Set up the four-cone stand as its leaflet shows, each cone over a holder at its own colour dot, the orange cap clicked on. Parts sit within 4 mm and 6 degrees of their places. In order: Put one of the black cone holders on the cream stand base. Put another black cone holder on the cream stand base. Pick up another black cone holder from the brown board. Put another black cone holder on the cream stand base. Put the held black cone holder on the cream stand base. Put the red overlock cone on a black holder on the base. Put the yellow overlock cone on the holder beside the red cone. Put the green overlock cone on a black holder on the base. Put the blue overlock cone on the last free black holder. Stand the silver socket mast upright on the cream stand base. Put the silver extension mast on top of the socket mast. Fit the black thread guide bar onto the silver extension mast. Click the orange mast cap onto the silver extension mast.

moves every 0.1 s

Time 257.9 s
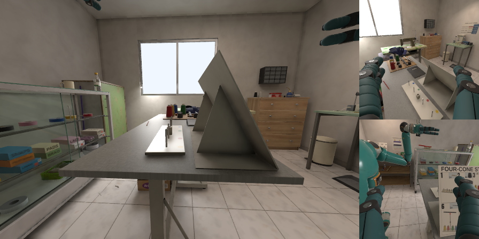C510 R563474286403510521519489597126t500425646i512574647m488574647e617534238 L461437331557508582581505442126t500575645i512426647m488426647e403502287

hold
R500500501
R501499503501501500500
R501498508503503500500
R502497514505505500500e502498501
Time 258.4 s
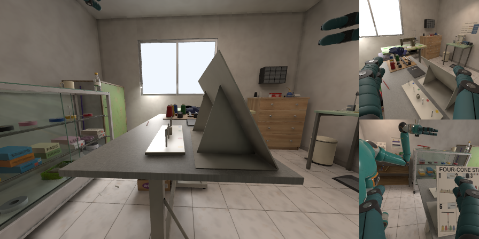C510 R563474288403509523521487597126t500425646i512574647m488574647e616534239 L461437331557508582582505442126t500575645i512426647m488426647e403502287

R503497519507506500500e504497500
R505496524509508500500e503497502
R507494530511510499500e503496503
R509494535513512498500e504495504
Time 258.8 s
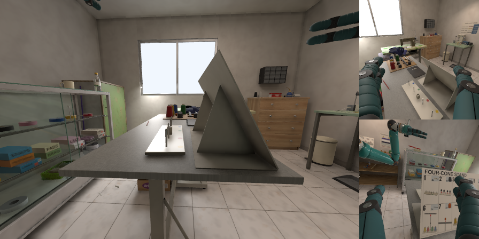C510 R566471299406506535532474591126t500425646i512574647m488574647e618532240 L461436331557508582582505442126t500575645i512426647m488426647e403502287

R512494539515514497500e504495504
R515493543518516495500e505495504
R518493545520518492500e505493505
R521493548521520489500e506493505
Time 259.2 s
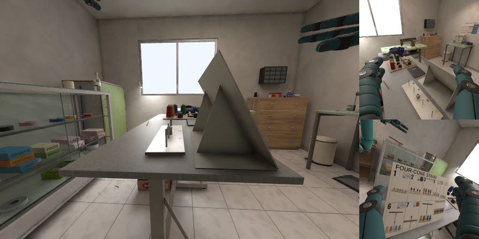C510 R571469315415501553547453575126t500425646i512574647m488574647e620529242 L461437331557508582582505442126t500575645i512426647m488426647e403502287

R525492549523521487500e506492505
R529491549525523483500e506492505
R532490548526524479500e507491506
R534489545527525474500e507490506
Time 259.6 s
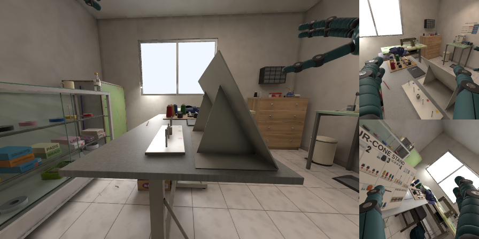C510 R585464340440493580548418529126t500425646i512574647m488574647e623525245 L461437331557508582582505442126t500575645i512426647m488426647e403502287

R535487541528526470500e507489506
R534484537529527466500e507489506
R532482532529527462500e507488507
R528479526528527457500e507487507
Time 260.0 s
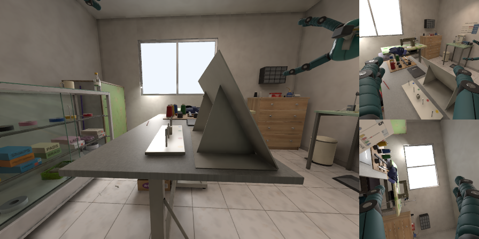C510 R601457357468478592502403478126t500425646i512574647m488574647e627520248 L461436331557508582582505442126t500575645i512426647m488426647e403502287

R523477520528527454500
R515477515529526451500
R505478510529525448500
R495480506529525446500
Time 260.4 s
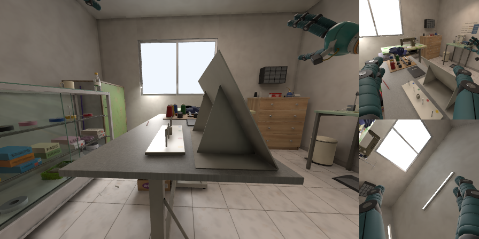C510 R608446364481456588427447457126t500425646i512574647m488574647e630513251 L461436331557508582582505442126t500575645i512426647m488426647e403502287

R486486502528523445500
R477493500529521443500
R469501498529519442500
R463512496530516442500e506484505
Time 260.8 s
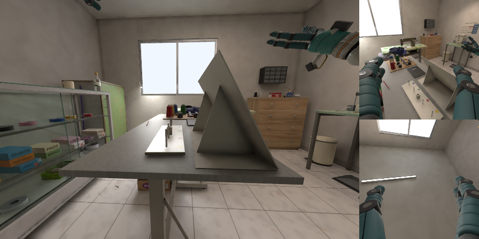C510 R598442364463443574409539485126t500425646i512574647m488574647e632508254 L461436331557508582582505442126t500575645i512426647m488426647e403502287

R462522495529512442500e507482504
R468528497528509444500e506481505
R482528501526507447500e505478507
R499524506524506450500e506473508
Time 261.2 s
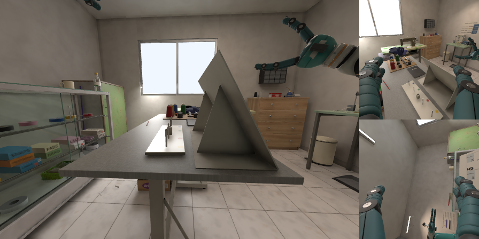C510 R584452363434456562461590522126t500425646i512574647m488574647e634500257 L461436331557508582582505442126t500575645i512426647m488426647e403502287

R513520509520506453500e506471508
R522519510516506455500e505471507
R529518510513505457500e504471505
R536519508509504459500e504470504
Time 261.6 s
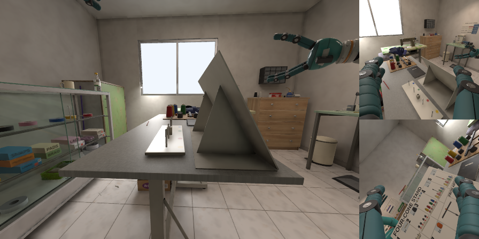C510 R592463367421497562537578551126t500425646i512574647m488574647e636488260 L461437331557508582582505442126t500575645i512426647m488426647e403502287

R542519506506503461500e503471501
R546516503503503464500e501476502
R548513499501503467500e501477500
R549511496499503470500e501477498
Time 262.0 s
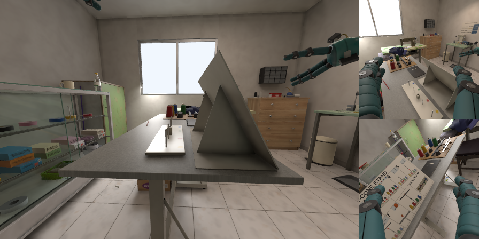C510 R611471369433534566574543552126t500425646i512574647m488574647e637477261 L461436331557508582582505442126t500575645i512426647m488426647e403502287

R548508493498503473500e501479498
R545505490497503477500e501483497
R541503489496503480500e500486497
R537501489495503483500e499487498
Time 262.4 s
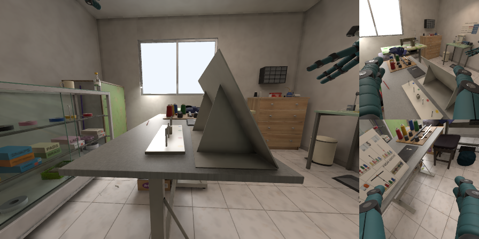C510 R632474365453557567587515548126t500425646i512574647m488574647e637468260 L461436331557508582582505442126t500575645i512426647m488426647e403501287

R532501488495503486500e500489499
R527500489496502489500
R521500491496501491500
R514499493497501494500
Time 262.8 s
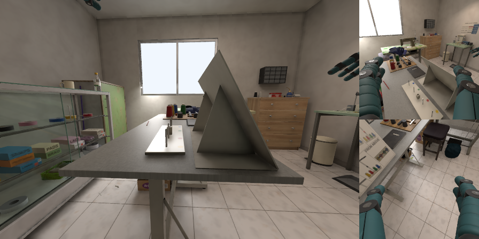C510 R644475360466569564590502544126t500425646i512574647m488574647e637464259 L461436331557508582582505442126t500575645i512426647m488426647e403502287

R508499496499501496500
hold
R501500500
hold
hold
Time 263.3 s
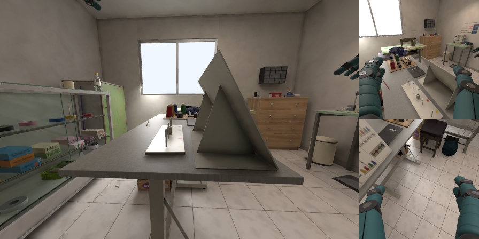C510 R647475359469571564590500543126t500425646i512574647m488574647e637463258 L461436331557508582582505442126t500575645i512426647m488426647e403502287

L492502500494495501500
L485504501489491503500
L482504501487490504500
L482504501487489503500e483471498
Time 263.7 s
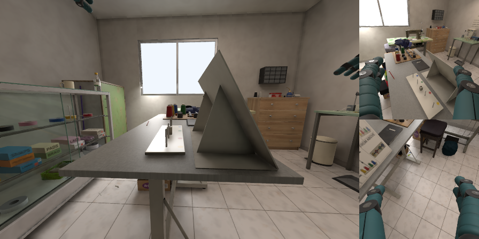C510 R647475359469570564590500543126t500425646i512574647m488574647e637463258 L456438332548521585587501451126t500575645i512426647m488426647e399494288

L482504501487489503500e478468492
L482504501487489504500e476466489
L482504501487489504500e478466488
L482504502487490503500e482468488
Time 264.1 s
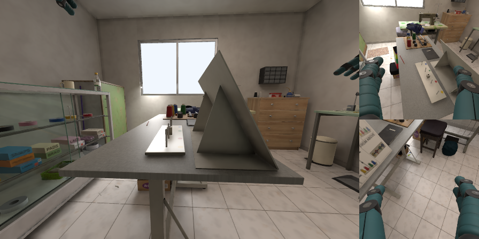C510 R647475359469570564590500543126t500425646i512574647m488574647e637463258 L447441332531540586594498467126t500575645i512426647m488426647e389480283

L482504502487490503500e485469488
L482504501487489503500e487470488
L482504501487489503500e490469488
L482504502487489503500e494472491
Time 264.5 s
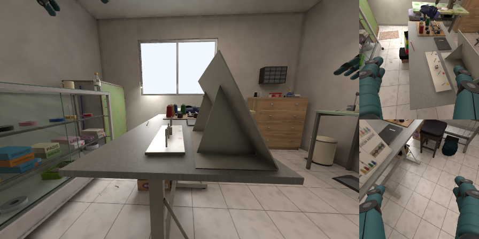C510 R647475359469570564590500543126t500425646i512574647m488574647e637463258 L439443333515558580599497483126t500575645i512426647m488426647e383467278

L482504502487490503500e496475493
Re500499499 L483504502488490503500e498477493
Re500503502 L489502501492494502500e499486496
hold
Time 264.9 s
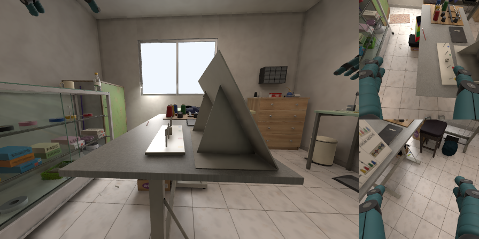C510 R647475359469571564590500543126t500425646i512574647m488574647e637464259 L432445334503571571600500497126t500575645i512426647m488426647e382458275

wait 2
L500500500
B500499500
B500497501
B500495503
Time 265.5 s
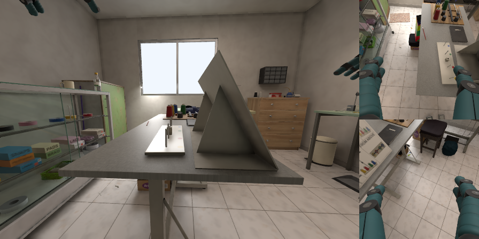C510 R647475359469571564590500543126t500425646i512574647m488574647e637464259 L432445334503571570600500496126t500575645i512426647m488426647e382458275

B500494504
B500492505
B500490505
B499488506
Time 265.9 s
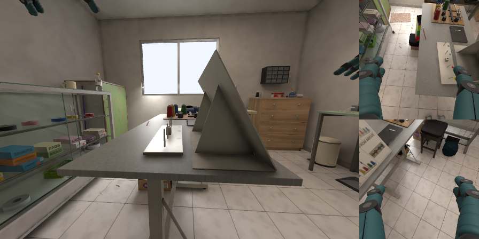C510 R647475359469571564590500543126t500425646i512574647m488574647e637464259 L432445334503571571600500496126t500575645i512426647m488426647e382458275

B499486507
B500485509
B500483509
L500501501 B500481510
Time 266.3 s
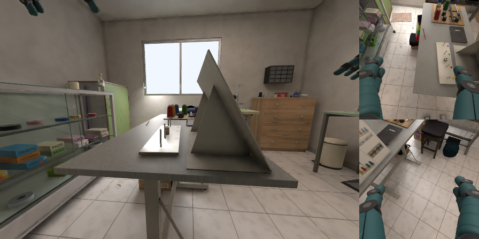C510 R647475359470571564590500543126t500425646i512574647m488574647e637464259 L432445334503571571600500496126t500575645i512426647m488426647e382458275

B500480511
B500478512
B499476513
B499475513
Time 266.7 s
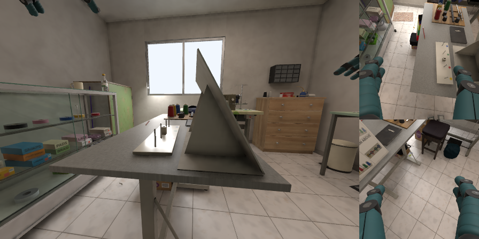C510 R647475359470571564590500543126t500425646i512574647m488574647e637464259 L432445334503571571600500496126t500575645i512426647m488426647e382458275

B500474514
B500472515
B500471516
B500470517
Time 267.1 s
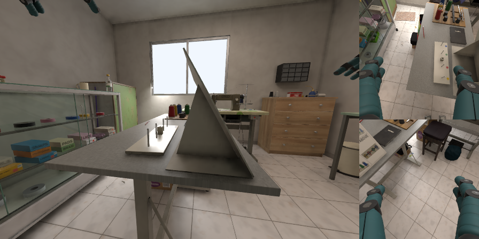C510 R647475359470571564590500543126t500425646i512574647m488574647e639464260 L432445334503571570600500496126t500575645i512426647m488426647e383458275

B499469517
B499467517
B500466518
B500465519
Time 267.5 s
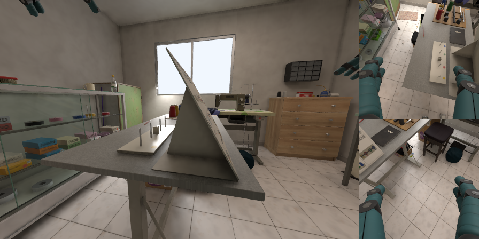C510 R647475359469571564590500543126t500425646i512574647m488574647e637464259 L432445334503571571600500496126t500575645i512426647m488426647e382458275

B500465519
B500464520
B499463520
B499462520
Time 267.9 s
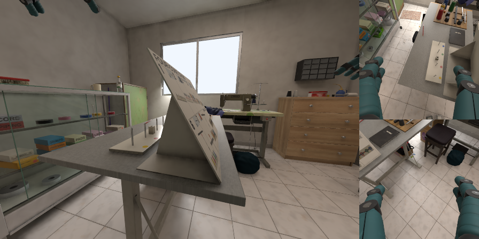C510 R647475359469571564590500543126t500425646i512574647m488574647e637464259 L432445334503571571600500496126t500575645i512426647m488426647e382458275

B500461521
B500461521
B500461521
B500460521
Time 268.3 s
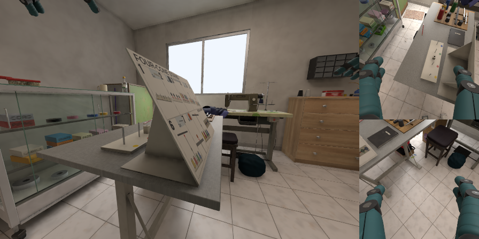C510 R647475359469571564590500543126t500425646i512574647m488574647e637464259 L432445334503571571600500496126t500575645i512426647m488426647e382458275

B500460522
B499460522
B499460522
B500460522
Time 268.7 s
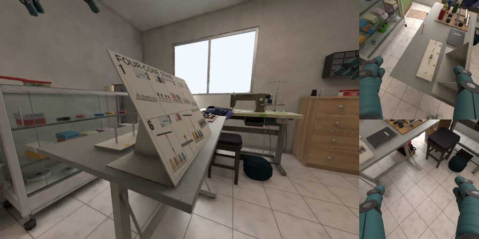C510 R647475359469571564590500543126t500425646i512574647m488574647e637464259 L432445334503571571600500496126t500575645i512426647m488426647e382458275

B500460521
B500460521
B500461521
B500461521
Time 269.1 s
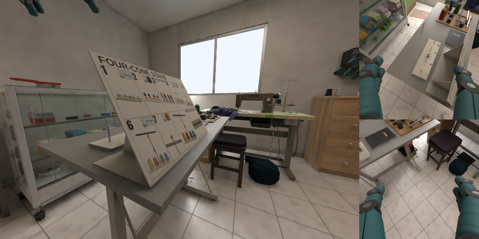C510 R647475359469571564590500543126t500425646i512574647m488574647e637464259 L432445334503571571600500496126t500575645i512426647m488426647e382458275

B500461521
B499462521
B499463520
B500463520
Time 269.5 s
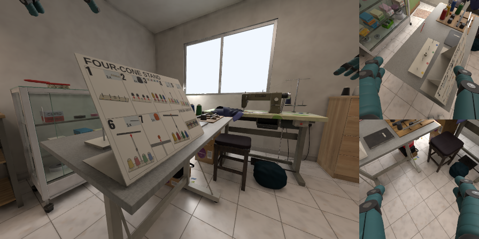C510 R647475359469571564590500543126t500425646i512574647m488574647e637464259 L432445334503571571600500496126t500575645i512426647m488426647e382458275

B500464520
B500465519
B500466518
B500467518
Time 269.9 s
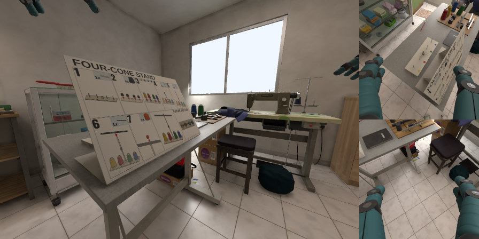C510 R647475359469571564590500543126t500425646i512574647m488574647e637464259 L432445334503571571600500496126t500575645i512426647m488426647e382458275

B499468517
B499469517
B500470516
B500472515
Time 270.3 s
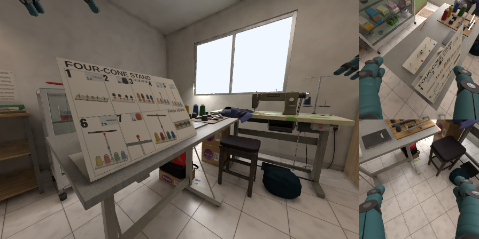C510 R647475359469571564590500543126t500425646i512574647m488574647e637464259 L432445334503571571600500496126t500575645i512426647m488426647e382458275

B500473514
B499474514
B499476513
B500478512
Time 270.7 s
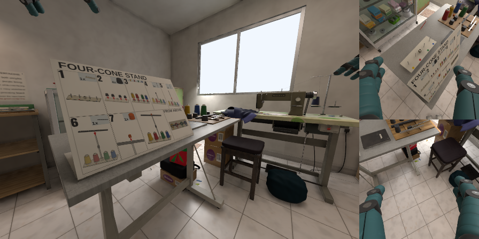C510 R647475359469571564590500543126t500425646i512574647m488574647e637464259 L432445334503571571600500496126t500575645i512426647m488426647e382458275

B500479512
B500480511
B500482510
B499484508
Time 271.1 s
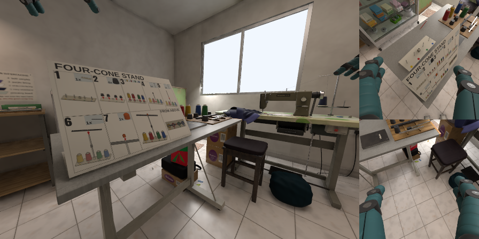C510 R647475359469571564590500543126t500425646i512574647m488574647e637464259 L432445334503571571600500496126t500575645i512426647m488426647e382458275

B499486508
B500487507
B500489506
B500491505
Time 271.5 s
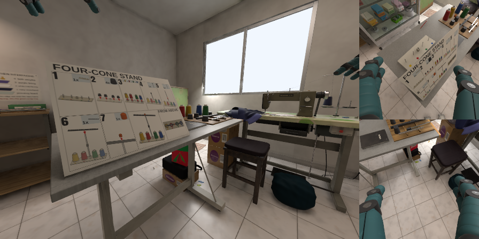C510 R647475359469571564590500543126t500425646i512574647m488574647e637464259 L432445334503571571600500496126t500575645i512426647m488426647e382458275

B500493504
B500495503
B500496502
hold
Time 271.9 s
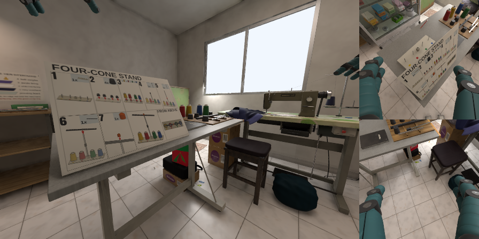C510 R647475359469571564590500543126t500425646i512574647m488574647e637464259 L432445334503571571600500496126t500575645i512426647m488426647e382458275

hold
B501497502
B503494505
B505491508
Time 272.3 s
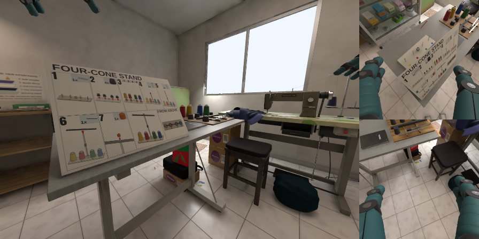C510 R647475359469570564590500543126t500425646i512574647m488574647e637464259 L432445334503571571600500496126t500575645i512426647m488426647e382458275

B506489510
B508486512
B509484514
B510481515
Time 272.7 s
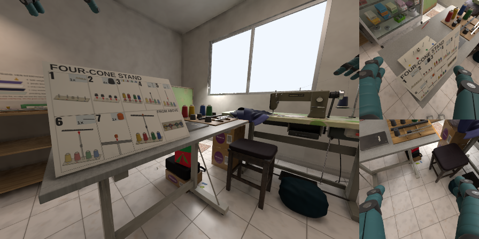C510 R647475359469571564590500543126t500425646i512574647m488574647e637464259 L432445334503571571600500496126t500575645i512426647m488426647e382458275

B511479518
B513477520
B514475522
B515473523
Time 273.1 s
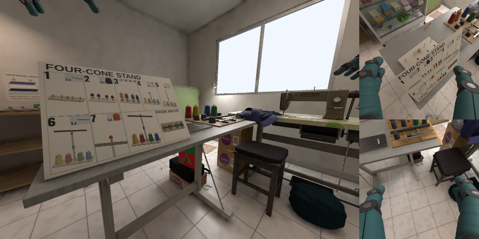C510 R647475359470571564590500543126t500425646i512574647m488574647e637464259 L432445334503571571600500496126t500575645i512426647m488426647e382458275

B516471525
B518469526
B519468528
B519466529
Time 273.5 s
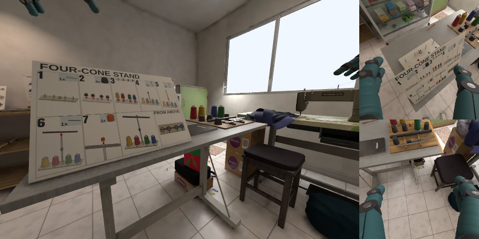C510 R647475359469571564590500543126t500425646i512574647m488574647e637464259 L432445334503571571600500496126t500575645i512426647m488426647e382458275

B519465530
B520464531
B521463532
B522463532
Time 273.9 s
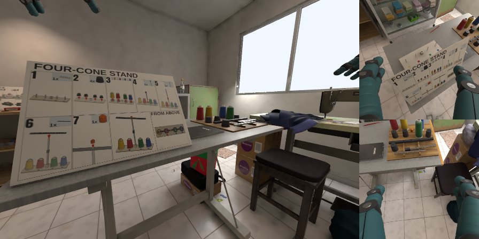C510 R647475359470571564590500543126t500425646i512574647m488574647e637464259 L432445334503571571600500496126t500575645i512426647m488426647e382458275

B522463532
B522462533
B522461534
B521461534
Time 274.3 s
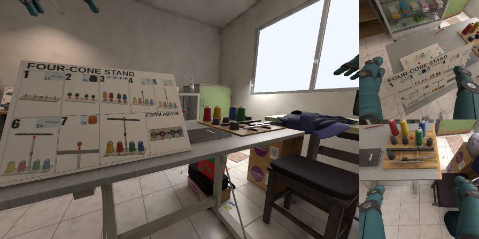C510 R647475359469571564590500543126t500425646i512574647m488574647e637464259 L432445334503571571600500496126t500575645i512426647m488426647e382458275

B521462533
B522462532
B522463532
B521464532
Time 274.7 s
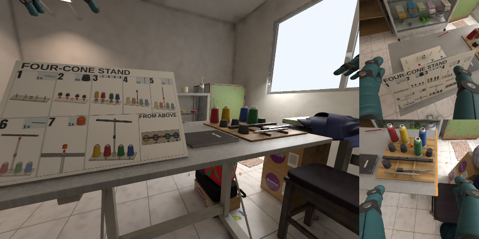C510 R647475359469571564590500543126t500425646i512574647m488574647e637464259 L432445334503571571600500496126t500575645i512426647m488426647e382458275

B520464531
B519465530
B518467528
B518469527
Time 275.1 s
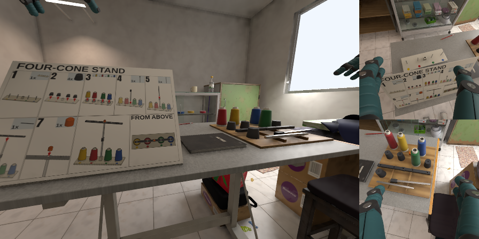C510 R647475359469571564590500543126t500425646i512574647m488574647e637464259 L432445334503571571600500496126t500575645i512426647m488426647e382458275

B517470526
B516472525
B515474522
B514476521
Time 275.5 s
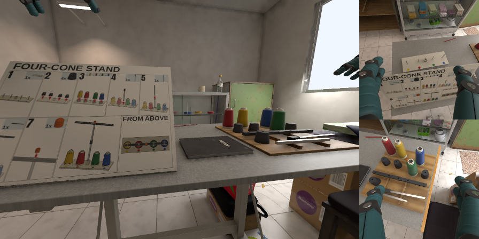C510 R647475359469571564590500543126t500425646i512574647m488574647e637464259 L432445334503571571600500496126t500575645i512426647m488426647e382458275

B512478519
B510480517
B509482515
B508485513
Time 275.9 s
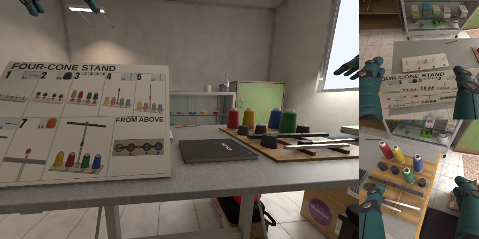C510 R647475359469571564590500543126t500425646i512574647m488574647e637464259 L432445334503571571600500496126t500575645i512426647m488426647e382458275

B507488510
B506490508
B504492507
B502495504
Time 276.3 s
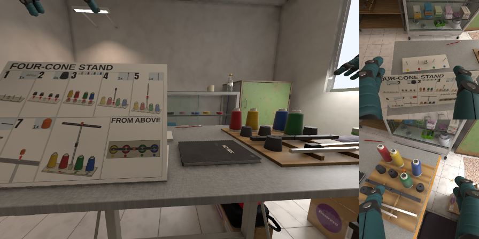C510 R647475359469571564590500543126t500425646i512574647m488574647e637464259 L432445334503571570600500496126t500575645i512426647m488426647e382458275

hold
hold
hold
hold
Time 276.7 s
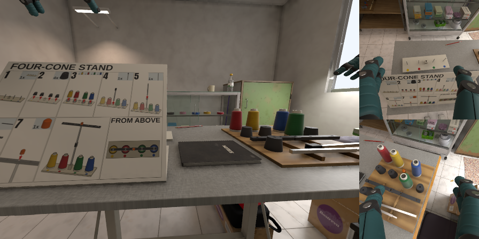C510 R647475359469570564590500543126t500425646i512574647m488574647e637464259 L432445334503571571600500496126t500575645i512426647m488426647e382458275

hold
R500518500t500507500i500493500m500493500
R499537499t500512500i500488500m500488500
R500547498t500511500i500489500m500489500
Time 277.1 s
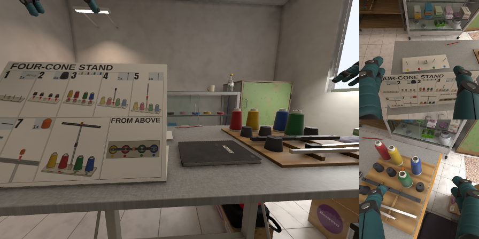C510 R647483359470571564590500543119t500431646i512567647m488567647e639467256 L432445334503571570600500496126t500575645i512426647m488426647e382458275

R500548497t500509499i500490499m500490499
R500550497t500507500i500489500m500489500
R500549498t500506500i500489500m500489500
R499549500t500506500i500488500m500488500
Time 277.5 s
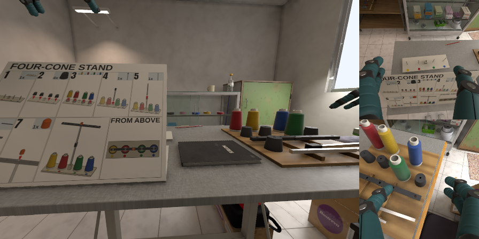C510 R647505358470570564590500543095t500442646i512554647m488554647e640479252 L432445334503571570600500496126t500575645i512426647m488426647e382458275

R498549501t500507500i500489500m500489500e497530497
R496544505t500507500i500489500m500489500
R495534509t500508500i500488500m500488500
R496519507t500508500i500488500m500488500
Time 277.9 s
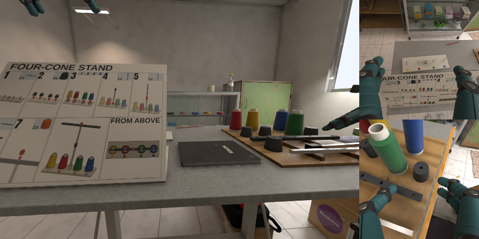C510 R645524360470570564590500543074t500450646i512541647m488541647e638490253 L432445334503571571600500496126t500575645i512426647m488426647e382458275

R499506503t500509500i500495500m500495500
R500500500t500509500i500496500m500495500
Rt500509500i500498500m500498500
Rt500501500i500497500m500497500
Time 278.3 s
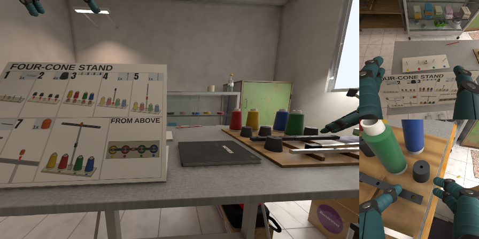C510 R645525361470570564590500543057t500460646i512534647m488534647e638491253 L432445334503571571600500496126t500575645i512426647m488426647e382458275

Rt500508499i500491499m500492499
R499500502499501500500t500502500i500499500m500499500
R496502514t500510499i500495499m500495499
R493505526500502500500t500502500i500504500m500503500
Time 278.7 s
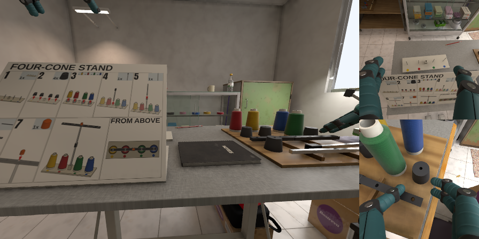C510 R644526364470571564591500542047t500465646i512530647m488530646e637491256 L432445334503571571600500496126t500575645i512426647m488426647e382458275

R492511525i500503500m500503500
R493514518t500503500i500496500m500496500
R495510510t500505500i500495500m500496500
R498504504
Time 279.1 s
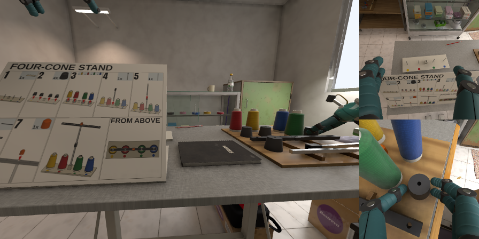C510 R641530372471571564591500541043t500469645i512529646m488529646e633494264 L432445334503571570600500497126t500575645i512426647m488426647e382458275

Rt500505500i500495500m500495500
Rt500499500m500501500
Rt500501500i500500501m500500501
Rt500505499i500498499m500497499
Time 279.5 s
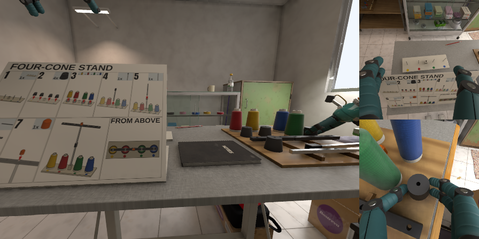C510 R641531372471571564591500541039t500471646i512526647m488527647e633494264 L432445334503571571600500496126t500575645i512426647m488426647e382458275

Rt500510497i500495498m500493498
Rt500509498m500494498
R500497500i500494499m500494499
R500482500i500494499
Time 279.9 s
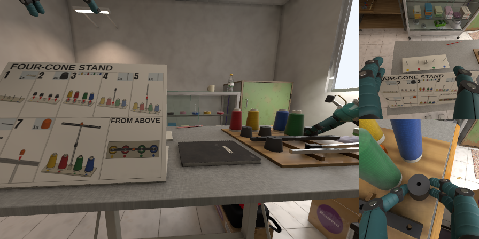C510 R641530372471571564591500541036t500473645i512525646m488527646e633494264 L432445334503571570600500496126t500575645i512426647m488426647e382458275

R499465501500499500500t500508498
R496453501500497500500i500493498m500493498
R493449501500496500500
R489449501499496500500
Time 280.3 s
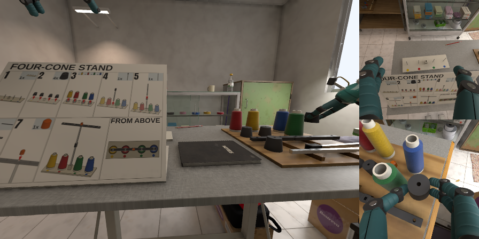C510 R639512372469571563590500544036t500473645i512525646m488526646e634485266 L432445334503571571600500496126t500575645i512426647m488426647e382458275

R485450502499496500500t500509498
R479452502500496500500
R473456502500495501500
R466462502500495501500i500493498
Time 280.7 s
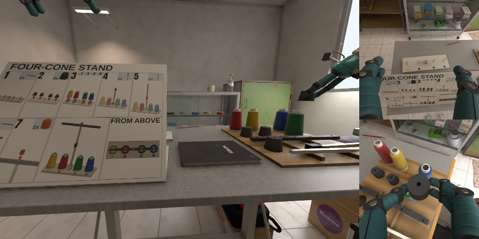C510 R632493373465571561587500549036t500473645i512525646m488526646e633475270 L432445334503571570600500497126t500575645i512426647m488426647e382458275

R460468502500496500500t500510497m500493498
R454477502500496500500
R451484503500495500500i500492498
R449492503500495500500m500492498e492506513
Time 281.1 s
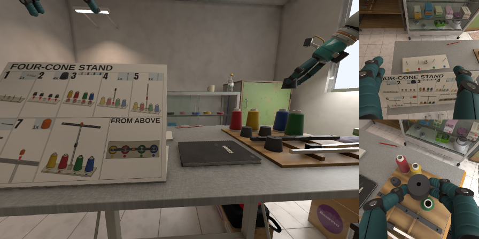C510 R610480374461572558583500556036t500473645i512525646m488526646e631473273 L432445334503571570600500497126t500575645i512426647m488426647e382458275

R448498502500495501500t500510497
R447503502501495501500t500511497
R448506502501495500500
R448510502500495500500
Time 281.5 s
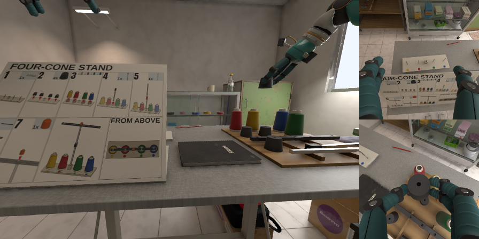C510 R587480374457571555579500562035t500473645i512525646m488526646e627476279 L432445334503571570600500497126t500575645i512426647m488426647e382458275

R449511502500496501500
R450513502500496501500
R450515502500495500500
R450517502500495500500
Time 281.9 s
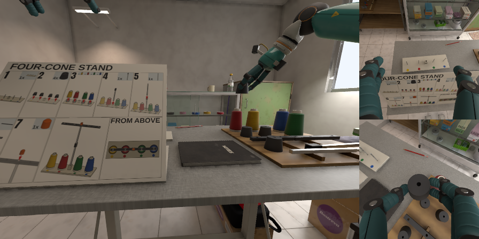C510 R564486375453572552574500567035t500473645i512525646m488526646e621481286 L432445334503571570600500497126t500575645i512426647m488426647e382458275

R451517502500495500500
R450517501500495500500
R451518501500496500500
R451519501500496501500
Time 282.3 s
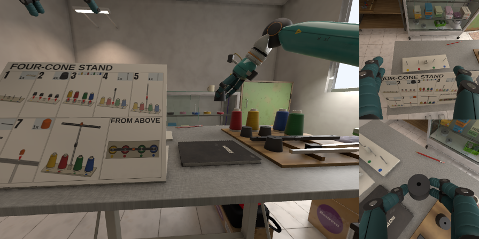C510 R542494376450572548570500572035t500473645i512525646m488526646e612486294 L432445334503571570600500497126t500575645i512426647m488426647e382458275

R451519502500495501500
R451519502500495500500
R451518501501496500500
R451517501501496500500
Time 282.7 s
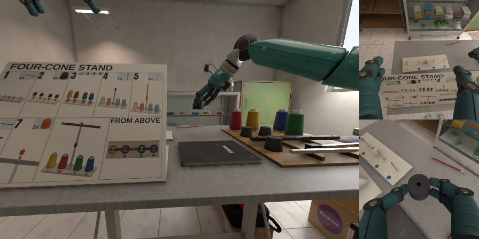C510 R520502376446572545564501576035t500473645i512525646m488526646e599491301 L432445334502571570600500497126t500575645i512426647m488426647e382458275

R452516502500495500500
R450515502500495500500
R450513501500496500500e462507512
R452508501500496500500e462504510
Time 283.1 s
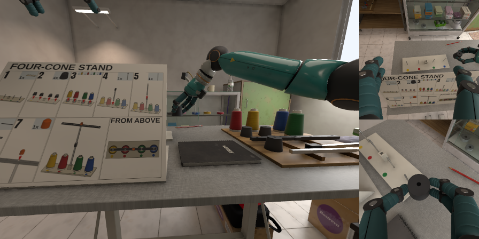C510 R498509377443572540559501581035t500473645i512525646m488526646e583494307 L432445334502571570600500497126t500575645i512426647m488426647e382458275

R456504501501496500500
R473501501
hold
hold
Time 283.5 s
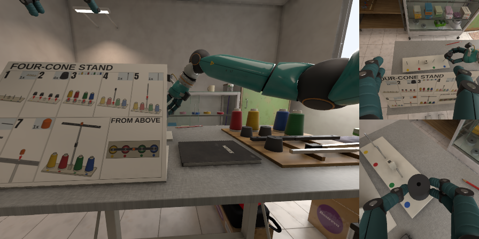C510 R485510377442572539556500583035t500473645i512525646m488526646e574493309 L432445334503571570600500497126t500575645i512426647m488426647e382458275

R501500500
hold
R498503498
R497506496499500501500
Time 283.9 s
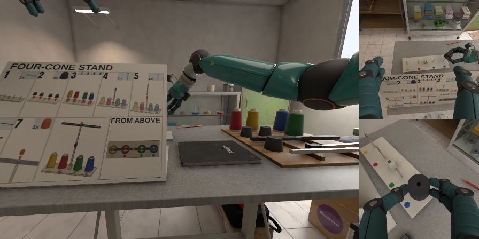C510 R485511377442572539556500583035t500473645i512525646m488526646e574494309 L432445334503571571600500496126t500575645i512426647m488426647e382458275

R498507497
R500506499500500500500
R500507500
R500510500
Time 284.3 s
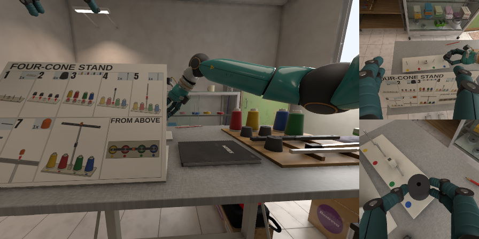C510 R485514376442571539556501583035t500473645i512525646m488526646e574496309 L432445334503571570600500496126t500575645i512426647m488426647e382458275

R500518499
R500526499
R500528500
R500527500
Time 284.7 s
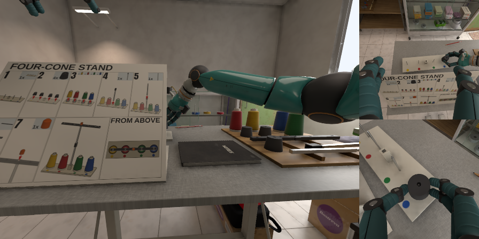C510 R485524376442572539556501583035t500473645i512525646m488526646e574500307 L432445334503571570600500496126t500575645i512426647m488426647e382458275

R500520499
R501512499
R500505500
hold
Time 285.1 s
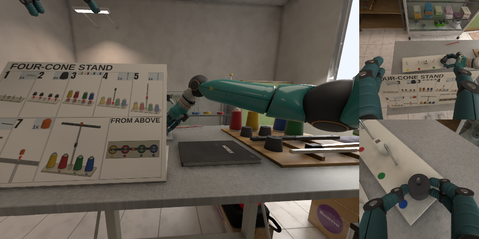C510 R485530376442571539556501583035t500473645i512525646m488526646e574503306 L432445334503571570600500496126t500575645i512426647m488426647e382458275

hold
R500499500t500508498i500493498m500494499
Rt500503500i500498500m500498500
Rt500499500i500501500m500501500
Rt500498500i500502500m500502500
Rt500497500i500503500m500503500
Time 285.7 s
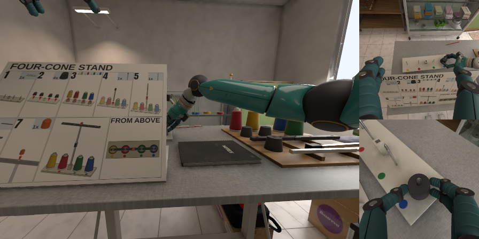C510 R485530376442572539556501583038t500472645i512527647m488528646e574503306 L432445334503571570600500496126t500575645i512426647m488426647e382458275

R502498499t500496500i500504500m500504500
R509489494t500496500i500505500m500504500
R519481489500501500500
R532482489500505500500t500498500
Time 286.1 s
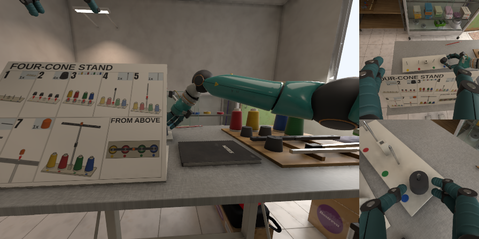C510 R489525374442571539557501582047t500468645i512531647m488531646e580502305 L432445334503571571600500496126t500575645i512426647m488426647e382458275

R543488491500509500500e536502488
R548492493500511500500
R548495493500512500500
R549495494500512500500
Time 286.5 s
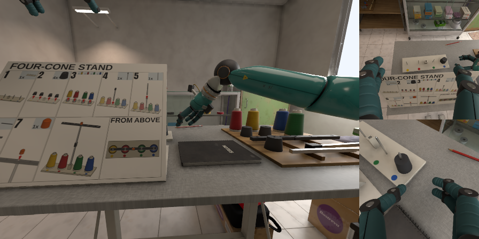C510 R510521370449571549569501572048t500467645i512532647m488532646e596502299 L432445334503571571600500496126t500575645i512426647m488426647e382458275

R549497494500512500500
R549497495500512500500
R549497495500512500500
R549497495500512500500
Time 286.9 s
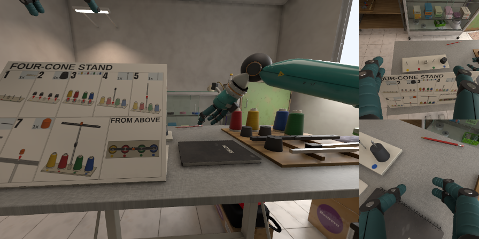C510 R532519368459571557582501558048t500467645i512532647m488532646e611500289 L432445334503571571600500496126t500575645i512426647m488426647e382458275

R550498496500512500500
R550498496500512500500e525493476
R549498496500512499500
R550499496500513499500
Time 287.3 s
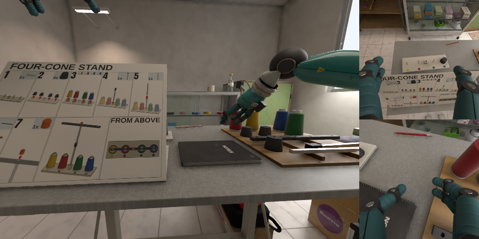C510 R554518366470571564591500542048t500467645i512532647m488532646e623496278 L432445334503571571600500496126t500575645i512426647m488426647e382458275

R549499496500513500500
R550499497500512500500
R550499497500512500500
R550500498500512500500
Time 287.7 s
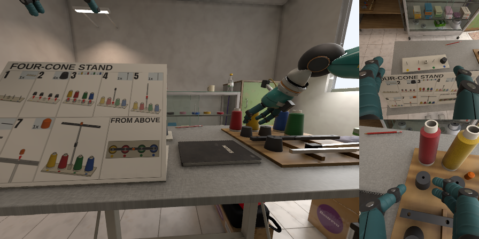C510 R577518365483571568597501524048t500467645i512532647m488532646e633489267 L432445334503571571600500496126t500575645i512426647m488426647e382458275

R548502499500512499500
R540506504500510499500
R529509507500508500500
R516507505
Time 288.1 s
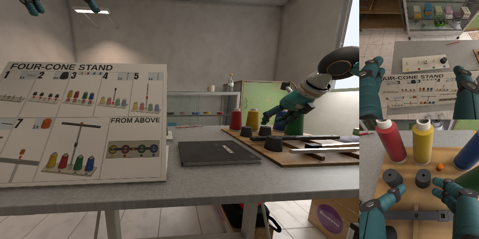C510 R594520366493571570600501509048t500467645i512532647m488532646e636486261 L432445334503571571600500496126t500575645i512426647m488426647e382458275

hold
R500500500
hold
R500502502
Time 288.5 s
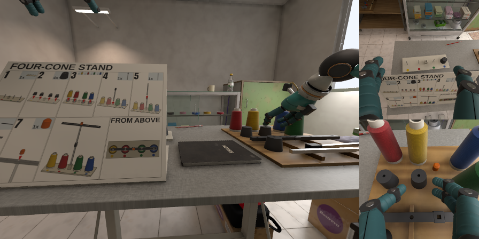C510 R596521367494571570600500508048t500467645i512532647m488532646e636486261 L432445334503571570600500496126t500575645i512426647m488426647e382458275

R498512509
R497521517500501499500
R497522519
R498518516t500504500i500496500m500496500
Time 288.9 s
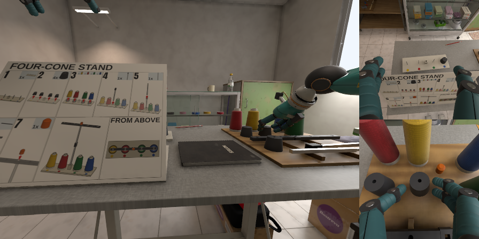C510 R595529374495571570600500507048t500467645i512532647m488532646e632493266 L432445334503571570600500497126t500575645i512426647m488426647e382458275

R499510509t500505500i500495500m500495500
R499504504t500505500i500495500
Rt500505500i500495500m500495500
Rt500505500i500495500m500495500
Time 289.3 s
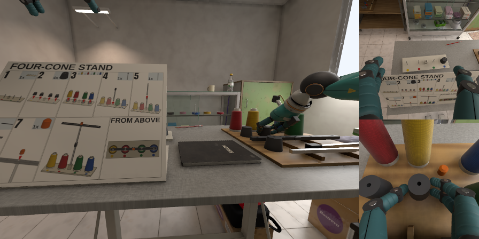C510 R594531376495571570600500507038t500472646i512527647m488527647e631495268 L432445334503571571600500496126t500575645i512426647m488426647e382458275

Rt500499500i500495500m500501500
Rt500503499i500498499m500498499
Rt500507498i500496499m500495499
Rt500513497i500493498m500492499
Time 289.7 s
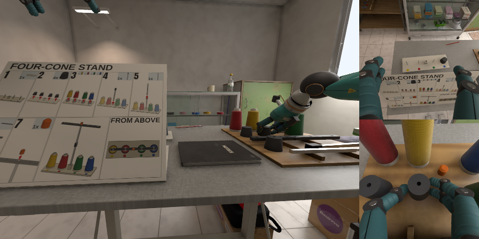C510 R594531375495571570600500507037t500473645i512526647m488527646e631495268 L432445334503571570600500496126t500575645i512426647m488426647e382458275

R500497500501499500500t500512497m500492499
R499482500500498500500t500512497i500491498m500491498
R496467501500496500500
R484460501500492500500
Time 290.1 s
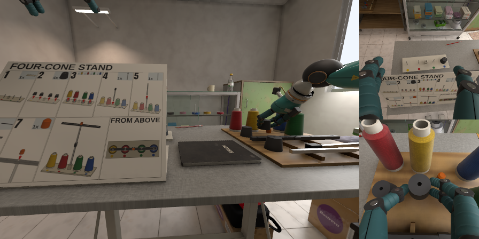C510 R593521376492571570599499512035t500474645i512526647m488526647e631491268 L432445334503571571600500496126t500575645i512426647m488426647e382458275

R472461501500488500500
R462467501500486500500
R455475500499485500500
R452481500499485500500
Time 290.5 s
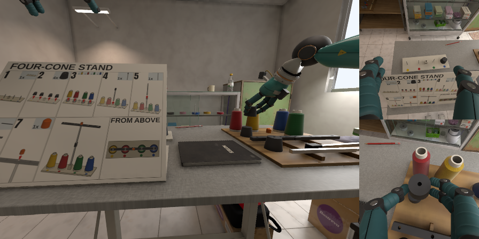C510 R575508375477571567594499533035t500474645i512526647m488526647e628487275 L432445334503571570600500497126t500575645i512426647m488426647e382458275

R450484501500486501500
R450488501500486501500
R449490500500485500500
R449492500500485500500
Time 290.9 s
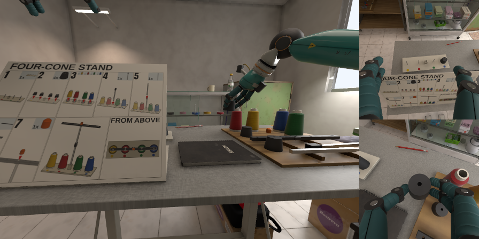C510 R552502375463571560585499553035t500474645i512526647m488526647e620488286 L432445334502571570600500497126t500575645i512426647m488426647e382458275

R448494500500485500500
R448496501500486500500e470507524
R448497501500486501500
R448499500500486501500
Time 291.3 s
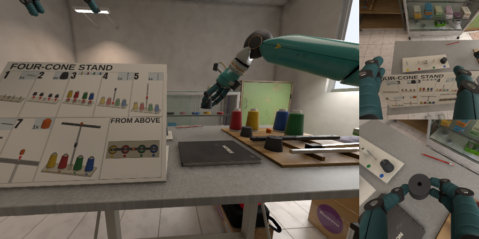C510 R528501375451571550571499570035t500474645i512526647m488526647e607491296 L432445334503571570600500497126t500575645i512426647m488426647e382458275

R448500500500486500500
R449501500500485500500
R449502500500485500500
R448503501500486500500
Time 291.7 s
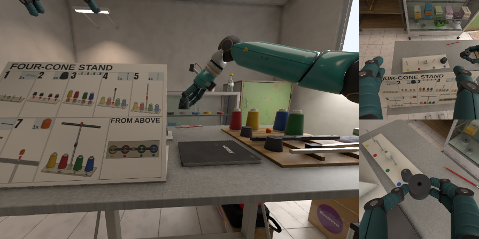C510 R505501375441571538553499585035t500474645i512526647m488526647e592491305 L432445334502571570600500497126t500575645i512426647m488426647e382458275

R448504501500486500500
R448505500500486500500
R449506500500486500500
R449509500500486500500
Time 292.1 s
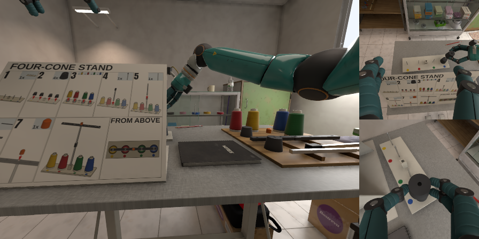C510 R482504375434571524534500594035t500474645i512526647m488526647e573489311 L432445334502571570600500497126t500575645i512426647m488426647e382458275

R450511501500486500500
R456515501501487500500
R465516500501489500500
R481511500500494500500
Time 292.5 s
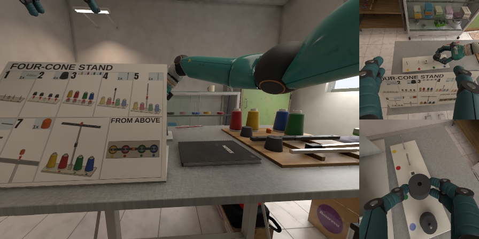C510 R465510375431571512517499599035t500474645i512526647m488526647e552486312 L432445334502571570600500497126t500575645i512426647m488426647e382458275

R494504501500498500500
hold
hold
R500503498501501499500
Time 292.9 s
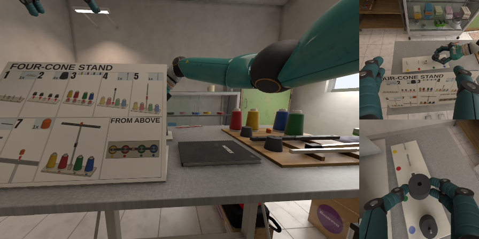C510 R463511375431571511515499599035t500474645i512526647m488526647e550485312 L432445334503571571600500496126t500575645i512426647m488426647e382458275

R500507497501500497500
R501510498
R500512499
R500520500
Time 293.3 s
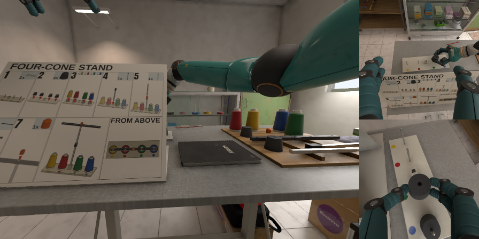C510 R463516374433573512515498599035t500474645i512526647m488526647e551487311 L432445334503571570600500496126t500575645i512426647m488426647e382458275

R500526500
R500529500
R500527500
R501520499
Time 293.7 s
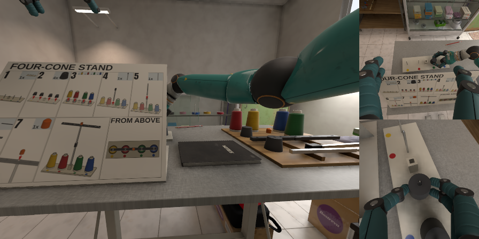C510 R463527374433573512515498599035t500474645i512526647m488526646e550493310 L432445334503571570600500496126t500575645i512426647m488426647e382458275

R500511500
R501505500
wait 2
Rt500508498i500492498m500493498
R500499500t500503499i500497499m500498499
Rt500499500i500501500m500501500
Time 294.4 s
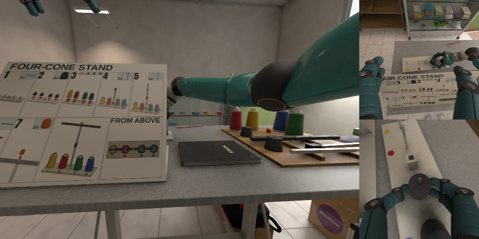C510 R463530374433573512515498599036t500474645i512527647m488527646e550494309 L432445334503571570600500496126t500575645i512426647m488426647e382458275

Rt500498500i500502500m500502500
Rt500497500i500503500m500503500
R502498500t500496500i500504500m500504500e501503499
R511489498t500495500i500505500m500504500
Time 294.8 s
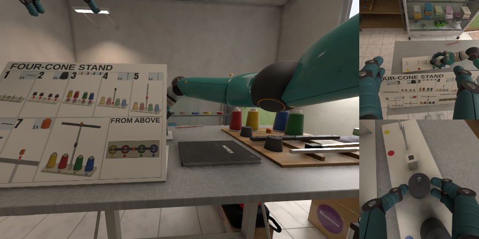C510 R464529374433573512515498599043t500470646i512530647m488530646e550494309 L432445334503571570600500496126t500575645i512426647m488426647e382458275

R520478496500501500500t500496500i500503500
R526467498500507500500m500502500
R528462500500513500500
R531462503500516501500
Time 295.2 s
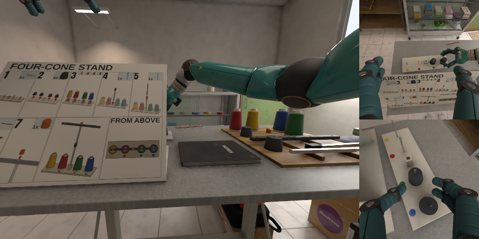C510 R476514374435573521529498596048t500467645i512532647m488532646e564493310 L432445334503571571600500496126t500575645i512426647m488426647e382458275

R536466504500516501500
R541473505500516501500
R544479506500516501500e534497494
R547485506500516500500e533499492
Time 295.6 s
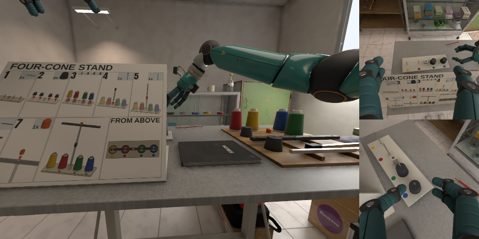C510 R495503376441572537552498586048t500467645i512532647m488532646e579490309 L432445334503571571600500496126t500575645i512426647m488426647e382458275

R549489505500517500500e534499490
R550495503500517501500
R550499501500516501500
R550503499500516500500
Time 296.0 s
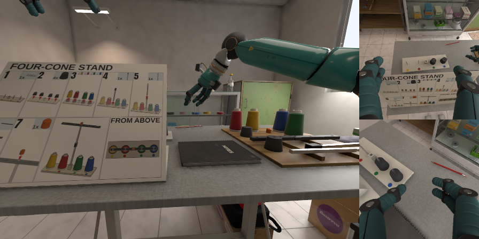C510 R518501377452571551572499570048t500467645i512532647m488532646e595490303 L432445334503571571600500496126t500575645i512426647m488426647e382458275

R549506498500516500500
R549509495500516500500
R549511493500516500500
R548513491500516500500
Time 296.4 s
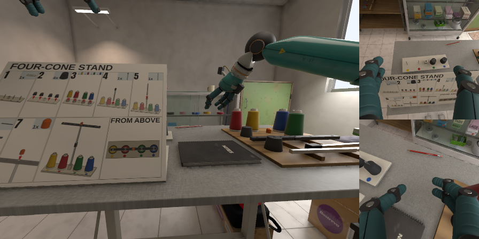C510 R540505375466571561587499550048t500467645i512532647m488532646e610491294 L432445334503571571600500496126t500575645i512426647m488426647e382458275

R547514489500516501500e528505474
R545516487500516501500
R545518485500517500500
R543518483500517500500
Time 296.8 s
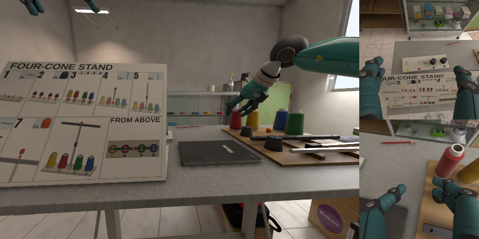C510 R561512369482571568597500526048t500467645i512532647m488532646e622492282 L432445334503571571600500496126t500575645i512426647m488426647e382458275

R540520482500516500500
R533521487500513500500
R525520493500510500500
R513512498500506500500
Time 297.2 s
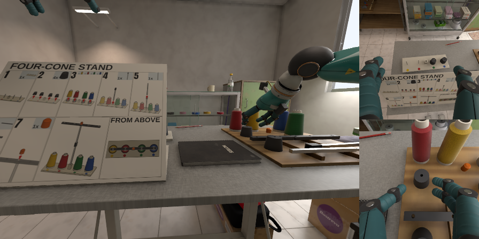C510 R574521365494571570600501508048t500467645i512532647m488532646e629492271 L432445334503571571600500496126t500575645i512426647m488426647e382458275

R504504500
hold
R500500500
R500502501
R499511510500499499500
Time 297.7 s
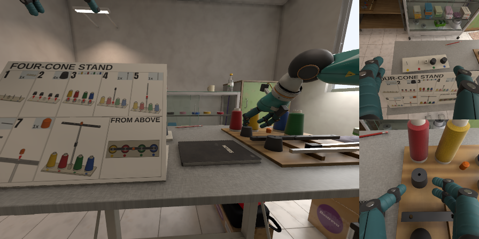C510 R574522366494571570600500508048t500467645i512532647m488532646e630492271 L432445334503571571600500496126t500575645i512426647m488426647e382458275

R498521519
R498522520
R499518516t500504500i500495500m500496500
R499510510t500505500i500494500m500495500
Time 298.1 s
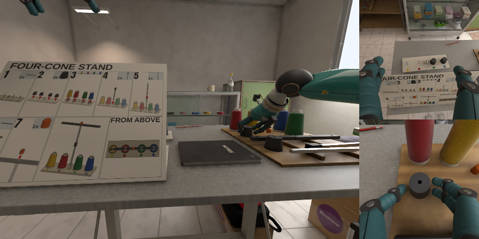C510 R574531373494571570600500508045t500468646i512530647m488531646e625498275 L432445334503571570600500496126t500575645i512426647m488426647e382457275

R500503504t500505500
R500501501t500505500i500494500m500495500
Rt500505500i500494500m500495500
Rt500501500i500499500m500499500
Rt500505498i500496498m500497499
Rt500509497i500493497m500494498
Rt500512496i500491497m500492498
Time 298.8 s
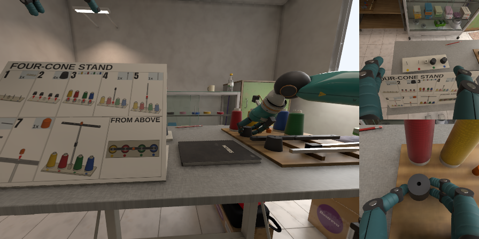C510 R574531374494571570600500508036t500473645i512526646m488527646e624499275 L432445334503571570600500496126t500575645i512426647m488426647e382458275

R500497500t500511497 L503500500
R501483499i500491498 L519499497500501500500e504489502
R504467497500502500500m500492498 L538499495500503500500t500496500i500504500m500504500e508477503
R510460489500504500500 L548504493500504500500t500488500i500512500m500512500e511475505
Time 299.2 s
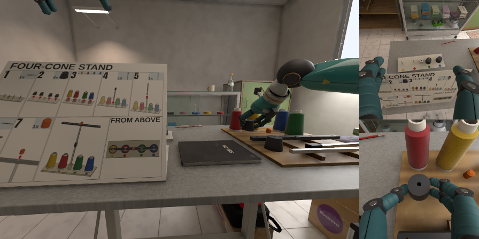C510 R575521373496571571600500506036t500473645i512525646m488527646e625495276 L443445332504571570600500494126t500573646i512428647m488428647e384453276

R515458481500505500500 L551512492500504500500t500488500i500512500m500512500e514477507
R519459476500506500500 L551516492500504500500t500490500i500511500m500511500e516478508
R520460475500507500500 L551517493500505499500t500493500i500511500m500511500e519480510
R521461475499507500500 L551518493500505499500t500494500i500511500m500511500e524488517
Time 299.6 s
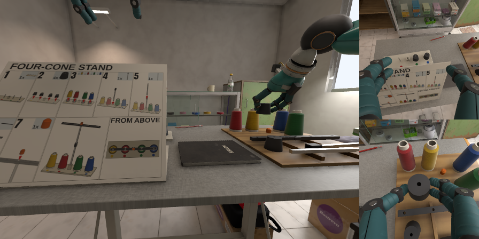C510 R583504362502571571600500497036t500473645i512525646m488527646e632483270 L466452329509571570599500488099t500560646i512444647m488444647e392443280

R521461475499506500500e513469479 L550520493500504500500t500494500i500511500m500511500e531496524
R521461475500506500500e512468477 L550521494500504500500t500494500i500511500m500511500e535500526
R521462475500506500500e509467476 L550521495500504499500t500493500i500511500m500511500
R518465477499506500500e507475479 L549521495500504499500t500492500i500511500m500511500
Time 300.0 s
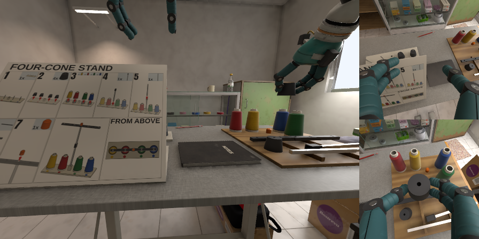C510 R593487351509571570599500488036t500473645i512525646m488527646e637469260 L488462326513571570598500482078t500552646i512457647m488457647e407442291

R515470481499505500500 L549523495500504500500t500491500i500512500m500512500
R509484490 L548523495500504500500t500491500i500505500m500505500
R504494497500501500500 L549524495500505500500t500491500i500505500m500505500
L548525497500505500500t500492500i500504500m500504500
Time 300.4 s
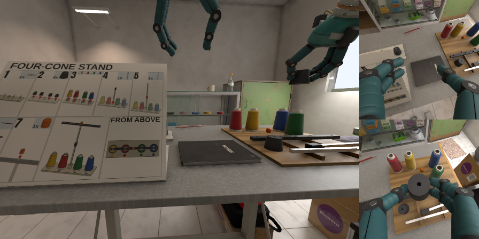C510 R596480347511571569599500485036t500473645i512525646m488527646e638465256 L510472324517571568597500476060t500542646i512465647m488465647e426444299

L547525497500504499500t500498500i500501500m500501500
L547527497500504499500t500495499i500507499m500507499
L546527498500504500500i500501500m500501500
L546528499500504500500t500495500
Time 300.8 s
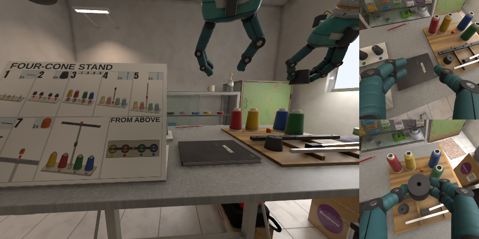C510 R596480347511571569599500484036t500473645i512525646m488527646e638465256 L531483323521571567595500470051t500536645i512469647m488469647e445449303

L546529499500504500500t500494499i500503499m500503499
L545530500500505499500t500498500i500499500m500499500
L544531502501505499500
L543533504501504500500
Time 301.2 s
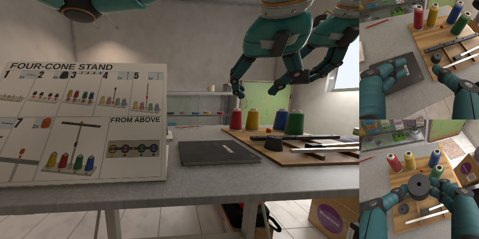C510 R596480347511571569599500484036t500473645i512525646m488527646e638465256 L551497323525571566593500464048t500533645i512468647m488468647e462457303

L541534505500504500500
L538537508500504499500
L534538511500504499500
L528538515500504500500
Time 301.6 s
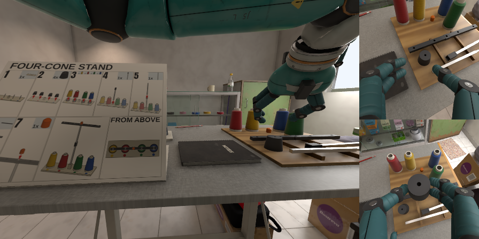C510 R596480347511571569599500484036t500473645i512525646m488527646e638465256 L567514327528571564591500459049t500534645i512468647m488468647e475466299

L521534517500504500500
L511520512
hold
L499500501
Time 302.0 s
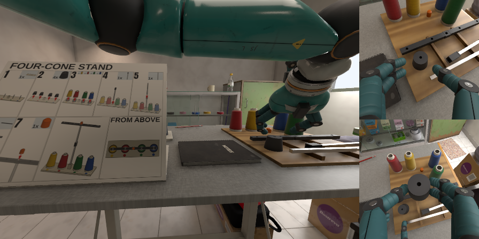C510 R596480347511571569599500485036t500473645i512525646m488527646e638465256 L572521331530571564590500457049t500534645i512468647m488468647e480471297

hold
hold
L500500500
L502506502500502499500
L505516507501505499500
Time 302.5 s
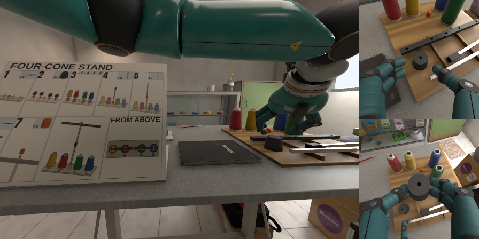C510 R596480347511571569599500485036t500473645i512525646m488527646e638465256 L572522331531571563590500456049t500534645i512468647m488468647e479472297

L507522512501505500500
L508522513500504500500
L508518512500503500500
L507514511
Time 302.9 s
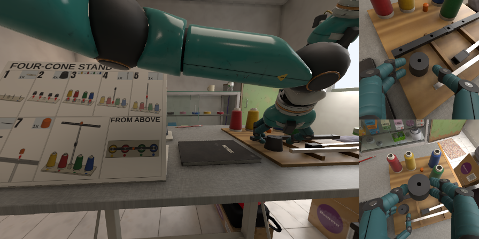C510 R596480347511571569599500485036t500473645i512525646m488527646e638465256 L575531336535570562587500450049t500534645i512468647m488468647e481478296

L504510508t500495500i500505500m500505500
L502505504
L501501502i500505500m500505500
Lt500495500i500505500m500505500
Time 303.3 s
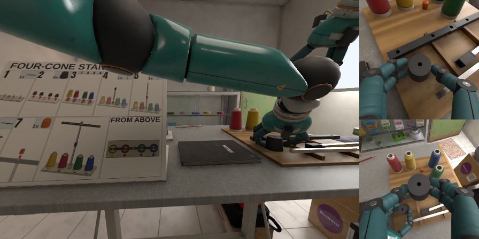C510 R596480347511571569599500485036t500473645i512525646m488527646e638465256 L577534339535570562587500450041t500530645i512472647m488472647e482479295

L500500500t500498500i500505500m500501500
Lt500501500i500505500
Lt500498499i500501499m500502499
Lt500493499i500503499m500506499
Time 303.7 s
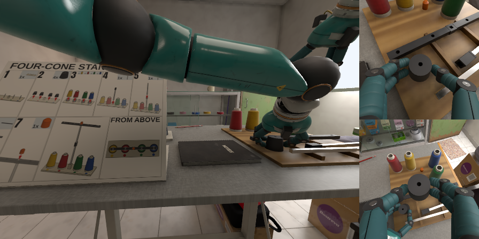C510 R596480347511571569599500485036t500473645i512525646m488527646e638465256 L577534339536570562587500450039t500530646i512475647m488472647e482479295

Lt500488497i500506498m500508498
L500494500t500487497i500508498m500509498
L500482500
L500472500t500489497m500510498
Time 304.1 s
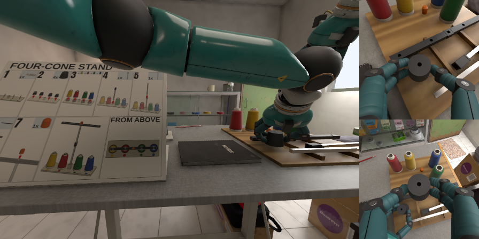C510 R596480347511571569599500485036t500473645i512525646m488527646e638465256 L577529339536570562587500450036t500527645i512475646m488473647e482477295

L500467499i500509498
L501467499
L500473500
L500482500
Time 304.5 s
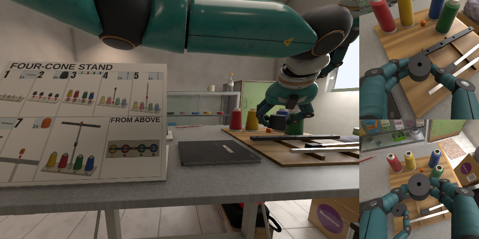C510 R596480347511571569599500485036t500473645i512525646m488527646e638465256 L577516338536570562587500450036t500527645i512475647m488473647e481470296

hold
hold
hold
B500502500
B500506500
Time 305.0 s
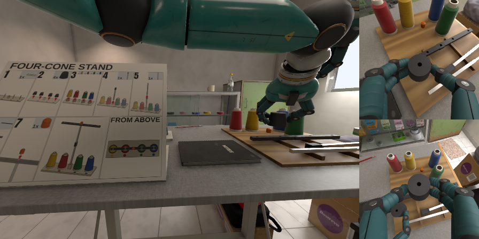C510 R596480347511571569599500485036t500473645i512525646m488527646e638465256 L577515338535570562587500450036t500527645i512475647m488473647e481469296

B501511499
B502517499
L499499500500500499500 B502522499
B502526499
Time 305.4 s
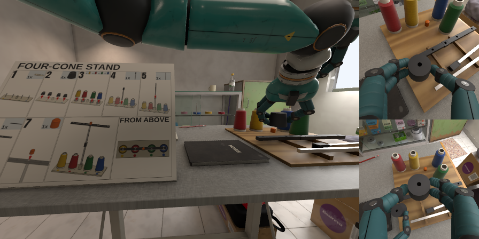C510 R596480347511571569599500485036t500473645i512525646m488527646e638465256 L577515338536570562587500450036t500527645i512475647m488473647e481469296

B503530498
B503533498
B503534498
B503534498
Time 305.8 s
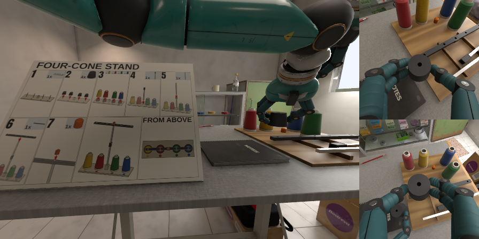C510 R596480347511571569599500485036t500473645i512525646m488527646e638465256 L577515338536570562587499450036t500527645i512475647m488473647e481469296

B503534498
B503534498
B503531498
B503528498
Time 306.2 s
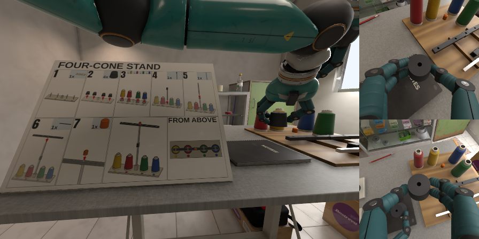C510 R596480347511571569599500485036t500473645i512525646m488527646e637465256 L577515338536570562587499450036t500527645i512475647m488473647e480469296

B502524499
B501519499
B501514499
B501508499
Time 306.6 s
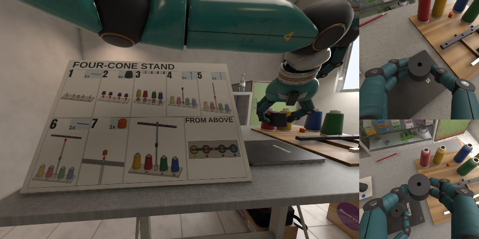C510 R596480347511571569599500484036t500473645i512525646m488527646e639465256 L577515338536570562587499450036t500527645i512475647m488473647e481469296

hold
hold
hold
hold
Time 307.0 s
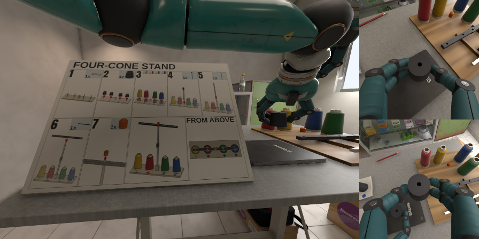C510 R596480347511571569599500485036t500473645i512525646m488527646e638465256 L577515338536570562587499450036t500527645i512475647m488473647e481469296

hold
hold
hold
L496477504500503500500
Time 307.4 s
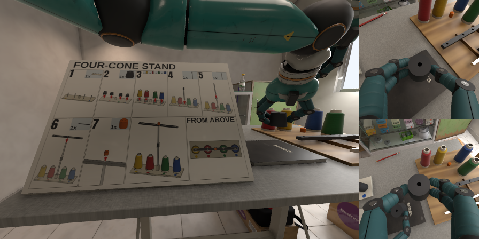C510 R596480347511571569599500485036t500473645i512525646m488527646e638465256 L577514338536570561586499449036t500527645i512475647m488473647e481469296

L491454508500505500500
L485447512500506500500
L481452515500506500500
L475456519500506500500
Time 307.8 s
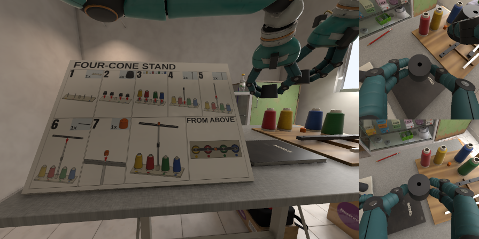C510 R596480347511571569599500485036t500473645i512525646m488527646e638466256 L569492345542570558581499442036t500527645i512475647m488473647e473458299

L470459521500507500500
L464465522500507500500
L460470523500506500500
L456476523500506500500
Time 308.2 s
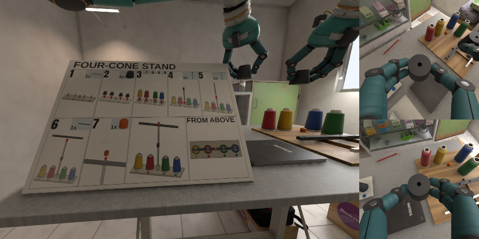C510 R596480347511571569599500485036t500473645i512525646m488527646e638466256 L553477354548570554575500434036t500527645i512475647m488473647e457452303

L454481523500506500500
L451485522500506500500
L450488519500506500500
L449494517500506500500
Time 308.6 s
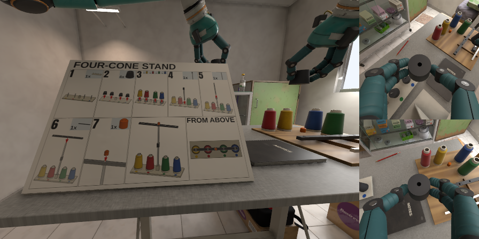C510 R596480347511571569599500485036t500473645i512525646m488527646e638466256 L532470363552569549569500427036t500527645i512475647m488473647e439452304

L447497516500506500500
L446500514500506500500
L446503511500506500500
L446507509500506501500
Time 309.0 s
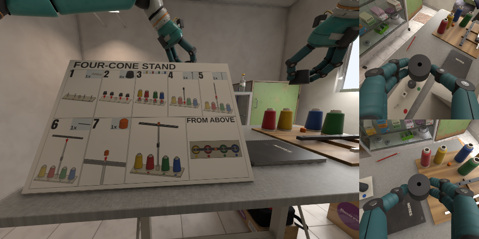C510 R596480347511571569599500485036t500473645i512525646m488527646e638466256 L508471369557569544562500421036t500527645i512475647m488473647e421457301

L447510507500506501500
L448513505500506500500
L448516503500506500500
L448520501499506500500
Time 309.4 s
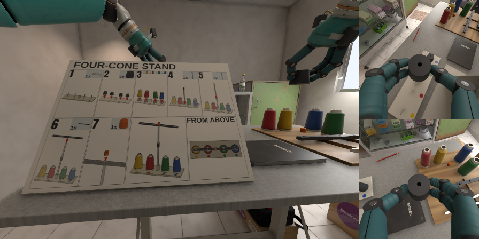C510 R596480347511571569599500485036t500473645i512525646m488527646e638466256 L484477371561569539554500416036t500527645i512475647m488473647e406463296

L449523500499507500500
L453526498500507500500
L455530497500506500500
L459535495500506500500
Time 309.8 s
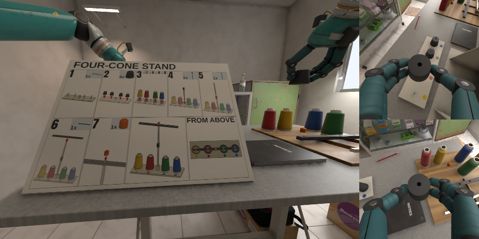C510 R596480347511571569599500485036t500473645i512525646m488527646e638466256 L463490369564569533546500411036t500527645i512475647m488473647e394471288

L463539494500506501500
L472542495500506501500
L480542497500505500500
L490527498500503500500
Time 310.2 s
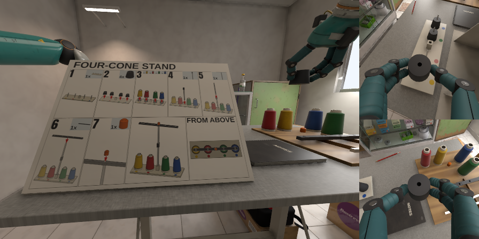C510 R596480347511571569599500485036t500473645i512525646m488527646e638466256 L452508367567569527538500408036t500527645i512475647m488473647e388480282

hold
hold
hold
L501508499
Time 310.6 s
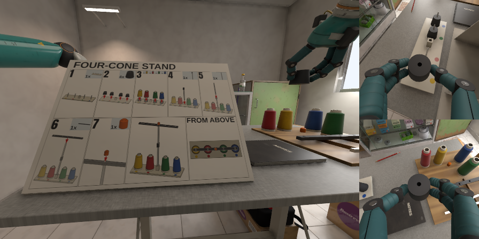C510 R596480347511571569599500485036t500473645i512525646m488527646e638465256 L452508367567569527538500407036t500527645i512475647m488473647e388481282

L503515498499500501500
L504517498
L503516498
L501513498
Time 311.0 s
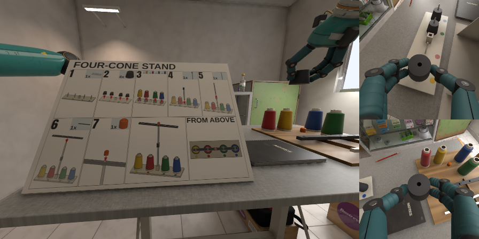C510 R596480347511571569599500485036t500473645i512525646m488527646e638465256 L453516366566570527538500407036t500527645i512475647m488473647e388484282

L501508499
L500507500
L500511500
L500518500
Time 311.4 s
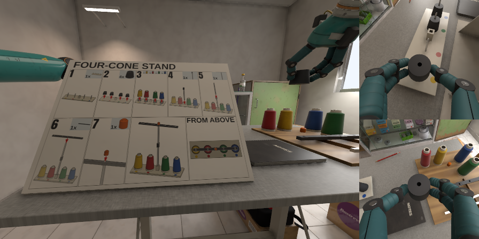C510 R596480347511571569599500485036t500473645i512525646m488527646e638465256 L454520366566570527538500407036t500527645i512475647m488473647e388486281

L500525500
L500528500
L500527500
L500520500
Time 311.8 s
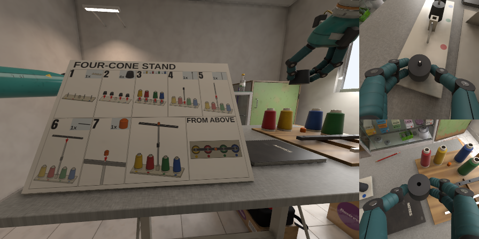C510 R596480347511571569599500485036t500473645i512525646m488527646e638465256 L454532366566570527538499407036t500527645i512475647m488473647e388491280

L500512500
L500505500500500501500
hold
L499501500
hold
Lt500492498i500506498m500508498
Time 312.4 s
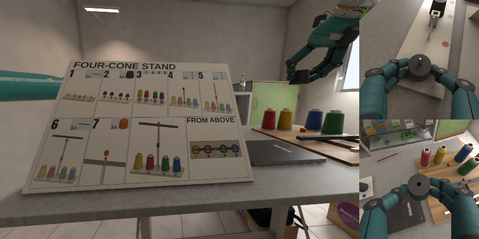C510 R596480347511571569599500485036t500473645i512525646m488527646e638465256 L454533366566571527538500407036t500527645i512475647m488473647e389493280

Ri500492499m500491498 Lt500497499i500502499m500503499
L500500500t500501500i500499500m500499500
Lt500502500i500498500m500498500
Lt500503500i500497500m500497500
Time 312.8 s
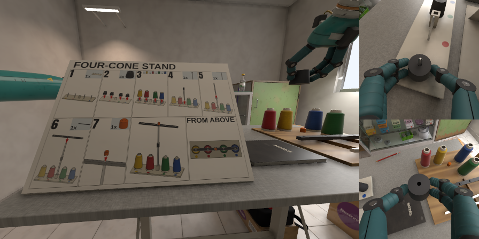C510 R596480347511571569599500485036t500473645i512525647m488526646e638465256 L454533366565571527538500407040t500529645i512473647m488471647e389493280

Lt500504500i500496500m500496500
R499500501500499500500 L498498500t500504500i500494500m500496500
R491504507500493500500 L490489496
R483509513500486500500 L481478492i500497500e486485491
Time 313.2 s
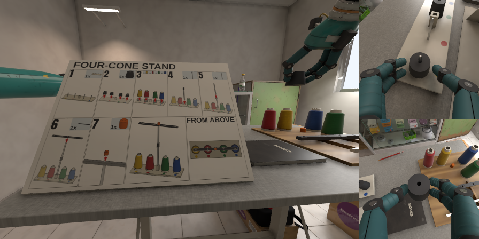C510 R593482349506571570600500492036t500473645i512525647m488526646e638465257 L451530364565571527538500407048t500533645i512468647m488468647e388492279

R479510515500482500500 L479466493497496500500e485477491
R478510515500482500500 L482456496494492500500
R479511516500482500500 L484451498493490501500
R479511516500482501500 L485450499493489502500
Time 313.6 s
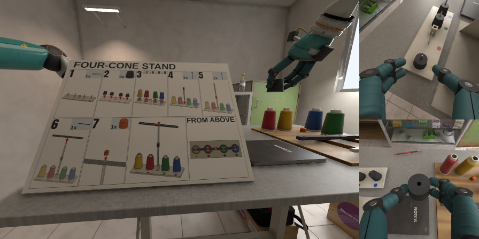C510 R583486356487571569598499519036t500473645i512525647m488526646e637469261 L442511363561574529549493413049t500534645i512468646m488467647e382480277

R478511516500482501500 L486450500494488503500
R478510516500483500500 L487451499495487503500
R479510516500483500500 L488451496496486503500
R479510516500482500500 L489451492497485504500
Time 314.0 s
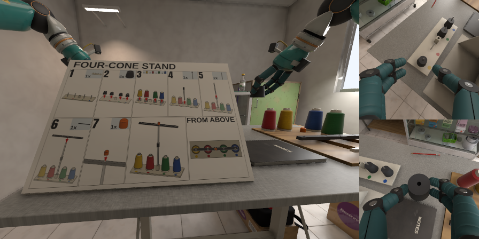C510 R573490363469571563589499545036t500473645i512525647m488526646e633477269 L436489362551579535566490426049t500534645i512468646m488467647e381468276

R479510516500482500500 L491453485498484504500
R479510516500483500500 L493457479499484503500
R478511516500483500500 L495462472500483503500
R478510516500483500500 L497469467501483503500
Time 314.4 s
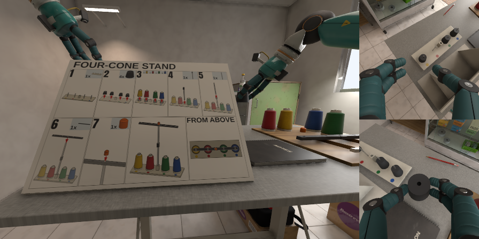C510 R563495370453571552574499567036t500473645i512525647m488526646e626484279 L433471352536581546584494445049t500534645i512468646m488467647e378457269

R479510516500482500500 L499476463503483502500e488480473
R479510516500482500500 L500481461503483502500e487482469
R479510516500483500500 L501486461504483501500
R481509515500485500500 L501491462505484500500
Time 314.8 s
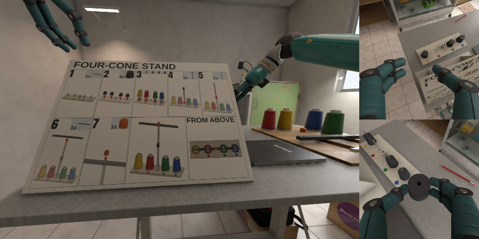C510 R554499377441571538554500584036t500473645i512525647m488526646e616488290 L433463335520579558595499469049t500534645i512468646m488467647e372449257

R488505509500491500500 L502495462505484500500
R496502503 L502498462506484500500
L502504465506485499500
L501508470506486498500
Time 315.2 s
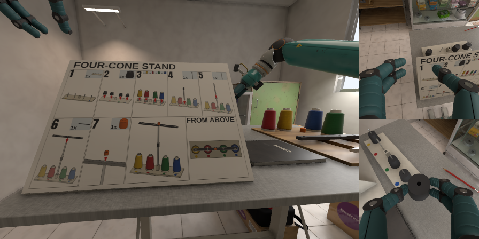C510 R552500378439571535550499587036t500473645i512525647m488526646e612488293 L433463319505572569600501492049t500534645i512468646m488467647e369446246

L500506483504492499500
L500502495
L501501500499500500500
hold
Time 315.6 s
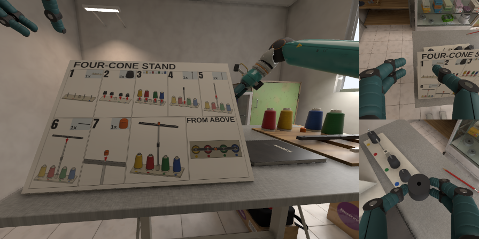C510 R552500378439571535550499587036t500473645i512525647m488526646e612488293 L433464317502571571600500497049t500534645i512468646m488467647e369446243

L500500500
hold
B499497505
B497492514
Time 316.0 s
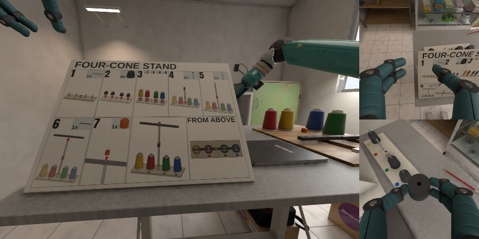C510 R552500378439571535550499587036t500473645i512525647m488526646e612488293 L433464317502571571600500497049t500534645i512468646m488467647e369446243

B495487525
B494482534
B493478543
B492474551
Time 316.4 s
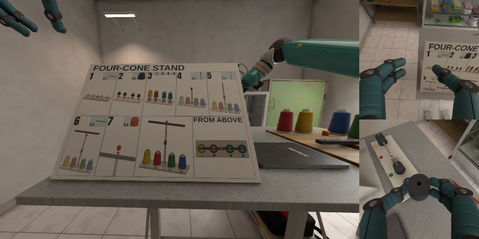C510 R552500378439571535550499587036t500473645i512525647m488526646e612488291 L433464317502571571600500497049t500534645i512468646m488467647e368446246

B490470557
B489467562
B489465566
B489464569
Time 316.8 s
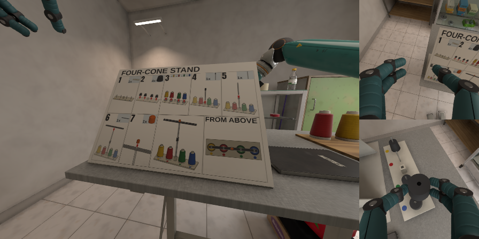C510 R552500378439571535550499587036t500473645i512525647m488526646e612488291 L433464317502571571600500497049t500534645i512468646m488467647e368446247

B489464570
B489464570
Rt500510498i500491497 B490464567
B490466563
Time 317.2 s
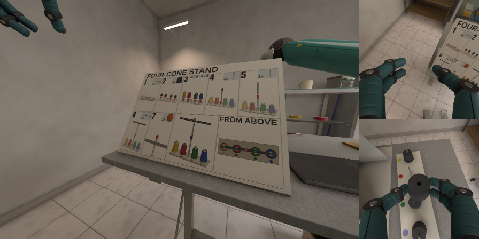C510 R552500378439571535550499587036t500473645i512525647m488526646e612488291 L433464317502571571600500497049t500534645i512468646m488467647e368446247

B490470559
B491473553
B493477545
B494481537
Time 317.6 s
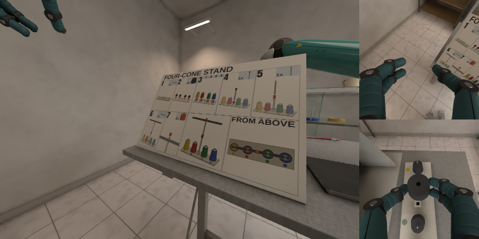C510 R552500378439571535550499587036t500472646i512525647m488526646e612488292 L433464317502571571600500497049t500534645i512468646m488467647e368446245

B495486528
B496491518
B498496508
hold
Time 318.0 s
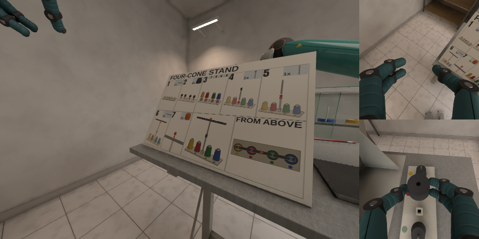C510 R552500378439571535550499587036t500472646i512525647m488526646e612488293 L433464317502571571600500497049t500534645i512468646m488467647e369446243

hold
hold
hold
R499509501
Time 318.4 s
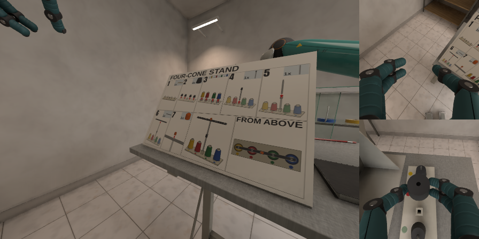C510 R552500378439571535550499587036t500472646i512525647m488526646e612488293 L433464317502571571600500497049t500534645i512468646m488467647e369446243

R497518502
R497520502
R498516502
R499509501
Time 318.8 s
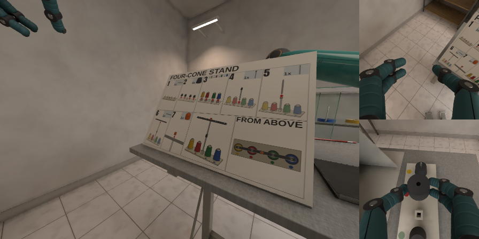C510 R551508379439571535550499587036t500472646i512525647m488526646e611492293 L433464317502571571600500497049t500534645i512468646m488467647e369446243

R499503500
hold
hold
R500508500
R500515501
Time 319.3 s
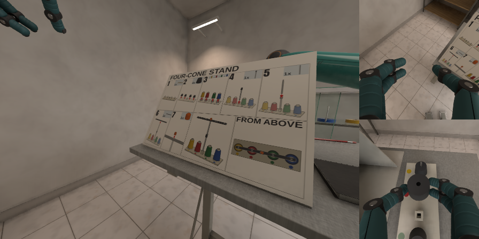C510 R550510379439571535550499587036t500472646i512525647m488526646e611493292 L433464317502571571600500497049t500534645i512468646m488467647e369446243

R500516501
R500514500
R500519500
R500525500
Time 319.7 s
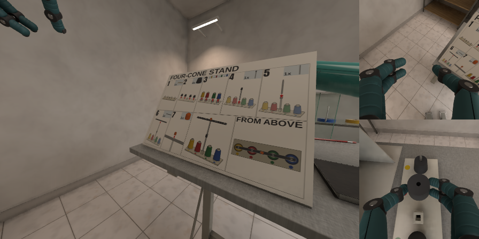C510 R550517380439571535550499587036t500473646i512525647m488526646e611496291 L433464317502571571600500497049t500534645i512468646m488467647e369446243

R500529499
R500528499
R500520499
R500511499
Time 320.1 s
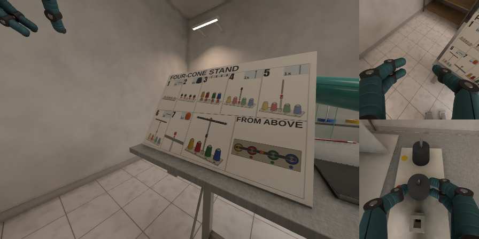C510 R550528380439571536550499587036t500473646i512525647m488526646e611501289 L433464317502571571600500497049t500534645i512468646m488467647e369446243

R500505499
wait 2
R500500499t500505499i500496499m500496499
R500499499t500499500i500499500m500499500
Rt500498500i500501500m500501500
Rt500497500i500502500m500502500
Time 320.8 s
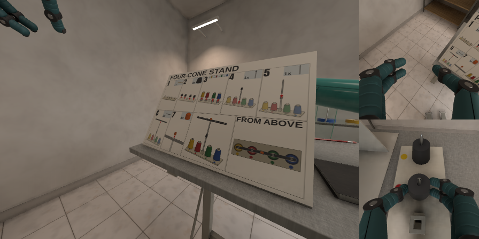C510 R550529379440571536550499586038t500472646i512527647m488528647e611502289 L433464317502571571600500497049t500534645i512468646m488467647e369446243

Rt500496500i500504500m500504500
R502498499t500495500i500506500m500505500
R510489495
R520478489500502500500t500498500i500503500m500502500
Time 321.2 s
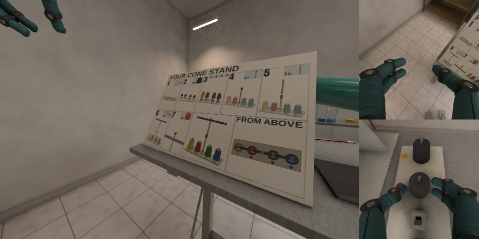C510 R552527378440571535550499587048t500467646i512532647m488532646e612501288 L433464317502571570600500497049t500534645i512468646m488467647e369446243

R525476485500508500500
R526480482500515500500t500496500i500503500m500503500
R527483480501519500500
R528485479501519500500t500497500i500503500m500503500e528487467
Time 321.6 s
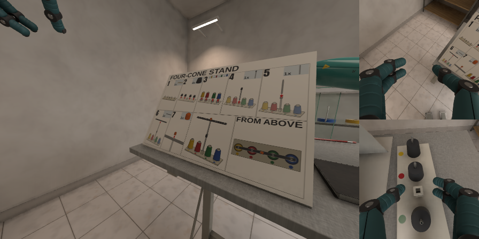C510 R564518371448571547567499575053t500464646i512534647m488534646e625494277 L433464317502571571600500497049t500534645i512468646m488467647e369446243

R528488479500518501500
R528490479500519501500
R528490478500519500500
R528491478500519500500
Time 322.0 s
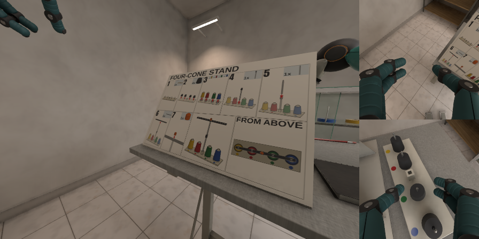C510 R577513361463571560585499553055t500463646i512536647m488535646e635486262 L433464317502571571600500497049t500534645i512468646m488467647e369446242

R529492478500519500500
R528493478500519500500e511482472
R528493478500519500500e508494474
R528494478500519500500
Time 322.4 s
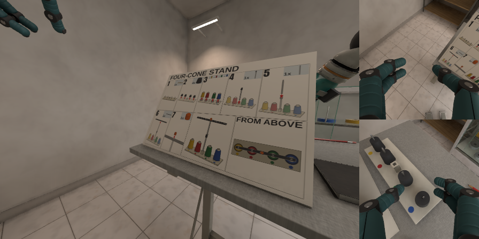C510 R590510352482571568596499526055t500463646i512536647m488535646e641479249 L433464317502571571600500497049t500534645i512468646m488467647e369446243

R528495478500519500500
R529495479500519500500
R529495479500519500500
R529496478500519499500
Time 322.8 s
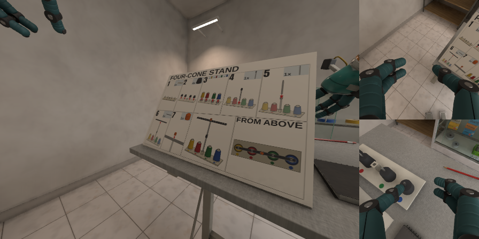C510 R601508343499570571600500501055t500463646i512536647m488536646e642484240 L433464317502571571600500497049t500534645i512468646m488467647e369446242

R529496478500520499500
R529496479499519500500
R529497479499519500500
R528497479500519500500
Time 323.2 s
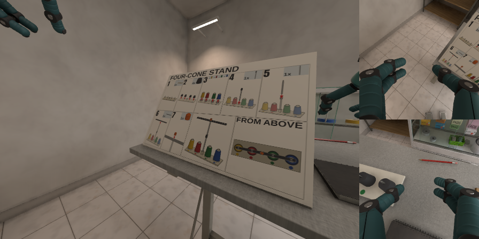C510 R616506332522571567595500469055t500463646i512536647m488536646e643488233 L433464317502571571600500497049t500534645i512468646m488467647e369446242

R528497479500519499500
R529498479500519499500
R529497479500519500500
R529497479500520500500
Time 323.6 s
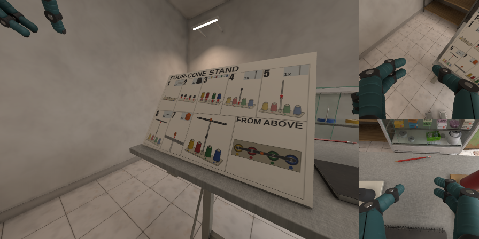C510 R630505323540570559582500443055t500463646i512536647m488536646e642490228 L433464317502571571600500497049t500534645i512468646m488467647e369446242

R529498479500520499500
R529499479499519499500e502495491
R530499480499519500500e504485488
R530499480500519500500e503480489
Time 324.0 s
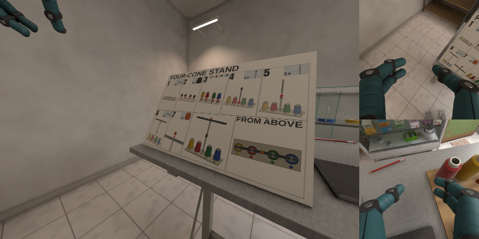C510 R643504313555571544562500422055t500463646i512536647m488536646e643487224 L433464317502571571600500497049t500534645i512468646m488467647e369446243

R530499480500519499500e502482491
R530500481500519499500e502483492
R530504486500516500500e501484495
R527507490500513500500e501486495
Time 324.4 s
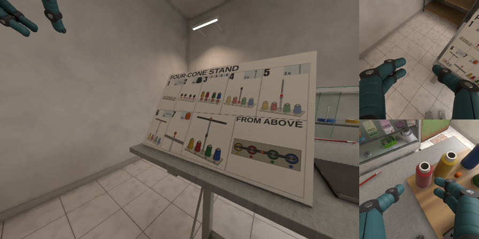C510 R657504305565571527539500408055t500463646i512536647m488536646e644480220 L433464317502571571600500497049t500534645i512468646m488467647e369446243

R517505494500508500500e501489496
R505502498e500495500
hold
hold
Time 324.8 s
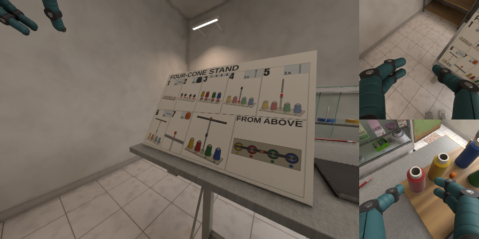C510 R661506303567571523532500405055t500463646i512536647m488536646e644477220 L433463317502571571600500497049t500534645i512468646m488467647e369446243

hold
hold
R506507506
R513515511
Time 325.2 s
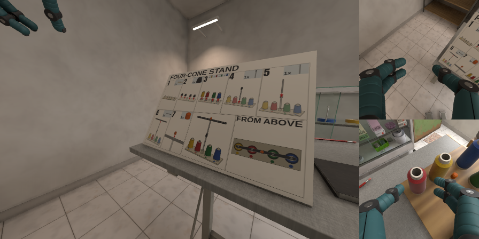C510 R663508305567571522532500405055t500463646i512536647m488536646e644477220 L433463317502571571600500497049t500534645i512468646m488467647e369446243

R515517510500500499500
R515516507
R513515505
R511512504t500504500i500496500m500496500
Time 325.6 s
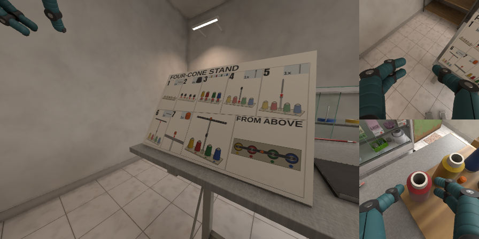C510 R669515308567570522532500405055t500463646i512536647m488535646e644477222 L433463317502571571600500497049t500534645i512468646m488467647e369446243

R507507502t500505500i500495500m500495500
R503503501t500505500i500495500
R501501500t500505500i500495500m500495500
Rt500505500i500494500m500495500
Rt500501500m500499500
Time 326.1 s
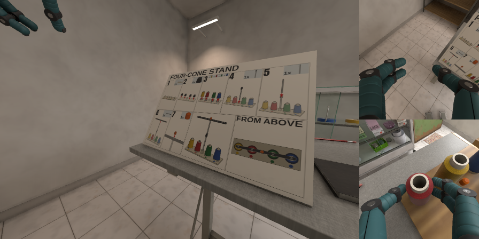C510 R670516309567570523532500405044t500469646i512529647m488530647e644477222 L433463317502571571600500497049t500534645i512468646m488467647e369446243

Rt500502500i500499500
Rt500506498i500496499m500496499
Rt500511497i500493498m500493498
R499498501500499500500t500513497i500491498m500491498
R493488504500496500500
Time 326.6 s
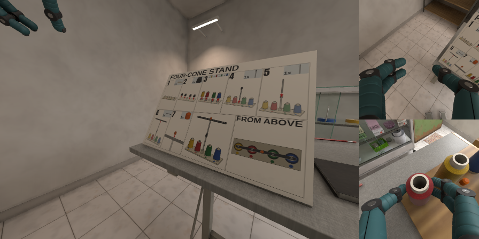C510 R670516309567570523532500405042t500470645i512529647m488530646e644477222 L433463317502571571600500497049t500534645i512468646m488467647e369446243

R484477509500492500500m500491498
R474478514500487500500
R466485519500483500500
R464489521500482500500
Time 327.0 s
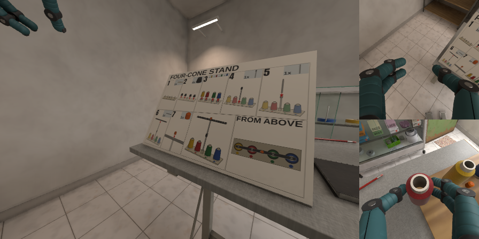C510 R660508315562570535549500413042t500470645i512529647m488530646e644476223 L433463317502571571600500497049t500534645i512468646m488467647e369446243

R463490522500482500500
R463490522500482500500
R463491521500481501500
R464492521500481501500
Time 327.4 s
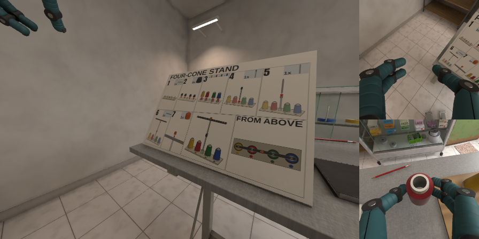C510 R645504324552570549569499428042t500470645i512529647m488530646e644473227 L433463317502571571600500497049t500534645i512468646m488467647e369446243

R463492521500482500500
R463492522500482500500
R463492522500482500500
R464493521500481500500
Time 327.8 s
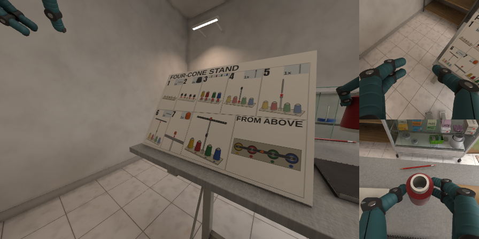C510 R626500335535570563588499453042t500470645i512529647m488530646e643469234 L433463317502571571600500497049t500534645i512468646m488467647e369446243

R464493521500481500500e497484514
R463493522500482501500
R463494522500482501500
R464494522500482500500
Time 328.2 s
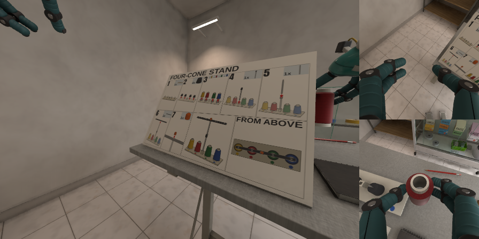C510 R609497344515570570598499479042t500470645i512529647m488530646e642461242 L433464317502571571600500497049t500534645i512468646m488467647e369446243

R464494522500481500500
R464494522500481500500
R464494522500482500500
R464495522500482500500
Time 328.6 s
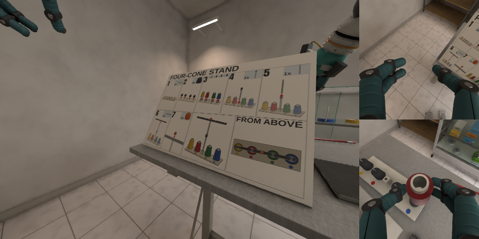C510 R592495354496570571600498507042t500470645i512529647m488530646e636451251 L433464317502571571600500497049t500534645i512468646m488467647e369446243

R463495522500481500500
R464496522500481500500
R464497522500482501500
R463497523500482501500e476485527
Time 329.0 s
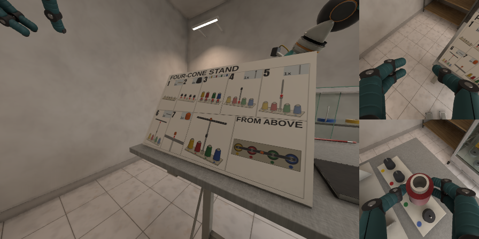C510 R575493364476570567594499535042t500470645i512529647m488530646e627439262 L433464317502571571600500497049t500534645i512468646m488467647e369446243

R463498523500481500500
R463501523500481500500
R463502523501482500500
R466507521501483500500
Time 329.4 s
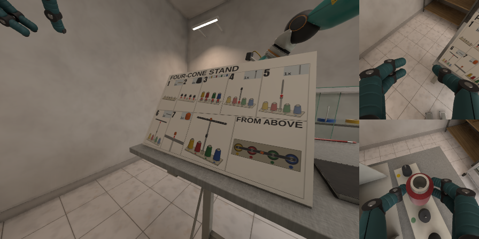C510 R558493374459570558581498559042t500470645i512529647m488530646e616438275 L433464317502571571600500497049t500534645i512468646m488467647e369446243

R471510517500484500500
R483507510500490500500
hold
hold
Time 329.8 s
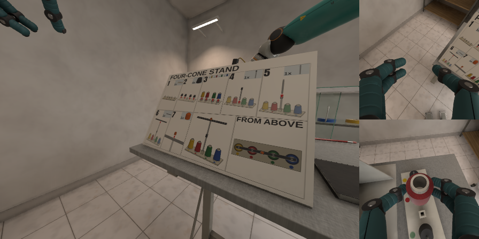C510 R550496379450570551571498571042t500470645i512529647m488530646e610442282 L433464317502571570600500497049t500534645i512468646m488467647e369446243

hold
R498502500
R497504500
R498505500
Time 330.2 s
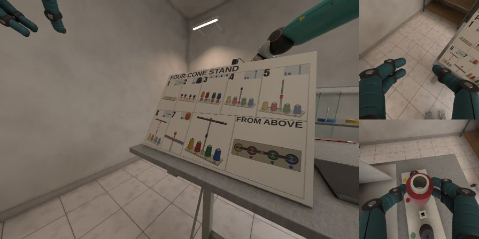C510 R549496379450570552571498571042t500470645i512529647m488530646e610442283 L433464317502571571600500497049t500534645i512468646m488467647e369446243

R499505500
R500507499
R500511499
R501519500
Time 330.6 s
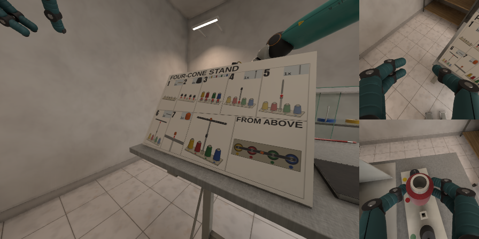C510 R549500379450570552571498571042t500470645i512529647m488530646e609443283 L433464317502571571600500497049t500534645i512468646m488467647e369446243

R500525500
R500528499
R500527499
R500520500
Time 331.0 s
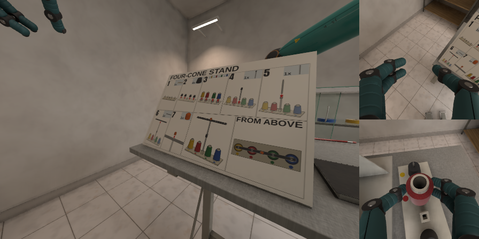C510 R549512379450570552571498571042t500470645i512529647m488530646e609447285 L433464317502571571600500497049t500534645i512468646m488467647e369446243

R500510500t500508498i500493498m500493499
Rt500503500i500498500m500498500
Rt500499500i500501500m500501500
Rt500498500i500502500m500502500
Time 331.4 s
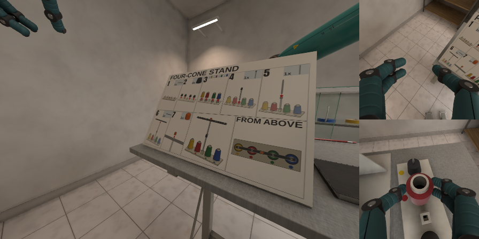C510 R549514379450570552571498571045t500469646i512530647m488531647e609448286 L433464317502571571600500497049t500534645i512468646m488467647e369446243

Rt500497500i500503500m500503500
Rt500496500i500504500m500504500
Rt500495500i500506500m500505500
Ri500504500m500503500
hold
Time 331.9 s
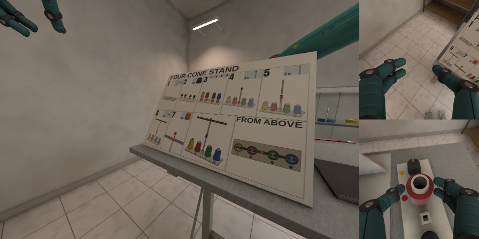C510 R549514379450570552571498571054t500464646i512535647m488536647e609448286 L433464317502571571600500497049t500534645i512468646m488467647e369446243

R501498499
R508489492
R517480483500501500500
R525480477501506500500
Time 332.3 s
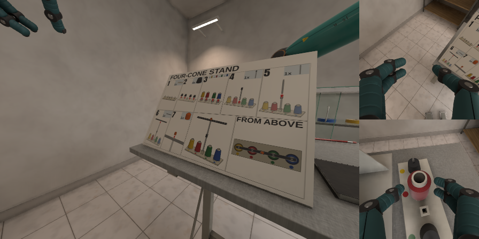C510 R553510375451570552571498570055t500463646i512535647m488536647e613445281 L433464317502571571600500497049t500534645i512468646m488467647e369446243

R531487474501513500500e525484468
R534492473500517500500
R535495473500519500500
R535498473500519500500
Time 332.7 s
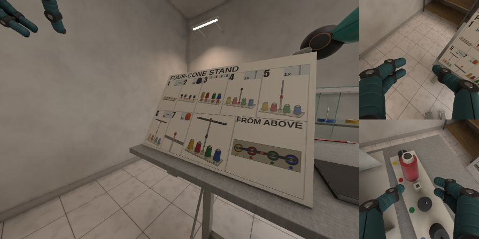C510 R568506364464569563586497551055t500463646i512536647m488536647e624439267 L433464317502571571600500497049t500534645i512468646m488467647e369446242

R535499473501519500500
R535498474501519500500
R535498475501520500500
R535498475501520500500
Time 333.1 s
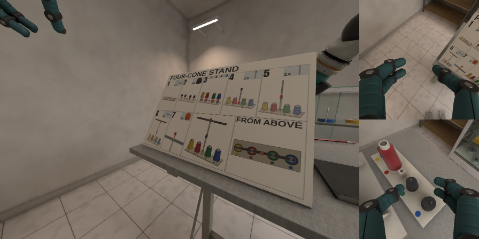C510 R584505352484568571597497525055t500463646i512536647m488536647e637451251 L433464317502571571600500497049t500534645i512468646m488467647e369446242

R535498474501519500500
R536498474500519500500
R536499474500519499500
R536499474500519499500e505522475
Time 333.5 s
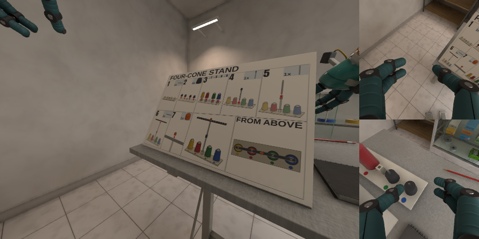C510 R600505340504567574600498496055t500463646i512536647m488536647e643469238 L433464317502571571600500497049t500534645i512468646m488467647e369446242

R536499475500520499500
R537500475500520499500
R537500475500519500500
R537499475500519500500
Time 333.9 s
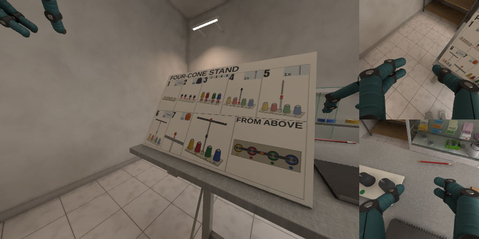C510 R616505329525567570595498467055t500463646i512536647m488536647e644478228 L433464317502571571600500497049t500534645i512468646m488467647e369446242

R536499475500519499500
R536500475501519499500
R536500475501519500500
R536500475500520500500
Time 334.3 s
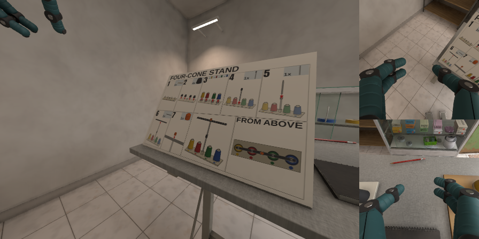C510 R633504318544566561581499442055t500463646i512536647m488536647e643483219 L433464317502571571600500497049t500534645i512468646m488467647e369446242

R536500476500520499500
R536501476500519499500e499501486
R537501476500519500500
R537500477501519500500
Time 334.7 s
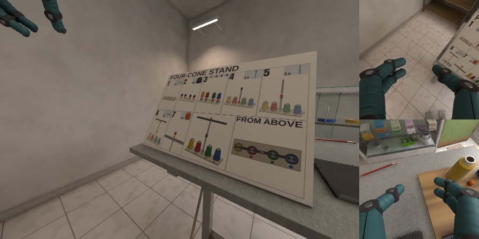C510 R648505308558566547564499423055t500463646i512536647m488536647e643485213 L433464317502571570600500497049t500534645i512468646m488467647e369446243

R537501477501519499500
R537502477500519499500
R537503478500519500500e500494493
R535506482500516500500e501486493
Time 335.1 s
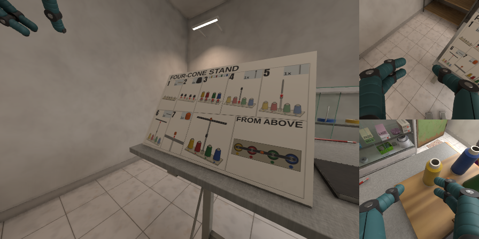C510 R667505296570566527535500406055t500463646i512536647m488536647e642485210 L433464317502571571600500497049t500534645i512468646m488467647e369446243

R532508487500513499500
R519505493501508499500
hold
R500500500
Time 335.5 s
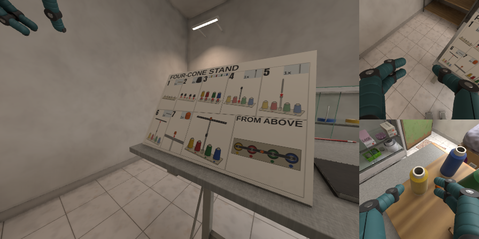C510 R675507292573566518523501403055t500463646i512536647m488536647e642482209 L433463317502571571600500497049t500534645i512468646m488467647e369446243

hold
R501502501
R507507502499500500500
R514513504
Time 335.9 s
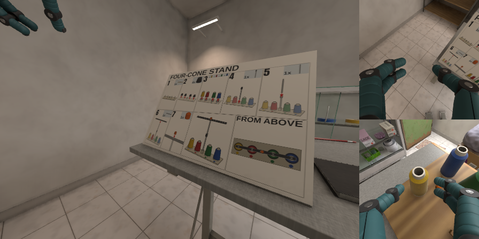C510 R678509293573566517523500403055t500463646i512536647m488536647e642482209 L433463317502571571600500497049t500534645i512468646m488467647e369446243

R516515505
R516514504
R514512503
R511510502t500504500i500495500m500496500
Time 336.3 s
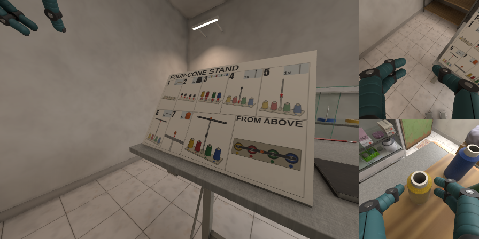C510 R684515295573566517523500403055t500463646i512535647m488536647e642483210 L433463317502571571600500497049t500534645i512468646m488467647e369446243

R506506501t500505500m500495500
R503503501t500505500i500494500m500495500
Rt500505500i500494500m500495500
Rt500505500i500494500m500495500
Rt500501500i500499500m500499500
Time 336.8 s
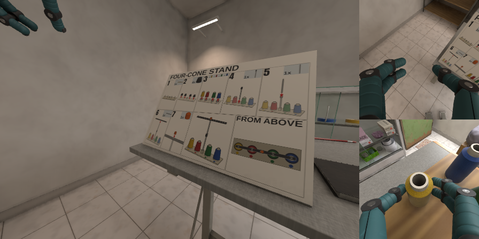C510 R686516295573566517523500403044t500469646i512529647m488530647e642484210 L433463317502571571600500497049t500534645i512468646m488467647e369446243

Rt500504499i500496499m500497500
Rt500509498i500493498m500494499
Rt500512497i500490497m500492498
R500497500m500492498
R500481500t500513497i500490498m500491498
R500465500
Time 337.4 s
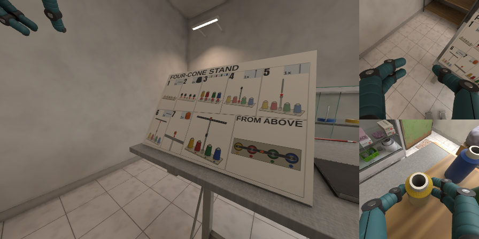C510 R686515295573566517523500403042t500470646i512528647m488529647e642483210 L433463317502571571600500497049t500534645i512468646m488467647e369446243

R500461501
R500467501
R500480500
hold
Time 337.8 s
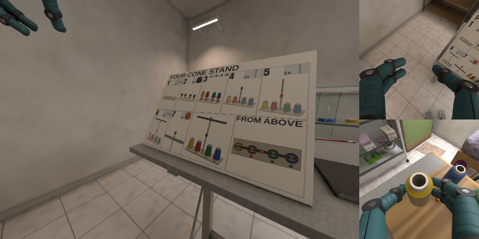C510 R686500295573566518524500403042t500470646i512528647m488529647e643479212 L433463317502571571600500497049t500534645i512468646m488467647e369446243

hold
hold
B500500503
B500500513
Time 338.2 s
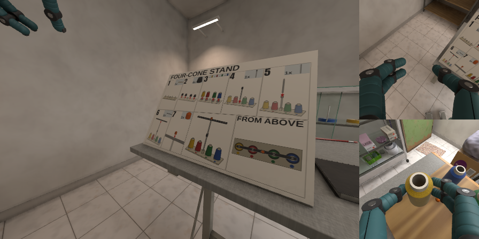C510 R686500295573566518523500403042t500470646i512528647m488529647e643479211 L433463317502571571600500497049t500534645i512468646m488467647e369446244

B500500528
B500500542
B500500554
B500500562
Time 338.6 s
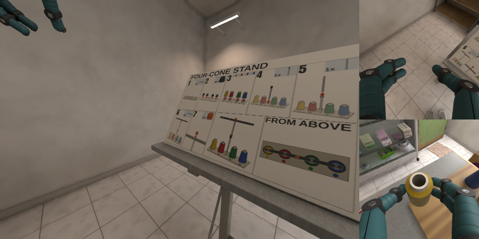C510 R686500295573566518523500403042t500470646i512528647m488529647e643479209 L433463317502571571600500497049t500534645i512468646m488467647e370446246

B500500568
B500500570
B500500570
B500500566
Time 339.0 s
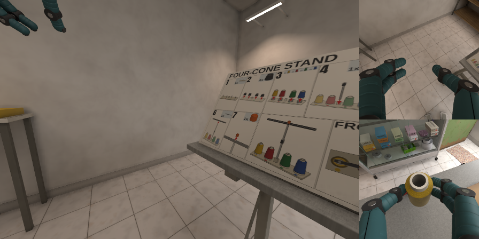C510 R686500295573566517523500403042t500470646i512528647m488529647e643479209 L433463317502571571600500497049t500534645i512468646m488467647e370446246

B500500560
B500500551
B500500539
B500500525
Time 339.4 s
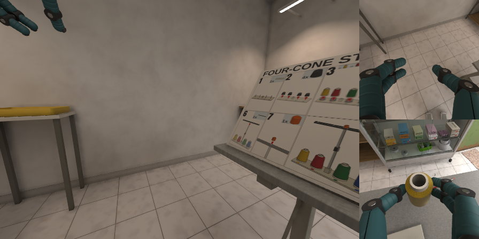C510 R686500295573566517523500403042t500470646i512528647m488529647e643479211 L433463317502571571600500497049t500534645i512468646m488467647e369446244

B500500510
hold
hold
hold
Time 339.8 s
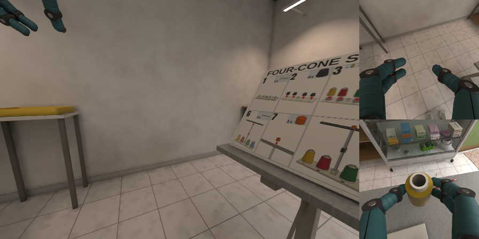C510 R686500295573566518523500403042t500470646i512528647m488529647e643479212 L433463317502571571600500497049t500534645i512468646m488467647e369446243

hold
R493490506500492500500
R487481512500484500500
R483480514500481500500
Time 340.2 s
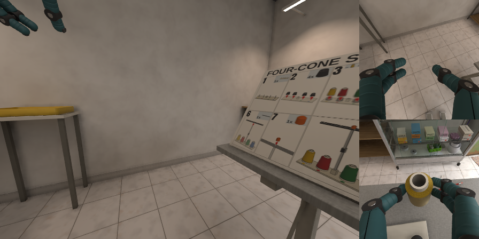C510 R682494299570565529538500408042t500470646i512528647m488529647e643479211 L433463317502571571600500497049t500534645i512468646m488467647e369446243

R481483517500481500500
R480486519500481500500
R479488519500481500500
R479489519500481500500
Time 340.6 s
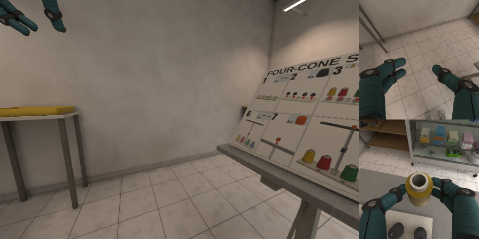C510 R672488307559565548563499423042t500470646i512528647m488529647e643479210 L433463317502571571600500497049t500534645i512468646m488467647e369446243

R479490519500481500500
R479490520500481500500
R479491520500481500500
R479492520500481500500
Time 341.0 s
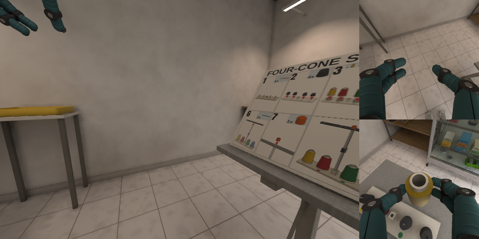C510 R662484316543565563583499444042t500470646i512528647m488529647e643479212 L433463317502571571600500497049t500534645i512468646m488467647e369446243

R479493520500481500500
R479494521500481501500
R479495521500481501500
R479495520501481500500
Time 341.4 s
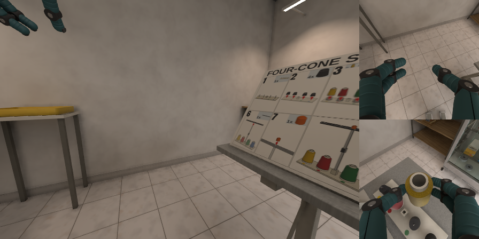C510 R653481326523565573596499470042t500470646i512528647m488529647e644478216 L433463317502571571600500497049t500534645i512468646m488467647e369446243

R478496520501481500500
R478497521500481500500
R478497522500481500500
R478499522500481500500
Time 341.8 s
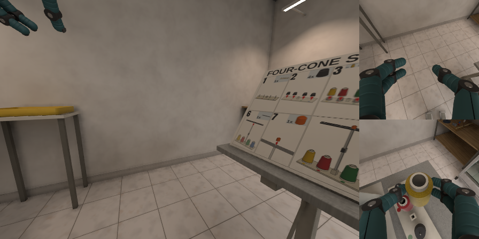C510 R642480335501564576600499499042t500470646i512528647m488529647e644476223 L433463317502571571600500497049t500534645i512468646m488467647e369446243

R479500521500481500500
R479502521500481500500
R478504521500481500500
R478506521500481500500
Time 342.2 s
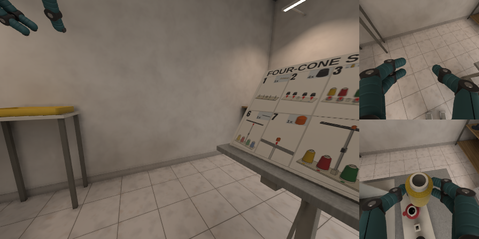C510 R632481345479565574596498528042t500470646i512528647m488529647e644472231 L433463317502571571600500497049t500534645i512468646m488467647e369446243

R479509521500481500500
R481513519500481500500
R483517517500481500500
R487522514500481500500
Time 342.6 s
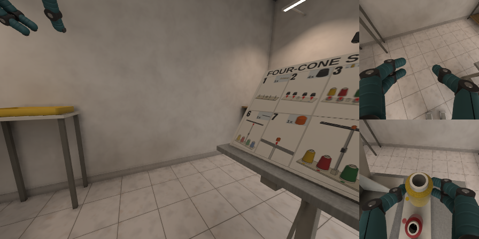C510 R623488353459565564584498555042t500470646i512528647m488529647e642467241 L433463317502571571600500497049t500534645i512468646m488467647e369446243

R491524510501482500500
R496515505501489500500
hold
R500500499
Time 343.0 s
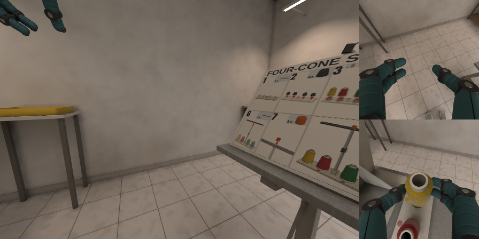C510 R621493355451564559576498565042t500470646i512528647m488529647e641464247 L433463317502571571600500497049t500534645i512468646m488467647e369446243

hold
hold
hold
R498507496
R497512494
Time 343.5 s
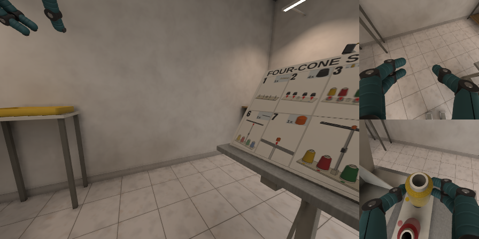C510 R621494354451564559576498565042t500470646i512528647m488529647e641465246 L433463317502571571600500497049t500534645i512468646m488467647e369446243

R498511495e502504495
R500508498
R500508500
R500510500
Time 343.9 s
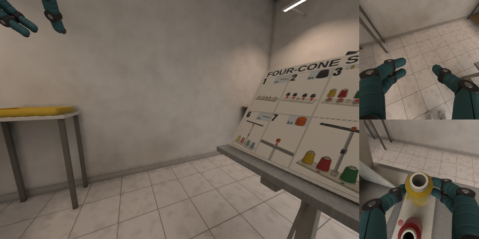C510 R621499353451564559576498565042t500470646i512528647m488529647e642467244 L433464317502571571600500497049t500534645i512468646m488467647e369446243

R500517500
R500525500
R500528499
R500526499e500506499
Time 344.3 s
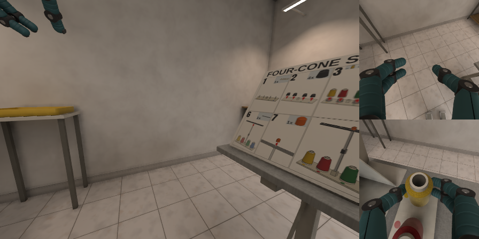C510 R621509353451564559576498565042t500470646i512528647m488529647e642470244 L433464317502571571600500497049t500534645i512468646m488467647e369446243

R500519499500499500500e500504501 Le500502501
R499511500t500509498i500493499m500493499
Rt500503500i500498500m500498500
Rt500499500i500501500m500501500
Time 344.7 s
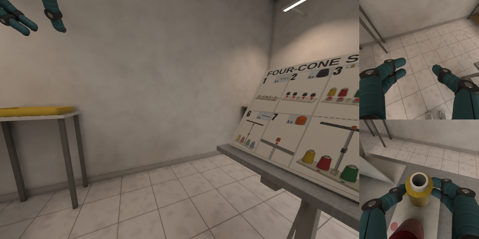C510 R620514353451564559575498566042t500470646i512529647m488530647e642471245 L433463317502571571600500497049t500534645i512468646m488467647e369446243

Rt500498500i500502500m500502500
Rt500497500i500503500m500503500
Rt500496500i500504500m500504500
Rt500495500i500505500m500505500
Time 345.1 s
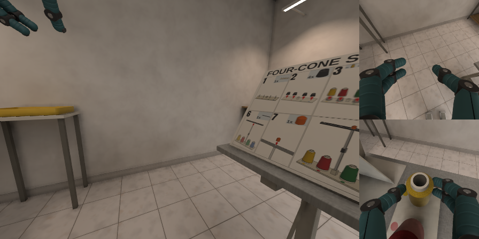C510 R620514353451564559575498566049t500467646i512532647m488533647e642471245 L433463317502571571600500497049t500534645i512468646m488467647e369446243

Rm500503500
R501500500
R502498498
R508490491
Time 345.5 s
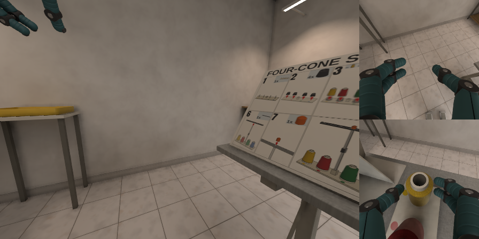C510 R621514353451564559575498566055t500463646i512536647m488536647e642471244 L433463317502571571600500497049t500534645i512468646m488467647e369446243

R514480483499501500500
R516476480494503501500
R516474482488505501500
R514475486487508499500
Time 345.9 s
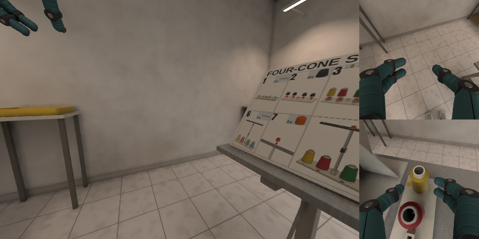C510 R628504345453569555578504562056t500463646i512536647m488536647e643468239 L433463317502571571600500497049t500534645i512468646m488467647e369446243

R512477487488512497500
R510480488490515496500
R509482489493517495500
R509484491495517495500
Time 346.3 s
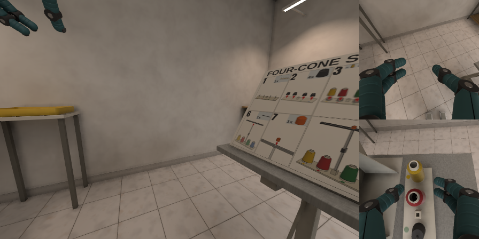C510 R633495339468579553590508543056t500463646i512536647m488536647e643465236 L433463317502571571600500497049t500534645i512468646m488467647e369446243

R508486492497518496500
R507487493500518496500
R507489493501518496500
R507489493502518496500
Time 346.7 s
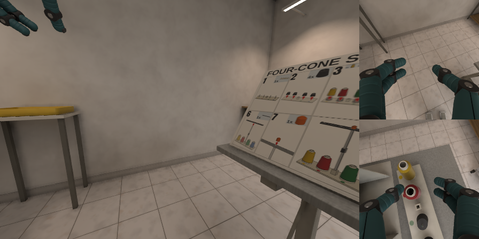C510 R636490336486581557598503520056t500463646i512536647m488536647e644465231 L433463317502571571600500497049t500534645i512468646m488467647e369446243

R506490493503518497500
R505491494504518498500
R505492494504519498500
R506492495505518498500
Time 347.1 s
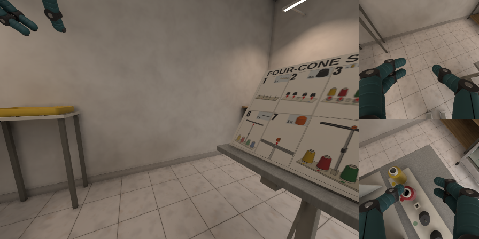C510 R640486333508578562599499488056t500463646i512536647m488536647e644467228 L433463317502571571600500497049t500534645i512468646m488467647e369446243

R505491495506518498500
R504492495507518499500
R504493495507516499500
R503495497504509499500
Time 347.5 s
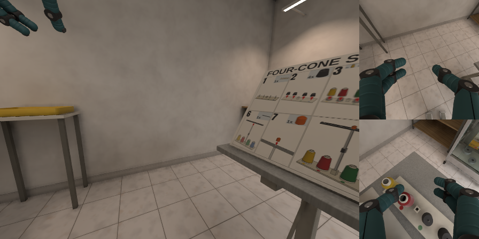C510 R642482331526572565593500463056t500463646i512536647m488536647e644468225 L433463317502571571600500497049t500534645i512468646m488467647e369446243

R501498499501503500500
hold
R500501500500500500500
hold
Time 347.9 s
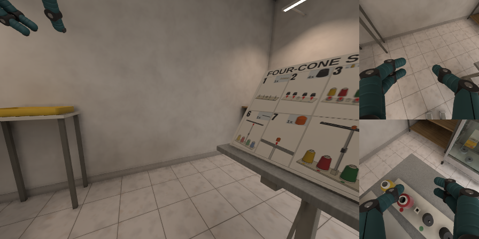C510 R643482330528571565592500460056t500463646i512536647m488536647e644468225 L433463317502571571600500497049t500534645i512468646m488467647e369446243

R500500500 B500500499
B500500495
B500500487
B500500476
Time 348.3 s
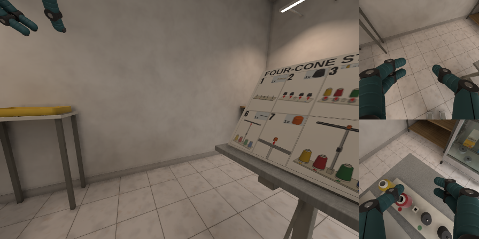C510 R643482330528571565592500460056t500463646i512536647m488536647e644468225 L433463317502571571600500497049t500534645i512468646m488467647e369446243

B500500466
B500500458
B500501451
B500501444
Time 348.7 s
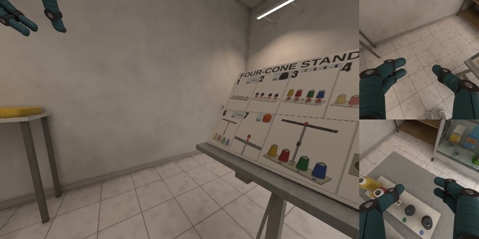C510 R643482330528571565592500460056t500463646i512536647m488536647e644468225 L433463317502571570600500497049t500534645i512468646m488467647e369446243

B500500436
B500500431
B500501427
B500501424
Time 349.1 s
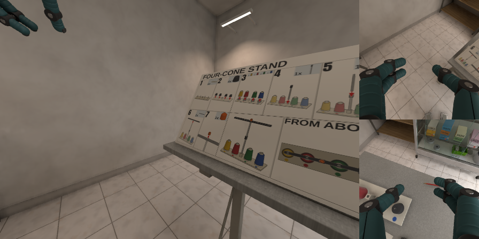C510 R643482330528571565592500460056t500463646i512536647m488536647e644468225 L433463317502571570600500497049t500534645i512468646m488467647e369446243

B500500421
B500500421
B500501421
B500501423
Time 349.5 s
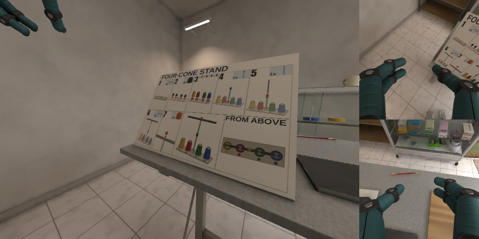C510 R643482330528571565592500460056t500463646i512536647m488536647e644468225 L433463317502571570600500497049t500534645i512468646m488467647e368446243

B501500426
B501500430
B500501435
B500501440
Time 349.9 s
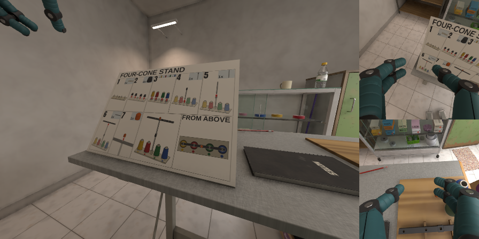C510 R643482331528571565592500460056t500463646i512536647m488536647e644468225 L433464317502571570600500497049t500534645i512468646m488467647e369446243

B500500448
B500500457
B500500465
B500500474
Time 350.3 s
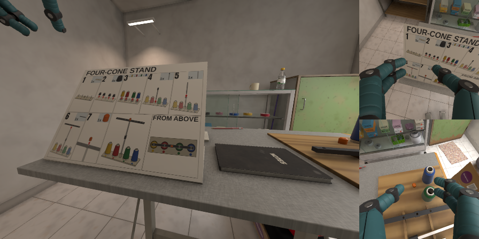C510 R643482330528571565592500460056t500463646i512536647m488536647e644468225 L433463317502571570600500497049t500534645i512468646m488467647e369446243

B500500484
B500500493
hold
hold
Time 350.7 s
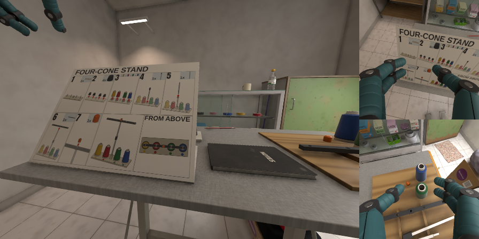C510 R643482330528571565592500460056t500463646i512536647m488536647e644468225 L433463317502571571600500497049t500534645i512468646m488467647e369446243

R499515495
R498532490
R498541488500501500500
R499542490
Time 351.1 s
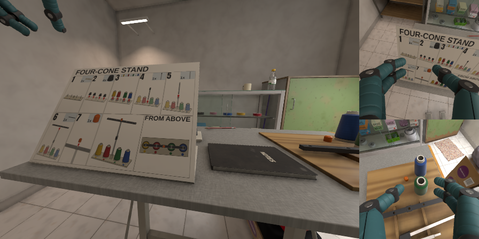C510 R642493327529571564591500459056t500463646i512536647m488536647e644472220 L433463317502571571600500497049t500534645i512468646m488467647e369446243

R501539497
R503532505
R503518505
R501505502
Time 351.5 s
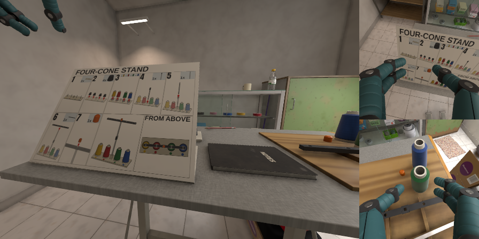C510 R643507328529571564591500459056t500463646i512536647m488536647e644475218 L433463317502571570600500497049t500534645i512468646m488467647e369446243

R500500500
hold
R501501501
R504506506501501500500
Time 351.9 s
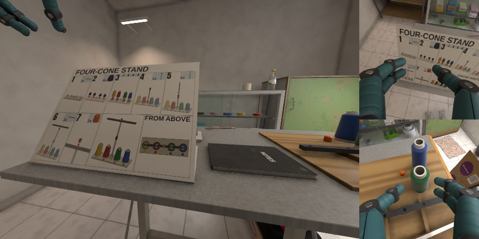C510 R644507328529571564591500459056t500463646i512536647m488536647e644475218 L433463317502571571600500497049t500534645i512468646m488467647e369446243

R507511512
R508514514500501500500e501493511
R507515513
R505513511
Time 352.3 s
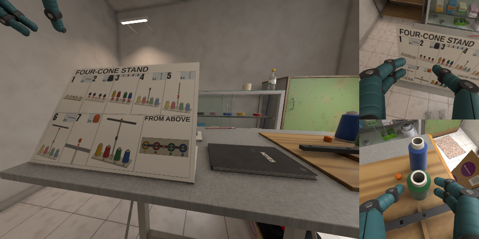C510 R647513334530571564591500458056t500463646i512536647m488536647e644473223 L433464317502571571600500497049t500534645i512468646m488467647e369446243

R504510509t500505500i500495500m500495500
R503506505i500494500
R501503502t500506500m500495500
Rt500506500i500494500m500495500
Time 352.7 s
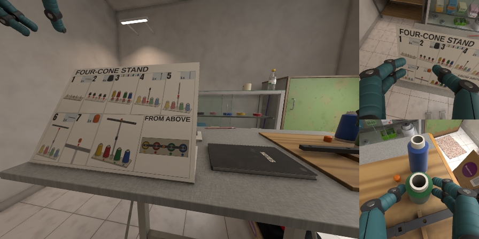C510 R648516336530571564591500458046t500468646i512531647m488531647e644472225 L433464317502571571600500497049t500534645i512468646m488467647e369446243

Rt500506499i500493499m500494499
Rt500501499i500498499
Rt500505499i500496499m500497499
Rt500510498i500494498m500495499
Rt500514497i500491498m500492499
Rm500492498
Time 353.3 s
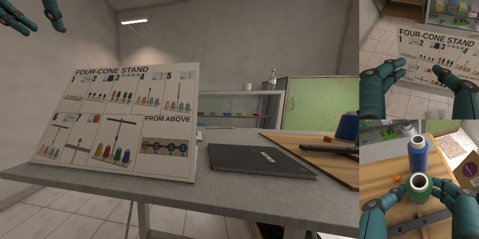C510 R648516336530571564591500458042t500470646i512529647m488529647e644472225 L433464317502571571600500497049t500534645i512468646m488467647e369446243

Ri500490498m500491498e500511500 Le500500500
R500500501e499524501
R500500501e498528501 Le501500501
Re497530503
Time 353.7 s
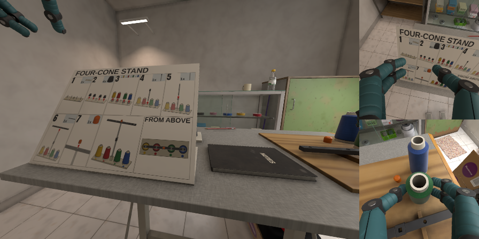C510 R648516336530570564591500458042t500470646i512529647m488529647e644481225 L433464317502571571600500497049t500534645i512468646m488467647e369446243

Re496531503
Re495530503
R499500500e493532506
Re491533508
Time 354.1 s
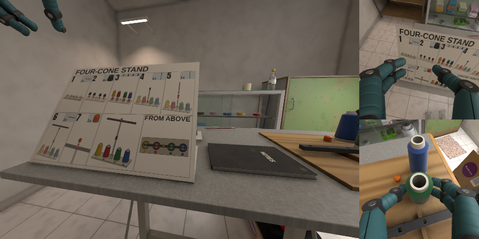C510 R648516336530571564591500458042t500470646i512529647m488529647e641494227 L433463317502571571600500497049t500534645i512468646m488467647e369446243

R499500501e490531510
Re492522508
hold
hold
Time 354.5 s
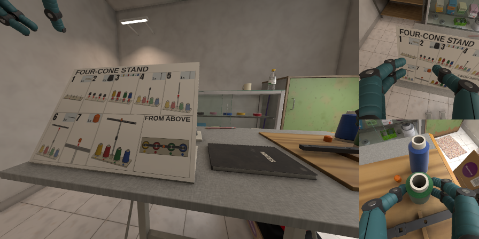C510 R648516336530571564591500458042t500470646i512529647m488529647e638504230 L433463317502571571600500497049t500534645i512468646m488467647e369446243

R489487503500497500500
R477475506500493500500
R465476510500489500500
R455483512500485500500
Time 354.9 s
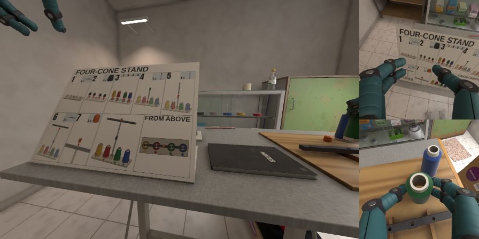C510 R638508339523571567594500467042t500470646i512529647m488529647e640499234 L433463317502571571600500497049t500534645i512468646m488467647e369446243

R450487513500484500500
R450488514500484500500
R450489514500484500500e500488521
R450490513500484500500e499487522
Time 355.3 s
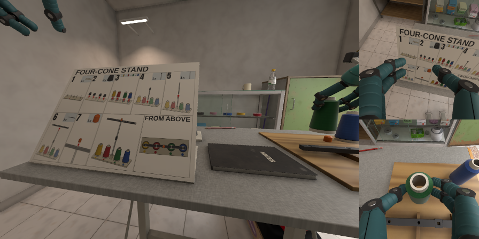C510 R616503345507571571600499491042t500470646i512529647m488529647e640493242 L433463317502571571600500497049t500534645i512468646m488467647e369446243

R449490514500484500500e498483525
R450490514500484500500e496482527
R450491514500484500500
R450492514500485501500
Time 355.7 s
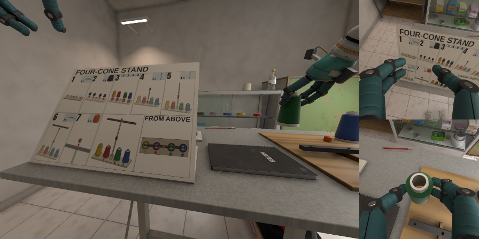C510 R593499351491571570599498515042t500470646i512529647m488529647e639485254 L433464317502571571600500497049t500534645i512468646m488467647e369446243

R450492514500485501500
R450491515500484500500
R449492515500483500500
R448492515500484501500
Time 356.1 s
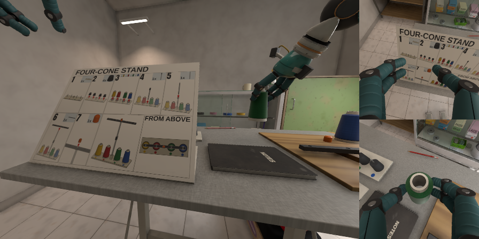C510 R570495357475571565593498538042t500470646i512529647m488529647e633482269 L433464317502571570600500497049t500534645i512468646m488467647e369446243

R448492515500484501500
R449493514500484500500
R448494514500484500500
R449494514500485500500
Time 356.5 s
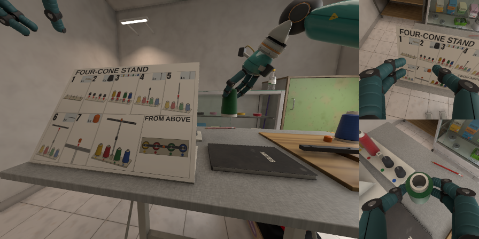C510 R547492363460571557581498559042t500470646i512529647m488529647e620486286 L433464317502571570600500497049t500534645i512468646m488467647e369446243

R448494515501484500500
R448495515500484500500
R449497515500485500500e458503529
R449497514500485500500
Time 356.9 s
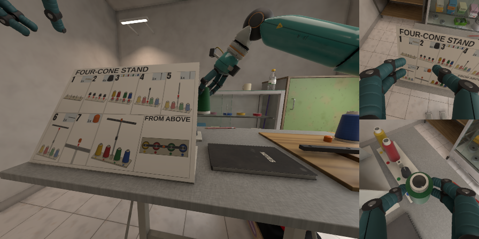C510 R523490370447572546564498577042t500470646i512529647m488529647e602487300 L433464317502571570600500497049t500534645i512468646m488467647e369446243

R448499514500484500500
R449500514501485500500
R454506513500486500500
R462510511500488500500
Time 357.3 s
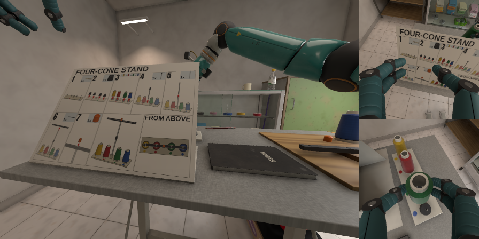C510 R501491376439572532544498590042t500470646i512529647m488529647e583485310 L433463317502571571600500497049t500534645i512468646m488467647e369446243

R479507506501493501500
R494502502
hold
hold
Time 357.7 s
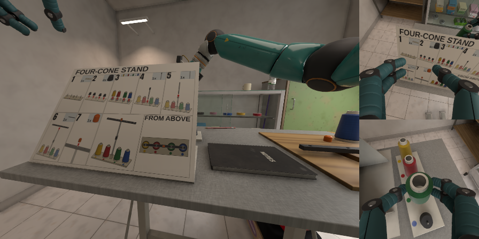C510 R495493377436571529539498592042t500470646i512529647m488529647e578485311 L433463317502571571600500497049t500534645i512468646m488467647e369446243

R500508500
R500516500
R500517499
R500514499
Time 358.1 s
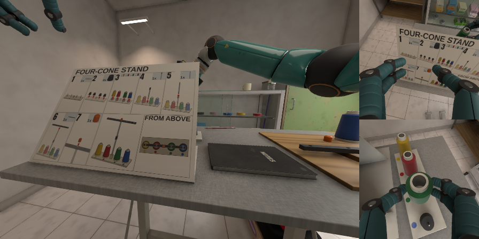C510 R495498377436571529539498592042t500470646i512529647m488529647e579488310 L433463317502571571600500497049t500534645i512468646m488467647e369446243

R500518499
R500526499
R500529500
R500527500
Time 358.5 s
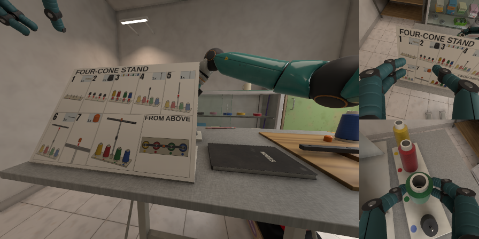C510 R495508377436571529539498592042t500470646i512529647m488529647e580493308 L433463317502571571600500497049t500534645i512468646m488467647e369446243

R500519500
R500511499499500500500t500509498i500493499m500494499
R500504500t500503500i500498500m500498500
Rt500499500i500501500m500501500
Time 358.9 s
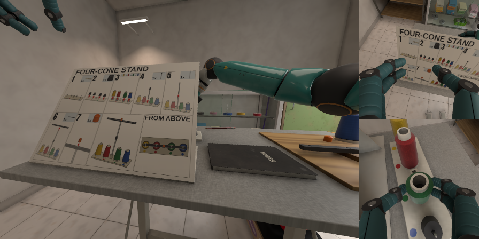C510 R495514377436571528539498592042t500470646i512529647m488529647e580496307 L433463317502571571600500497049t500534645i512468646m488467647e369446243

R500500500t500498500i500502500m500502500
Rt500497500i500503500m500503500
Rt500496500i500504500m500504500
Rt500495500i500505500m500505500
hold
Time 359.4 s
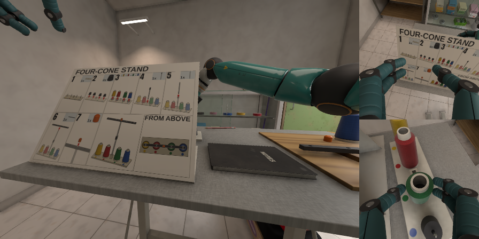C510 R495514377436572528539499592051t500465646i512533647m488534647e580496307 L433463317502571571600500497049t500534645i512468646m488467647e369446243

hold
R511488495m500501500
R524477490500501500500e521496495
R537478488500507500500e532499489
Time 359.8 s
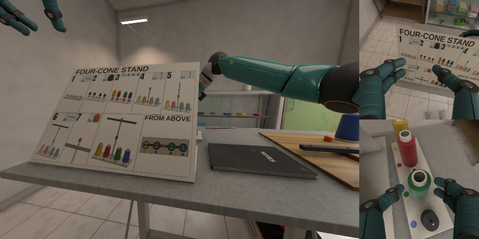C510 R500509375436571529540498592056t500463646i512536647m488536647e585495306 L433463317502571571600500497049t500534645i512468646m488467647e369446243

R545487488500512501500
R551493488500515501500
R552495487500517500500
R552496488500518500500
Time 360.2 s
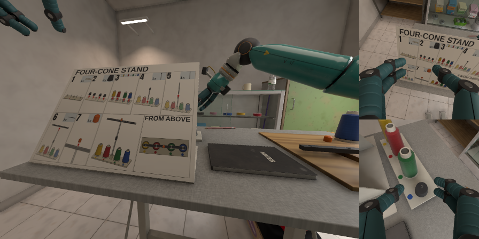C510 R522505370444571543559498581056t500463646i512536647m488536647e604495297 L433464317502571571600500497049t500534645i512468646m488467647e369446243

R553497488500517500500
R553498488500517500500
R553498488500517500500e533494469
R553498489500517500500
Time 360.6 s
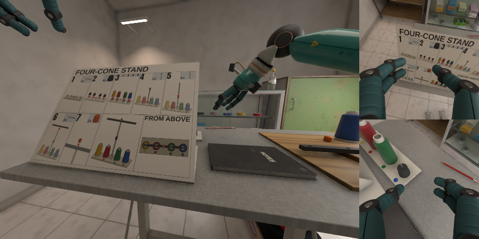C510 R546504365457571556578498562056t500463646i512536647m488536647e620493284 L433464317502571571600500497049t500534645i512468646m488467647e369446243

R553498489500518500500
R553498489500518500500
R553499489499517500500
R553499489500517500500e521485465
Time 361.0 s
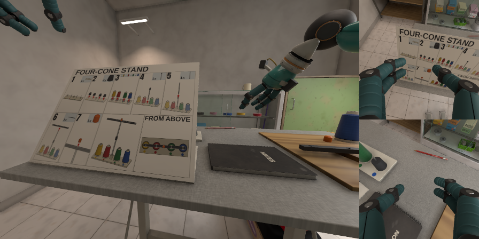C510 R570503360473571566592499539056t500463646i512536647m488536647e633486268 L433464317502571571600500497049t500534645i512468646m488467647e369446243

R553499489500518500500e518486466
R554499489500518500500e515489467
R553499490500518500500e511496471
R553500490500518500500e507502476
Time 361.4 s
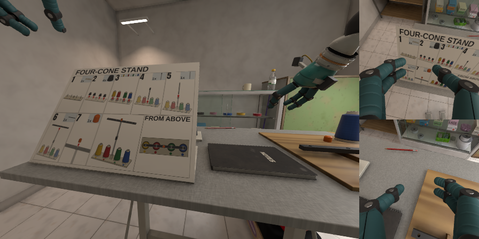C510 R594503355491570571599500513056t500463646i512536647m488536647e639482254 L433464317502571571600500497049t500534645i512468646m488467647e369446243

R553501490500518499500e506509477
R553501490499517499500
R553500490499518500500
R552500491500518500500
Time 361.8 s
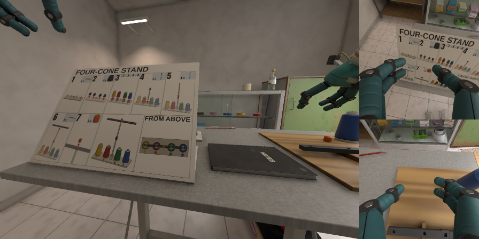C510 R618503351510571570599500486056t500463646i512536647m488536647e641486245 L433464317502571571600500497049t500534645i512468646m488467647e369446243

R553501491500518499500
R554502492500518499500
R552503493500517499500
R545506498500515500500
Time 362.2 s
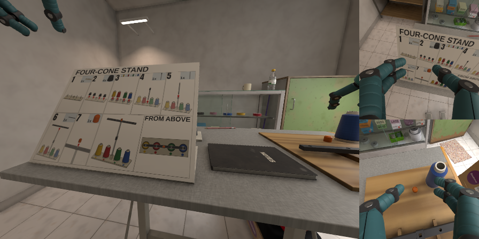C510 R642504347528571565592500460056t500463646i512536647m488536647e642488240 L433464317502571571600500497049t500534645i512468646m488467647e369446243

R536508502500512500500e499503503
R521506503
R506503501500502499500
hold
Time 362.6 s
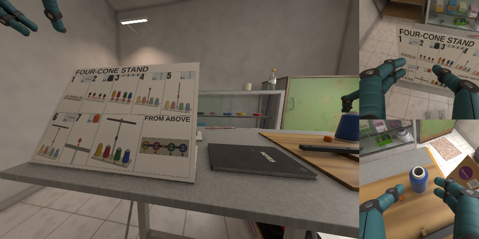C510 R652506348535571562587500451056t500463646i512536647m488536647e641488241 L433464317502571571600500497049t500534645i512468646m488467647e369446243

hold
R503507506
R507514512
R507516514
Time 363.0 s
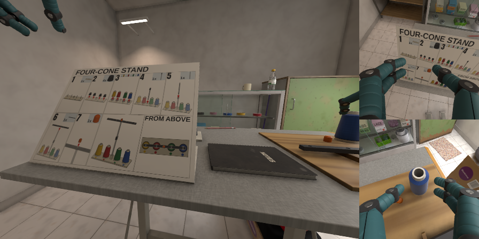C510 R654509350535571561587500450056t500463646i512536647m488536647e641489243 L433464317502571571600500497049t500534645i512468646m488467647e369446243

R507515514
R507513512
R505510509t500505500i500495500m500496500
R503506505m500495500
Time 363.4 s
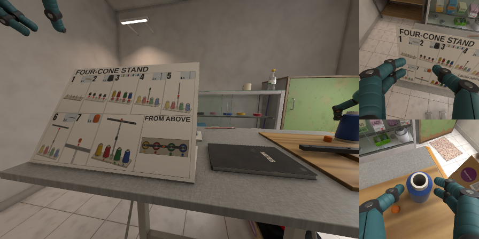C510 R656515356535571561587500450055t500464646i512535647m488535647e640489247 L433464317502571571600500497049t500534645i512468646m488467647e369446243

R502503502t500506500i500494500m500495500
Rt500506500i500494500m500495500
Rt500506500i500494500m500495500
Rt500501499i500498499m500499499
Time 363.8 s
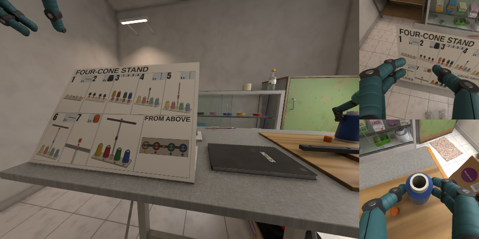C510 R657516356535571562587500450044t500469646i512530647m488531647e640490247 L433464317502571571600500497049t500534645i512468646m488467647e369446243

Rt500505498i500496498m500496499
Rt500510497i500493498m500493498
Rt500513497i500491498m500491498
R498497500
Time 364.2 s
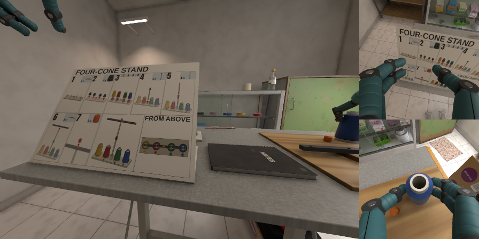C510 R657516356535571561587500450042t500470645i512529646m488530646e640490247 L433464317502571571600500497049t500534645i512468646m488467647e369446243

R492483501500497500500
R484468503500494500500
R470468504500491500500
R457474505500488500500e500489506
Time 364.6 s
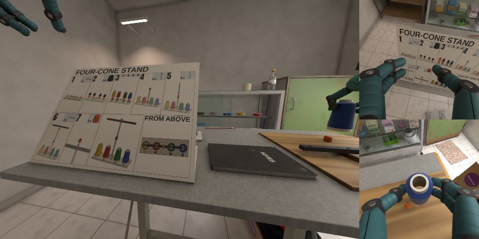C510 R647504358528570565592500460042t500470645i512529646m488530646e641484248 L433464317502571571600500497049t500534645i512468646m488467647e369446243

R451481506499487500500e499491508
R450485507499487500500e498491511
R450487507500487500500
R449488506500486500500
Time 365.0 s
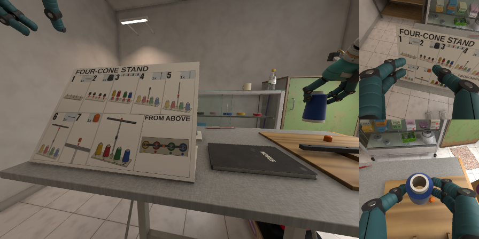C510 R624497360515571569598499479042t500470645i512529646m488530646e640480253 L433463317502571570600500497049t500534645i512468646m488467647e369446243

R449490506500486500500
R448491507500487501500
R448492507500487501500e492497521
R449493507500486500500e490504524
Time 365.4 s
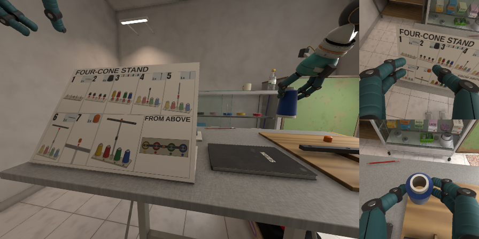C510 R600494363501571571600498500042t500470645i512529646m488530646e637477260 L433464317502571571600500497049t500534645i512468646m488467647e369446243

R448494507500486500500
R447495507500487500500
R447494508500486500500
R448496507500486500500
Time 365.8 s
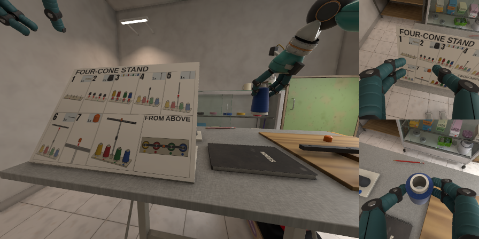C510 R577491366487571569598498521042t500470645i512529646m488530646e631480273 L433463317502571570600500497049t500534645i512468646m488467647e369446243

R448496507500487500500
R448497507500487500500
R447498507500487500500
R447499507500487501500
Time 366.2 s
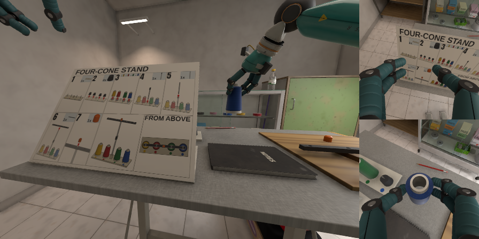C510 R553490369474571565592497539042t500470645i512529646m488530646e620484287 L433463317502571570600500497049t500534645i512468646m488467647e369446243

R448500508500486501500
R448501507500486500500
R448503507500487500500
R448505507500487500500
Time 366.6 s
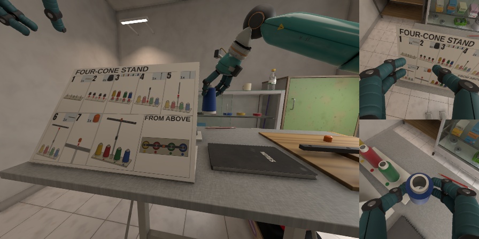C510 R529491373461571558582498558042t500470645i512529646m488530646e606486298 L433463317502571571600500497049t500534645i512468646m488467647e369446243

R454510506500488500500
R464513505500490500500
R479509503500494500500
hold
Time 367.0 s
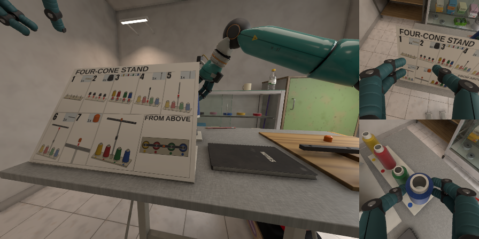C510 R516495374455572553574497567042t500470645i512529646m488530646e596488304 L433463317502571571600500497049t500534645i512468646m488467647e369446243

hold
hold
hold
R500500500
R500502500
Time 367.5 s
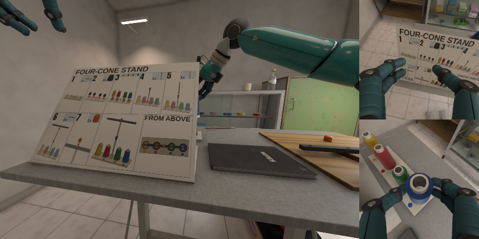C510 R516495374455572553574497567042t500470645i512529646m488530646e596488304 L433463317502571571600500497049t500534645i512468646m488467647e369446243

R499506499
R499509499
R499511499e499509498
R500516499
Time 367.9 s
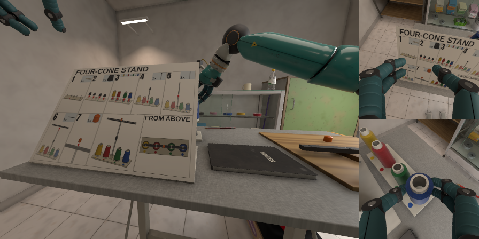C510 R516500374455572553574498567042t500470645i512529646m488530646e596491303 L433463317502571571600500497049t500534645i512468646m488467647e369446243

R500523500
R500527500
R500528499
R500524499
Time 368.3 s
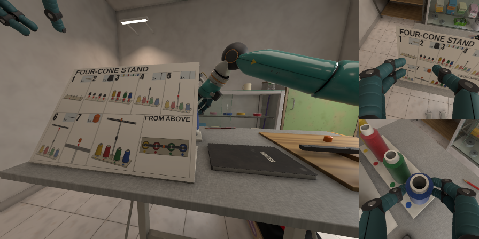C510 R516512374455572553574498567042t500470645i512529646m488530646e597497300 L433464317502571571600500497049t500534645i512468646m488467647e369446243

R500516500
R500507500t500506499i500496499m500496499
Rt500501500i500499500m500499500
R500500500t500498500i500502500m500501500
Rt500497500i500503500m500503500
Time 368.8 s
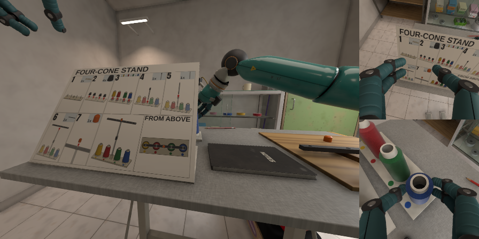C510 R516514374455571553574497567044t500469646i512530647m488531646e598499299 L433463317502571571600500497049t500534645i512468646m488467647e369446243

R500500500t500496500i500504500m500504500
Rt500495500i500505500m500506500
Rm500504500
Rt500497500m500501500
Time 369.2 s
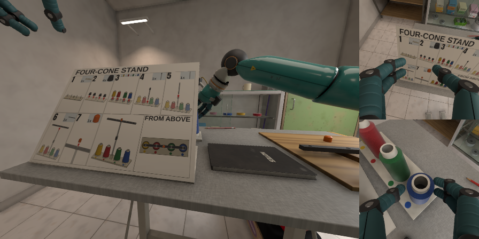C510 R516514374455572553574498567055t500464646i512535647m488536646e598499299 L433464317502571571600500497049t500534645i512468646m488467647e369446243

hold
R504494495
R511482487
R522478480499499499500t500509500i500492500m500492500
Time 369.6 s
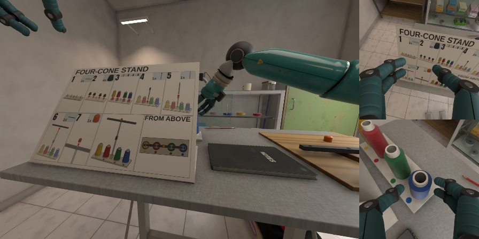C510 R519509370455572553574497567055t500463646i512536647m488536646e600497298 L433464317502571571600500497049t500534645i512468646m488467647e369446243

R534484477497497497500t500512500i500488500m500488500
R542492476496496495500t500512500i500488500m500488500
R546497476495495494500t500501500i500499500m500499500e533488477
R548499475494495493500t500505499i500496499m500497499
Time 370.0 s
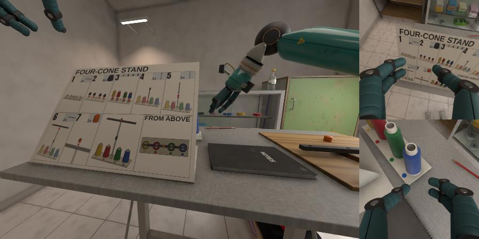C510 R538506359458578546570496572035t500473646i512526647m488526647e615491290 L433463317502571571600500497049t500534645i512468646m488467647e369446243

R548500476494495493500t500504500i500496500m500497500
R547501476495495493500t500504500i500497500m500497500
R547502476495495494500t500506498i500495499m500495499
R548501476495495494500t500501500i500499500m500500501
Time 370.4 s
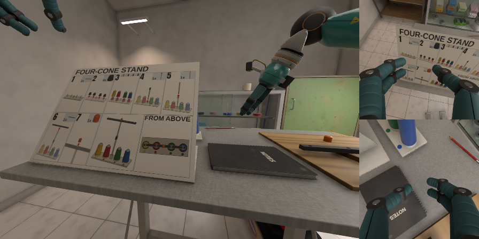C510 R559507348463585537564494577025t500479645i512521646m488522646e628483277 L433463317502571571600500497049t500534645i512468646m488467647e369446243

R548501476494495493500t500504499i500497499m500497499
R548502477494495493500t500499501i500500501m500499501e518478468
R549503477495495493500t500501500i500498500m500498500e516477466
R548503476495495493500t500498501i500500501e513481468
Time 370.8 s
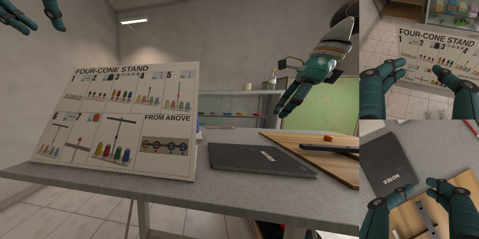C510 R581508338470591529557493582023t500480645i512520646m488521646e637472261 L433463317502571570600500497049t500534645i512468646m488467647e369446243

R546502476494495493500e510492472 Le500498500
R547503476494495493500e508505476
R548505476494495493500e507515478
R548504476495495493500
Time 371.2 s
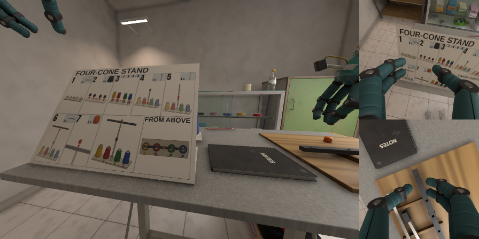C510 R602510327477595520549494587025t500479646i512521647m488521646e641474249 L433464317502571570600500497049t500534645i512468646m488467647e369446243

R547505476495496493500
R548504476494496493500
R548505476494495493500e503506483
R548506476494495492500e504495479
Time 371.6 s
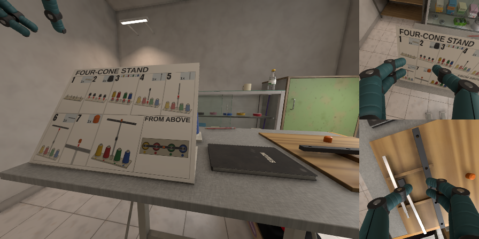C510 R623512316485598511542496591025t500479646i512521647m488521646e643479241 L433464317502571571600500497049t500534645i512468646m488467647e369446243

R548507476494496492500e504488478
R547506476495496493500e503490480
R547507476495495493500e503489481
R543511478495496493500e502493485
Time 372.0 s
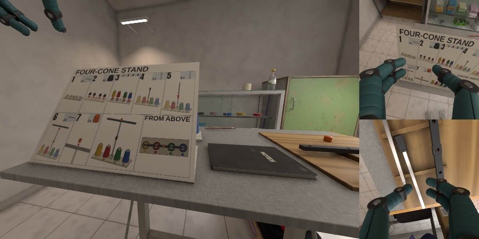C510 R644514306495600503535498594025t500479646i512521647m488521646e644474232 L433463317502571571600500497049t500534645i512468646m488467647e369446243

R535514482496497494500
R523513488497497496500
R510507495
hold
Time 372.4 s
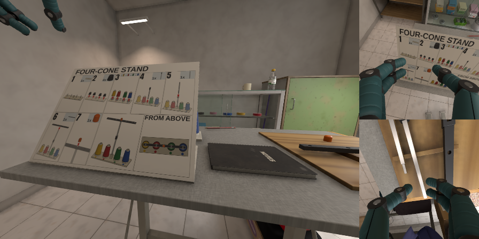C510 R652518301500600500532500595025t500479646i512521647m488521646e644475228 L433463317502571571600500497049t500534645i512468646m488467647e369446243

hold
R501513502
R502526503
R502527502
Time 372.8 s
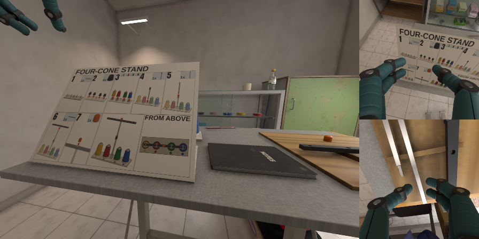C510 R653526302500600500532500595025t500479646i512521647m488521646e644476229 L433463317502571571600500497049t500534645i512468646m488467647e369446243

R501521500t500505500i500495500m500496500
R500513500i500494500m500495500
R500506500t500505500i500494500
Rt500505500i500494500m500495500
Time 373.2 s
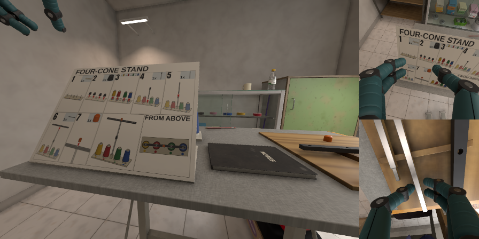C510 R653531302500600500532500595015t500484646i512515647m488516646e644477228 L433463317502571571600500497049t500534645i512468646m488467647e369446243

Rt500505500i500494500m500495500
Rt500505500i500494500m500495500
Rt500501500i500494500m500499500
Ri500494500
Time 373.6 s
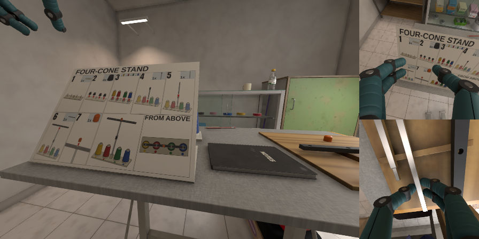C510 R653530302500600500532500595008t500486646i512509647m488514647e644477228 L433463317502571571600500497049t500534645i512468646m488467647e369446243

Rt500506497i500496498m500496498
Rt500515493i500491495m500489496
Rt500523489i500486492m500484493
Rt500523488i500483491m500483492
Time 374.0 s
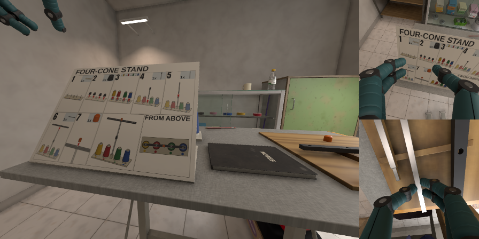C510 R653531302500600500532500595005t500489645i512509647m488512646e644477228 L433463317502571571600500497049t500534645i512468646m488467647e369446243

R499497501500500502500t500522489m500483493
R498494501501501503500t500521489
R495495503501505502500m500484493
R491499505500509501500i500482491
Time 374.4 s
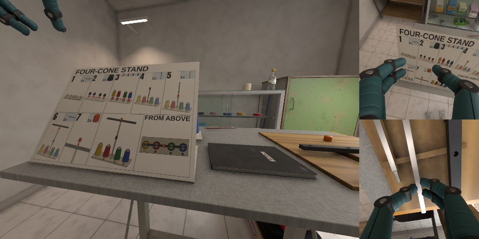C510 R651529303497600501537500593004t500489645i512509647m488512646e644477228 L433463317502571571600500497049t500534645i512468646m488467647e369446243

R489500507500510500500
R489501506500509500500
R493502504500505500500
R497504502500502501500
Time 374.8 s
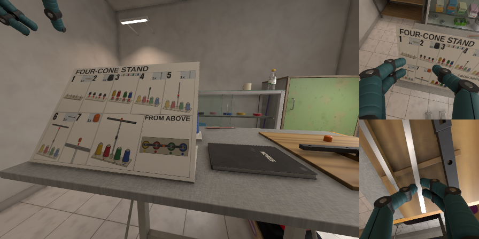C510 R648529305497600501547501589004t500489645i512509647m488512646e644476230 L433463317502571571600500497049t500534645i512468646m488467647e369446243

R499504500
R500502500
hold
hold
R500501500500500499500t500516492i500486493m500488495
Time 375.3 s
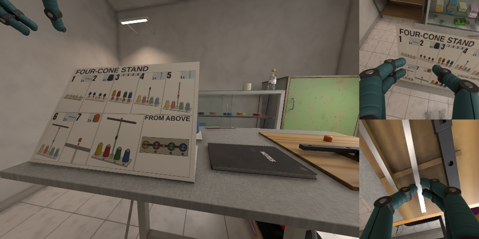C510 R647531306496600501547501588004t500489645i512509647m488512646e644477231 L433463317502571571600500497049t500534645i512468646m488467647e369446243

Rt500506498i500495498m500496499
Rt500499500i500501500m500501500
Rt500498500i500502500m500502500
Rt500497500i500503500m500503500
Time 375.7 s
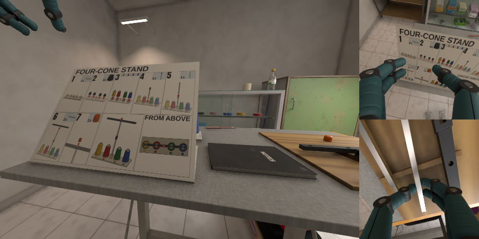C510 R648531306497600501547500588008t500487646i512510647m488513647e644477230 L433463317502571571600500497049t500534645i512468646m488467647e369446243

Rt500496500i500504500m500504500
Rt500493500i500509500m500507500
Rt500495500m500504500
hold
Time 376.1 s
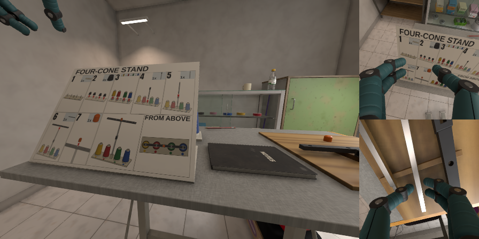C510 R648531306497600501547501588020t500481646i512517647m488519646e644477230 L433463317502571571600500497049t500534645i512468646m488467647e369446243

Rt500499500i500502500
R500498500
R498489500
R493481502500498500500
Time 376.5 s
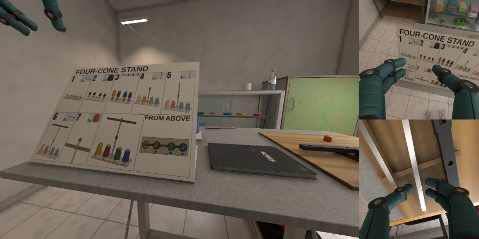C510 R647529305497600501547501588022t500480646i512519647m488519646e644476230 L433463317502571571600500497049t500534645i512468646m488467647e369446243

R482483506500495500500
R471489509500493500500
R465493510500492501500
R464495511501491501500
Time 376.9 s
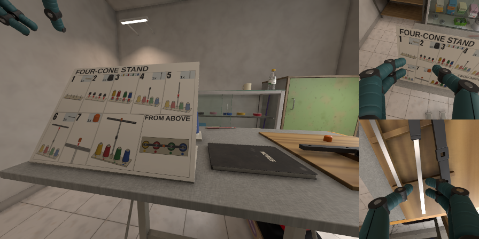C510 R636523309497600501538501592022t500480646i512519647m488519646e644473234 L433463317502571571600500497049t500534645i512468646m488467647e369446243

R466496510501491500500
R471497508500493500500
R483498505500496501500
hold
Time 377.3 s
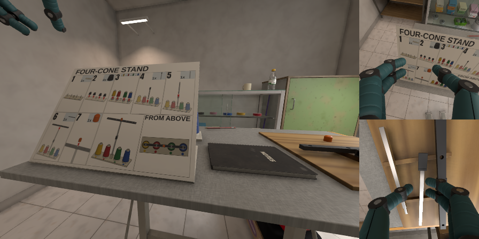C510 R624522312497600501528500596022t500480646i512519647m488519646e643469239 L433463317502571570600500497049t500534645i512468646m488467647e369446243

R500500500
hold
R500501500500501500500
R501509503500504500500
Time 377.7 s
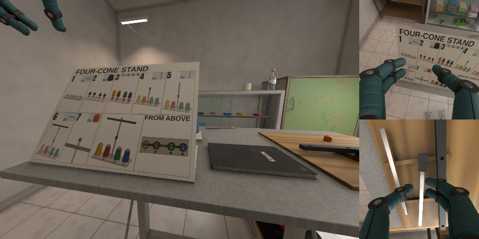C510 R624522312496600501529500596022t500480646i512519647m488519646e643469239 L433463317502571571600500497049t500534645i512468646m488467647e369446243

R502516505500507500500
R502518504
R501517501t500504500i500495500m500496500
R500511500t500505500i500494500m500495500
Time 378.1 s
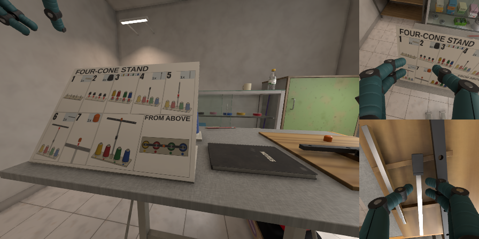C510 R624529314496600501535500594021t500480646i512519647m488519647e643468240 L433463317502571571600500497049t500534645i512468646m488467647e369446243

R499505500t500505500
Rt500505500i500494500m500495500
Rt500505500i500494500m500495500
Rt500505500i500494500m500495500
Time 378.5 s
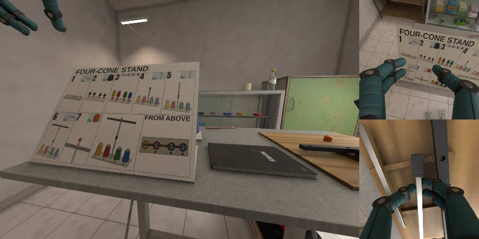C510 R624531314496600501535500594009t500487646i512512647m488513647e643469240 L433463317502571571600500497049t500534645i512468646m488467647e369446243

Rt500501500i500499499m500495500
Rt500504498i500495498m500497499
Rt500513494i500489495m500491496
Rt500521490i500483493m500486493
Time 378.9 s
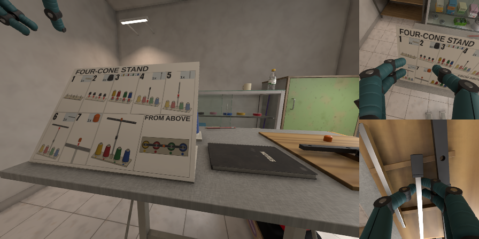C510 R624531314496600501535500594005t500488645i512510647m488510647e643469240 L433463317502571571600500497049t500534645i512468646m488467647e369446243

Rt500523488i500482492m500484492
R500497500
R498482501501500501500m500484492
R495467502502500504500i500482492
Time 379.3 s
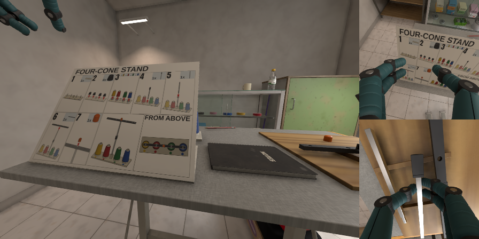C510 R623525314495600502535500594004t500489645i512510647m488510646e643469240 L433463317502571571600500497049t500534645i512468646m488467647e369446243

R486465504503500510500
R477470506505499515500
R474475508506498517500
R474479508506498517500
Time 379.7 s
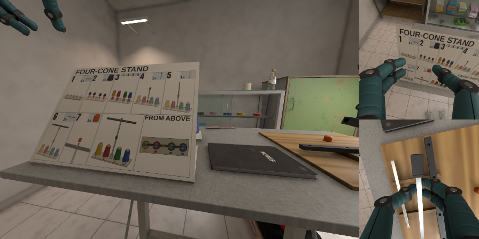C510 R613512317473596510533500595004t500489645i512510647m488510646e643472239 L433463317502571571600500497049t500534645i512468646m488467647e369446243

R474481509506498518500
R472482509506498518500
R471483510505498518500
R470483510505498518500
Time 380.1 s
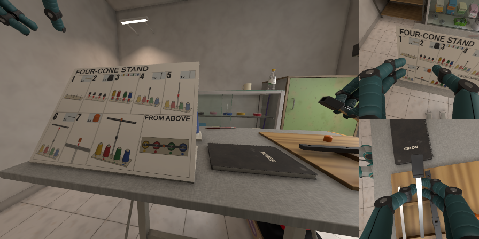C510 R600504321448584516529500596004t500489645i512510647m488510646e643476241 L433463317502571571600500497049t500534645i512468646m488467647e369446243

R469484511505498518500e499504505
R467484512505498518500e499504505
R466484513505498517500e498509508
R464484513505498518500e497512511
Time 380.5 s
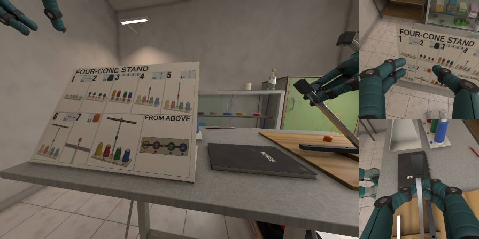C510 R587497325430568519527500596004t500489645i512510647m488510646e642478244 L433463317502571570600500497049t500534645i512468646m488467647e369446243

R462484514505498518500
R460486515505498518500
R458485516505498518500
R456486518504499518500
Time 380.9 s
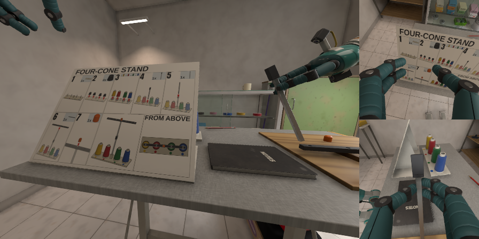C510 R567489333412542520523500597004t500489645i512510647m488510646e640484251 L433463317502571571600500497049t500534645i512468646m488467647e369446243

R455486519504499518500
R454487520505498518500
R453488522504498518500
R452488523503498517500
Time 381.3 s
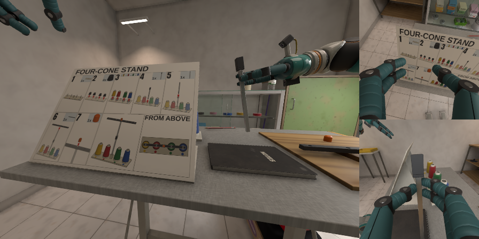C510 R546482342403516519519501598004t500489645i512510647m488510646e632497264 L433463317502571570600500497049t500534645i512468646m488467647e369446243

R452488524503499514500e471522534
R453489524503500511500
R453490523502500507500
R453490523501500504500
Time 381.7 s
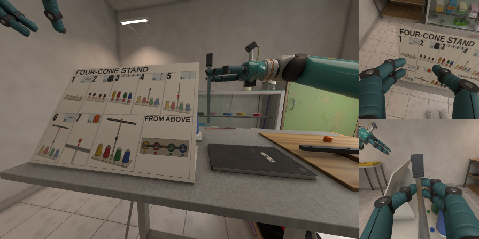C510 R525477352402501517517501598004t500489645i512510647m488510646e618505280 L433464317502571570600500497049t500534645i512468646m488467647e369446243

R453489523
R452488521
R451488519
R451490517
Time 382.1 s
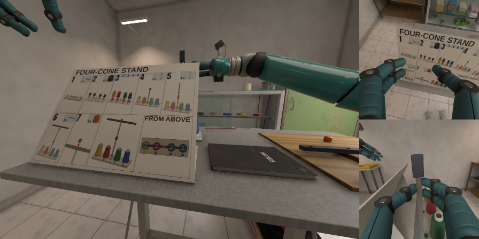C510 R504471361401500517517501599004t500489645i512510647m488510646e604502294 L433464317502571570600500497049t500534645i512468646m488467647e369446243

R452495518
R454502522e462492523
R462514528
R472525532501501499500
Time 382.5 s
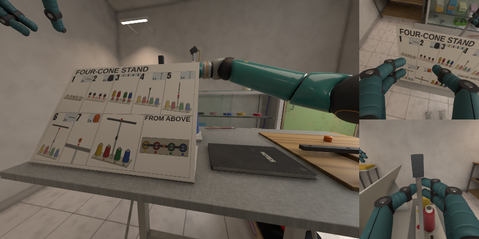C510 R486474372401500517517501599004t500489645i512510647m488510646e587500304 L433464317502571570600500497049t500534645i512468646m488467647e369446243

R482530529
R489527522
R495516512
hold
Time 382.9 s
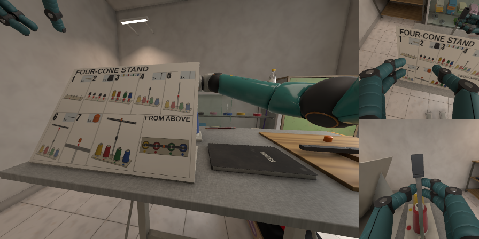C510 R481483380402500518518500598004t500489645i512510647m488510646e575502306 L433463317502571571600500497049t500534645i512468646m488467647e369446243

R500500501
hold
hold
R501503499
R501505498499500501500
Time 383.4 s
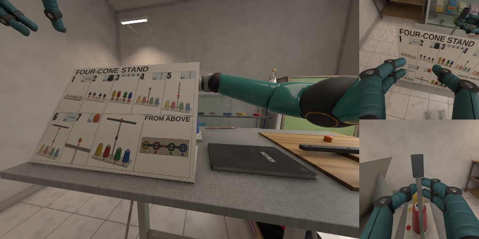C510 R481484380402500518518500598004t500489645i512510647m488510646e575502306 L433463317502571571600500497049t500534645i512468646m488467647e369446243

R501505499
R500505499
R500505500
R500505500
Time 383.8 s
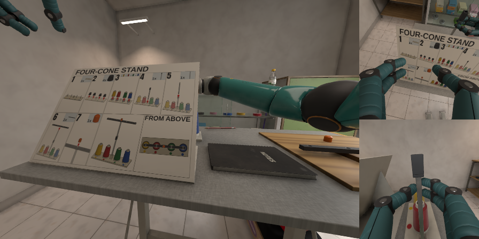C510 R481486380402499518518501598004t500489645i512510647m488510646e575504306 L433463317502571571600500497049t500534645i512468646m488467647e369446243

R500506500
R500508500
R500513499
R500519499
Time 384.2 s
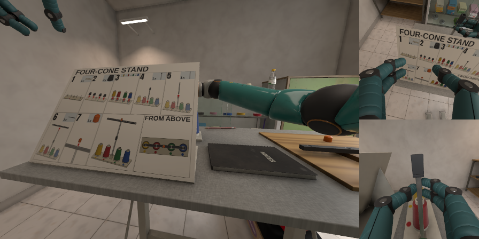C510 R482490380402500518518501598004t500489645i512510647m488510646e574506305 L433463317502571571600500497049t500534645i512468646m488467647e369446243

R500517500
R500511500
R500505500
hold
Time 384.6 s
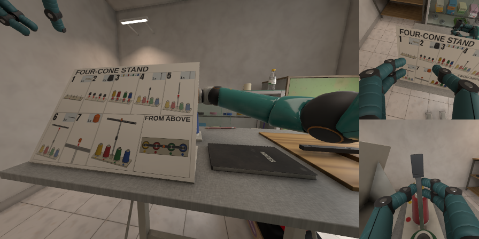C510 R482495380402499518518501598004t500489645i512510647m488510646e574508304 L433463317502571571600500497049t500534645i512468646m488467647e369446243

hold
R500502500
R500504500t500521489m500483492
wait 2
Rt500511495i500491496m500491496
R500504500t500501500i500499500m500499500
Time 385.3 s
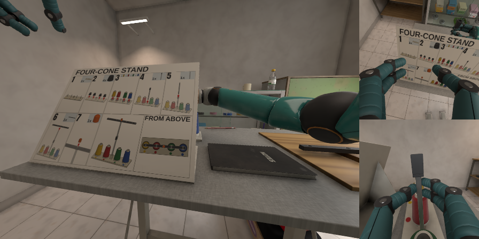C510 R482495380402499518518501598005t500489645i512510647m488511646e573508304 L433463317502571571600500497049t500534645i512468646m488467647e369446243

Rt500498500i500501500m500501500
Rt500497500i500503500m500503500
Rt500497499i500504499m500504499
Rt500493500i500508500m500507500
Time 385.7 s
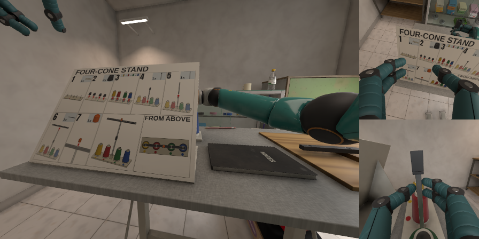C510 R482496380402500518518501598012t500485645i512514647m488514646e573509303 L433463317502571571600500497049t500534645i512468646m488467647e369446243

Rt500494500i500506500
hold
hold
hold
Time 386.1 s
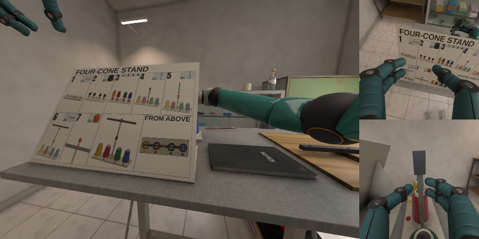C510 R482496380402500518518501598022t500480645i512519647m488519647e573509303 L433463317502571571600500497049t500534645i512468646m488467647e369446243

R508500499
R523500496
R534494494498503499500
R536484492496509497500
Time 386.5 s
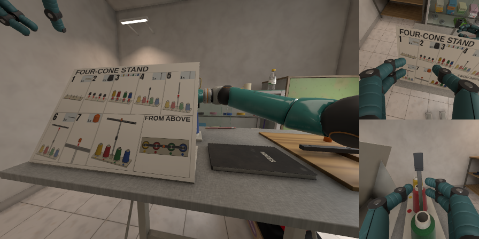C510 R492494378403501522522503597022t500480645i512519647m488519647e581510301 L433463317502571571600500497049t500534645i512468646m488467647e369446243

R535478490494514495500
R535478487493515495500
R536480486493515496500e557460483
R538483485493515496500e555448480
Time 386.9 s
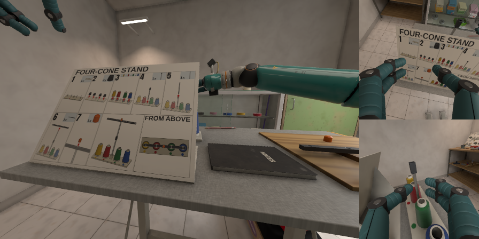C510 R508485373411512543544510589022t500480645i512519647m488519647e607498294 L433463317502571571600500497049t500534645i512468646m488467647e369446243

R537486484493515496500e546444478
R535489485493514496500e537444476
R533490485493513496500e527453476
R534492484492514496500e523472473
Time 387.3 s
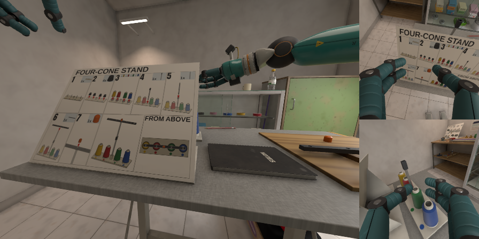C510 R524481366423523559563515576022t500480645i512519647m488519647e624475283 L433464317502571571600500497049t500534645i512468646m488467647e369446243

R536493483492515496500e520480472
R538495483493515495500e519479471
R538495482493515495500
R538496481492516495500
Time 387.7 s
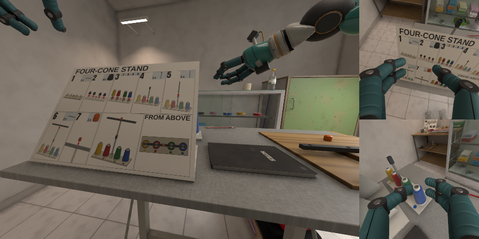C510 R540479358440535572580517558022t500480645i512519647m488519647e633464270 L433463317502571571600500497049t500534645i512468646m488467647e369446243

R537496481493516495500
R537499480493515496500
R537500480492515496500
R537500480492516495500
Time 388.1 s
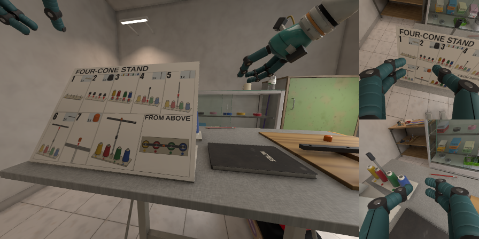C510 R557479349461547579592517536022t500480645i512519647m488519647e636450255 L433463317502571571600500497049t500534645i512468646m488467647e369446243

R537500480492516495500
R538501480492515495500
R537501480493515495500
R537501480493515494500
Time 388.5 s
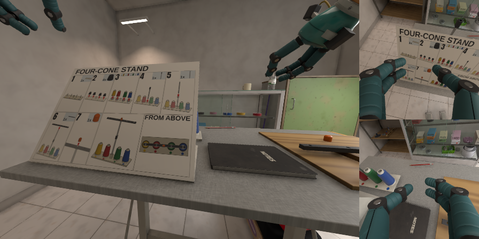C510 R574480340484558580599512511022t500480645i512519647m488519647e633436240 L433463317502571571600500497049t500534645i512468646m488467647e369446243

R537501480492515494500e493482475
R537500481492516495500e495488479
R537499481492516495500e494489480
R537499482493515495500
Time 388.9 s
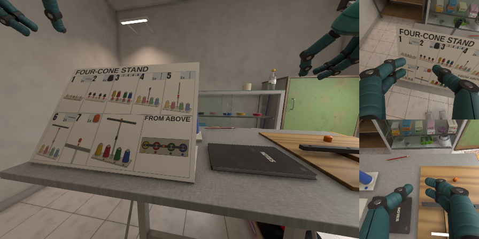C510 R591480332507567574599504487022t500480645i512519647m488519647e630429229 L433464317502571570600500497049t500534645i512468646m488467647e369446243

R533497484494513495500
R520498490496508497500
R506499497498503499500
hold
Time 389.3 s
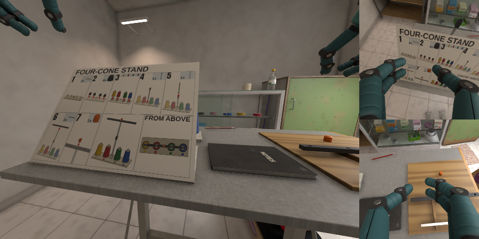C510 R599480328517570569597500477022t500480645i512519647m488519647e627426224 L433463317502571571600500497049t500534645i512468646m488467647e369446243

hold
L500499500
R500496500e499495500 L500495500e500497501
R500489500e499488499 L500489499e500493502
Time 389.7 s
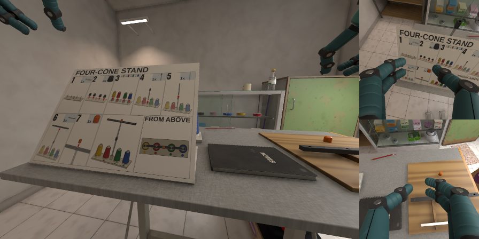C510 R599480328517571569597500477022t500480645i512519647m488519647e627426225 L433463317502571571600500497049t500534645i512468646m488467647e369446243

R500482500501500500500e499481499 L500483499501500500500e500488503
R500477500e500478498 L500477499e501485504
R500471500e500478497 L500472499e502484507
R500474499e501480498 L500474499e502484505
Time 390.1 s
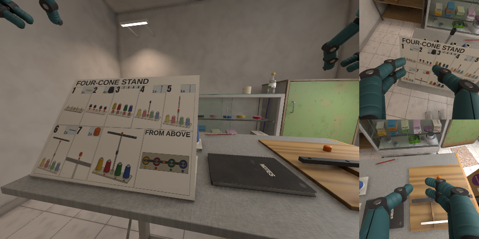C510 R599477327517570570597500477022t500480645i512519647m488519647e627426222 L433461315502570571600500497049t500534645i512468646m488467647e369450244

R500479499501500500500e503482500 L500478500e501483502
R500479500e504482501 L500479500501500500500e501482500
R500479500e505482501 L500479499e501481498
R500479499e505483502 L500479499e501481498
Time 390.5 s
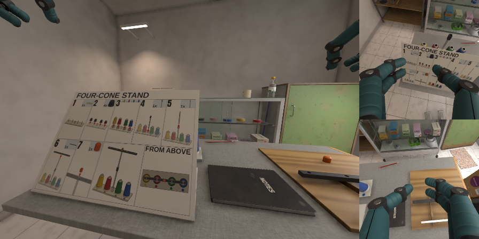C510 R599478325516569570597500477022t500480645i512519647m488519647e628429221 L433461313502570572600500497049t500534645i512468646m488467647e370452243

R500480499e506485502 L500479499e502480498
R500481500e507487503 L500480499e502481497
R500481500e509490504 L500482500e502483498
R500482500e511493505 L500482500e502483497
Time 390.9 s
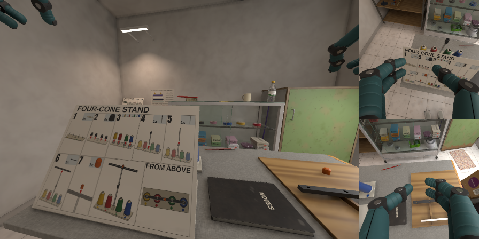C510 R599480323516569570597500477022t500480645i512519647m488519647e632434221 L433463312502570572600500497049t500534645i512468646m488467647e371455241

R500484500e513499508 L500483501e503483496
R500487501e516510513 L501487502e503485495
R500495502499500500500e515521516 L500495503499500500500e503490496
R500503503498500500500 L500503503498500500500e502500500
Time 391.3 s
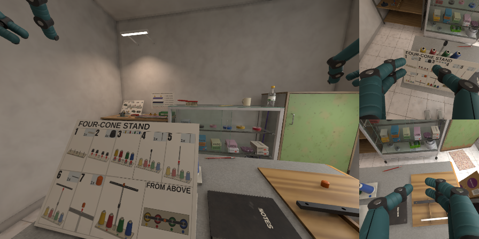C510 R599487323516570570597501477022t500480645i512519647m488519647e638449225 L433471311502570571600500497049t500534645i512468646m488467647e372460238

R499506502 L500506503e501503503
R499501501 Le500502502
hold
hold
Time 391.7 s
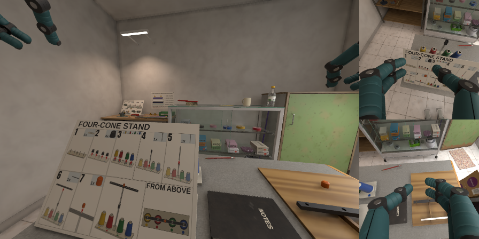C510 R599488324516570569597500477022t500480645i512519647m488519647e639451227 L433472312502571571600500497049t500534645i512468646m488467647e372461238

R505511494498507503500
R510522490496514507500
R512526488495516508500
R513526487495516508500
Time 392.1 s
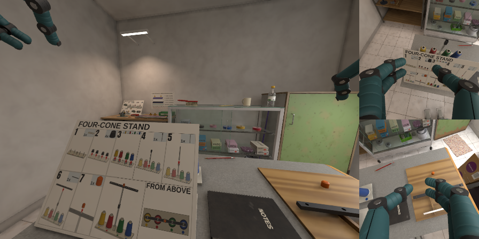C510 R603496320521576562592506461022t500480645i512519647m488519647e639451226 L434472312502571570600500497049t500534645i512468646m488467647e372461238

R513526487495516508500
R512525488495516508500
R513526488495517508500
R513525488495516508500
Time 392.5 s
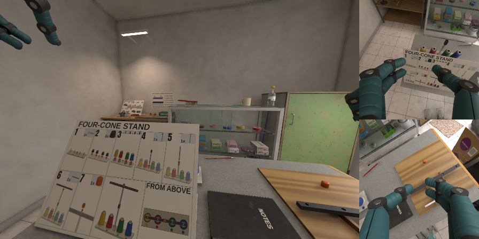C510 R609510314525584548576514436022t500480645i512519647m488519647e639452226 L433472312502571571600500497049t500534645i512468646m488467647e372461238

R513525488495516508500
R512526488495516507500
R512527488495516507500
R513526488495516508500
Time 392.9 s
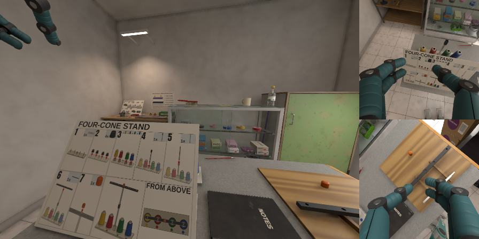C510 R615522308525590535556516419022t500480645i512519647m488519647e639453226 L433472312502571571600500497049t500534645i512468646m488467647e372461238

R513525488495516508500
R513525488495516508500
R512526488495516508500
R513527488495516508500
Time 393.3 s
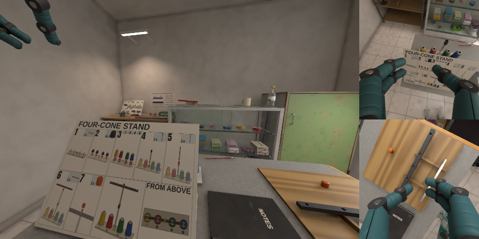C510 R620534303520596522532515406022t500480645i512519647m488519647e640454226 L433472312502571571600500497049t500534645i512468646m488467647e372461238

R513527488495516508500
R513526488495516508500
R513527488495516507500
R512527489495515507500
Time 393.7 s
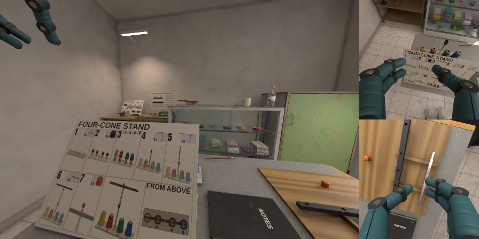C510 R625544298513598512510510401022t500480645i512519647m488519647e641458226 L433472312502571571600500497049t500534645i512468646m488467647e372461238

R512528488495515508500
R511527489495516508500
R510529491495514507500
R507528494497511505500
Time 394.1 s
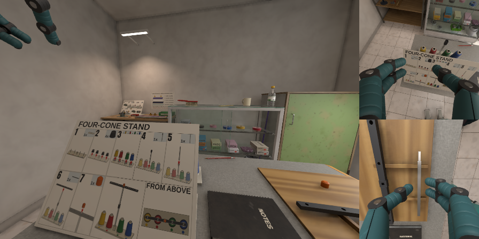C510 R630559293502600501484501401022t500480645i512519647m488519647e642465227 L433472312502571571600500497049t500534645i512468646m488467647e372461238

R504517496498506503500
hold
hold
hold
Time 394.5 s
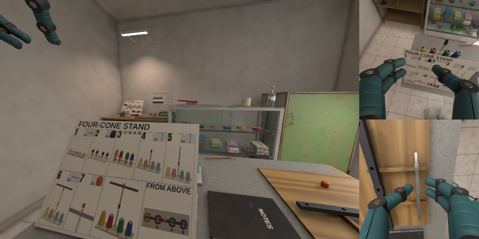C510 R631561292500600500481500402022t500480645i512519647m488519647e642468228 L433471312502571571600500497049t500534645i512468646m488467647e372461238

R500514502501501499500
R500528504
R499529503e500522507
R500522502t500504500i500495500m500496500e499514507
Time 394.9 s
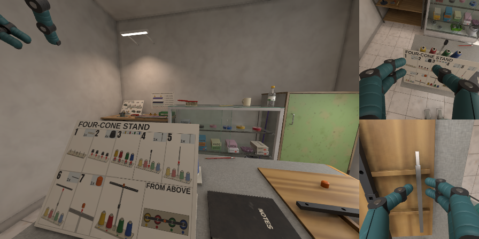C510 R631572294500600500480500402022t500480645i512519647m488519647e642475230 L433471312502571571600500497049t500534645i512468646m488467647e372461238

R500513500t500505500i500494500m500495500e500509502
R500506499m500495500e500506501
Rt500505500i500494500m500495500e500501500
Rt500505500i500494500m500495500
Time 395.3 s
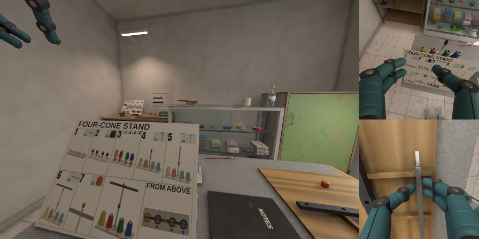C510 R631574294501600501480501402010t500486645i512512647m488513647e642477230 L433471312502571571600500497049t500534645i512468646m488467647e372461238

R500501500i500494500m500495500
Rt500499500i500498499m500495500
Rt500504499i500495498m500497499
Rt500513494i500489495m500491496
Rt500521490i500484493m500486493
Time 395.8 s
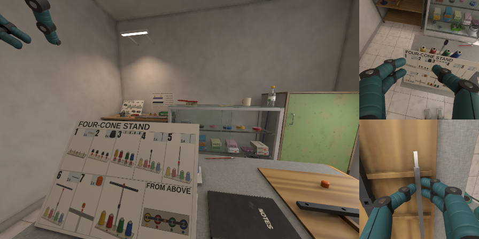C510 R631574294501600501480501402005t500487645i512510647m488510647e642477230 L433472312502571571600500497049t500534645i512468646m488467647e372461238

Rt500523488i500482492m500484492
R499497500
R497484503501499499500t500521489
R492471509502497497500
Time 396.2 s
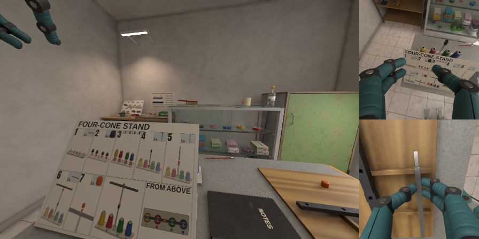C510 R630570295502600502481502402004t500488645i512509647m488510646e642475230 L434471312502571571600500497049t500534645i512468646m488467647e372461238

R482468519504494494500
R471472528506492491500
R466475532507491490500
R464476533508491489500
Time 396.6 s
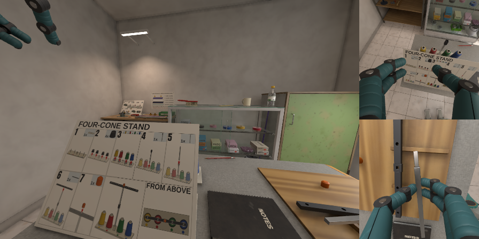C510 R617557307515598512494513401004t500488645i512509647m488510646e641476235 L433472312502571571600500497049t500534645i512468646m488467647e372461238

R464476532508491489500
R464475530508490489500
R464475529508490489500
R463476529507491489500
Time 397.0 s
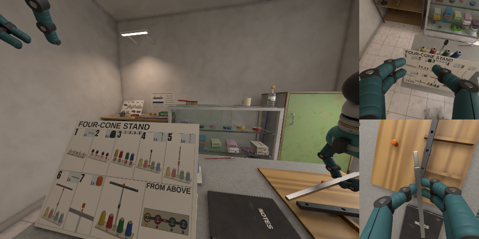C510 R602546320529592526511524404004t500488645i512509647m488510646e636484247 L433471312502571571600500497049t500534645i512468646m488467647e372461238

R462477529507491490500
R462476528508491490500
R462476526508490489500
R461475526508490489500
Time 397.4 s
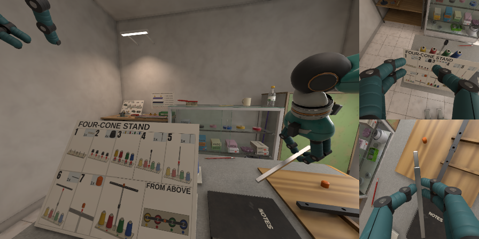C510 R585535332538583541530531410004t500488645i512509647m488510646e625489263 L433471312502571571600500497049t500534645i512468646m488467647e372461238

R461476526508491489500e470497533
R462476525507491489500e469484532
R461475525507490489500e468474531
R460475524508490490500e467469528
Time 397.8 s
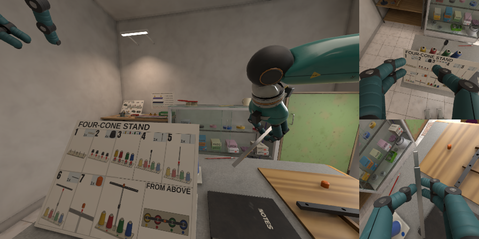C510 R568524344544570556547534419004t500488645i512509647m488510646e611483277 L433472312502571571600500497049t500534645i512468646m488467647e372461238

R461476523508491490500e465469525
R461475522508491489500e463471522
R460476521507490489500e462474519
R459476521507490490500e461474515
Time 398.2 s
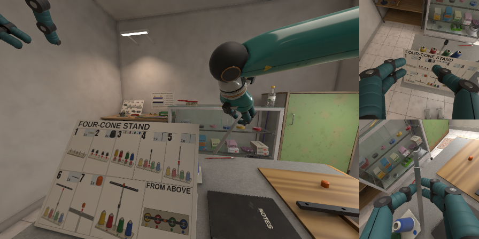C510 R550513354546555569564534431004t500488645i512509647m488510646e595470287 L433471312502571571600500497049t500534645i512468646m488467647e372461239

R459475520508490490500e460472512
R459474519508490489500e460475509
R459476518507491489500e461485507
R457475518508491490500e460484504
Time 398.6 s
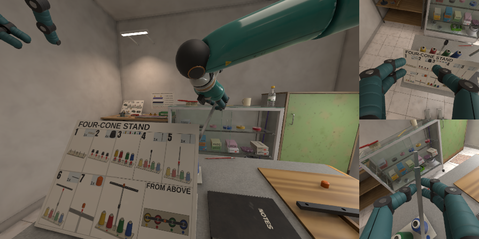C510 R532502362543539581578529445004t500488645i512509647m488510646e577461291 L433471312502571571600500497049t500534645i512468646m488467647e372461238

R457477516508490490500e460482502
R457476515507490489500
R457476514507490489500
R456476514508490489500
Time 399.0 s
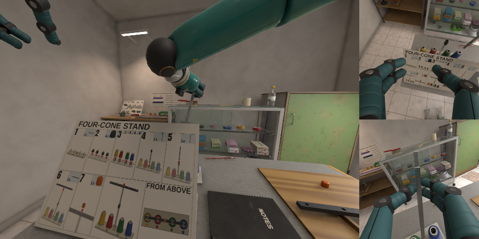C510 R513491369536523591589521460004t500488645i512509647m488510646e561455292 L433471312502571571600500497049t500534645i512468646m488467647e372461238

R455478512508490489500e462492495
R454478510508490489500e461489492
R454479508507491490500e460490490
R454484507507491490500e460494488
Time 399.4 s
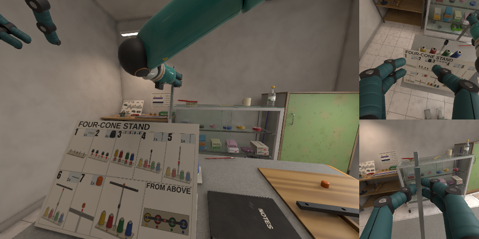C510 R492481374525507597596509474004t500488645i512509647m488510646e543451289 L433472312502571571600500497049t500534645i512468646m488467647e372461239

R461496504506492491500e464499488
R470507501505493493500e472506491
R484509500
R495503500501499499500
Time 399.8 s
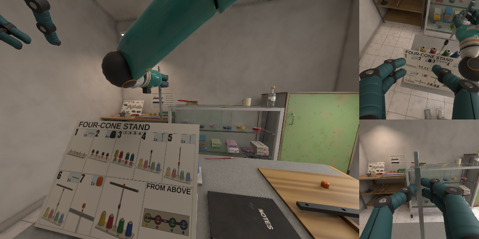C510 R481483375518499598598502482004t500488645i512509647m488510646e531453285 L433472312502571571600500497049t500534645i512468646m488467647e372461238

hold
hold
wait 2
R497501497499500501500
R494502494499500503500
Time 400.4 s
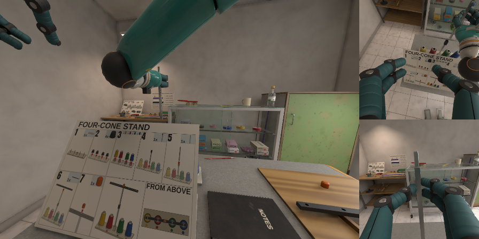C510 R481483374518499598598502482004t500488645i512509647m488510646e530453285 L433472312502571571600500497049t500534645i512468646m488467647e372461238

R495501495
hold
hold
hold
R500503501501500499500
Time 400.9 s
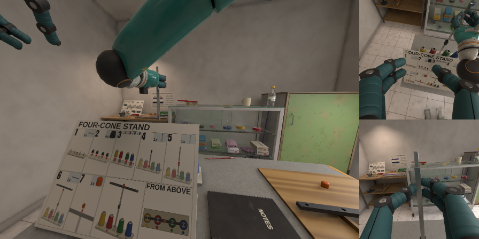C510 R479484373518500598598504482004t500488645i512509647m488510646e530454284 L433472312502571571600500497049t500534645i512468646m488467647e372461238

R501506502502499498500
R501507502
R501506501
R500506500
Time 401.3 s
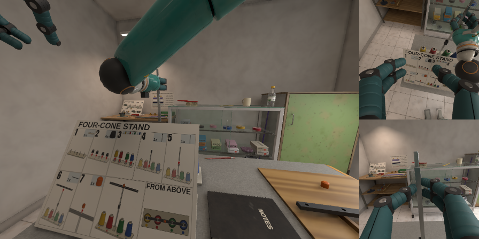C510 R480486374517498599599503483004t500488645i512509647m488510646e530456285 L433472312502571571600500497049t500534645i512468646m488467647e372461238

R500506500
R500506500
R500507500
R500512500
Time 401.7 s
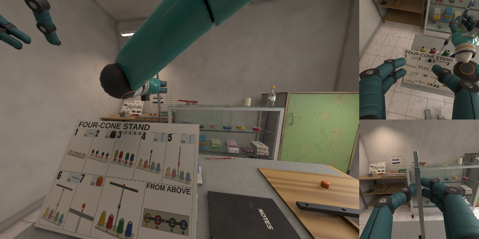C510 R480488374517497598598503483004t500488645i512509647m488510646e529457285 L433472312502571571600500497049t500534645i512468646m488467647e372461238

R499519499
R499523499
R499520500m500483492
hold
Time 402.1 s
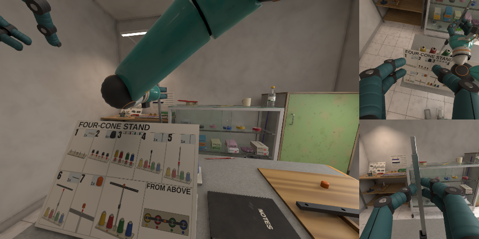C510 R480494374517497598598503483004t500488645i512509647m488510646e528461285 L433472312502571570600500497049t500534645i512468646m488467647e372461238

hold
R500504499
hold
hold
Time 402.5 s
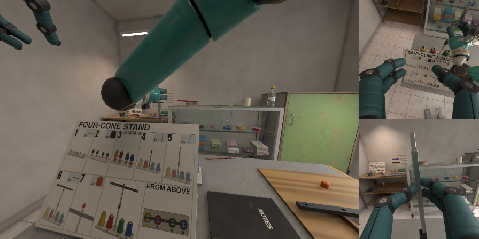C510 R480495374517497598598503483003t500489645i512508647m488510646e528462286 L433472312502571571600500497049t500534645i512468646m488467647e372461238

hold
hold
hold
R499500500
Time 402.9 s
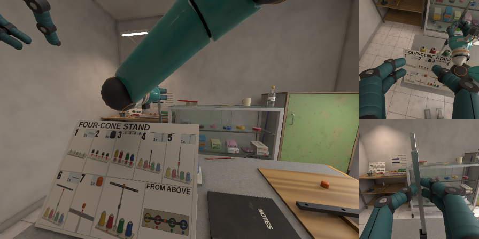C510 R480495374517497598598503483003t500489644i512508647m488509646e528462285 L433472312502571571600500497049t500534645i512468646m488467647e372461238

R499495500
R499492500
R498491501
R497496501
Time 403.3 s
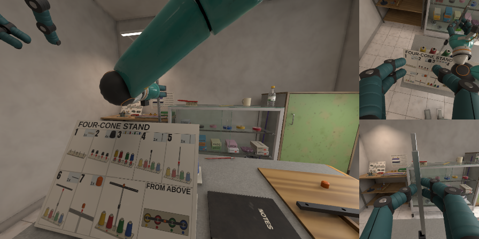C510 R479492374517498599598503483004t500489645i512509647m488510646e528460285 L433471312502571571600500497049t500534645i512468646m488467647e372461238

R497499500
hold
hold
hold
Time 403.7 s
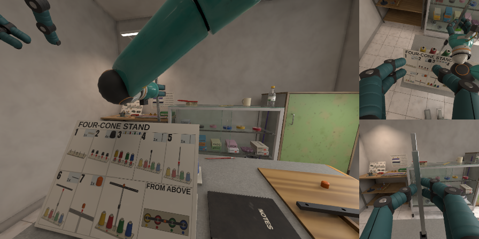C510 R478492374517498599598503483004t500489645i512509647m488510646e528460285 L433472312502571571600500497049t500534645i512468646m488467647e372461238

R501502500501500502500
R502504500502501503500
R502505500501501502500
R500505500500500501500
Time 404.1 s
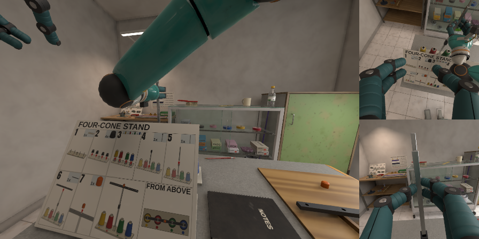C510 R479493374518497598598506482004t500489645i512509647m488510646e528461285 L433472312502571571600500497049t500534645i512468646m488467647e372461238

R500505500
R500505500
R500506500
R500508500
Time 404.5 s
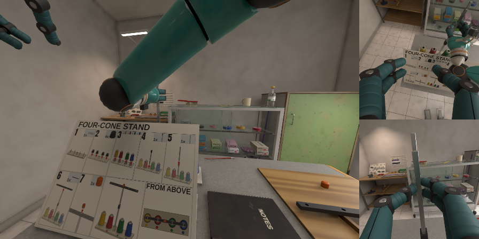C510 R479496374518497598598506482004t500489645i512509647m488510646e527463285 L433472312502571571600500497049t500534645i512468646m488467647e372461238

R500512500
R500515500
R500515500
R500512500
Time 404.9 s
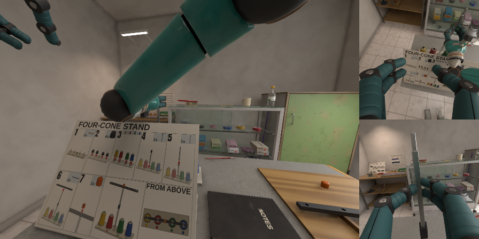C510 R479502374518497598598506482004t500489645i512509647m488510646e526467285 L433472312502571571600500497049t500534645i512468646m488467647e372461238

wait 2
R500503500
hold
Rt500515493i500486494m500487494
Rt500505498i500495498m500495498
Rt500499500i500501500m500501500
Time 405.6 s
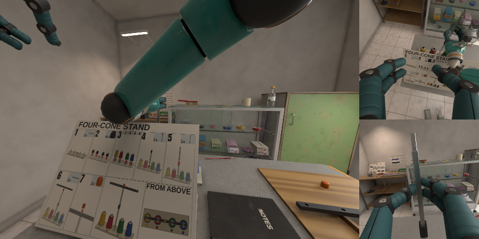C510 R479502374518497598598507482005t500488645i512509647m488510646e526468285 L433472312502571571600500497049t500534645i512468646m488467647e372461238

Rt500498500i500502500m500502500
Rt500497500i500503500m500503500
Rt500497500i500504500m500504500
Rt500493500i500509499m500507500
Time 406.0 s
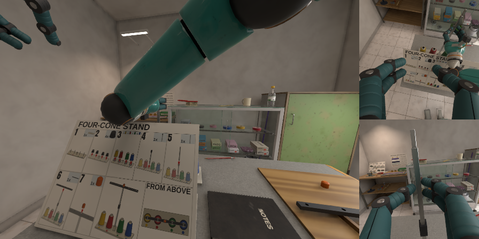C510 R479503374518497598598506482011t500485645i512512647m488513647e526468285 L434472312502571571600500497049t500534645i512468646m488467647e372461238

Rt500496500i500507499
Rt500497500m500504500
R500500500
R500500497
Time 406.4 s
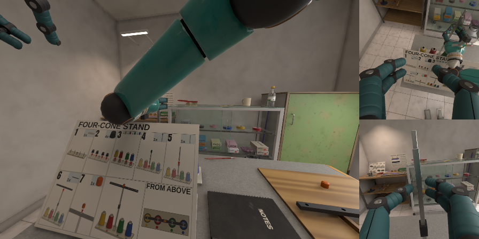C510 R479503374518497598598506482022t500480645i512519646m488519647e526468285 L433472312502571571600500497049t500534645i512468646m488467647e372461238

R497500484e495487497
R497500471499501501500t500495500i500504500m500504500e494478495
R510497465497505505500e505474499
R527493466494509509500e518472503
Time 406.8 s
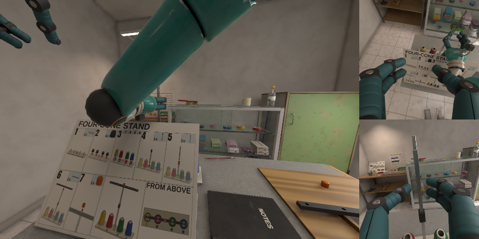C510 R480502363521500598597509480028t500477645i512522646m488522647e526460284 L433471312502571571600500497049t500534645i512468646m488467647e372461239

R538496471492511511500m500502500
R544501477491512512500
R547507480491512512500
R548507482492512512500
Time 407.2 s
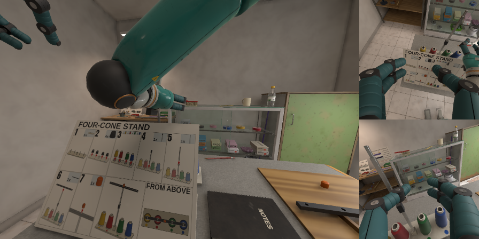C510 R496502352533515593591520465031t500475645i512523647m488523647e539451287 L433472312502571571600500497049t500534645i512468646m488467647e372461238

R549508484491512512500
R549509486491512512500
R549511487492512511500
R549512487492512511500
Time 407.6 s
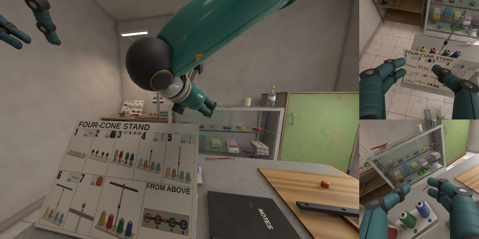C510 R520507344545535582578530445031t500475645i512523647m488523647e558448290 L433472312502571571600500497049t500534645i512468646m488467647e372461238

R549512487491512512500
R548513488491512512500e544497496
R548514489491511511500
R548514489491511511500
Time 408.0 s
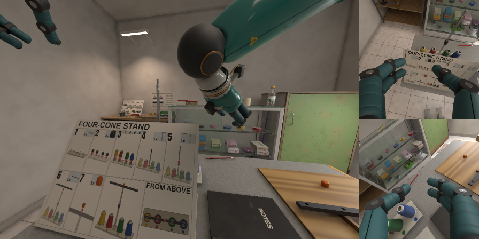C510 R539512339550551570563534430031t500475645i512523647m488523647e578448288 L433471312502571571600500497049t500534645i512468646m488467647e372461238

R548515489492512511500
R548516490492512511500
R549517490491511511500
R548517490491511511500
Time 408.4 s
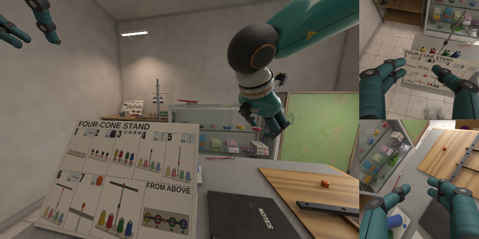C510 R563520334550570552542533415031t500475645i512523647m488523647e599450281 L433471312502571571600500497049t500534645i512468646m488467647e372461238

R548519490491511511500e539503476
R547520491492511511500
R546520492492511511500
R547522491491512511500
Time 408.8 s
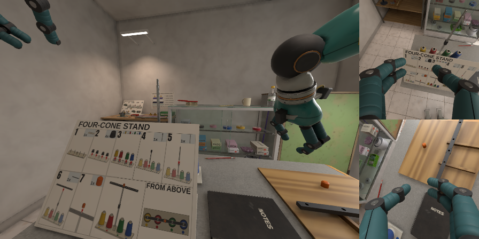C510 R584529329544583534521527406031t500475645i512523647m488523647e615452270 L433472312502571571600500497049t500534645i512468646m488467647e372461238

R546523491492511512500
R545524492492511512500
R544526492491511511500
R542529492492511511500e512508487
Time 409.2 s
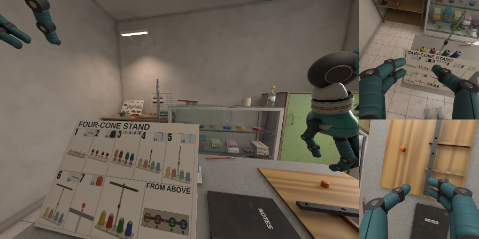C510 R603540326532593516501516401031t500475645i512523647m488523647e625457261 L433471312502571571600500497049t500534645i512468646m488467647e372461238

R540533492492511511500
R536535493492511511500
R528538495493509509500
R519536497495507507500
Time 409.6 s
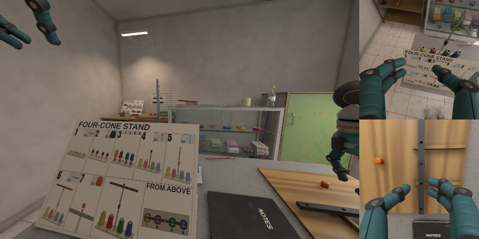C510 R618556323517598500483503401031t500475645i512523647m488523647e628463260 L433472312502571571600500497049t500534645i512468646m488467647e372461238

R509522498497504504500
hold
hold
hold
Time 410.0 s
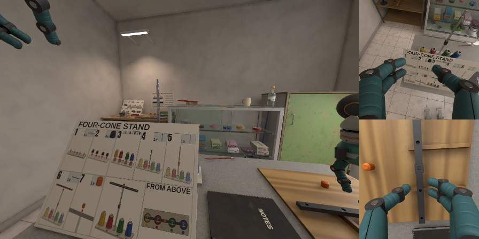C510 R621562322514599497480500402031t500475645i512523647m488523647e627466261 L434472312502571571600500497049t500534645i512468646m488467647e372461238

R501514499
R502527498500499500500
R502529498
R502522499t500504500i500496500m500495500
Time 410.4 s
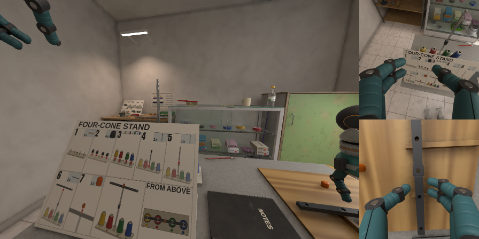C510 R621570322514599497480500402031t500475645i512523647m488523647e626471263 L433472312502571571600500497049t500534645i512468646m488467647e372461238

R501513499t500505500i500495500
R501505500m500494500
R501502500t500505500i500495500m500494500
Rt500505500i500495500m500494500
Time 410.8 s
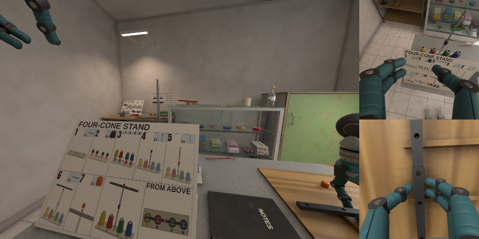C510 R622574322514599497480500402020t500480645i512518647m488517647e626473263 L433472312502571571600500497049t500534645i512468646m488467647e372461238

Rt500505500i500495500m500494500
Rt500502500i500495500m500497500
Rt500504499i500497499m500496499
Rt500513494i500491496m500490495
Rt500521490i500486493m500484492
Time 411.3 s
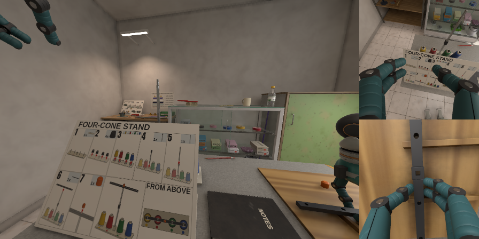C510 R622574322514599497480500402015t500483646i512515647m488515647e626473263 L433472312502571571600500497049t500534645i512468646m488467647e372461238

Rt500522489i500484493m500483492
R500497500m500483493
R500484499500498500500
R501471498500496500500e506481491
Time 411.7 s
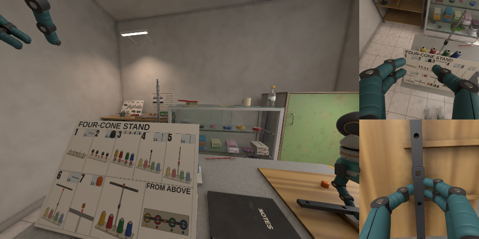C510 R622571321514599497482500402012t500485645i512514646m488514646e627471262 L433472312502571571600500497049t500534645i512468646m488467647e372461238

R504469493500491500500e509478485
R507473487500485500500
R510475485500482500500
R511476484499482500500
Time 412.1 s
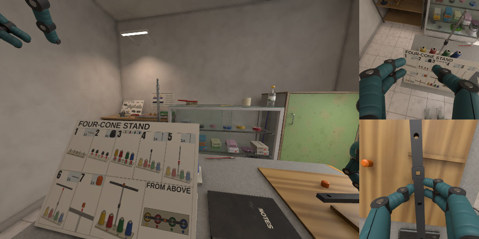C510 R625558317515599501502501400012t500485645i512514646m488514646e632462254 L433471312502571571600500497049t500534645i512468646m488467647e372461238

R510476484499483501500
R511477483499482501500
R511478483499482500500
R511477483499483500500
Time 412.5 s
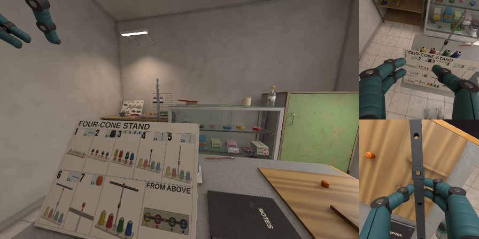C510 R630548309514599504529500404012t500485645i512514646m488514646e636457241 L433471312502571571600500497049t500534645i512468646m488467647e372461239

R511477482500483500500
R511478482500482501500
R512477483499482501500
R511477483499483500500
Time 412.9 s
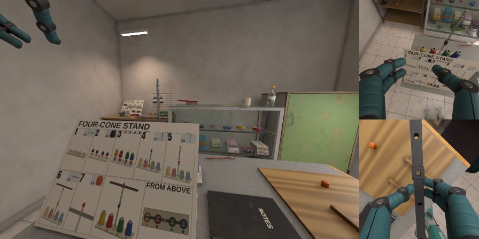C510 R635538302512599508554500416012t500485645i512514646m488514646e639453228 L433471312502571571600500497049t500534645i512468646m488467647e372461239

R511478483499482500500
R511478483499482500500
R511477483500483501500
R510479484500484501500
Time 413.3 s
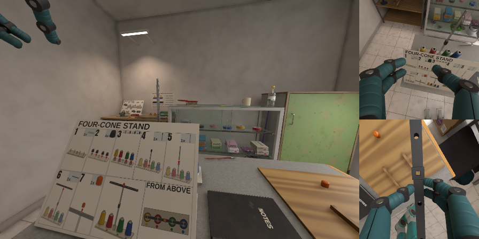C510 R640528294509599511574500433012t500485645i512514646m488514646e640451215 L433471312502571571600500497049t500534645i512468646m488467647e372461238

R506488491500490500500
R502497497
hold
hold
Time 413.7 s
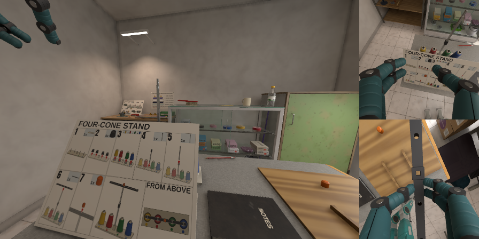C510 R641524291509599512580500440012t500485645i512514646m488514646e640451212 L433471312502571571600500497049t500534645i512468646m488467647e372461238

hold
B500500506
B500500517
B500500529
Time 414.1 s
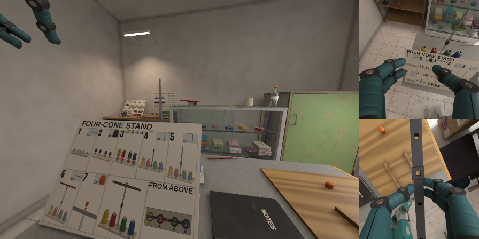C510 R641525292509599512580500440012t500485645i512514646m488514646e640451212 L434471312502571571600500497049t500534645i512468646m488467647e372461239

B501500541
R500499500 B501500551
B501500559
B501500566
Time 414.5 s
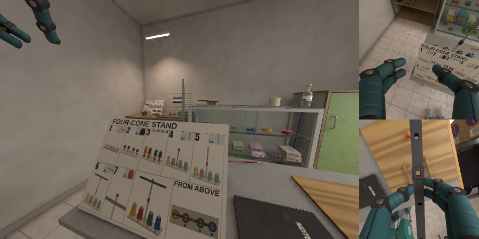C510 R641524291509599511580500440012t500485645i512514646m488514646e639451215 L433471312502571571600500497049t500534645i512468646m488467647e371461235

B501501571
B501501575
B501500575
B501500575
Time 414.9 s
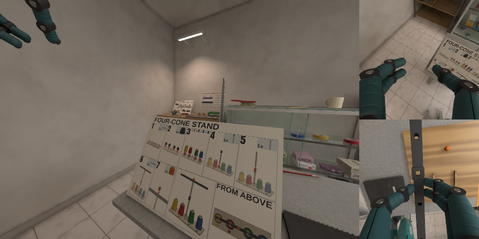C510 R641524292509599511580500440012t500485645i512514646m488514646e640451212 L433471312502571571600500497049t500534645i512468646m488467647e372461238

B501500573
B501500568
B501500561
B501500553
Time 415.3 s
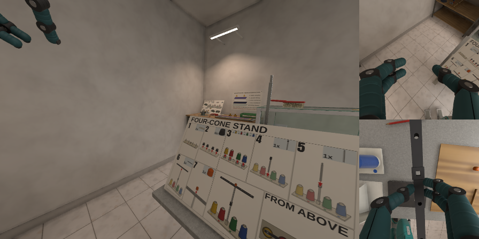C510 R641524292509599511580500440012t500485645i512514646m488514646e640451212 L433471312502571571600500497049t500534645i512468646m488467647e372461238

B500500542
B500501532
B500501520
B500500509
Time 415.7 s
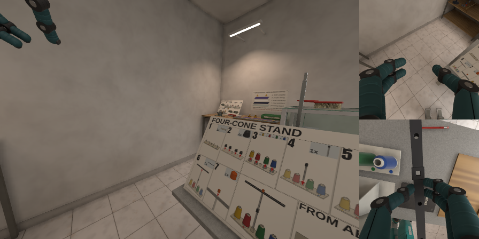C510 R641524292509599511580500440012t500485645i512514646m488514646e640451212 L434471312502571571600500497049t500534645i512468646m488467647e372461239

hold
hold
hold
hold
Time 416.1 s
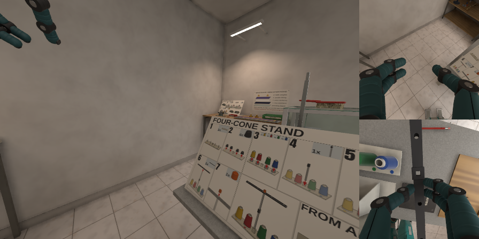C510 R641524292509599512580500440012t500485645i512514646m488514646e640451212 L433471312502571571600500497049t500534645i512468646m488467647e372461239

R495483506500493500500
R490466512500485500500
R487461515500482500500
R485462517500482500500
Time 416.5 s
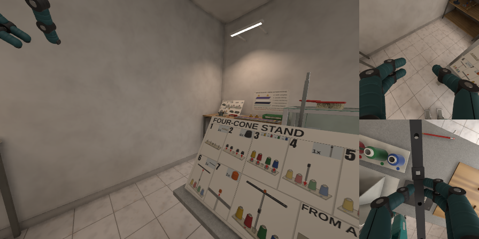C510 R638513296507599513590500455012t500485645i512514646m488514646e640450213 L433471312502571571600500497049t500534645i512468646m488467647e372461239

R483462519500482500500
R482463521500482499500
R482464521500482499500
R482464521500482500500
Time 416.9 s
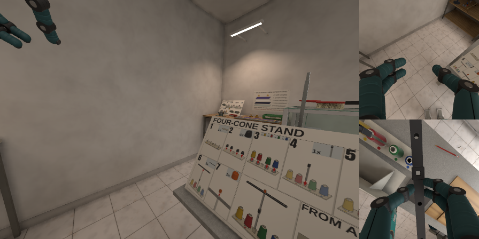C510 R630496304504599515598499482012t500485645i512514646m488514646e639449222 L433471312502571571600500497049t500534645i512468646m488467647e372461239

R481464522500482500500
R480466523500482500500
R479467523500481500500
R479467524500481499500e486490532
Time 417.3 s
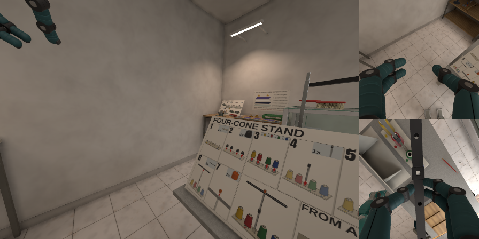C510 R621481314499599516599499511012t500485645i512514646m488514646e636448235 L433471312502571571600500497049t500534645i512468646m488467647e372461239

R479468524500482499500
R478469525500482499500
R477472526500482500500
R475475528500482500500
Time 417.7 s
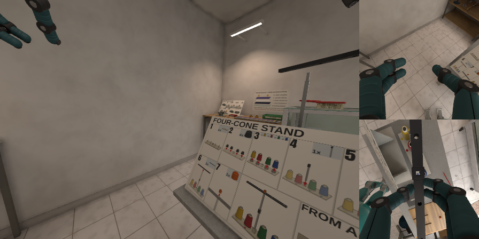C510 R611467325496599515592498538012t500485645i512514646m488514646e627443251 L433471312502571571600500497049t500534645i512468646m488467647e372461239

R474483529500482499500
R474495529500483499500
R481514521501485500500
R490529512501487500500
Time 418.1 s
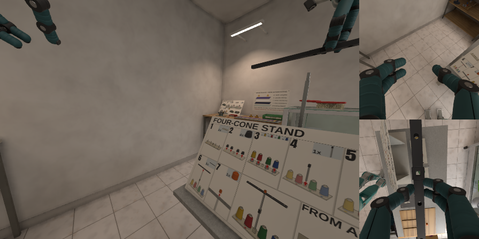C510 R600465336493599514579497561012t500485645i512514646m488514646e618442263 L433471312502571571600500497049t500534645i512468646m488467647e373461238

R497522504500493500500
R500507501500498500500
hold
hold
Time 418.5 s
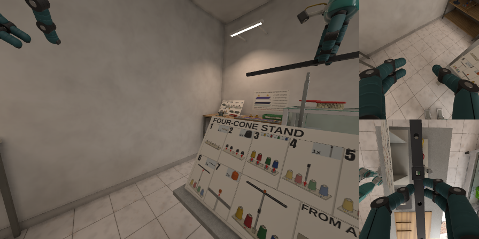C510 R599471338492599513575497566012t500485645i512514646m488514646e619444263 L433471312502571571600500497049t500534645i512468646m488467647e372461238

R505502503501500501500
R511505507
R514505509501500502500
R512505509
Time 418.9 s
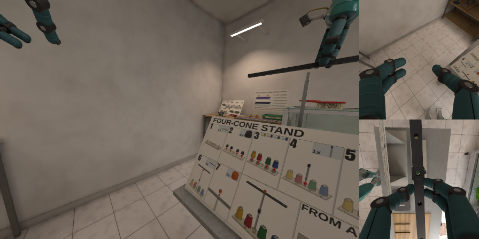C510 R603472340490598514575498566012t500485645i512514646m488514646e618445264 L433471312502571571600500497049t500534645i512468646m488467647e372461238

R507506505501500501500
R502507501
R501506500
R500505500
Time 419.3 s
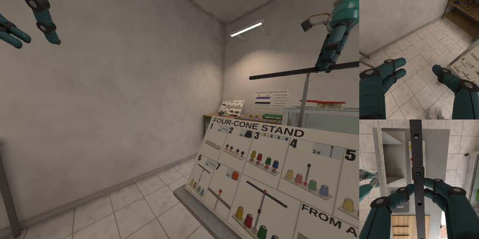C510 R605475342489598515575498566012t500485645i512514646m488514646e619446264 L433471312502571571600500497049t500534645i512468646m488467647e372461239

R500506500
R500507500
R500509500
R500510499
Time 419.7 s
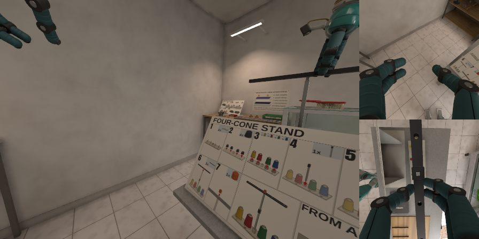C510 R605479342490598515575498566012t500485645i512514646m488514646e620447263 L433471312502571571600500497049t500534645i512468646m488467647e372461238

R500509500
R500507500
R500504500
hold
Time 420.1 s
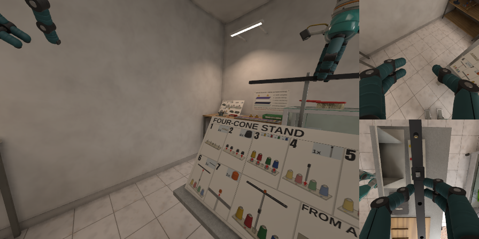C510 R605481342489598515575498566012t500485645i512514646m488514646e621449263 L433471312502571571600500497049t500534645i512468646m488467647e372461238

hold
Rt500515494i500487495m500486495
Rt500505498i500496498m500495498
Rt500499500i500501500m500501500
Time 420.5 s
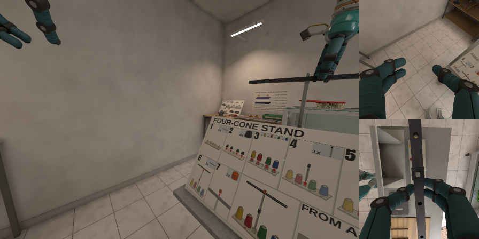C510 R605481342489598515575498566013t500484645i512515646m488514647e621449263 L433471312502571571600500497049t500534645i512468646m488467647e372461239

Rt500498500i500502500m500502500
Rt500497500i500503500m500503500
Rt500496500i500504500m500504500
Rt500493500i500507500m500508500
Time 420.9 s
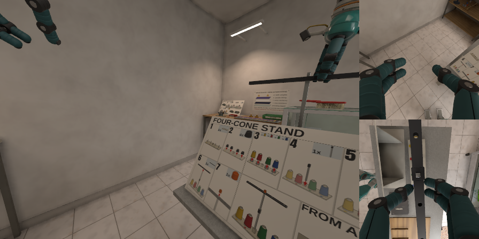C510 R605482342489598515575498566021t500480645i512518646m488518647e621449263 L434471312502571571600500497049t500534645i512468646m488467647e372461239

Rt500495501m500506500
hold
hold
R500497500
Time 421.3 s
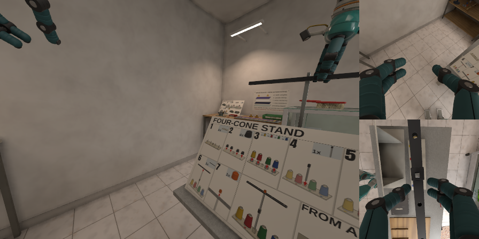C510 R605482342489598515575498566030t500476646i512523646m488523647e621449263 L434471312502571571600500497049t500534645i512468646m488467647e372461239

R502483498
R507470496500502500500
R524475498499509500500
R541490501498516500500
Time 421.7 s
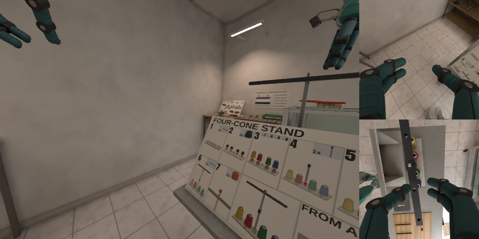C510 R613472341490598515581499559030t500476646i512523646m488523647e619446264 L433471312502571571600500497049t500534645i512468646m488467647e372461239

R549506500497518500500
R549518496497518499500
R546526491498519499500
R543530486498519500500
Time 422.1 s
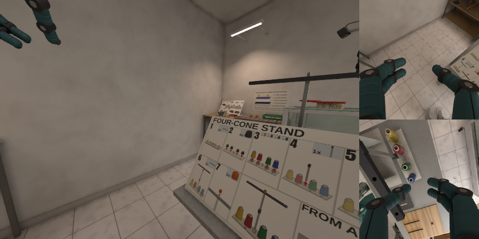C510 R634481338494599513594501533030t500476646i512523646m488523647e621448263 L433471312502571571600500497049t500534645i512468646m488467647e372461238

R538534481498519500500e520510480
R534537478498519500500e521508475
R529539476498519500500
R525539474498519500500
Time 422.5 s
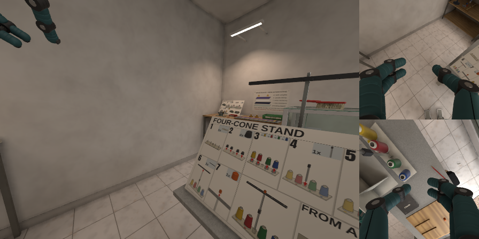C510 R648497329497599511600502504030t500476646i512523646m488523647e629452253 L433471312502571571600500497049t500534645i512468646m488467647e372461238

R521543471497518500500
R518542471498518500500
R515542471498519500500
R512543471497519500500
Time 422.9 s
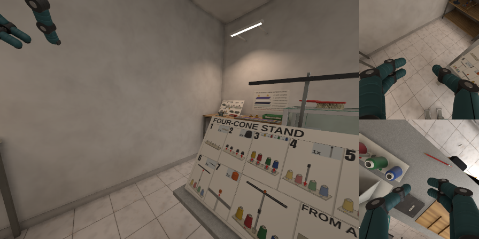C510 R656517316500600507597502475030t500476646i512523646m488523647e636456241 L433471312502571571600500497049t500534645i512468646m488467647e372461238

R510544471497518500500
R508545472498518500500
R506547475498518500500
R503548478498518501500
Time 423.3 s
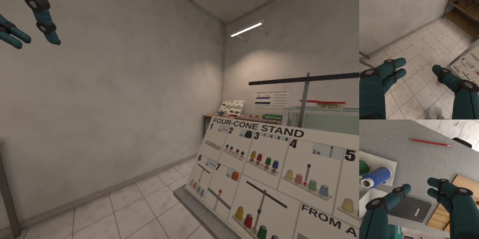C510 R659537305500600503586501449030t500476646i512523646m488523647e639457234 L433471312502571571600500497049t500534645i512468646m488467647e372461238

R502548482498518500500
R501545487498517500500
R501528493499510500500
hold
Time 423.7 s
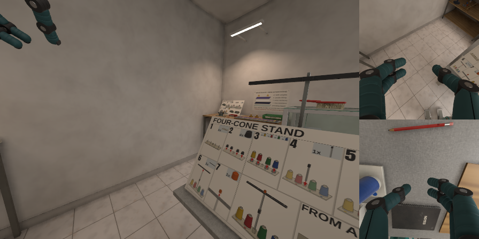C510 R660553300500600500574500433030t500476646i512523646m488523647e639462235 L434471312502571571600500497049t500534645i512468646m488467647e372461238

hold
hold
B499499499
R500500500 B495496494
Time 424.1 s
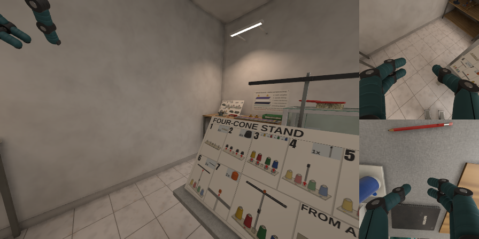C510 R660553300500600500575500433030t500476646i512523646m488523647e639461236 L433472312502571571600500497049t500534645i512468646m488467647e372461238

B488490486
B479482476
B471476468
B465472462
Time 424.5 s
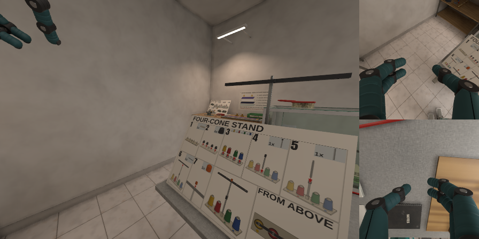C510 R660553300500600500575500433030t500476646i512523646m488523647e637461239 L434471312502571571600500497049t500534645i512468646m488467647e370461238

B462470458
B463470458
R499500500 B465472461
B470476467
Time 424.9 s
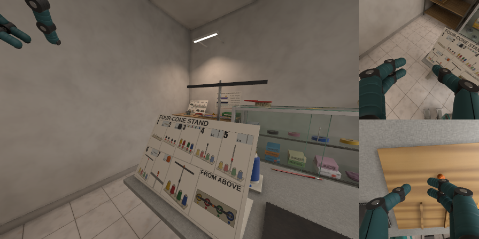C510 R659553300500600501575500433030t500476646i512523646m488523647e637461239 L434471312502571571600500497049t500534645i512468646m488467647e370461238

B477481474
B485487482
hold
hold
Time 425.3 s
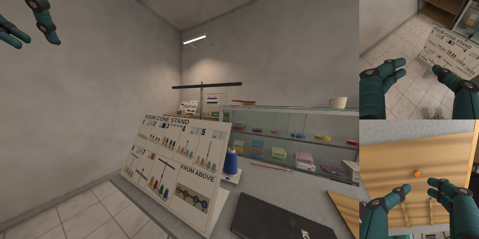C510 R659553300500600501575501433030t500476646i512523646m488523647e639462236 L434471312502571571600500497049t500534645i512468646m488467647e372461239

hold
hold
hold
hold
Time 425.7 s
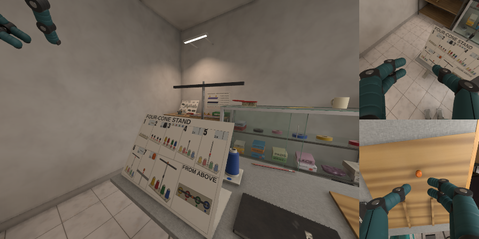C510 R659553300500600500575500433030t500476646i512523646m488523647e639462236 L434471312502571571600500497049t500534645i512468646m488467647e372461239

hold
hold
hold
hold
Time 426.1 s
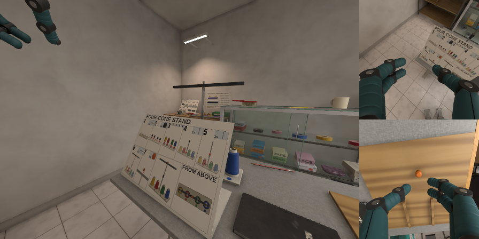C510 R659553300500600500575500433030t500476646i512523646m488523647e639461235 L433471312502571571600500497049t500534645i512468646m488467647e372461238

R499512501
R498524502t500501500i500498501m500498500
R498529501t500504499i500499500m500497499
R499526501t500501500m500498500
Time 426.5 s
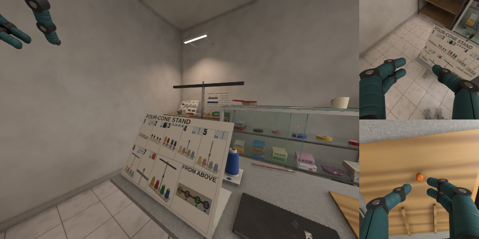C510 R659561300500600500575500433028t500477646i512522647m488522647e639465238 L433471312502571571600500497049t500534645i512468646m488467647e372461238

R499515500i500499500
R500505500
hold
hold
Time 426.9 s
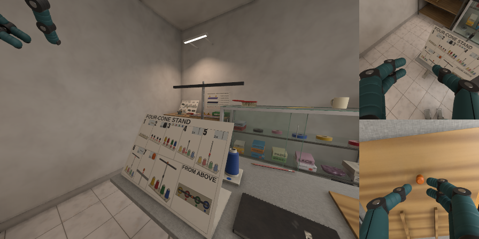C510 R659565300500600500575500433027t500477646i512522647m488521647e639467240 L433471312502571571600500497049t500534645i512468646m488467647e372461238

R499511500
R499521500
R500523500
R500519500t500505500i500496500m500495500
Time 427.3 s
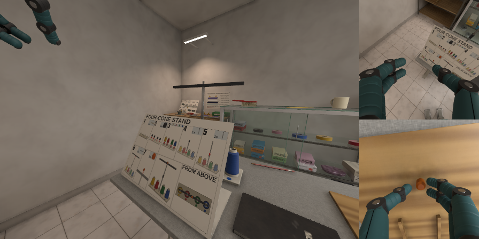C510 R659573301500600500574500433027t500477646i512521647m488521647e638471242 L433471312502571571600500497049t500534645i512468646m488467647e372461238

R500512500t500506500i500495500
R500505500i500495500m500494500
Rt500506500i500495500m500494500
Rt500506500i500495500m500494500
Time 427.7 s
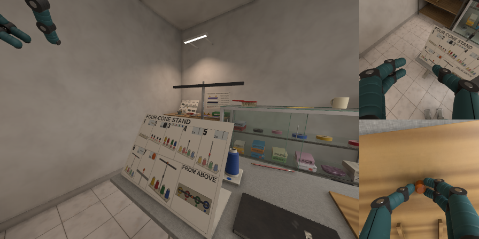C510 R659576301500600500574500433015t500483646i512516647m488515647e638473243 L433471312502571571600500497049t500534645i512468646m488467647e372461238

Rt500506500i500495500m500494500
Rt500500499i500498500m500499499
Rt500509496i500494498m500492497
Rt500518492i500488495m500486494
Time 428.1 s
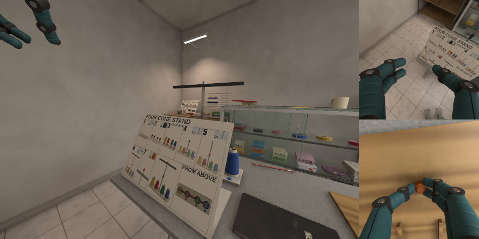C510 R659576301500600500574500433011t500486646i512514647m488513647e638473243 L433471312502571571600500497049t500534645i512468646m488467647e372461238

Rt500524488i500483492m500482492
Rm500482492
R500498500t500516492i500487494m500486494
R500488500t500514494i500488495m500487495
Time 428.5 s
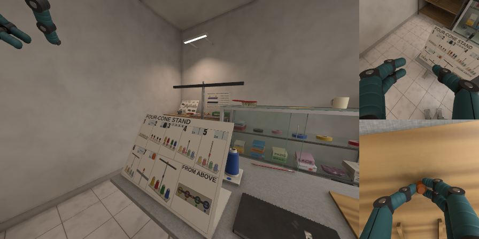C510 R658575300500600500574500433008t500488645i512514646m488512647e638473243 L433471312502571571600500497049t500534645i512468646m488467647e372461238

R500476500
R500469500
R500467500
R500470501
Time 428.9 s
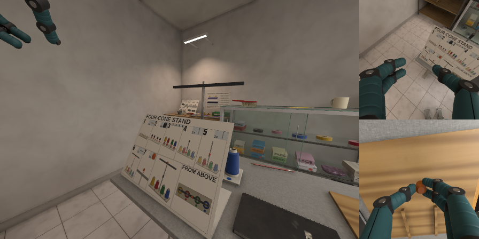C510 R659561301500600501575500433008t500488645i512513646m488512647e639466239 L433471312502571571600500497049t500534645i512468646m488467647e372461238

R499477501
R500488500
R500497500
hold
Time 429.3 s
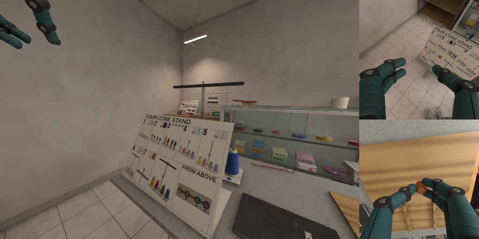C510 R658556301500600500575500433008t500488645i512513646m488512647e639464237 L433471312502571571600500497049t500534645i512468646m488467647e372461238

hold
hold
B504504503
B511510509
B518516515
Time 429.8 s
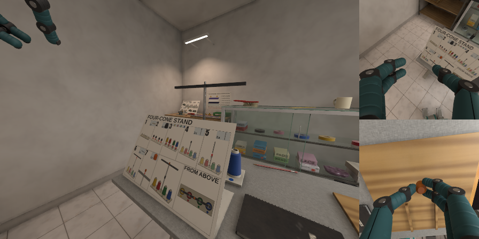C510 R658557301500600501575501433008t500488645i512513646m488512647e639464238 L434471312502570571600500497049t500534645i512468646m488467647e372461239

B524522521
B529527525
R499499500 B534531529
B536534531
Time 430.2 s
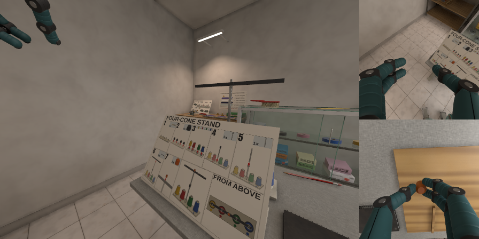C510 R658557301500600500575500433008t500488645i512513646m488512647e639464237 L434471312502571571600500497049t500534645i512468646m488467647e372461239

B537535532
B537534531
B534532530
B531529527
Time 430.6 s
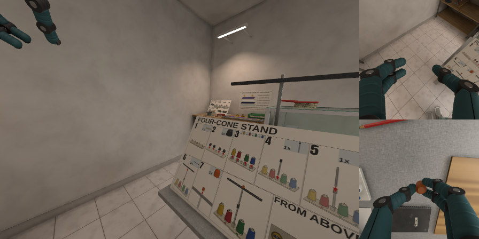C510 R658556301500600500575500433008t500488645i512513646m488512647e639463236 L433472312502571571600500497049t500534645i512468646m488467647e372461238

B526525523
B521520518
B515513513
B507506506
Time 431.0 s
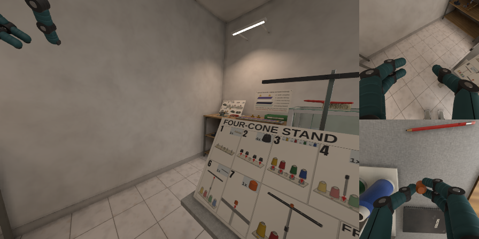C510 R659556301500600500575500433008t500488645i512513646m488512647e639463238 L433472312503571571600500497049t500534645i512468646m488467647e372461238

hold
hold
hold
hold
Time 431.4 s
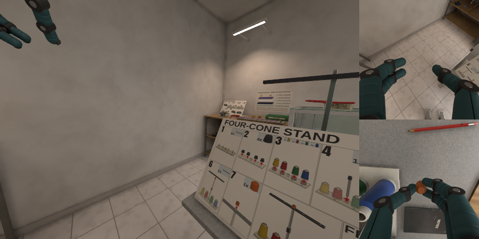C510 R658557301500600500575500433008t500488645i512513646m488512647e639464237 L433471312502571571600500497049t500534645i512468646m488467647e372461239

hold
hold
hold
R500478502500498500500
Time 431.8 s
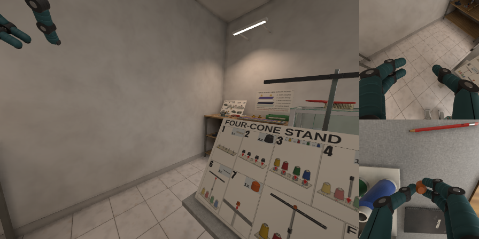C510 R658556301500600500575500433008t500488645i512513646m488512647e639464237 L434471312502571571600500497049t500534645i512468646m488467647e372461238

R499457506500495500500
R498448509500494500500
R497450511499494500500t500517492i500485494m500485494
R497452514499494500500t500519491i500484493m500484493
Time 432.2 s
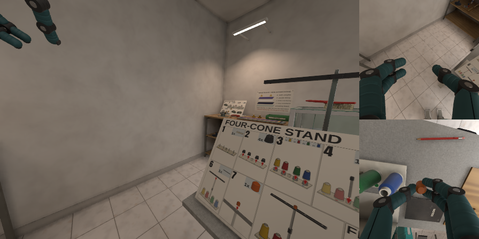C510 R658538303500600501579500439008t500488645i512513646m488512647e639458234 L433471312502571571600500497049t500534645i512468646m488467647e372461238

R496452516500494500500t500521489i500482492m500482492
R494453518500494500500
R491454520500495500500
R488455522499495500500t500520490
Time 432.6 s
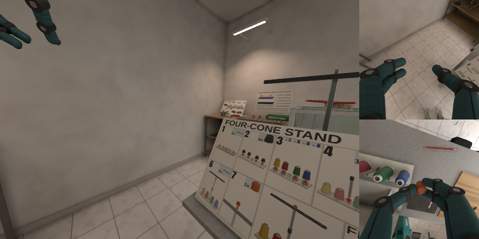C510 R655514312500600501585500447008t500488645i512513646m488512647e637456238 L433471312502571571600500497049t500534645i512468646m488467647e372461239

R487456523499494500500
R484458525500494500500
R481460525500494500500e483491530
R477462524500494500500e480487530
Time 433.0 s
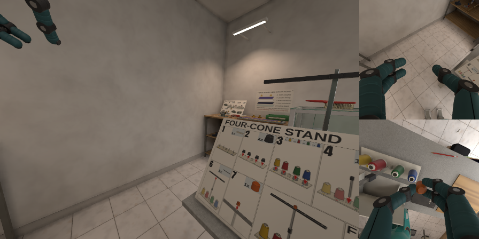C510 R648495322500600500590500456008t500488645i512513646m488512647e631454251 L434471312502571571600500497049t500534645i512468646m488467647e372461239

R474462524500494499500t500518491i500484493m500484493e478489530
R471463523500494499500t500516493i500486494m500486494e475486529
R468469522499495500500t500515493e472487528
R465468519500495500500t500514494i500487495m500487495
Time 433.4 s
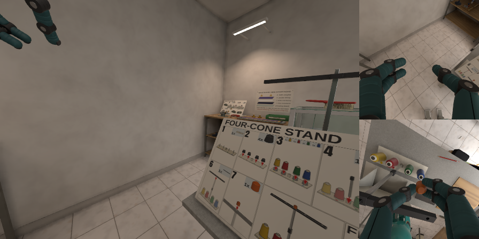C510 R635479331500600500593500464008t500488645i512513646m488512647e620448263 L433471312502571571600500497049t500534645i512468646m488467647e372461238

R461473517500494499500t500515493i500486494m500486494
R458474514500494500500t500514494i500487495m500487495
R457479511500494500500e479485511
R462489507500495500500e488487503
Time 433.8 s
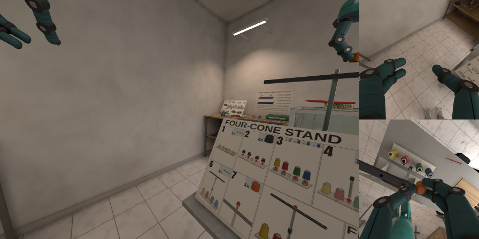C510 R617468338501600500596499472008t500487645i512513646m488512647e610442270 L433472312502571571600500497049t500534645i512468646m488467647e372461238

R471498503500496500500e497494498
R485503500e501499499
R496500500
hold
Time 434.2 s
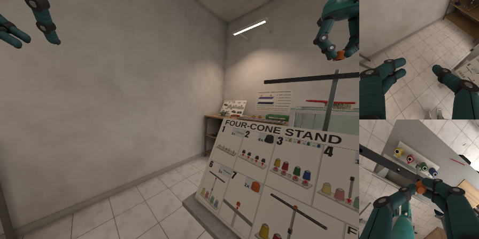C510 R609468338501600500597499476008t500487645i512513646m488512647e609440270 L433471312502571571600500497049t500534645i512468646m488467647e372461238

hold
R498505499
R497508497
R498510496
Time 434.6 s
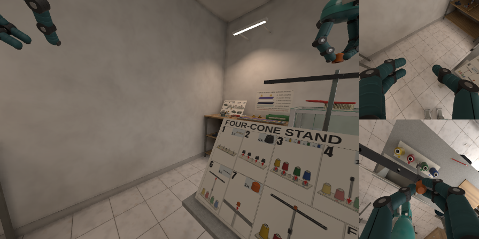C510 R608470338501600500597499476008t500487645i512513646m488512647e611441269 L433472312502571571600500497049t500534645i512468646m488467647e372461238

R498509496501500501500
R498506498
hold
hold
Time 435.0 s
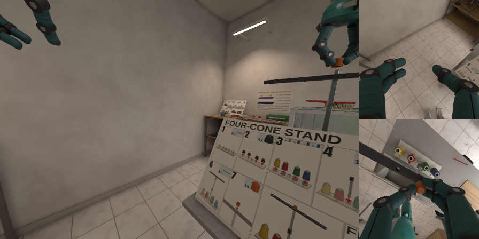C510 R607472337500600501597500476008t500487645i512513646m488512647e614442267 L433472312502571571600500497049t500534645i512468646m488467647e372461238

hold
hold
R501501499
R501502499
R501503500
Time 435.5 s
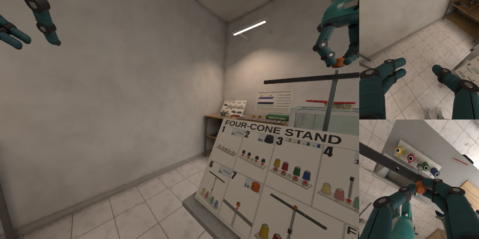C510 R608473336500600501597500476008t500487645i512513646m488512647e614443267 L433472312502571571600500497049t500534645i512468646m488467647e372461238

R500504500
R500505500
R500506500
R500506500
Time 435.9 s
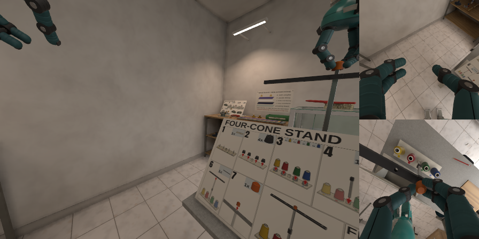C510 R608475337500600501597500476008t500487645i512513646m488512647e615444267 L433472312502571571600500497049t500534645i512468646m488467647e372461238

R500505500
R500503500
R500502500
hold
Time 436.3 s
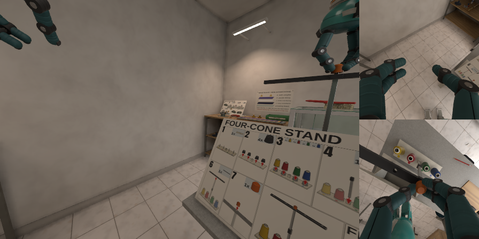C510 R608476337500600501597500476008t500487645i512513646m488512647e616444266 L433472312502571571600500497049t500534645i512468646m488467647e372461238

hold
hold
R500502500
R500505500
R500506500
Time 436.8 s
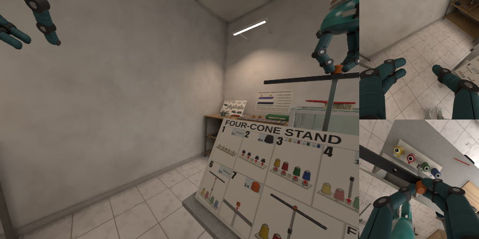C510 R608477337500600501597500476008t500487645i512513646m488512647e616445266 L433472312502571571600500497049t500534645i512468646m488467647e372461238

R500507500t500516493i500485494m500486494
Rt500518491i500484493m500484493
R501505501t500520490i500482492m500483492
R501501501m500483493
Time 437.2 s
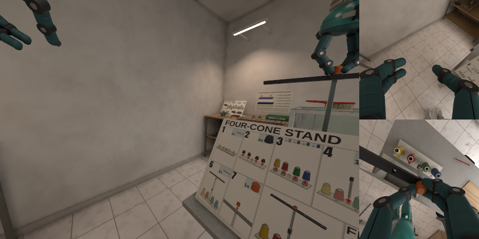C510 R608478337500600502597501476007t500488645i512513646m488512646e616445266 L433472312502571571600500497049t500534645i512468646m488467647e372461238

R501497500i500483493
R501493500
R500491500t500518492i500485494m500485494
R499494500t500514494i500487495m500488495
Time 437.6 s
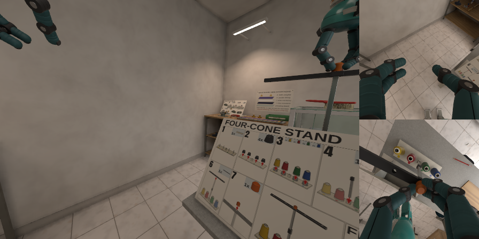C510 R608475337500600501597500476008t500488645i512513646m488512647e615444266 L434472312502571571600500497049t500534645i512468646m488467647e372461238

hold
hold
hold
R500502499
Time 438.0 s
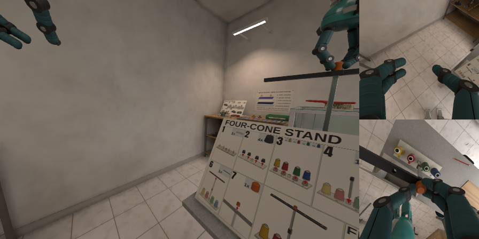C510 R608475337500600501597500476008t500487645i512513646m488512647e615444267 L433472312502571571600500497049t500534645i512468646m488467647e372461238

R500505499
R500505500
R500504500t500511495i500490496m500491496
Rt500504499i500497499m500497499
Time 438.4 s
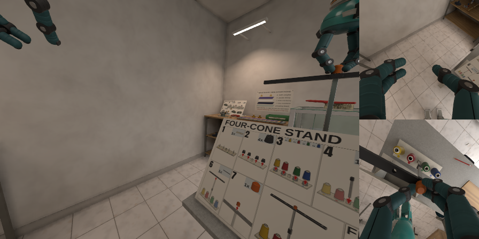C510 R608477336500600501597500476009t500487645i512513646m488512647e616445266 L433472312502571571600500497049t500534645i512468646m488467647e372461238

Rt500499500i500501500m500501500
Rt500498500i500502500m500502500
Rt500497500i500503500m500503500
Rt500496500i500504500m500504500
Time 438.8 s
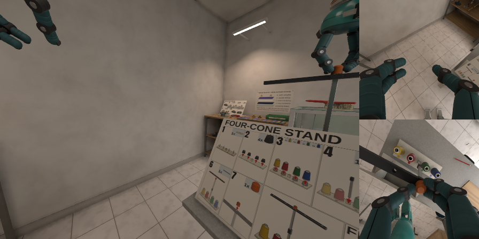C510 R608477336500600501597500476014t500484646i512516646m488515647e616445266 L433472312502571571600500497049t500534645i512468646m488467647e372461238

Rt500492500i500508500m500508500
Rt500494500i500506500
Ri500503500m500504500
hold
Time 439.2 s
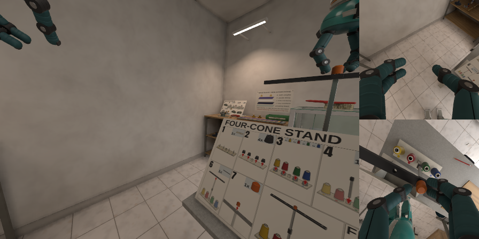C510 R608477336500600501597500476027t500478646i512522646m488521647e616445266 L433472312502571571600500497049t500534645i512468646m488467647e372461238

R500497500
R500483500
R499468497501500499500t500496500i500503500m500504500
R493466484505500498500t500488500i500512500m500512500
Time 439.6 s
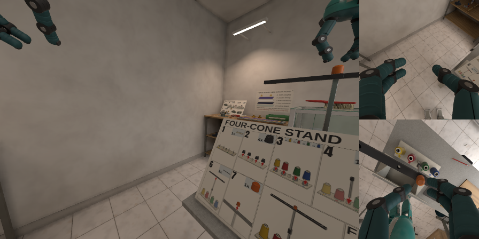C510 R607468335501600503597500476030t500476646i512523646m488523647e614442267 L433472312502571571600500497049t500534645i512468646m488467647e372461238

R487472469509500498500t500482500i500518500m500519500
R485477457511500498500
R484480452511500498500
R484483456510500498500i500504500
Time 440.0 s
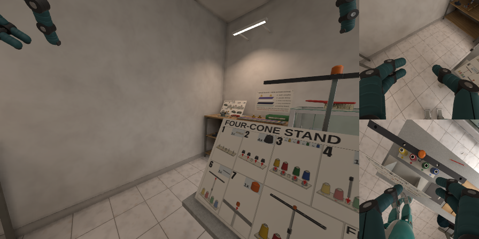C510 R601458317505598520597500476063t500460646i512539647m488540647e625440251 L433472312502571571600500497049t500534645i512468646m488467647e372461238

R485486462509500498500
R490492476505500499500
R496497491
hold
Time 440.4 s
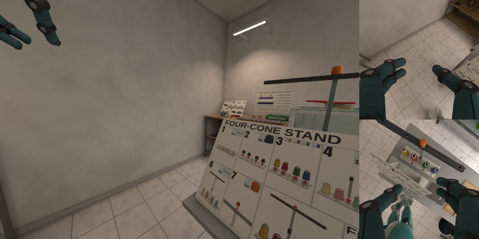C510 R597454308507596526597500476064t500459646i512540647m488541647e630440242 L433472312502571571600500497049t500534645i512468646m488467647e372461238

hold
R500500500 L500500500
hold
hold
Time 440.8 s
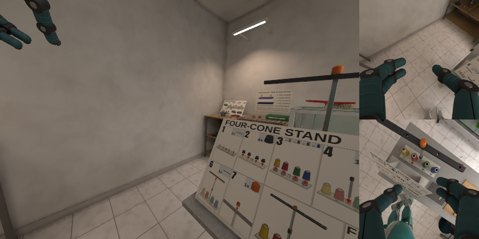C510 R597454308506596526597500476064t500459646i512540647m488541647e630440242 L433472312502571571600500497049t500534645i512468646m488467647e372461238

hold
hold
hold
hold
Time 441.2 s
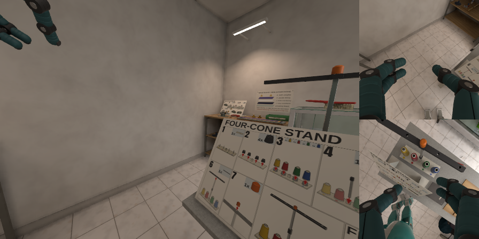C510 R597455308506596526597500476064t500459646i512540647m488541647e630440242 L433472312502571571600500497049t500534645i512468646m488467647e372461238

hold
hold
hold
hold
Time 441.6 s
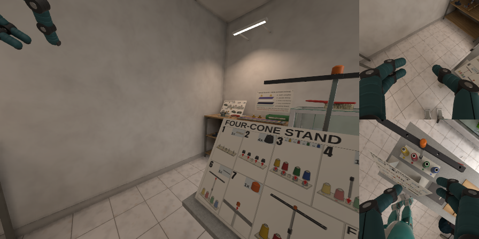C510 R597455308506596526597500476064t500459646i512540647m488541647e630440242 L433472312502571571600500497049t500534645i512468646m488467647e372461238

done
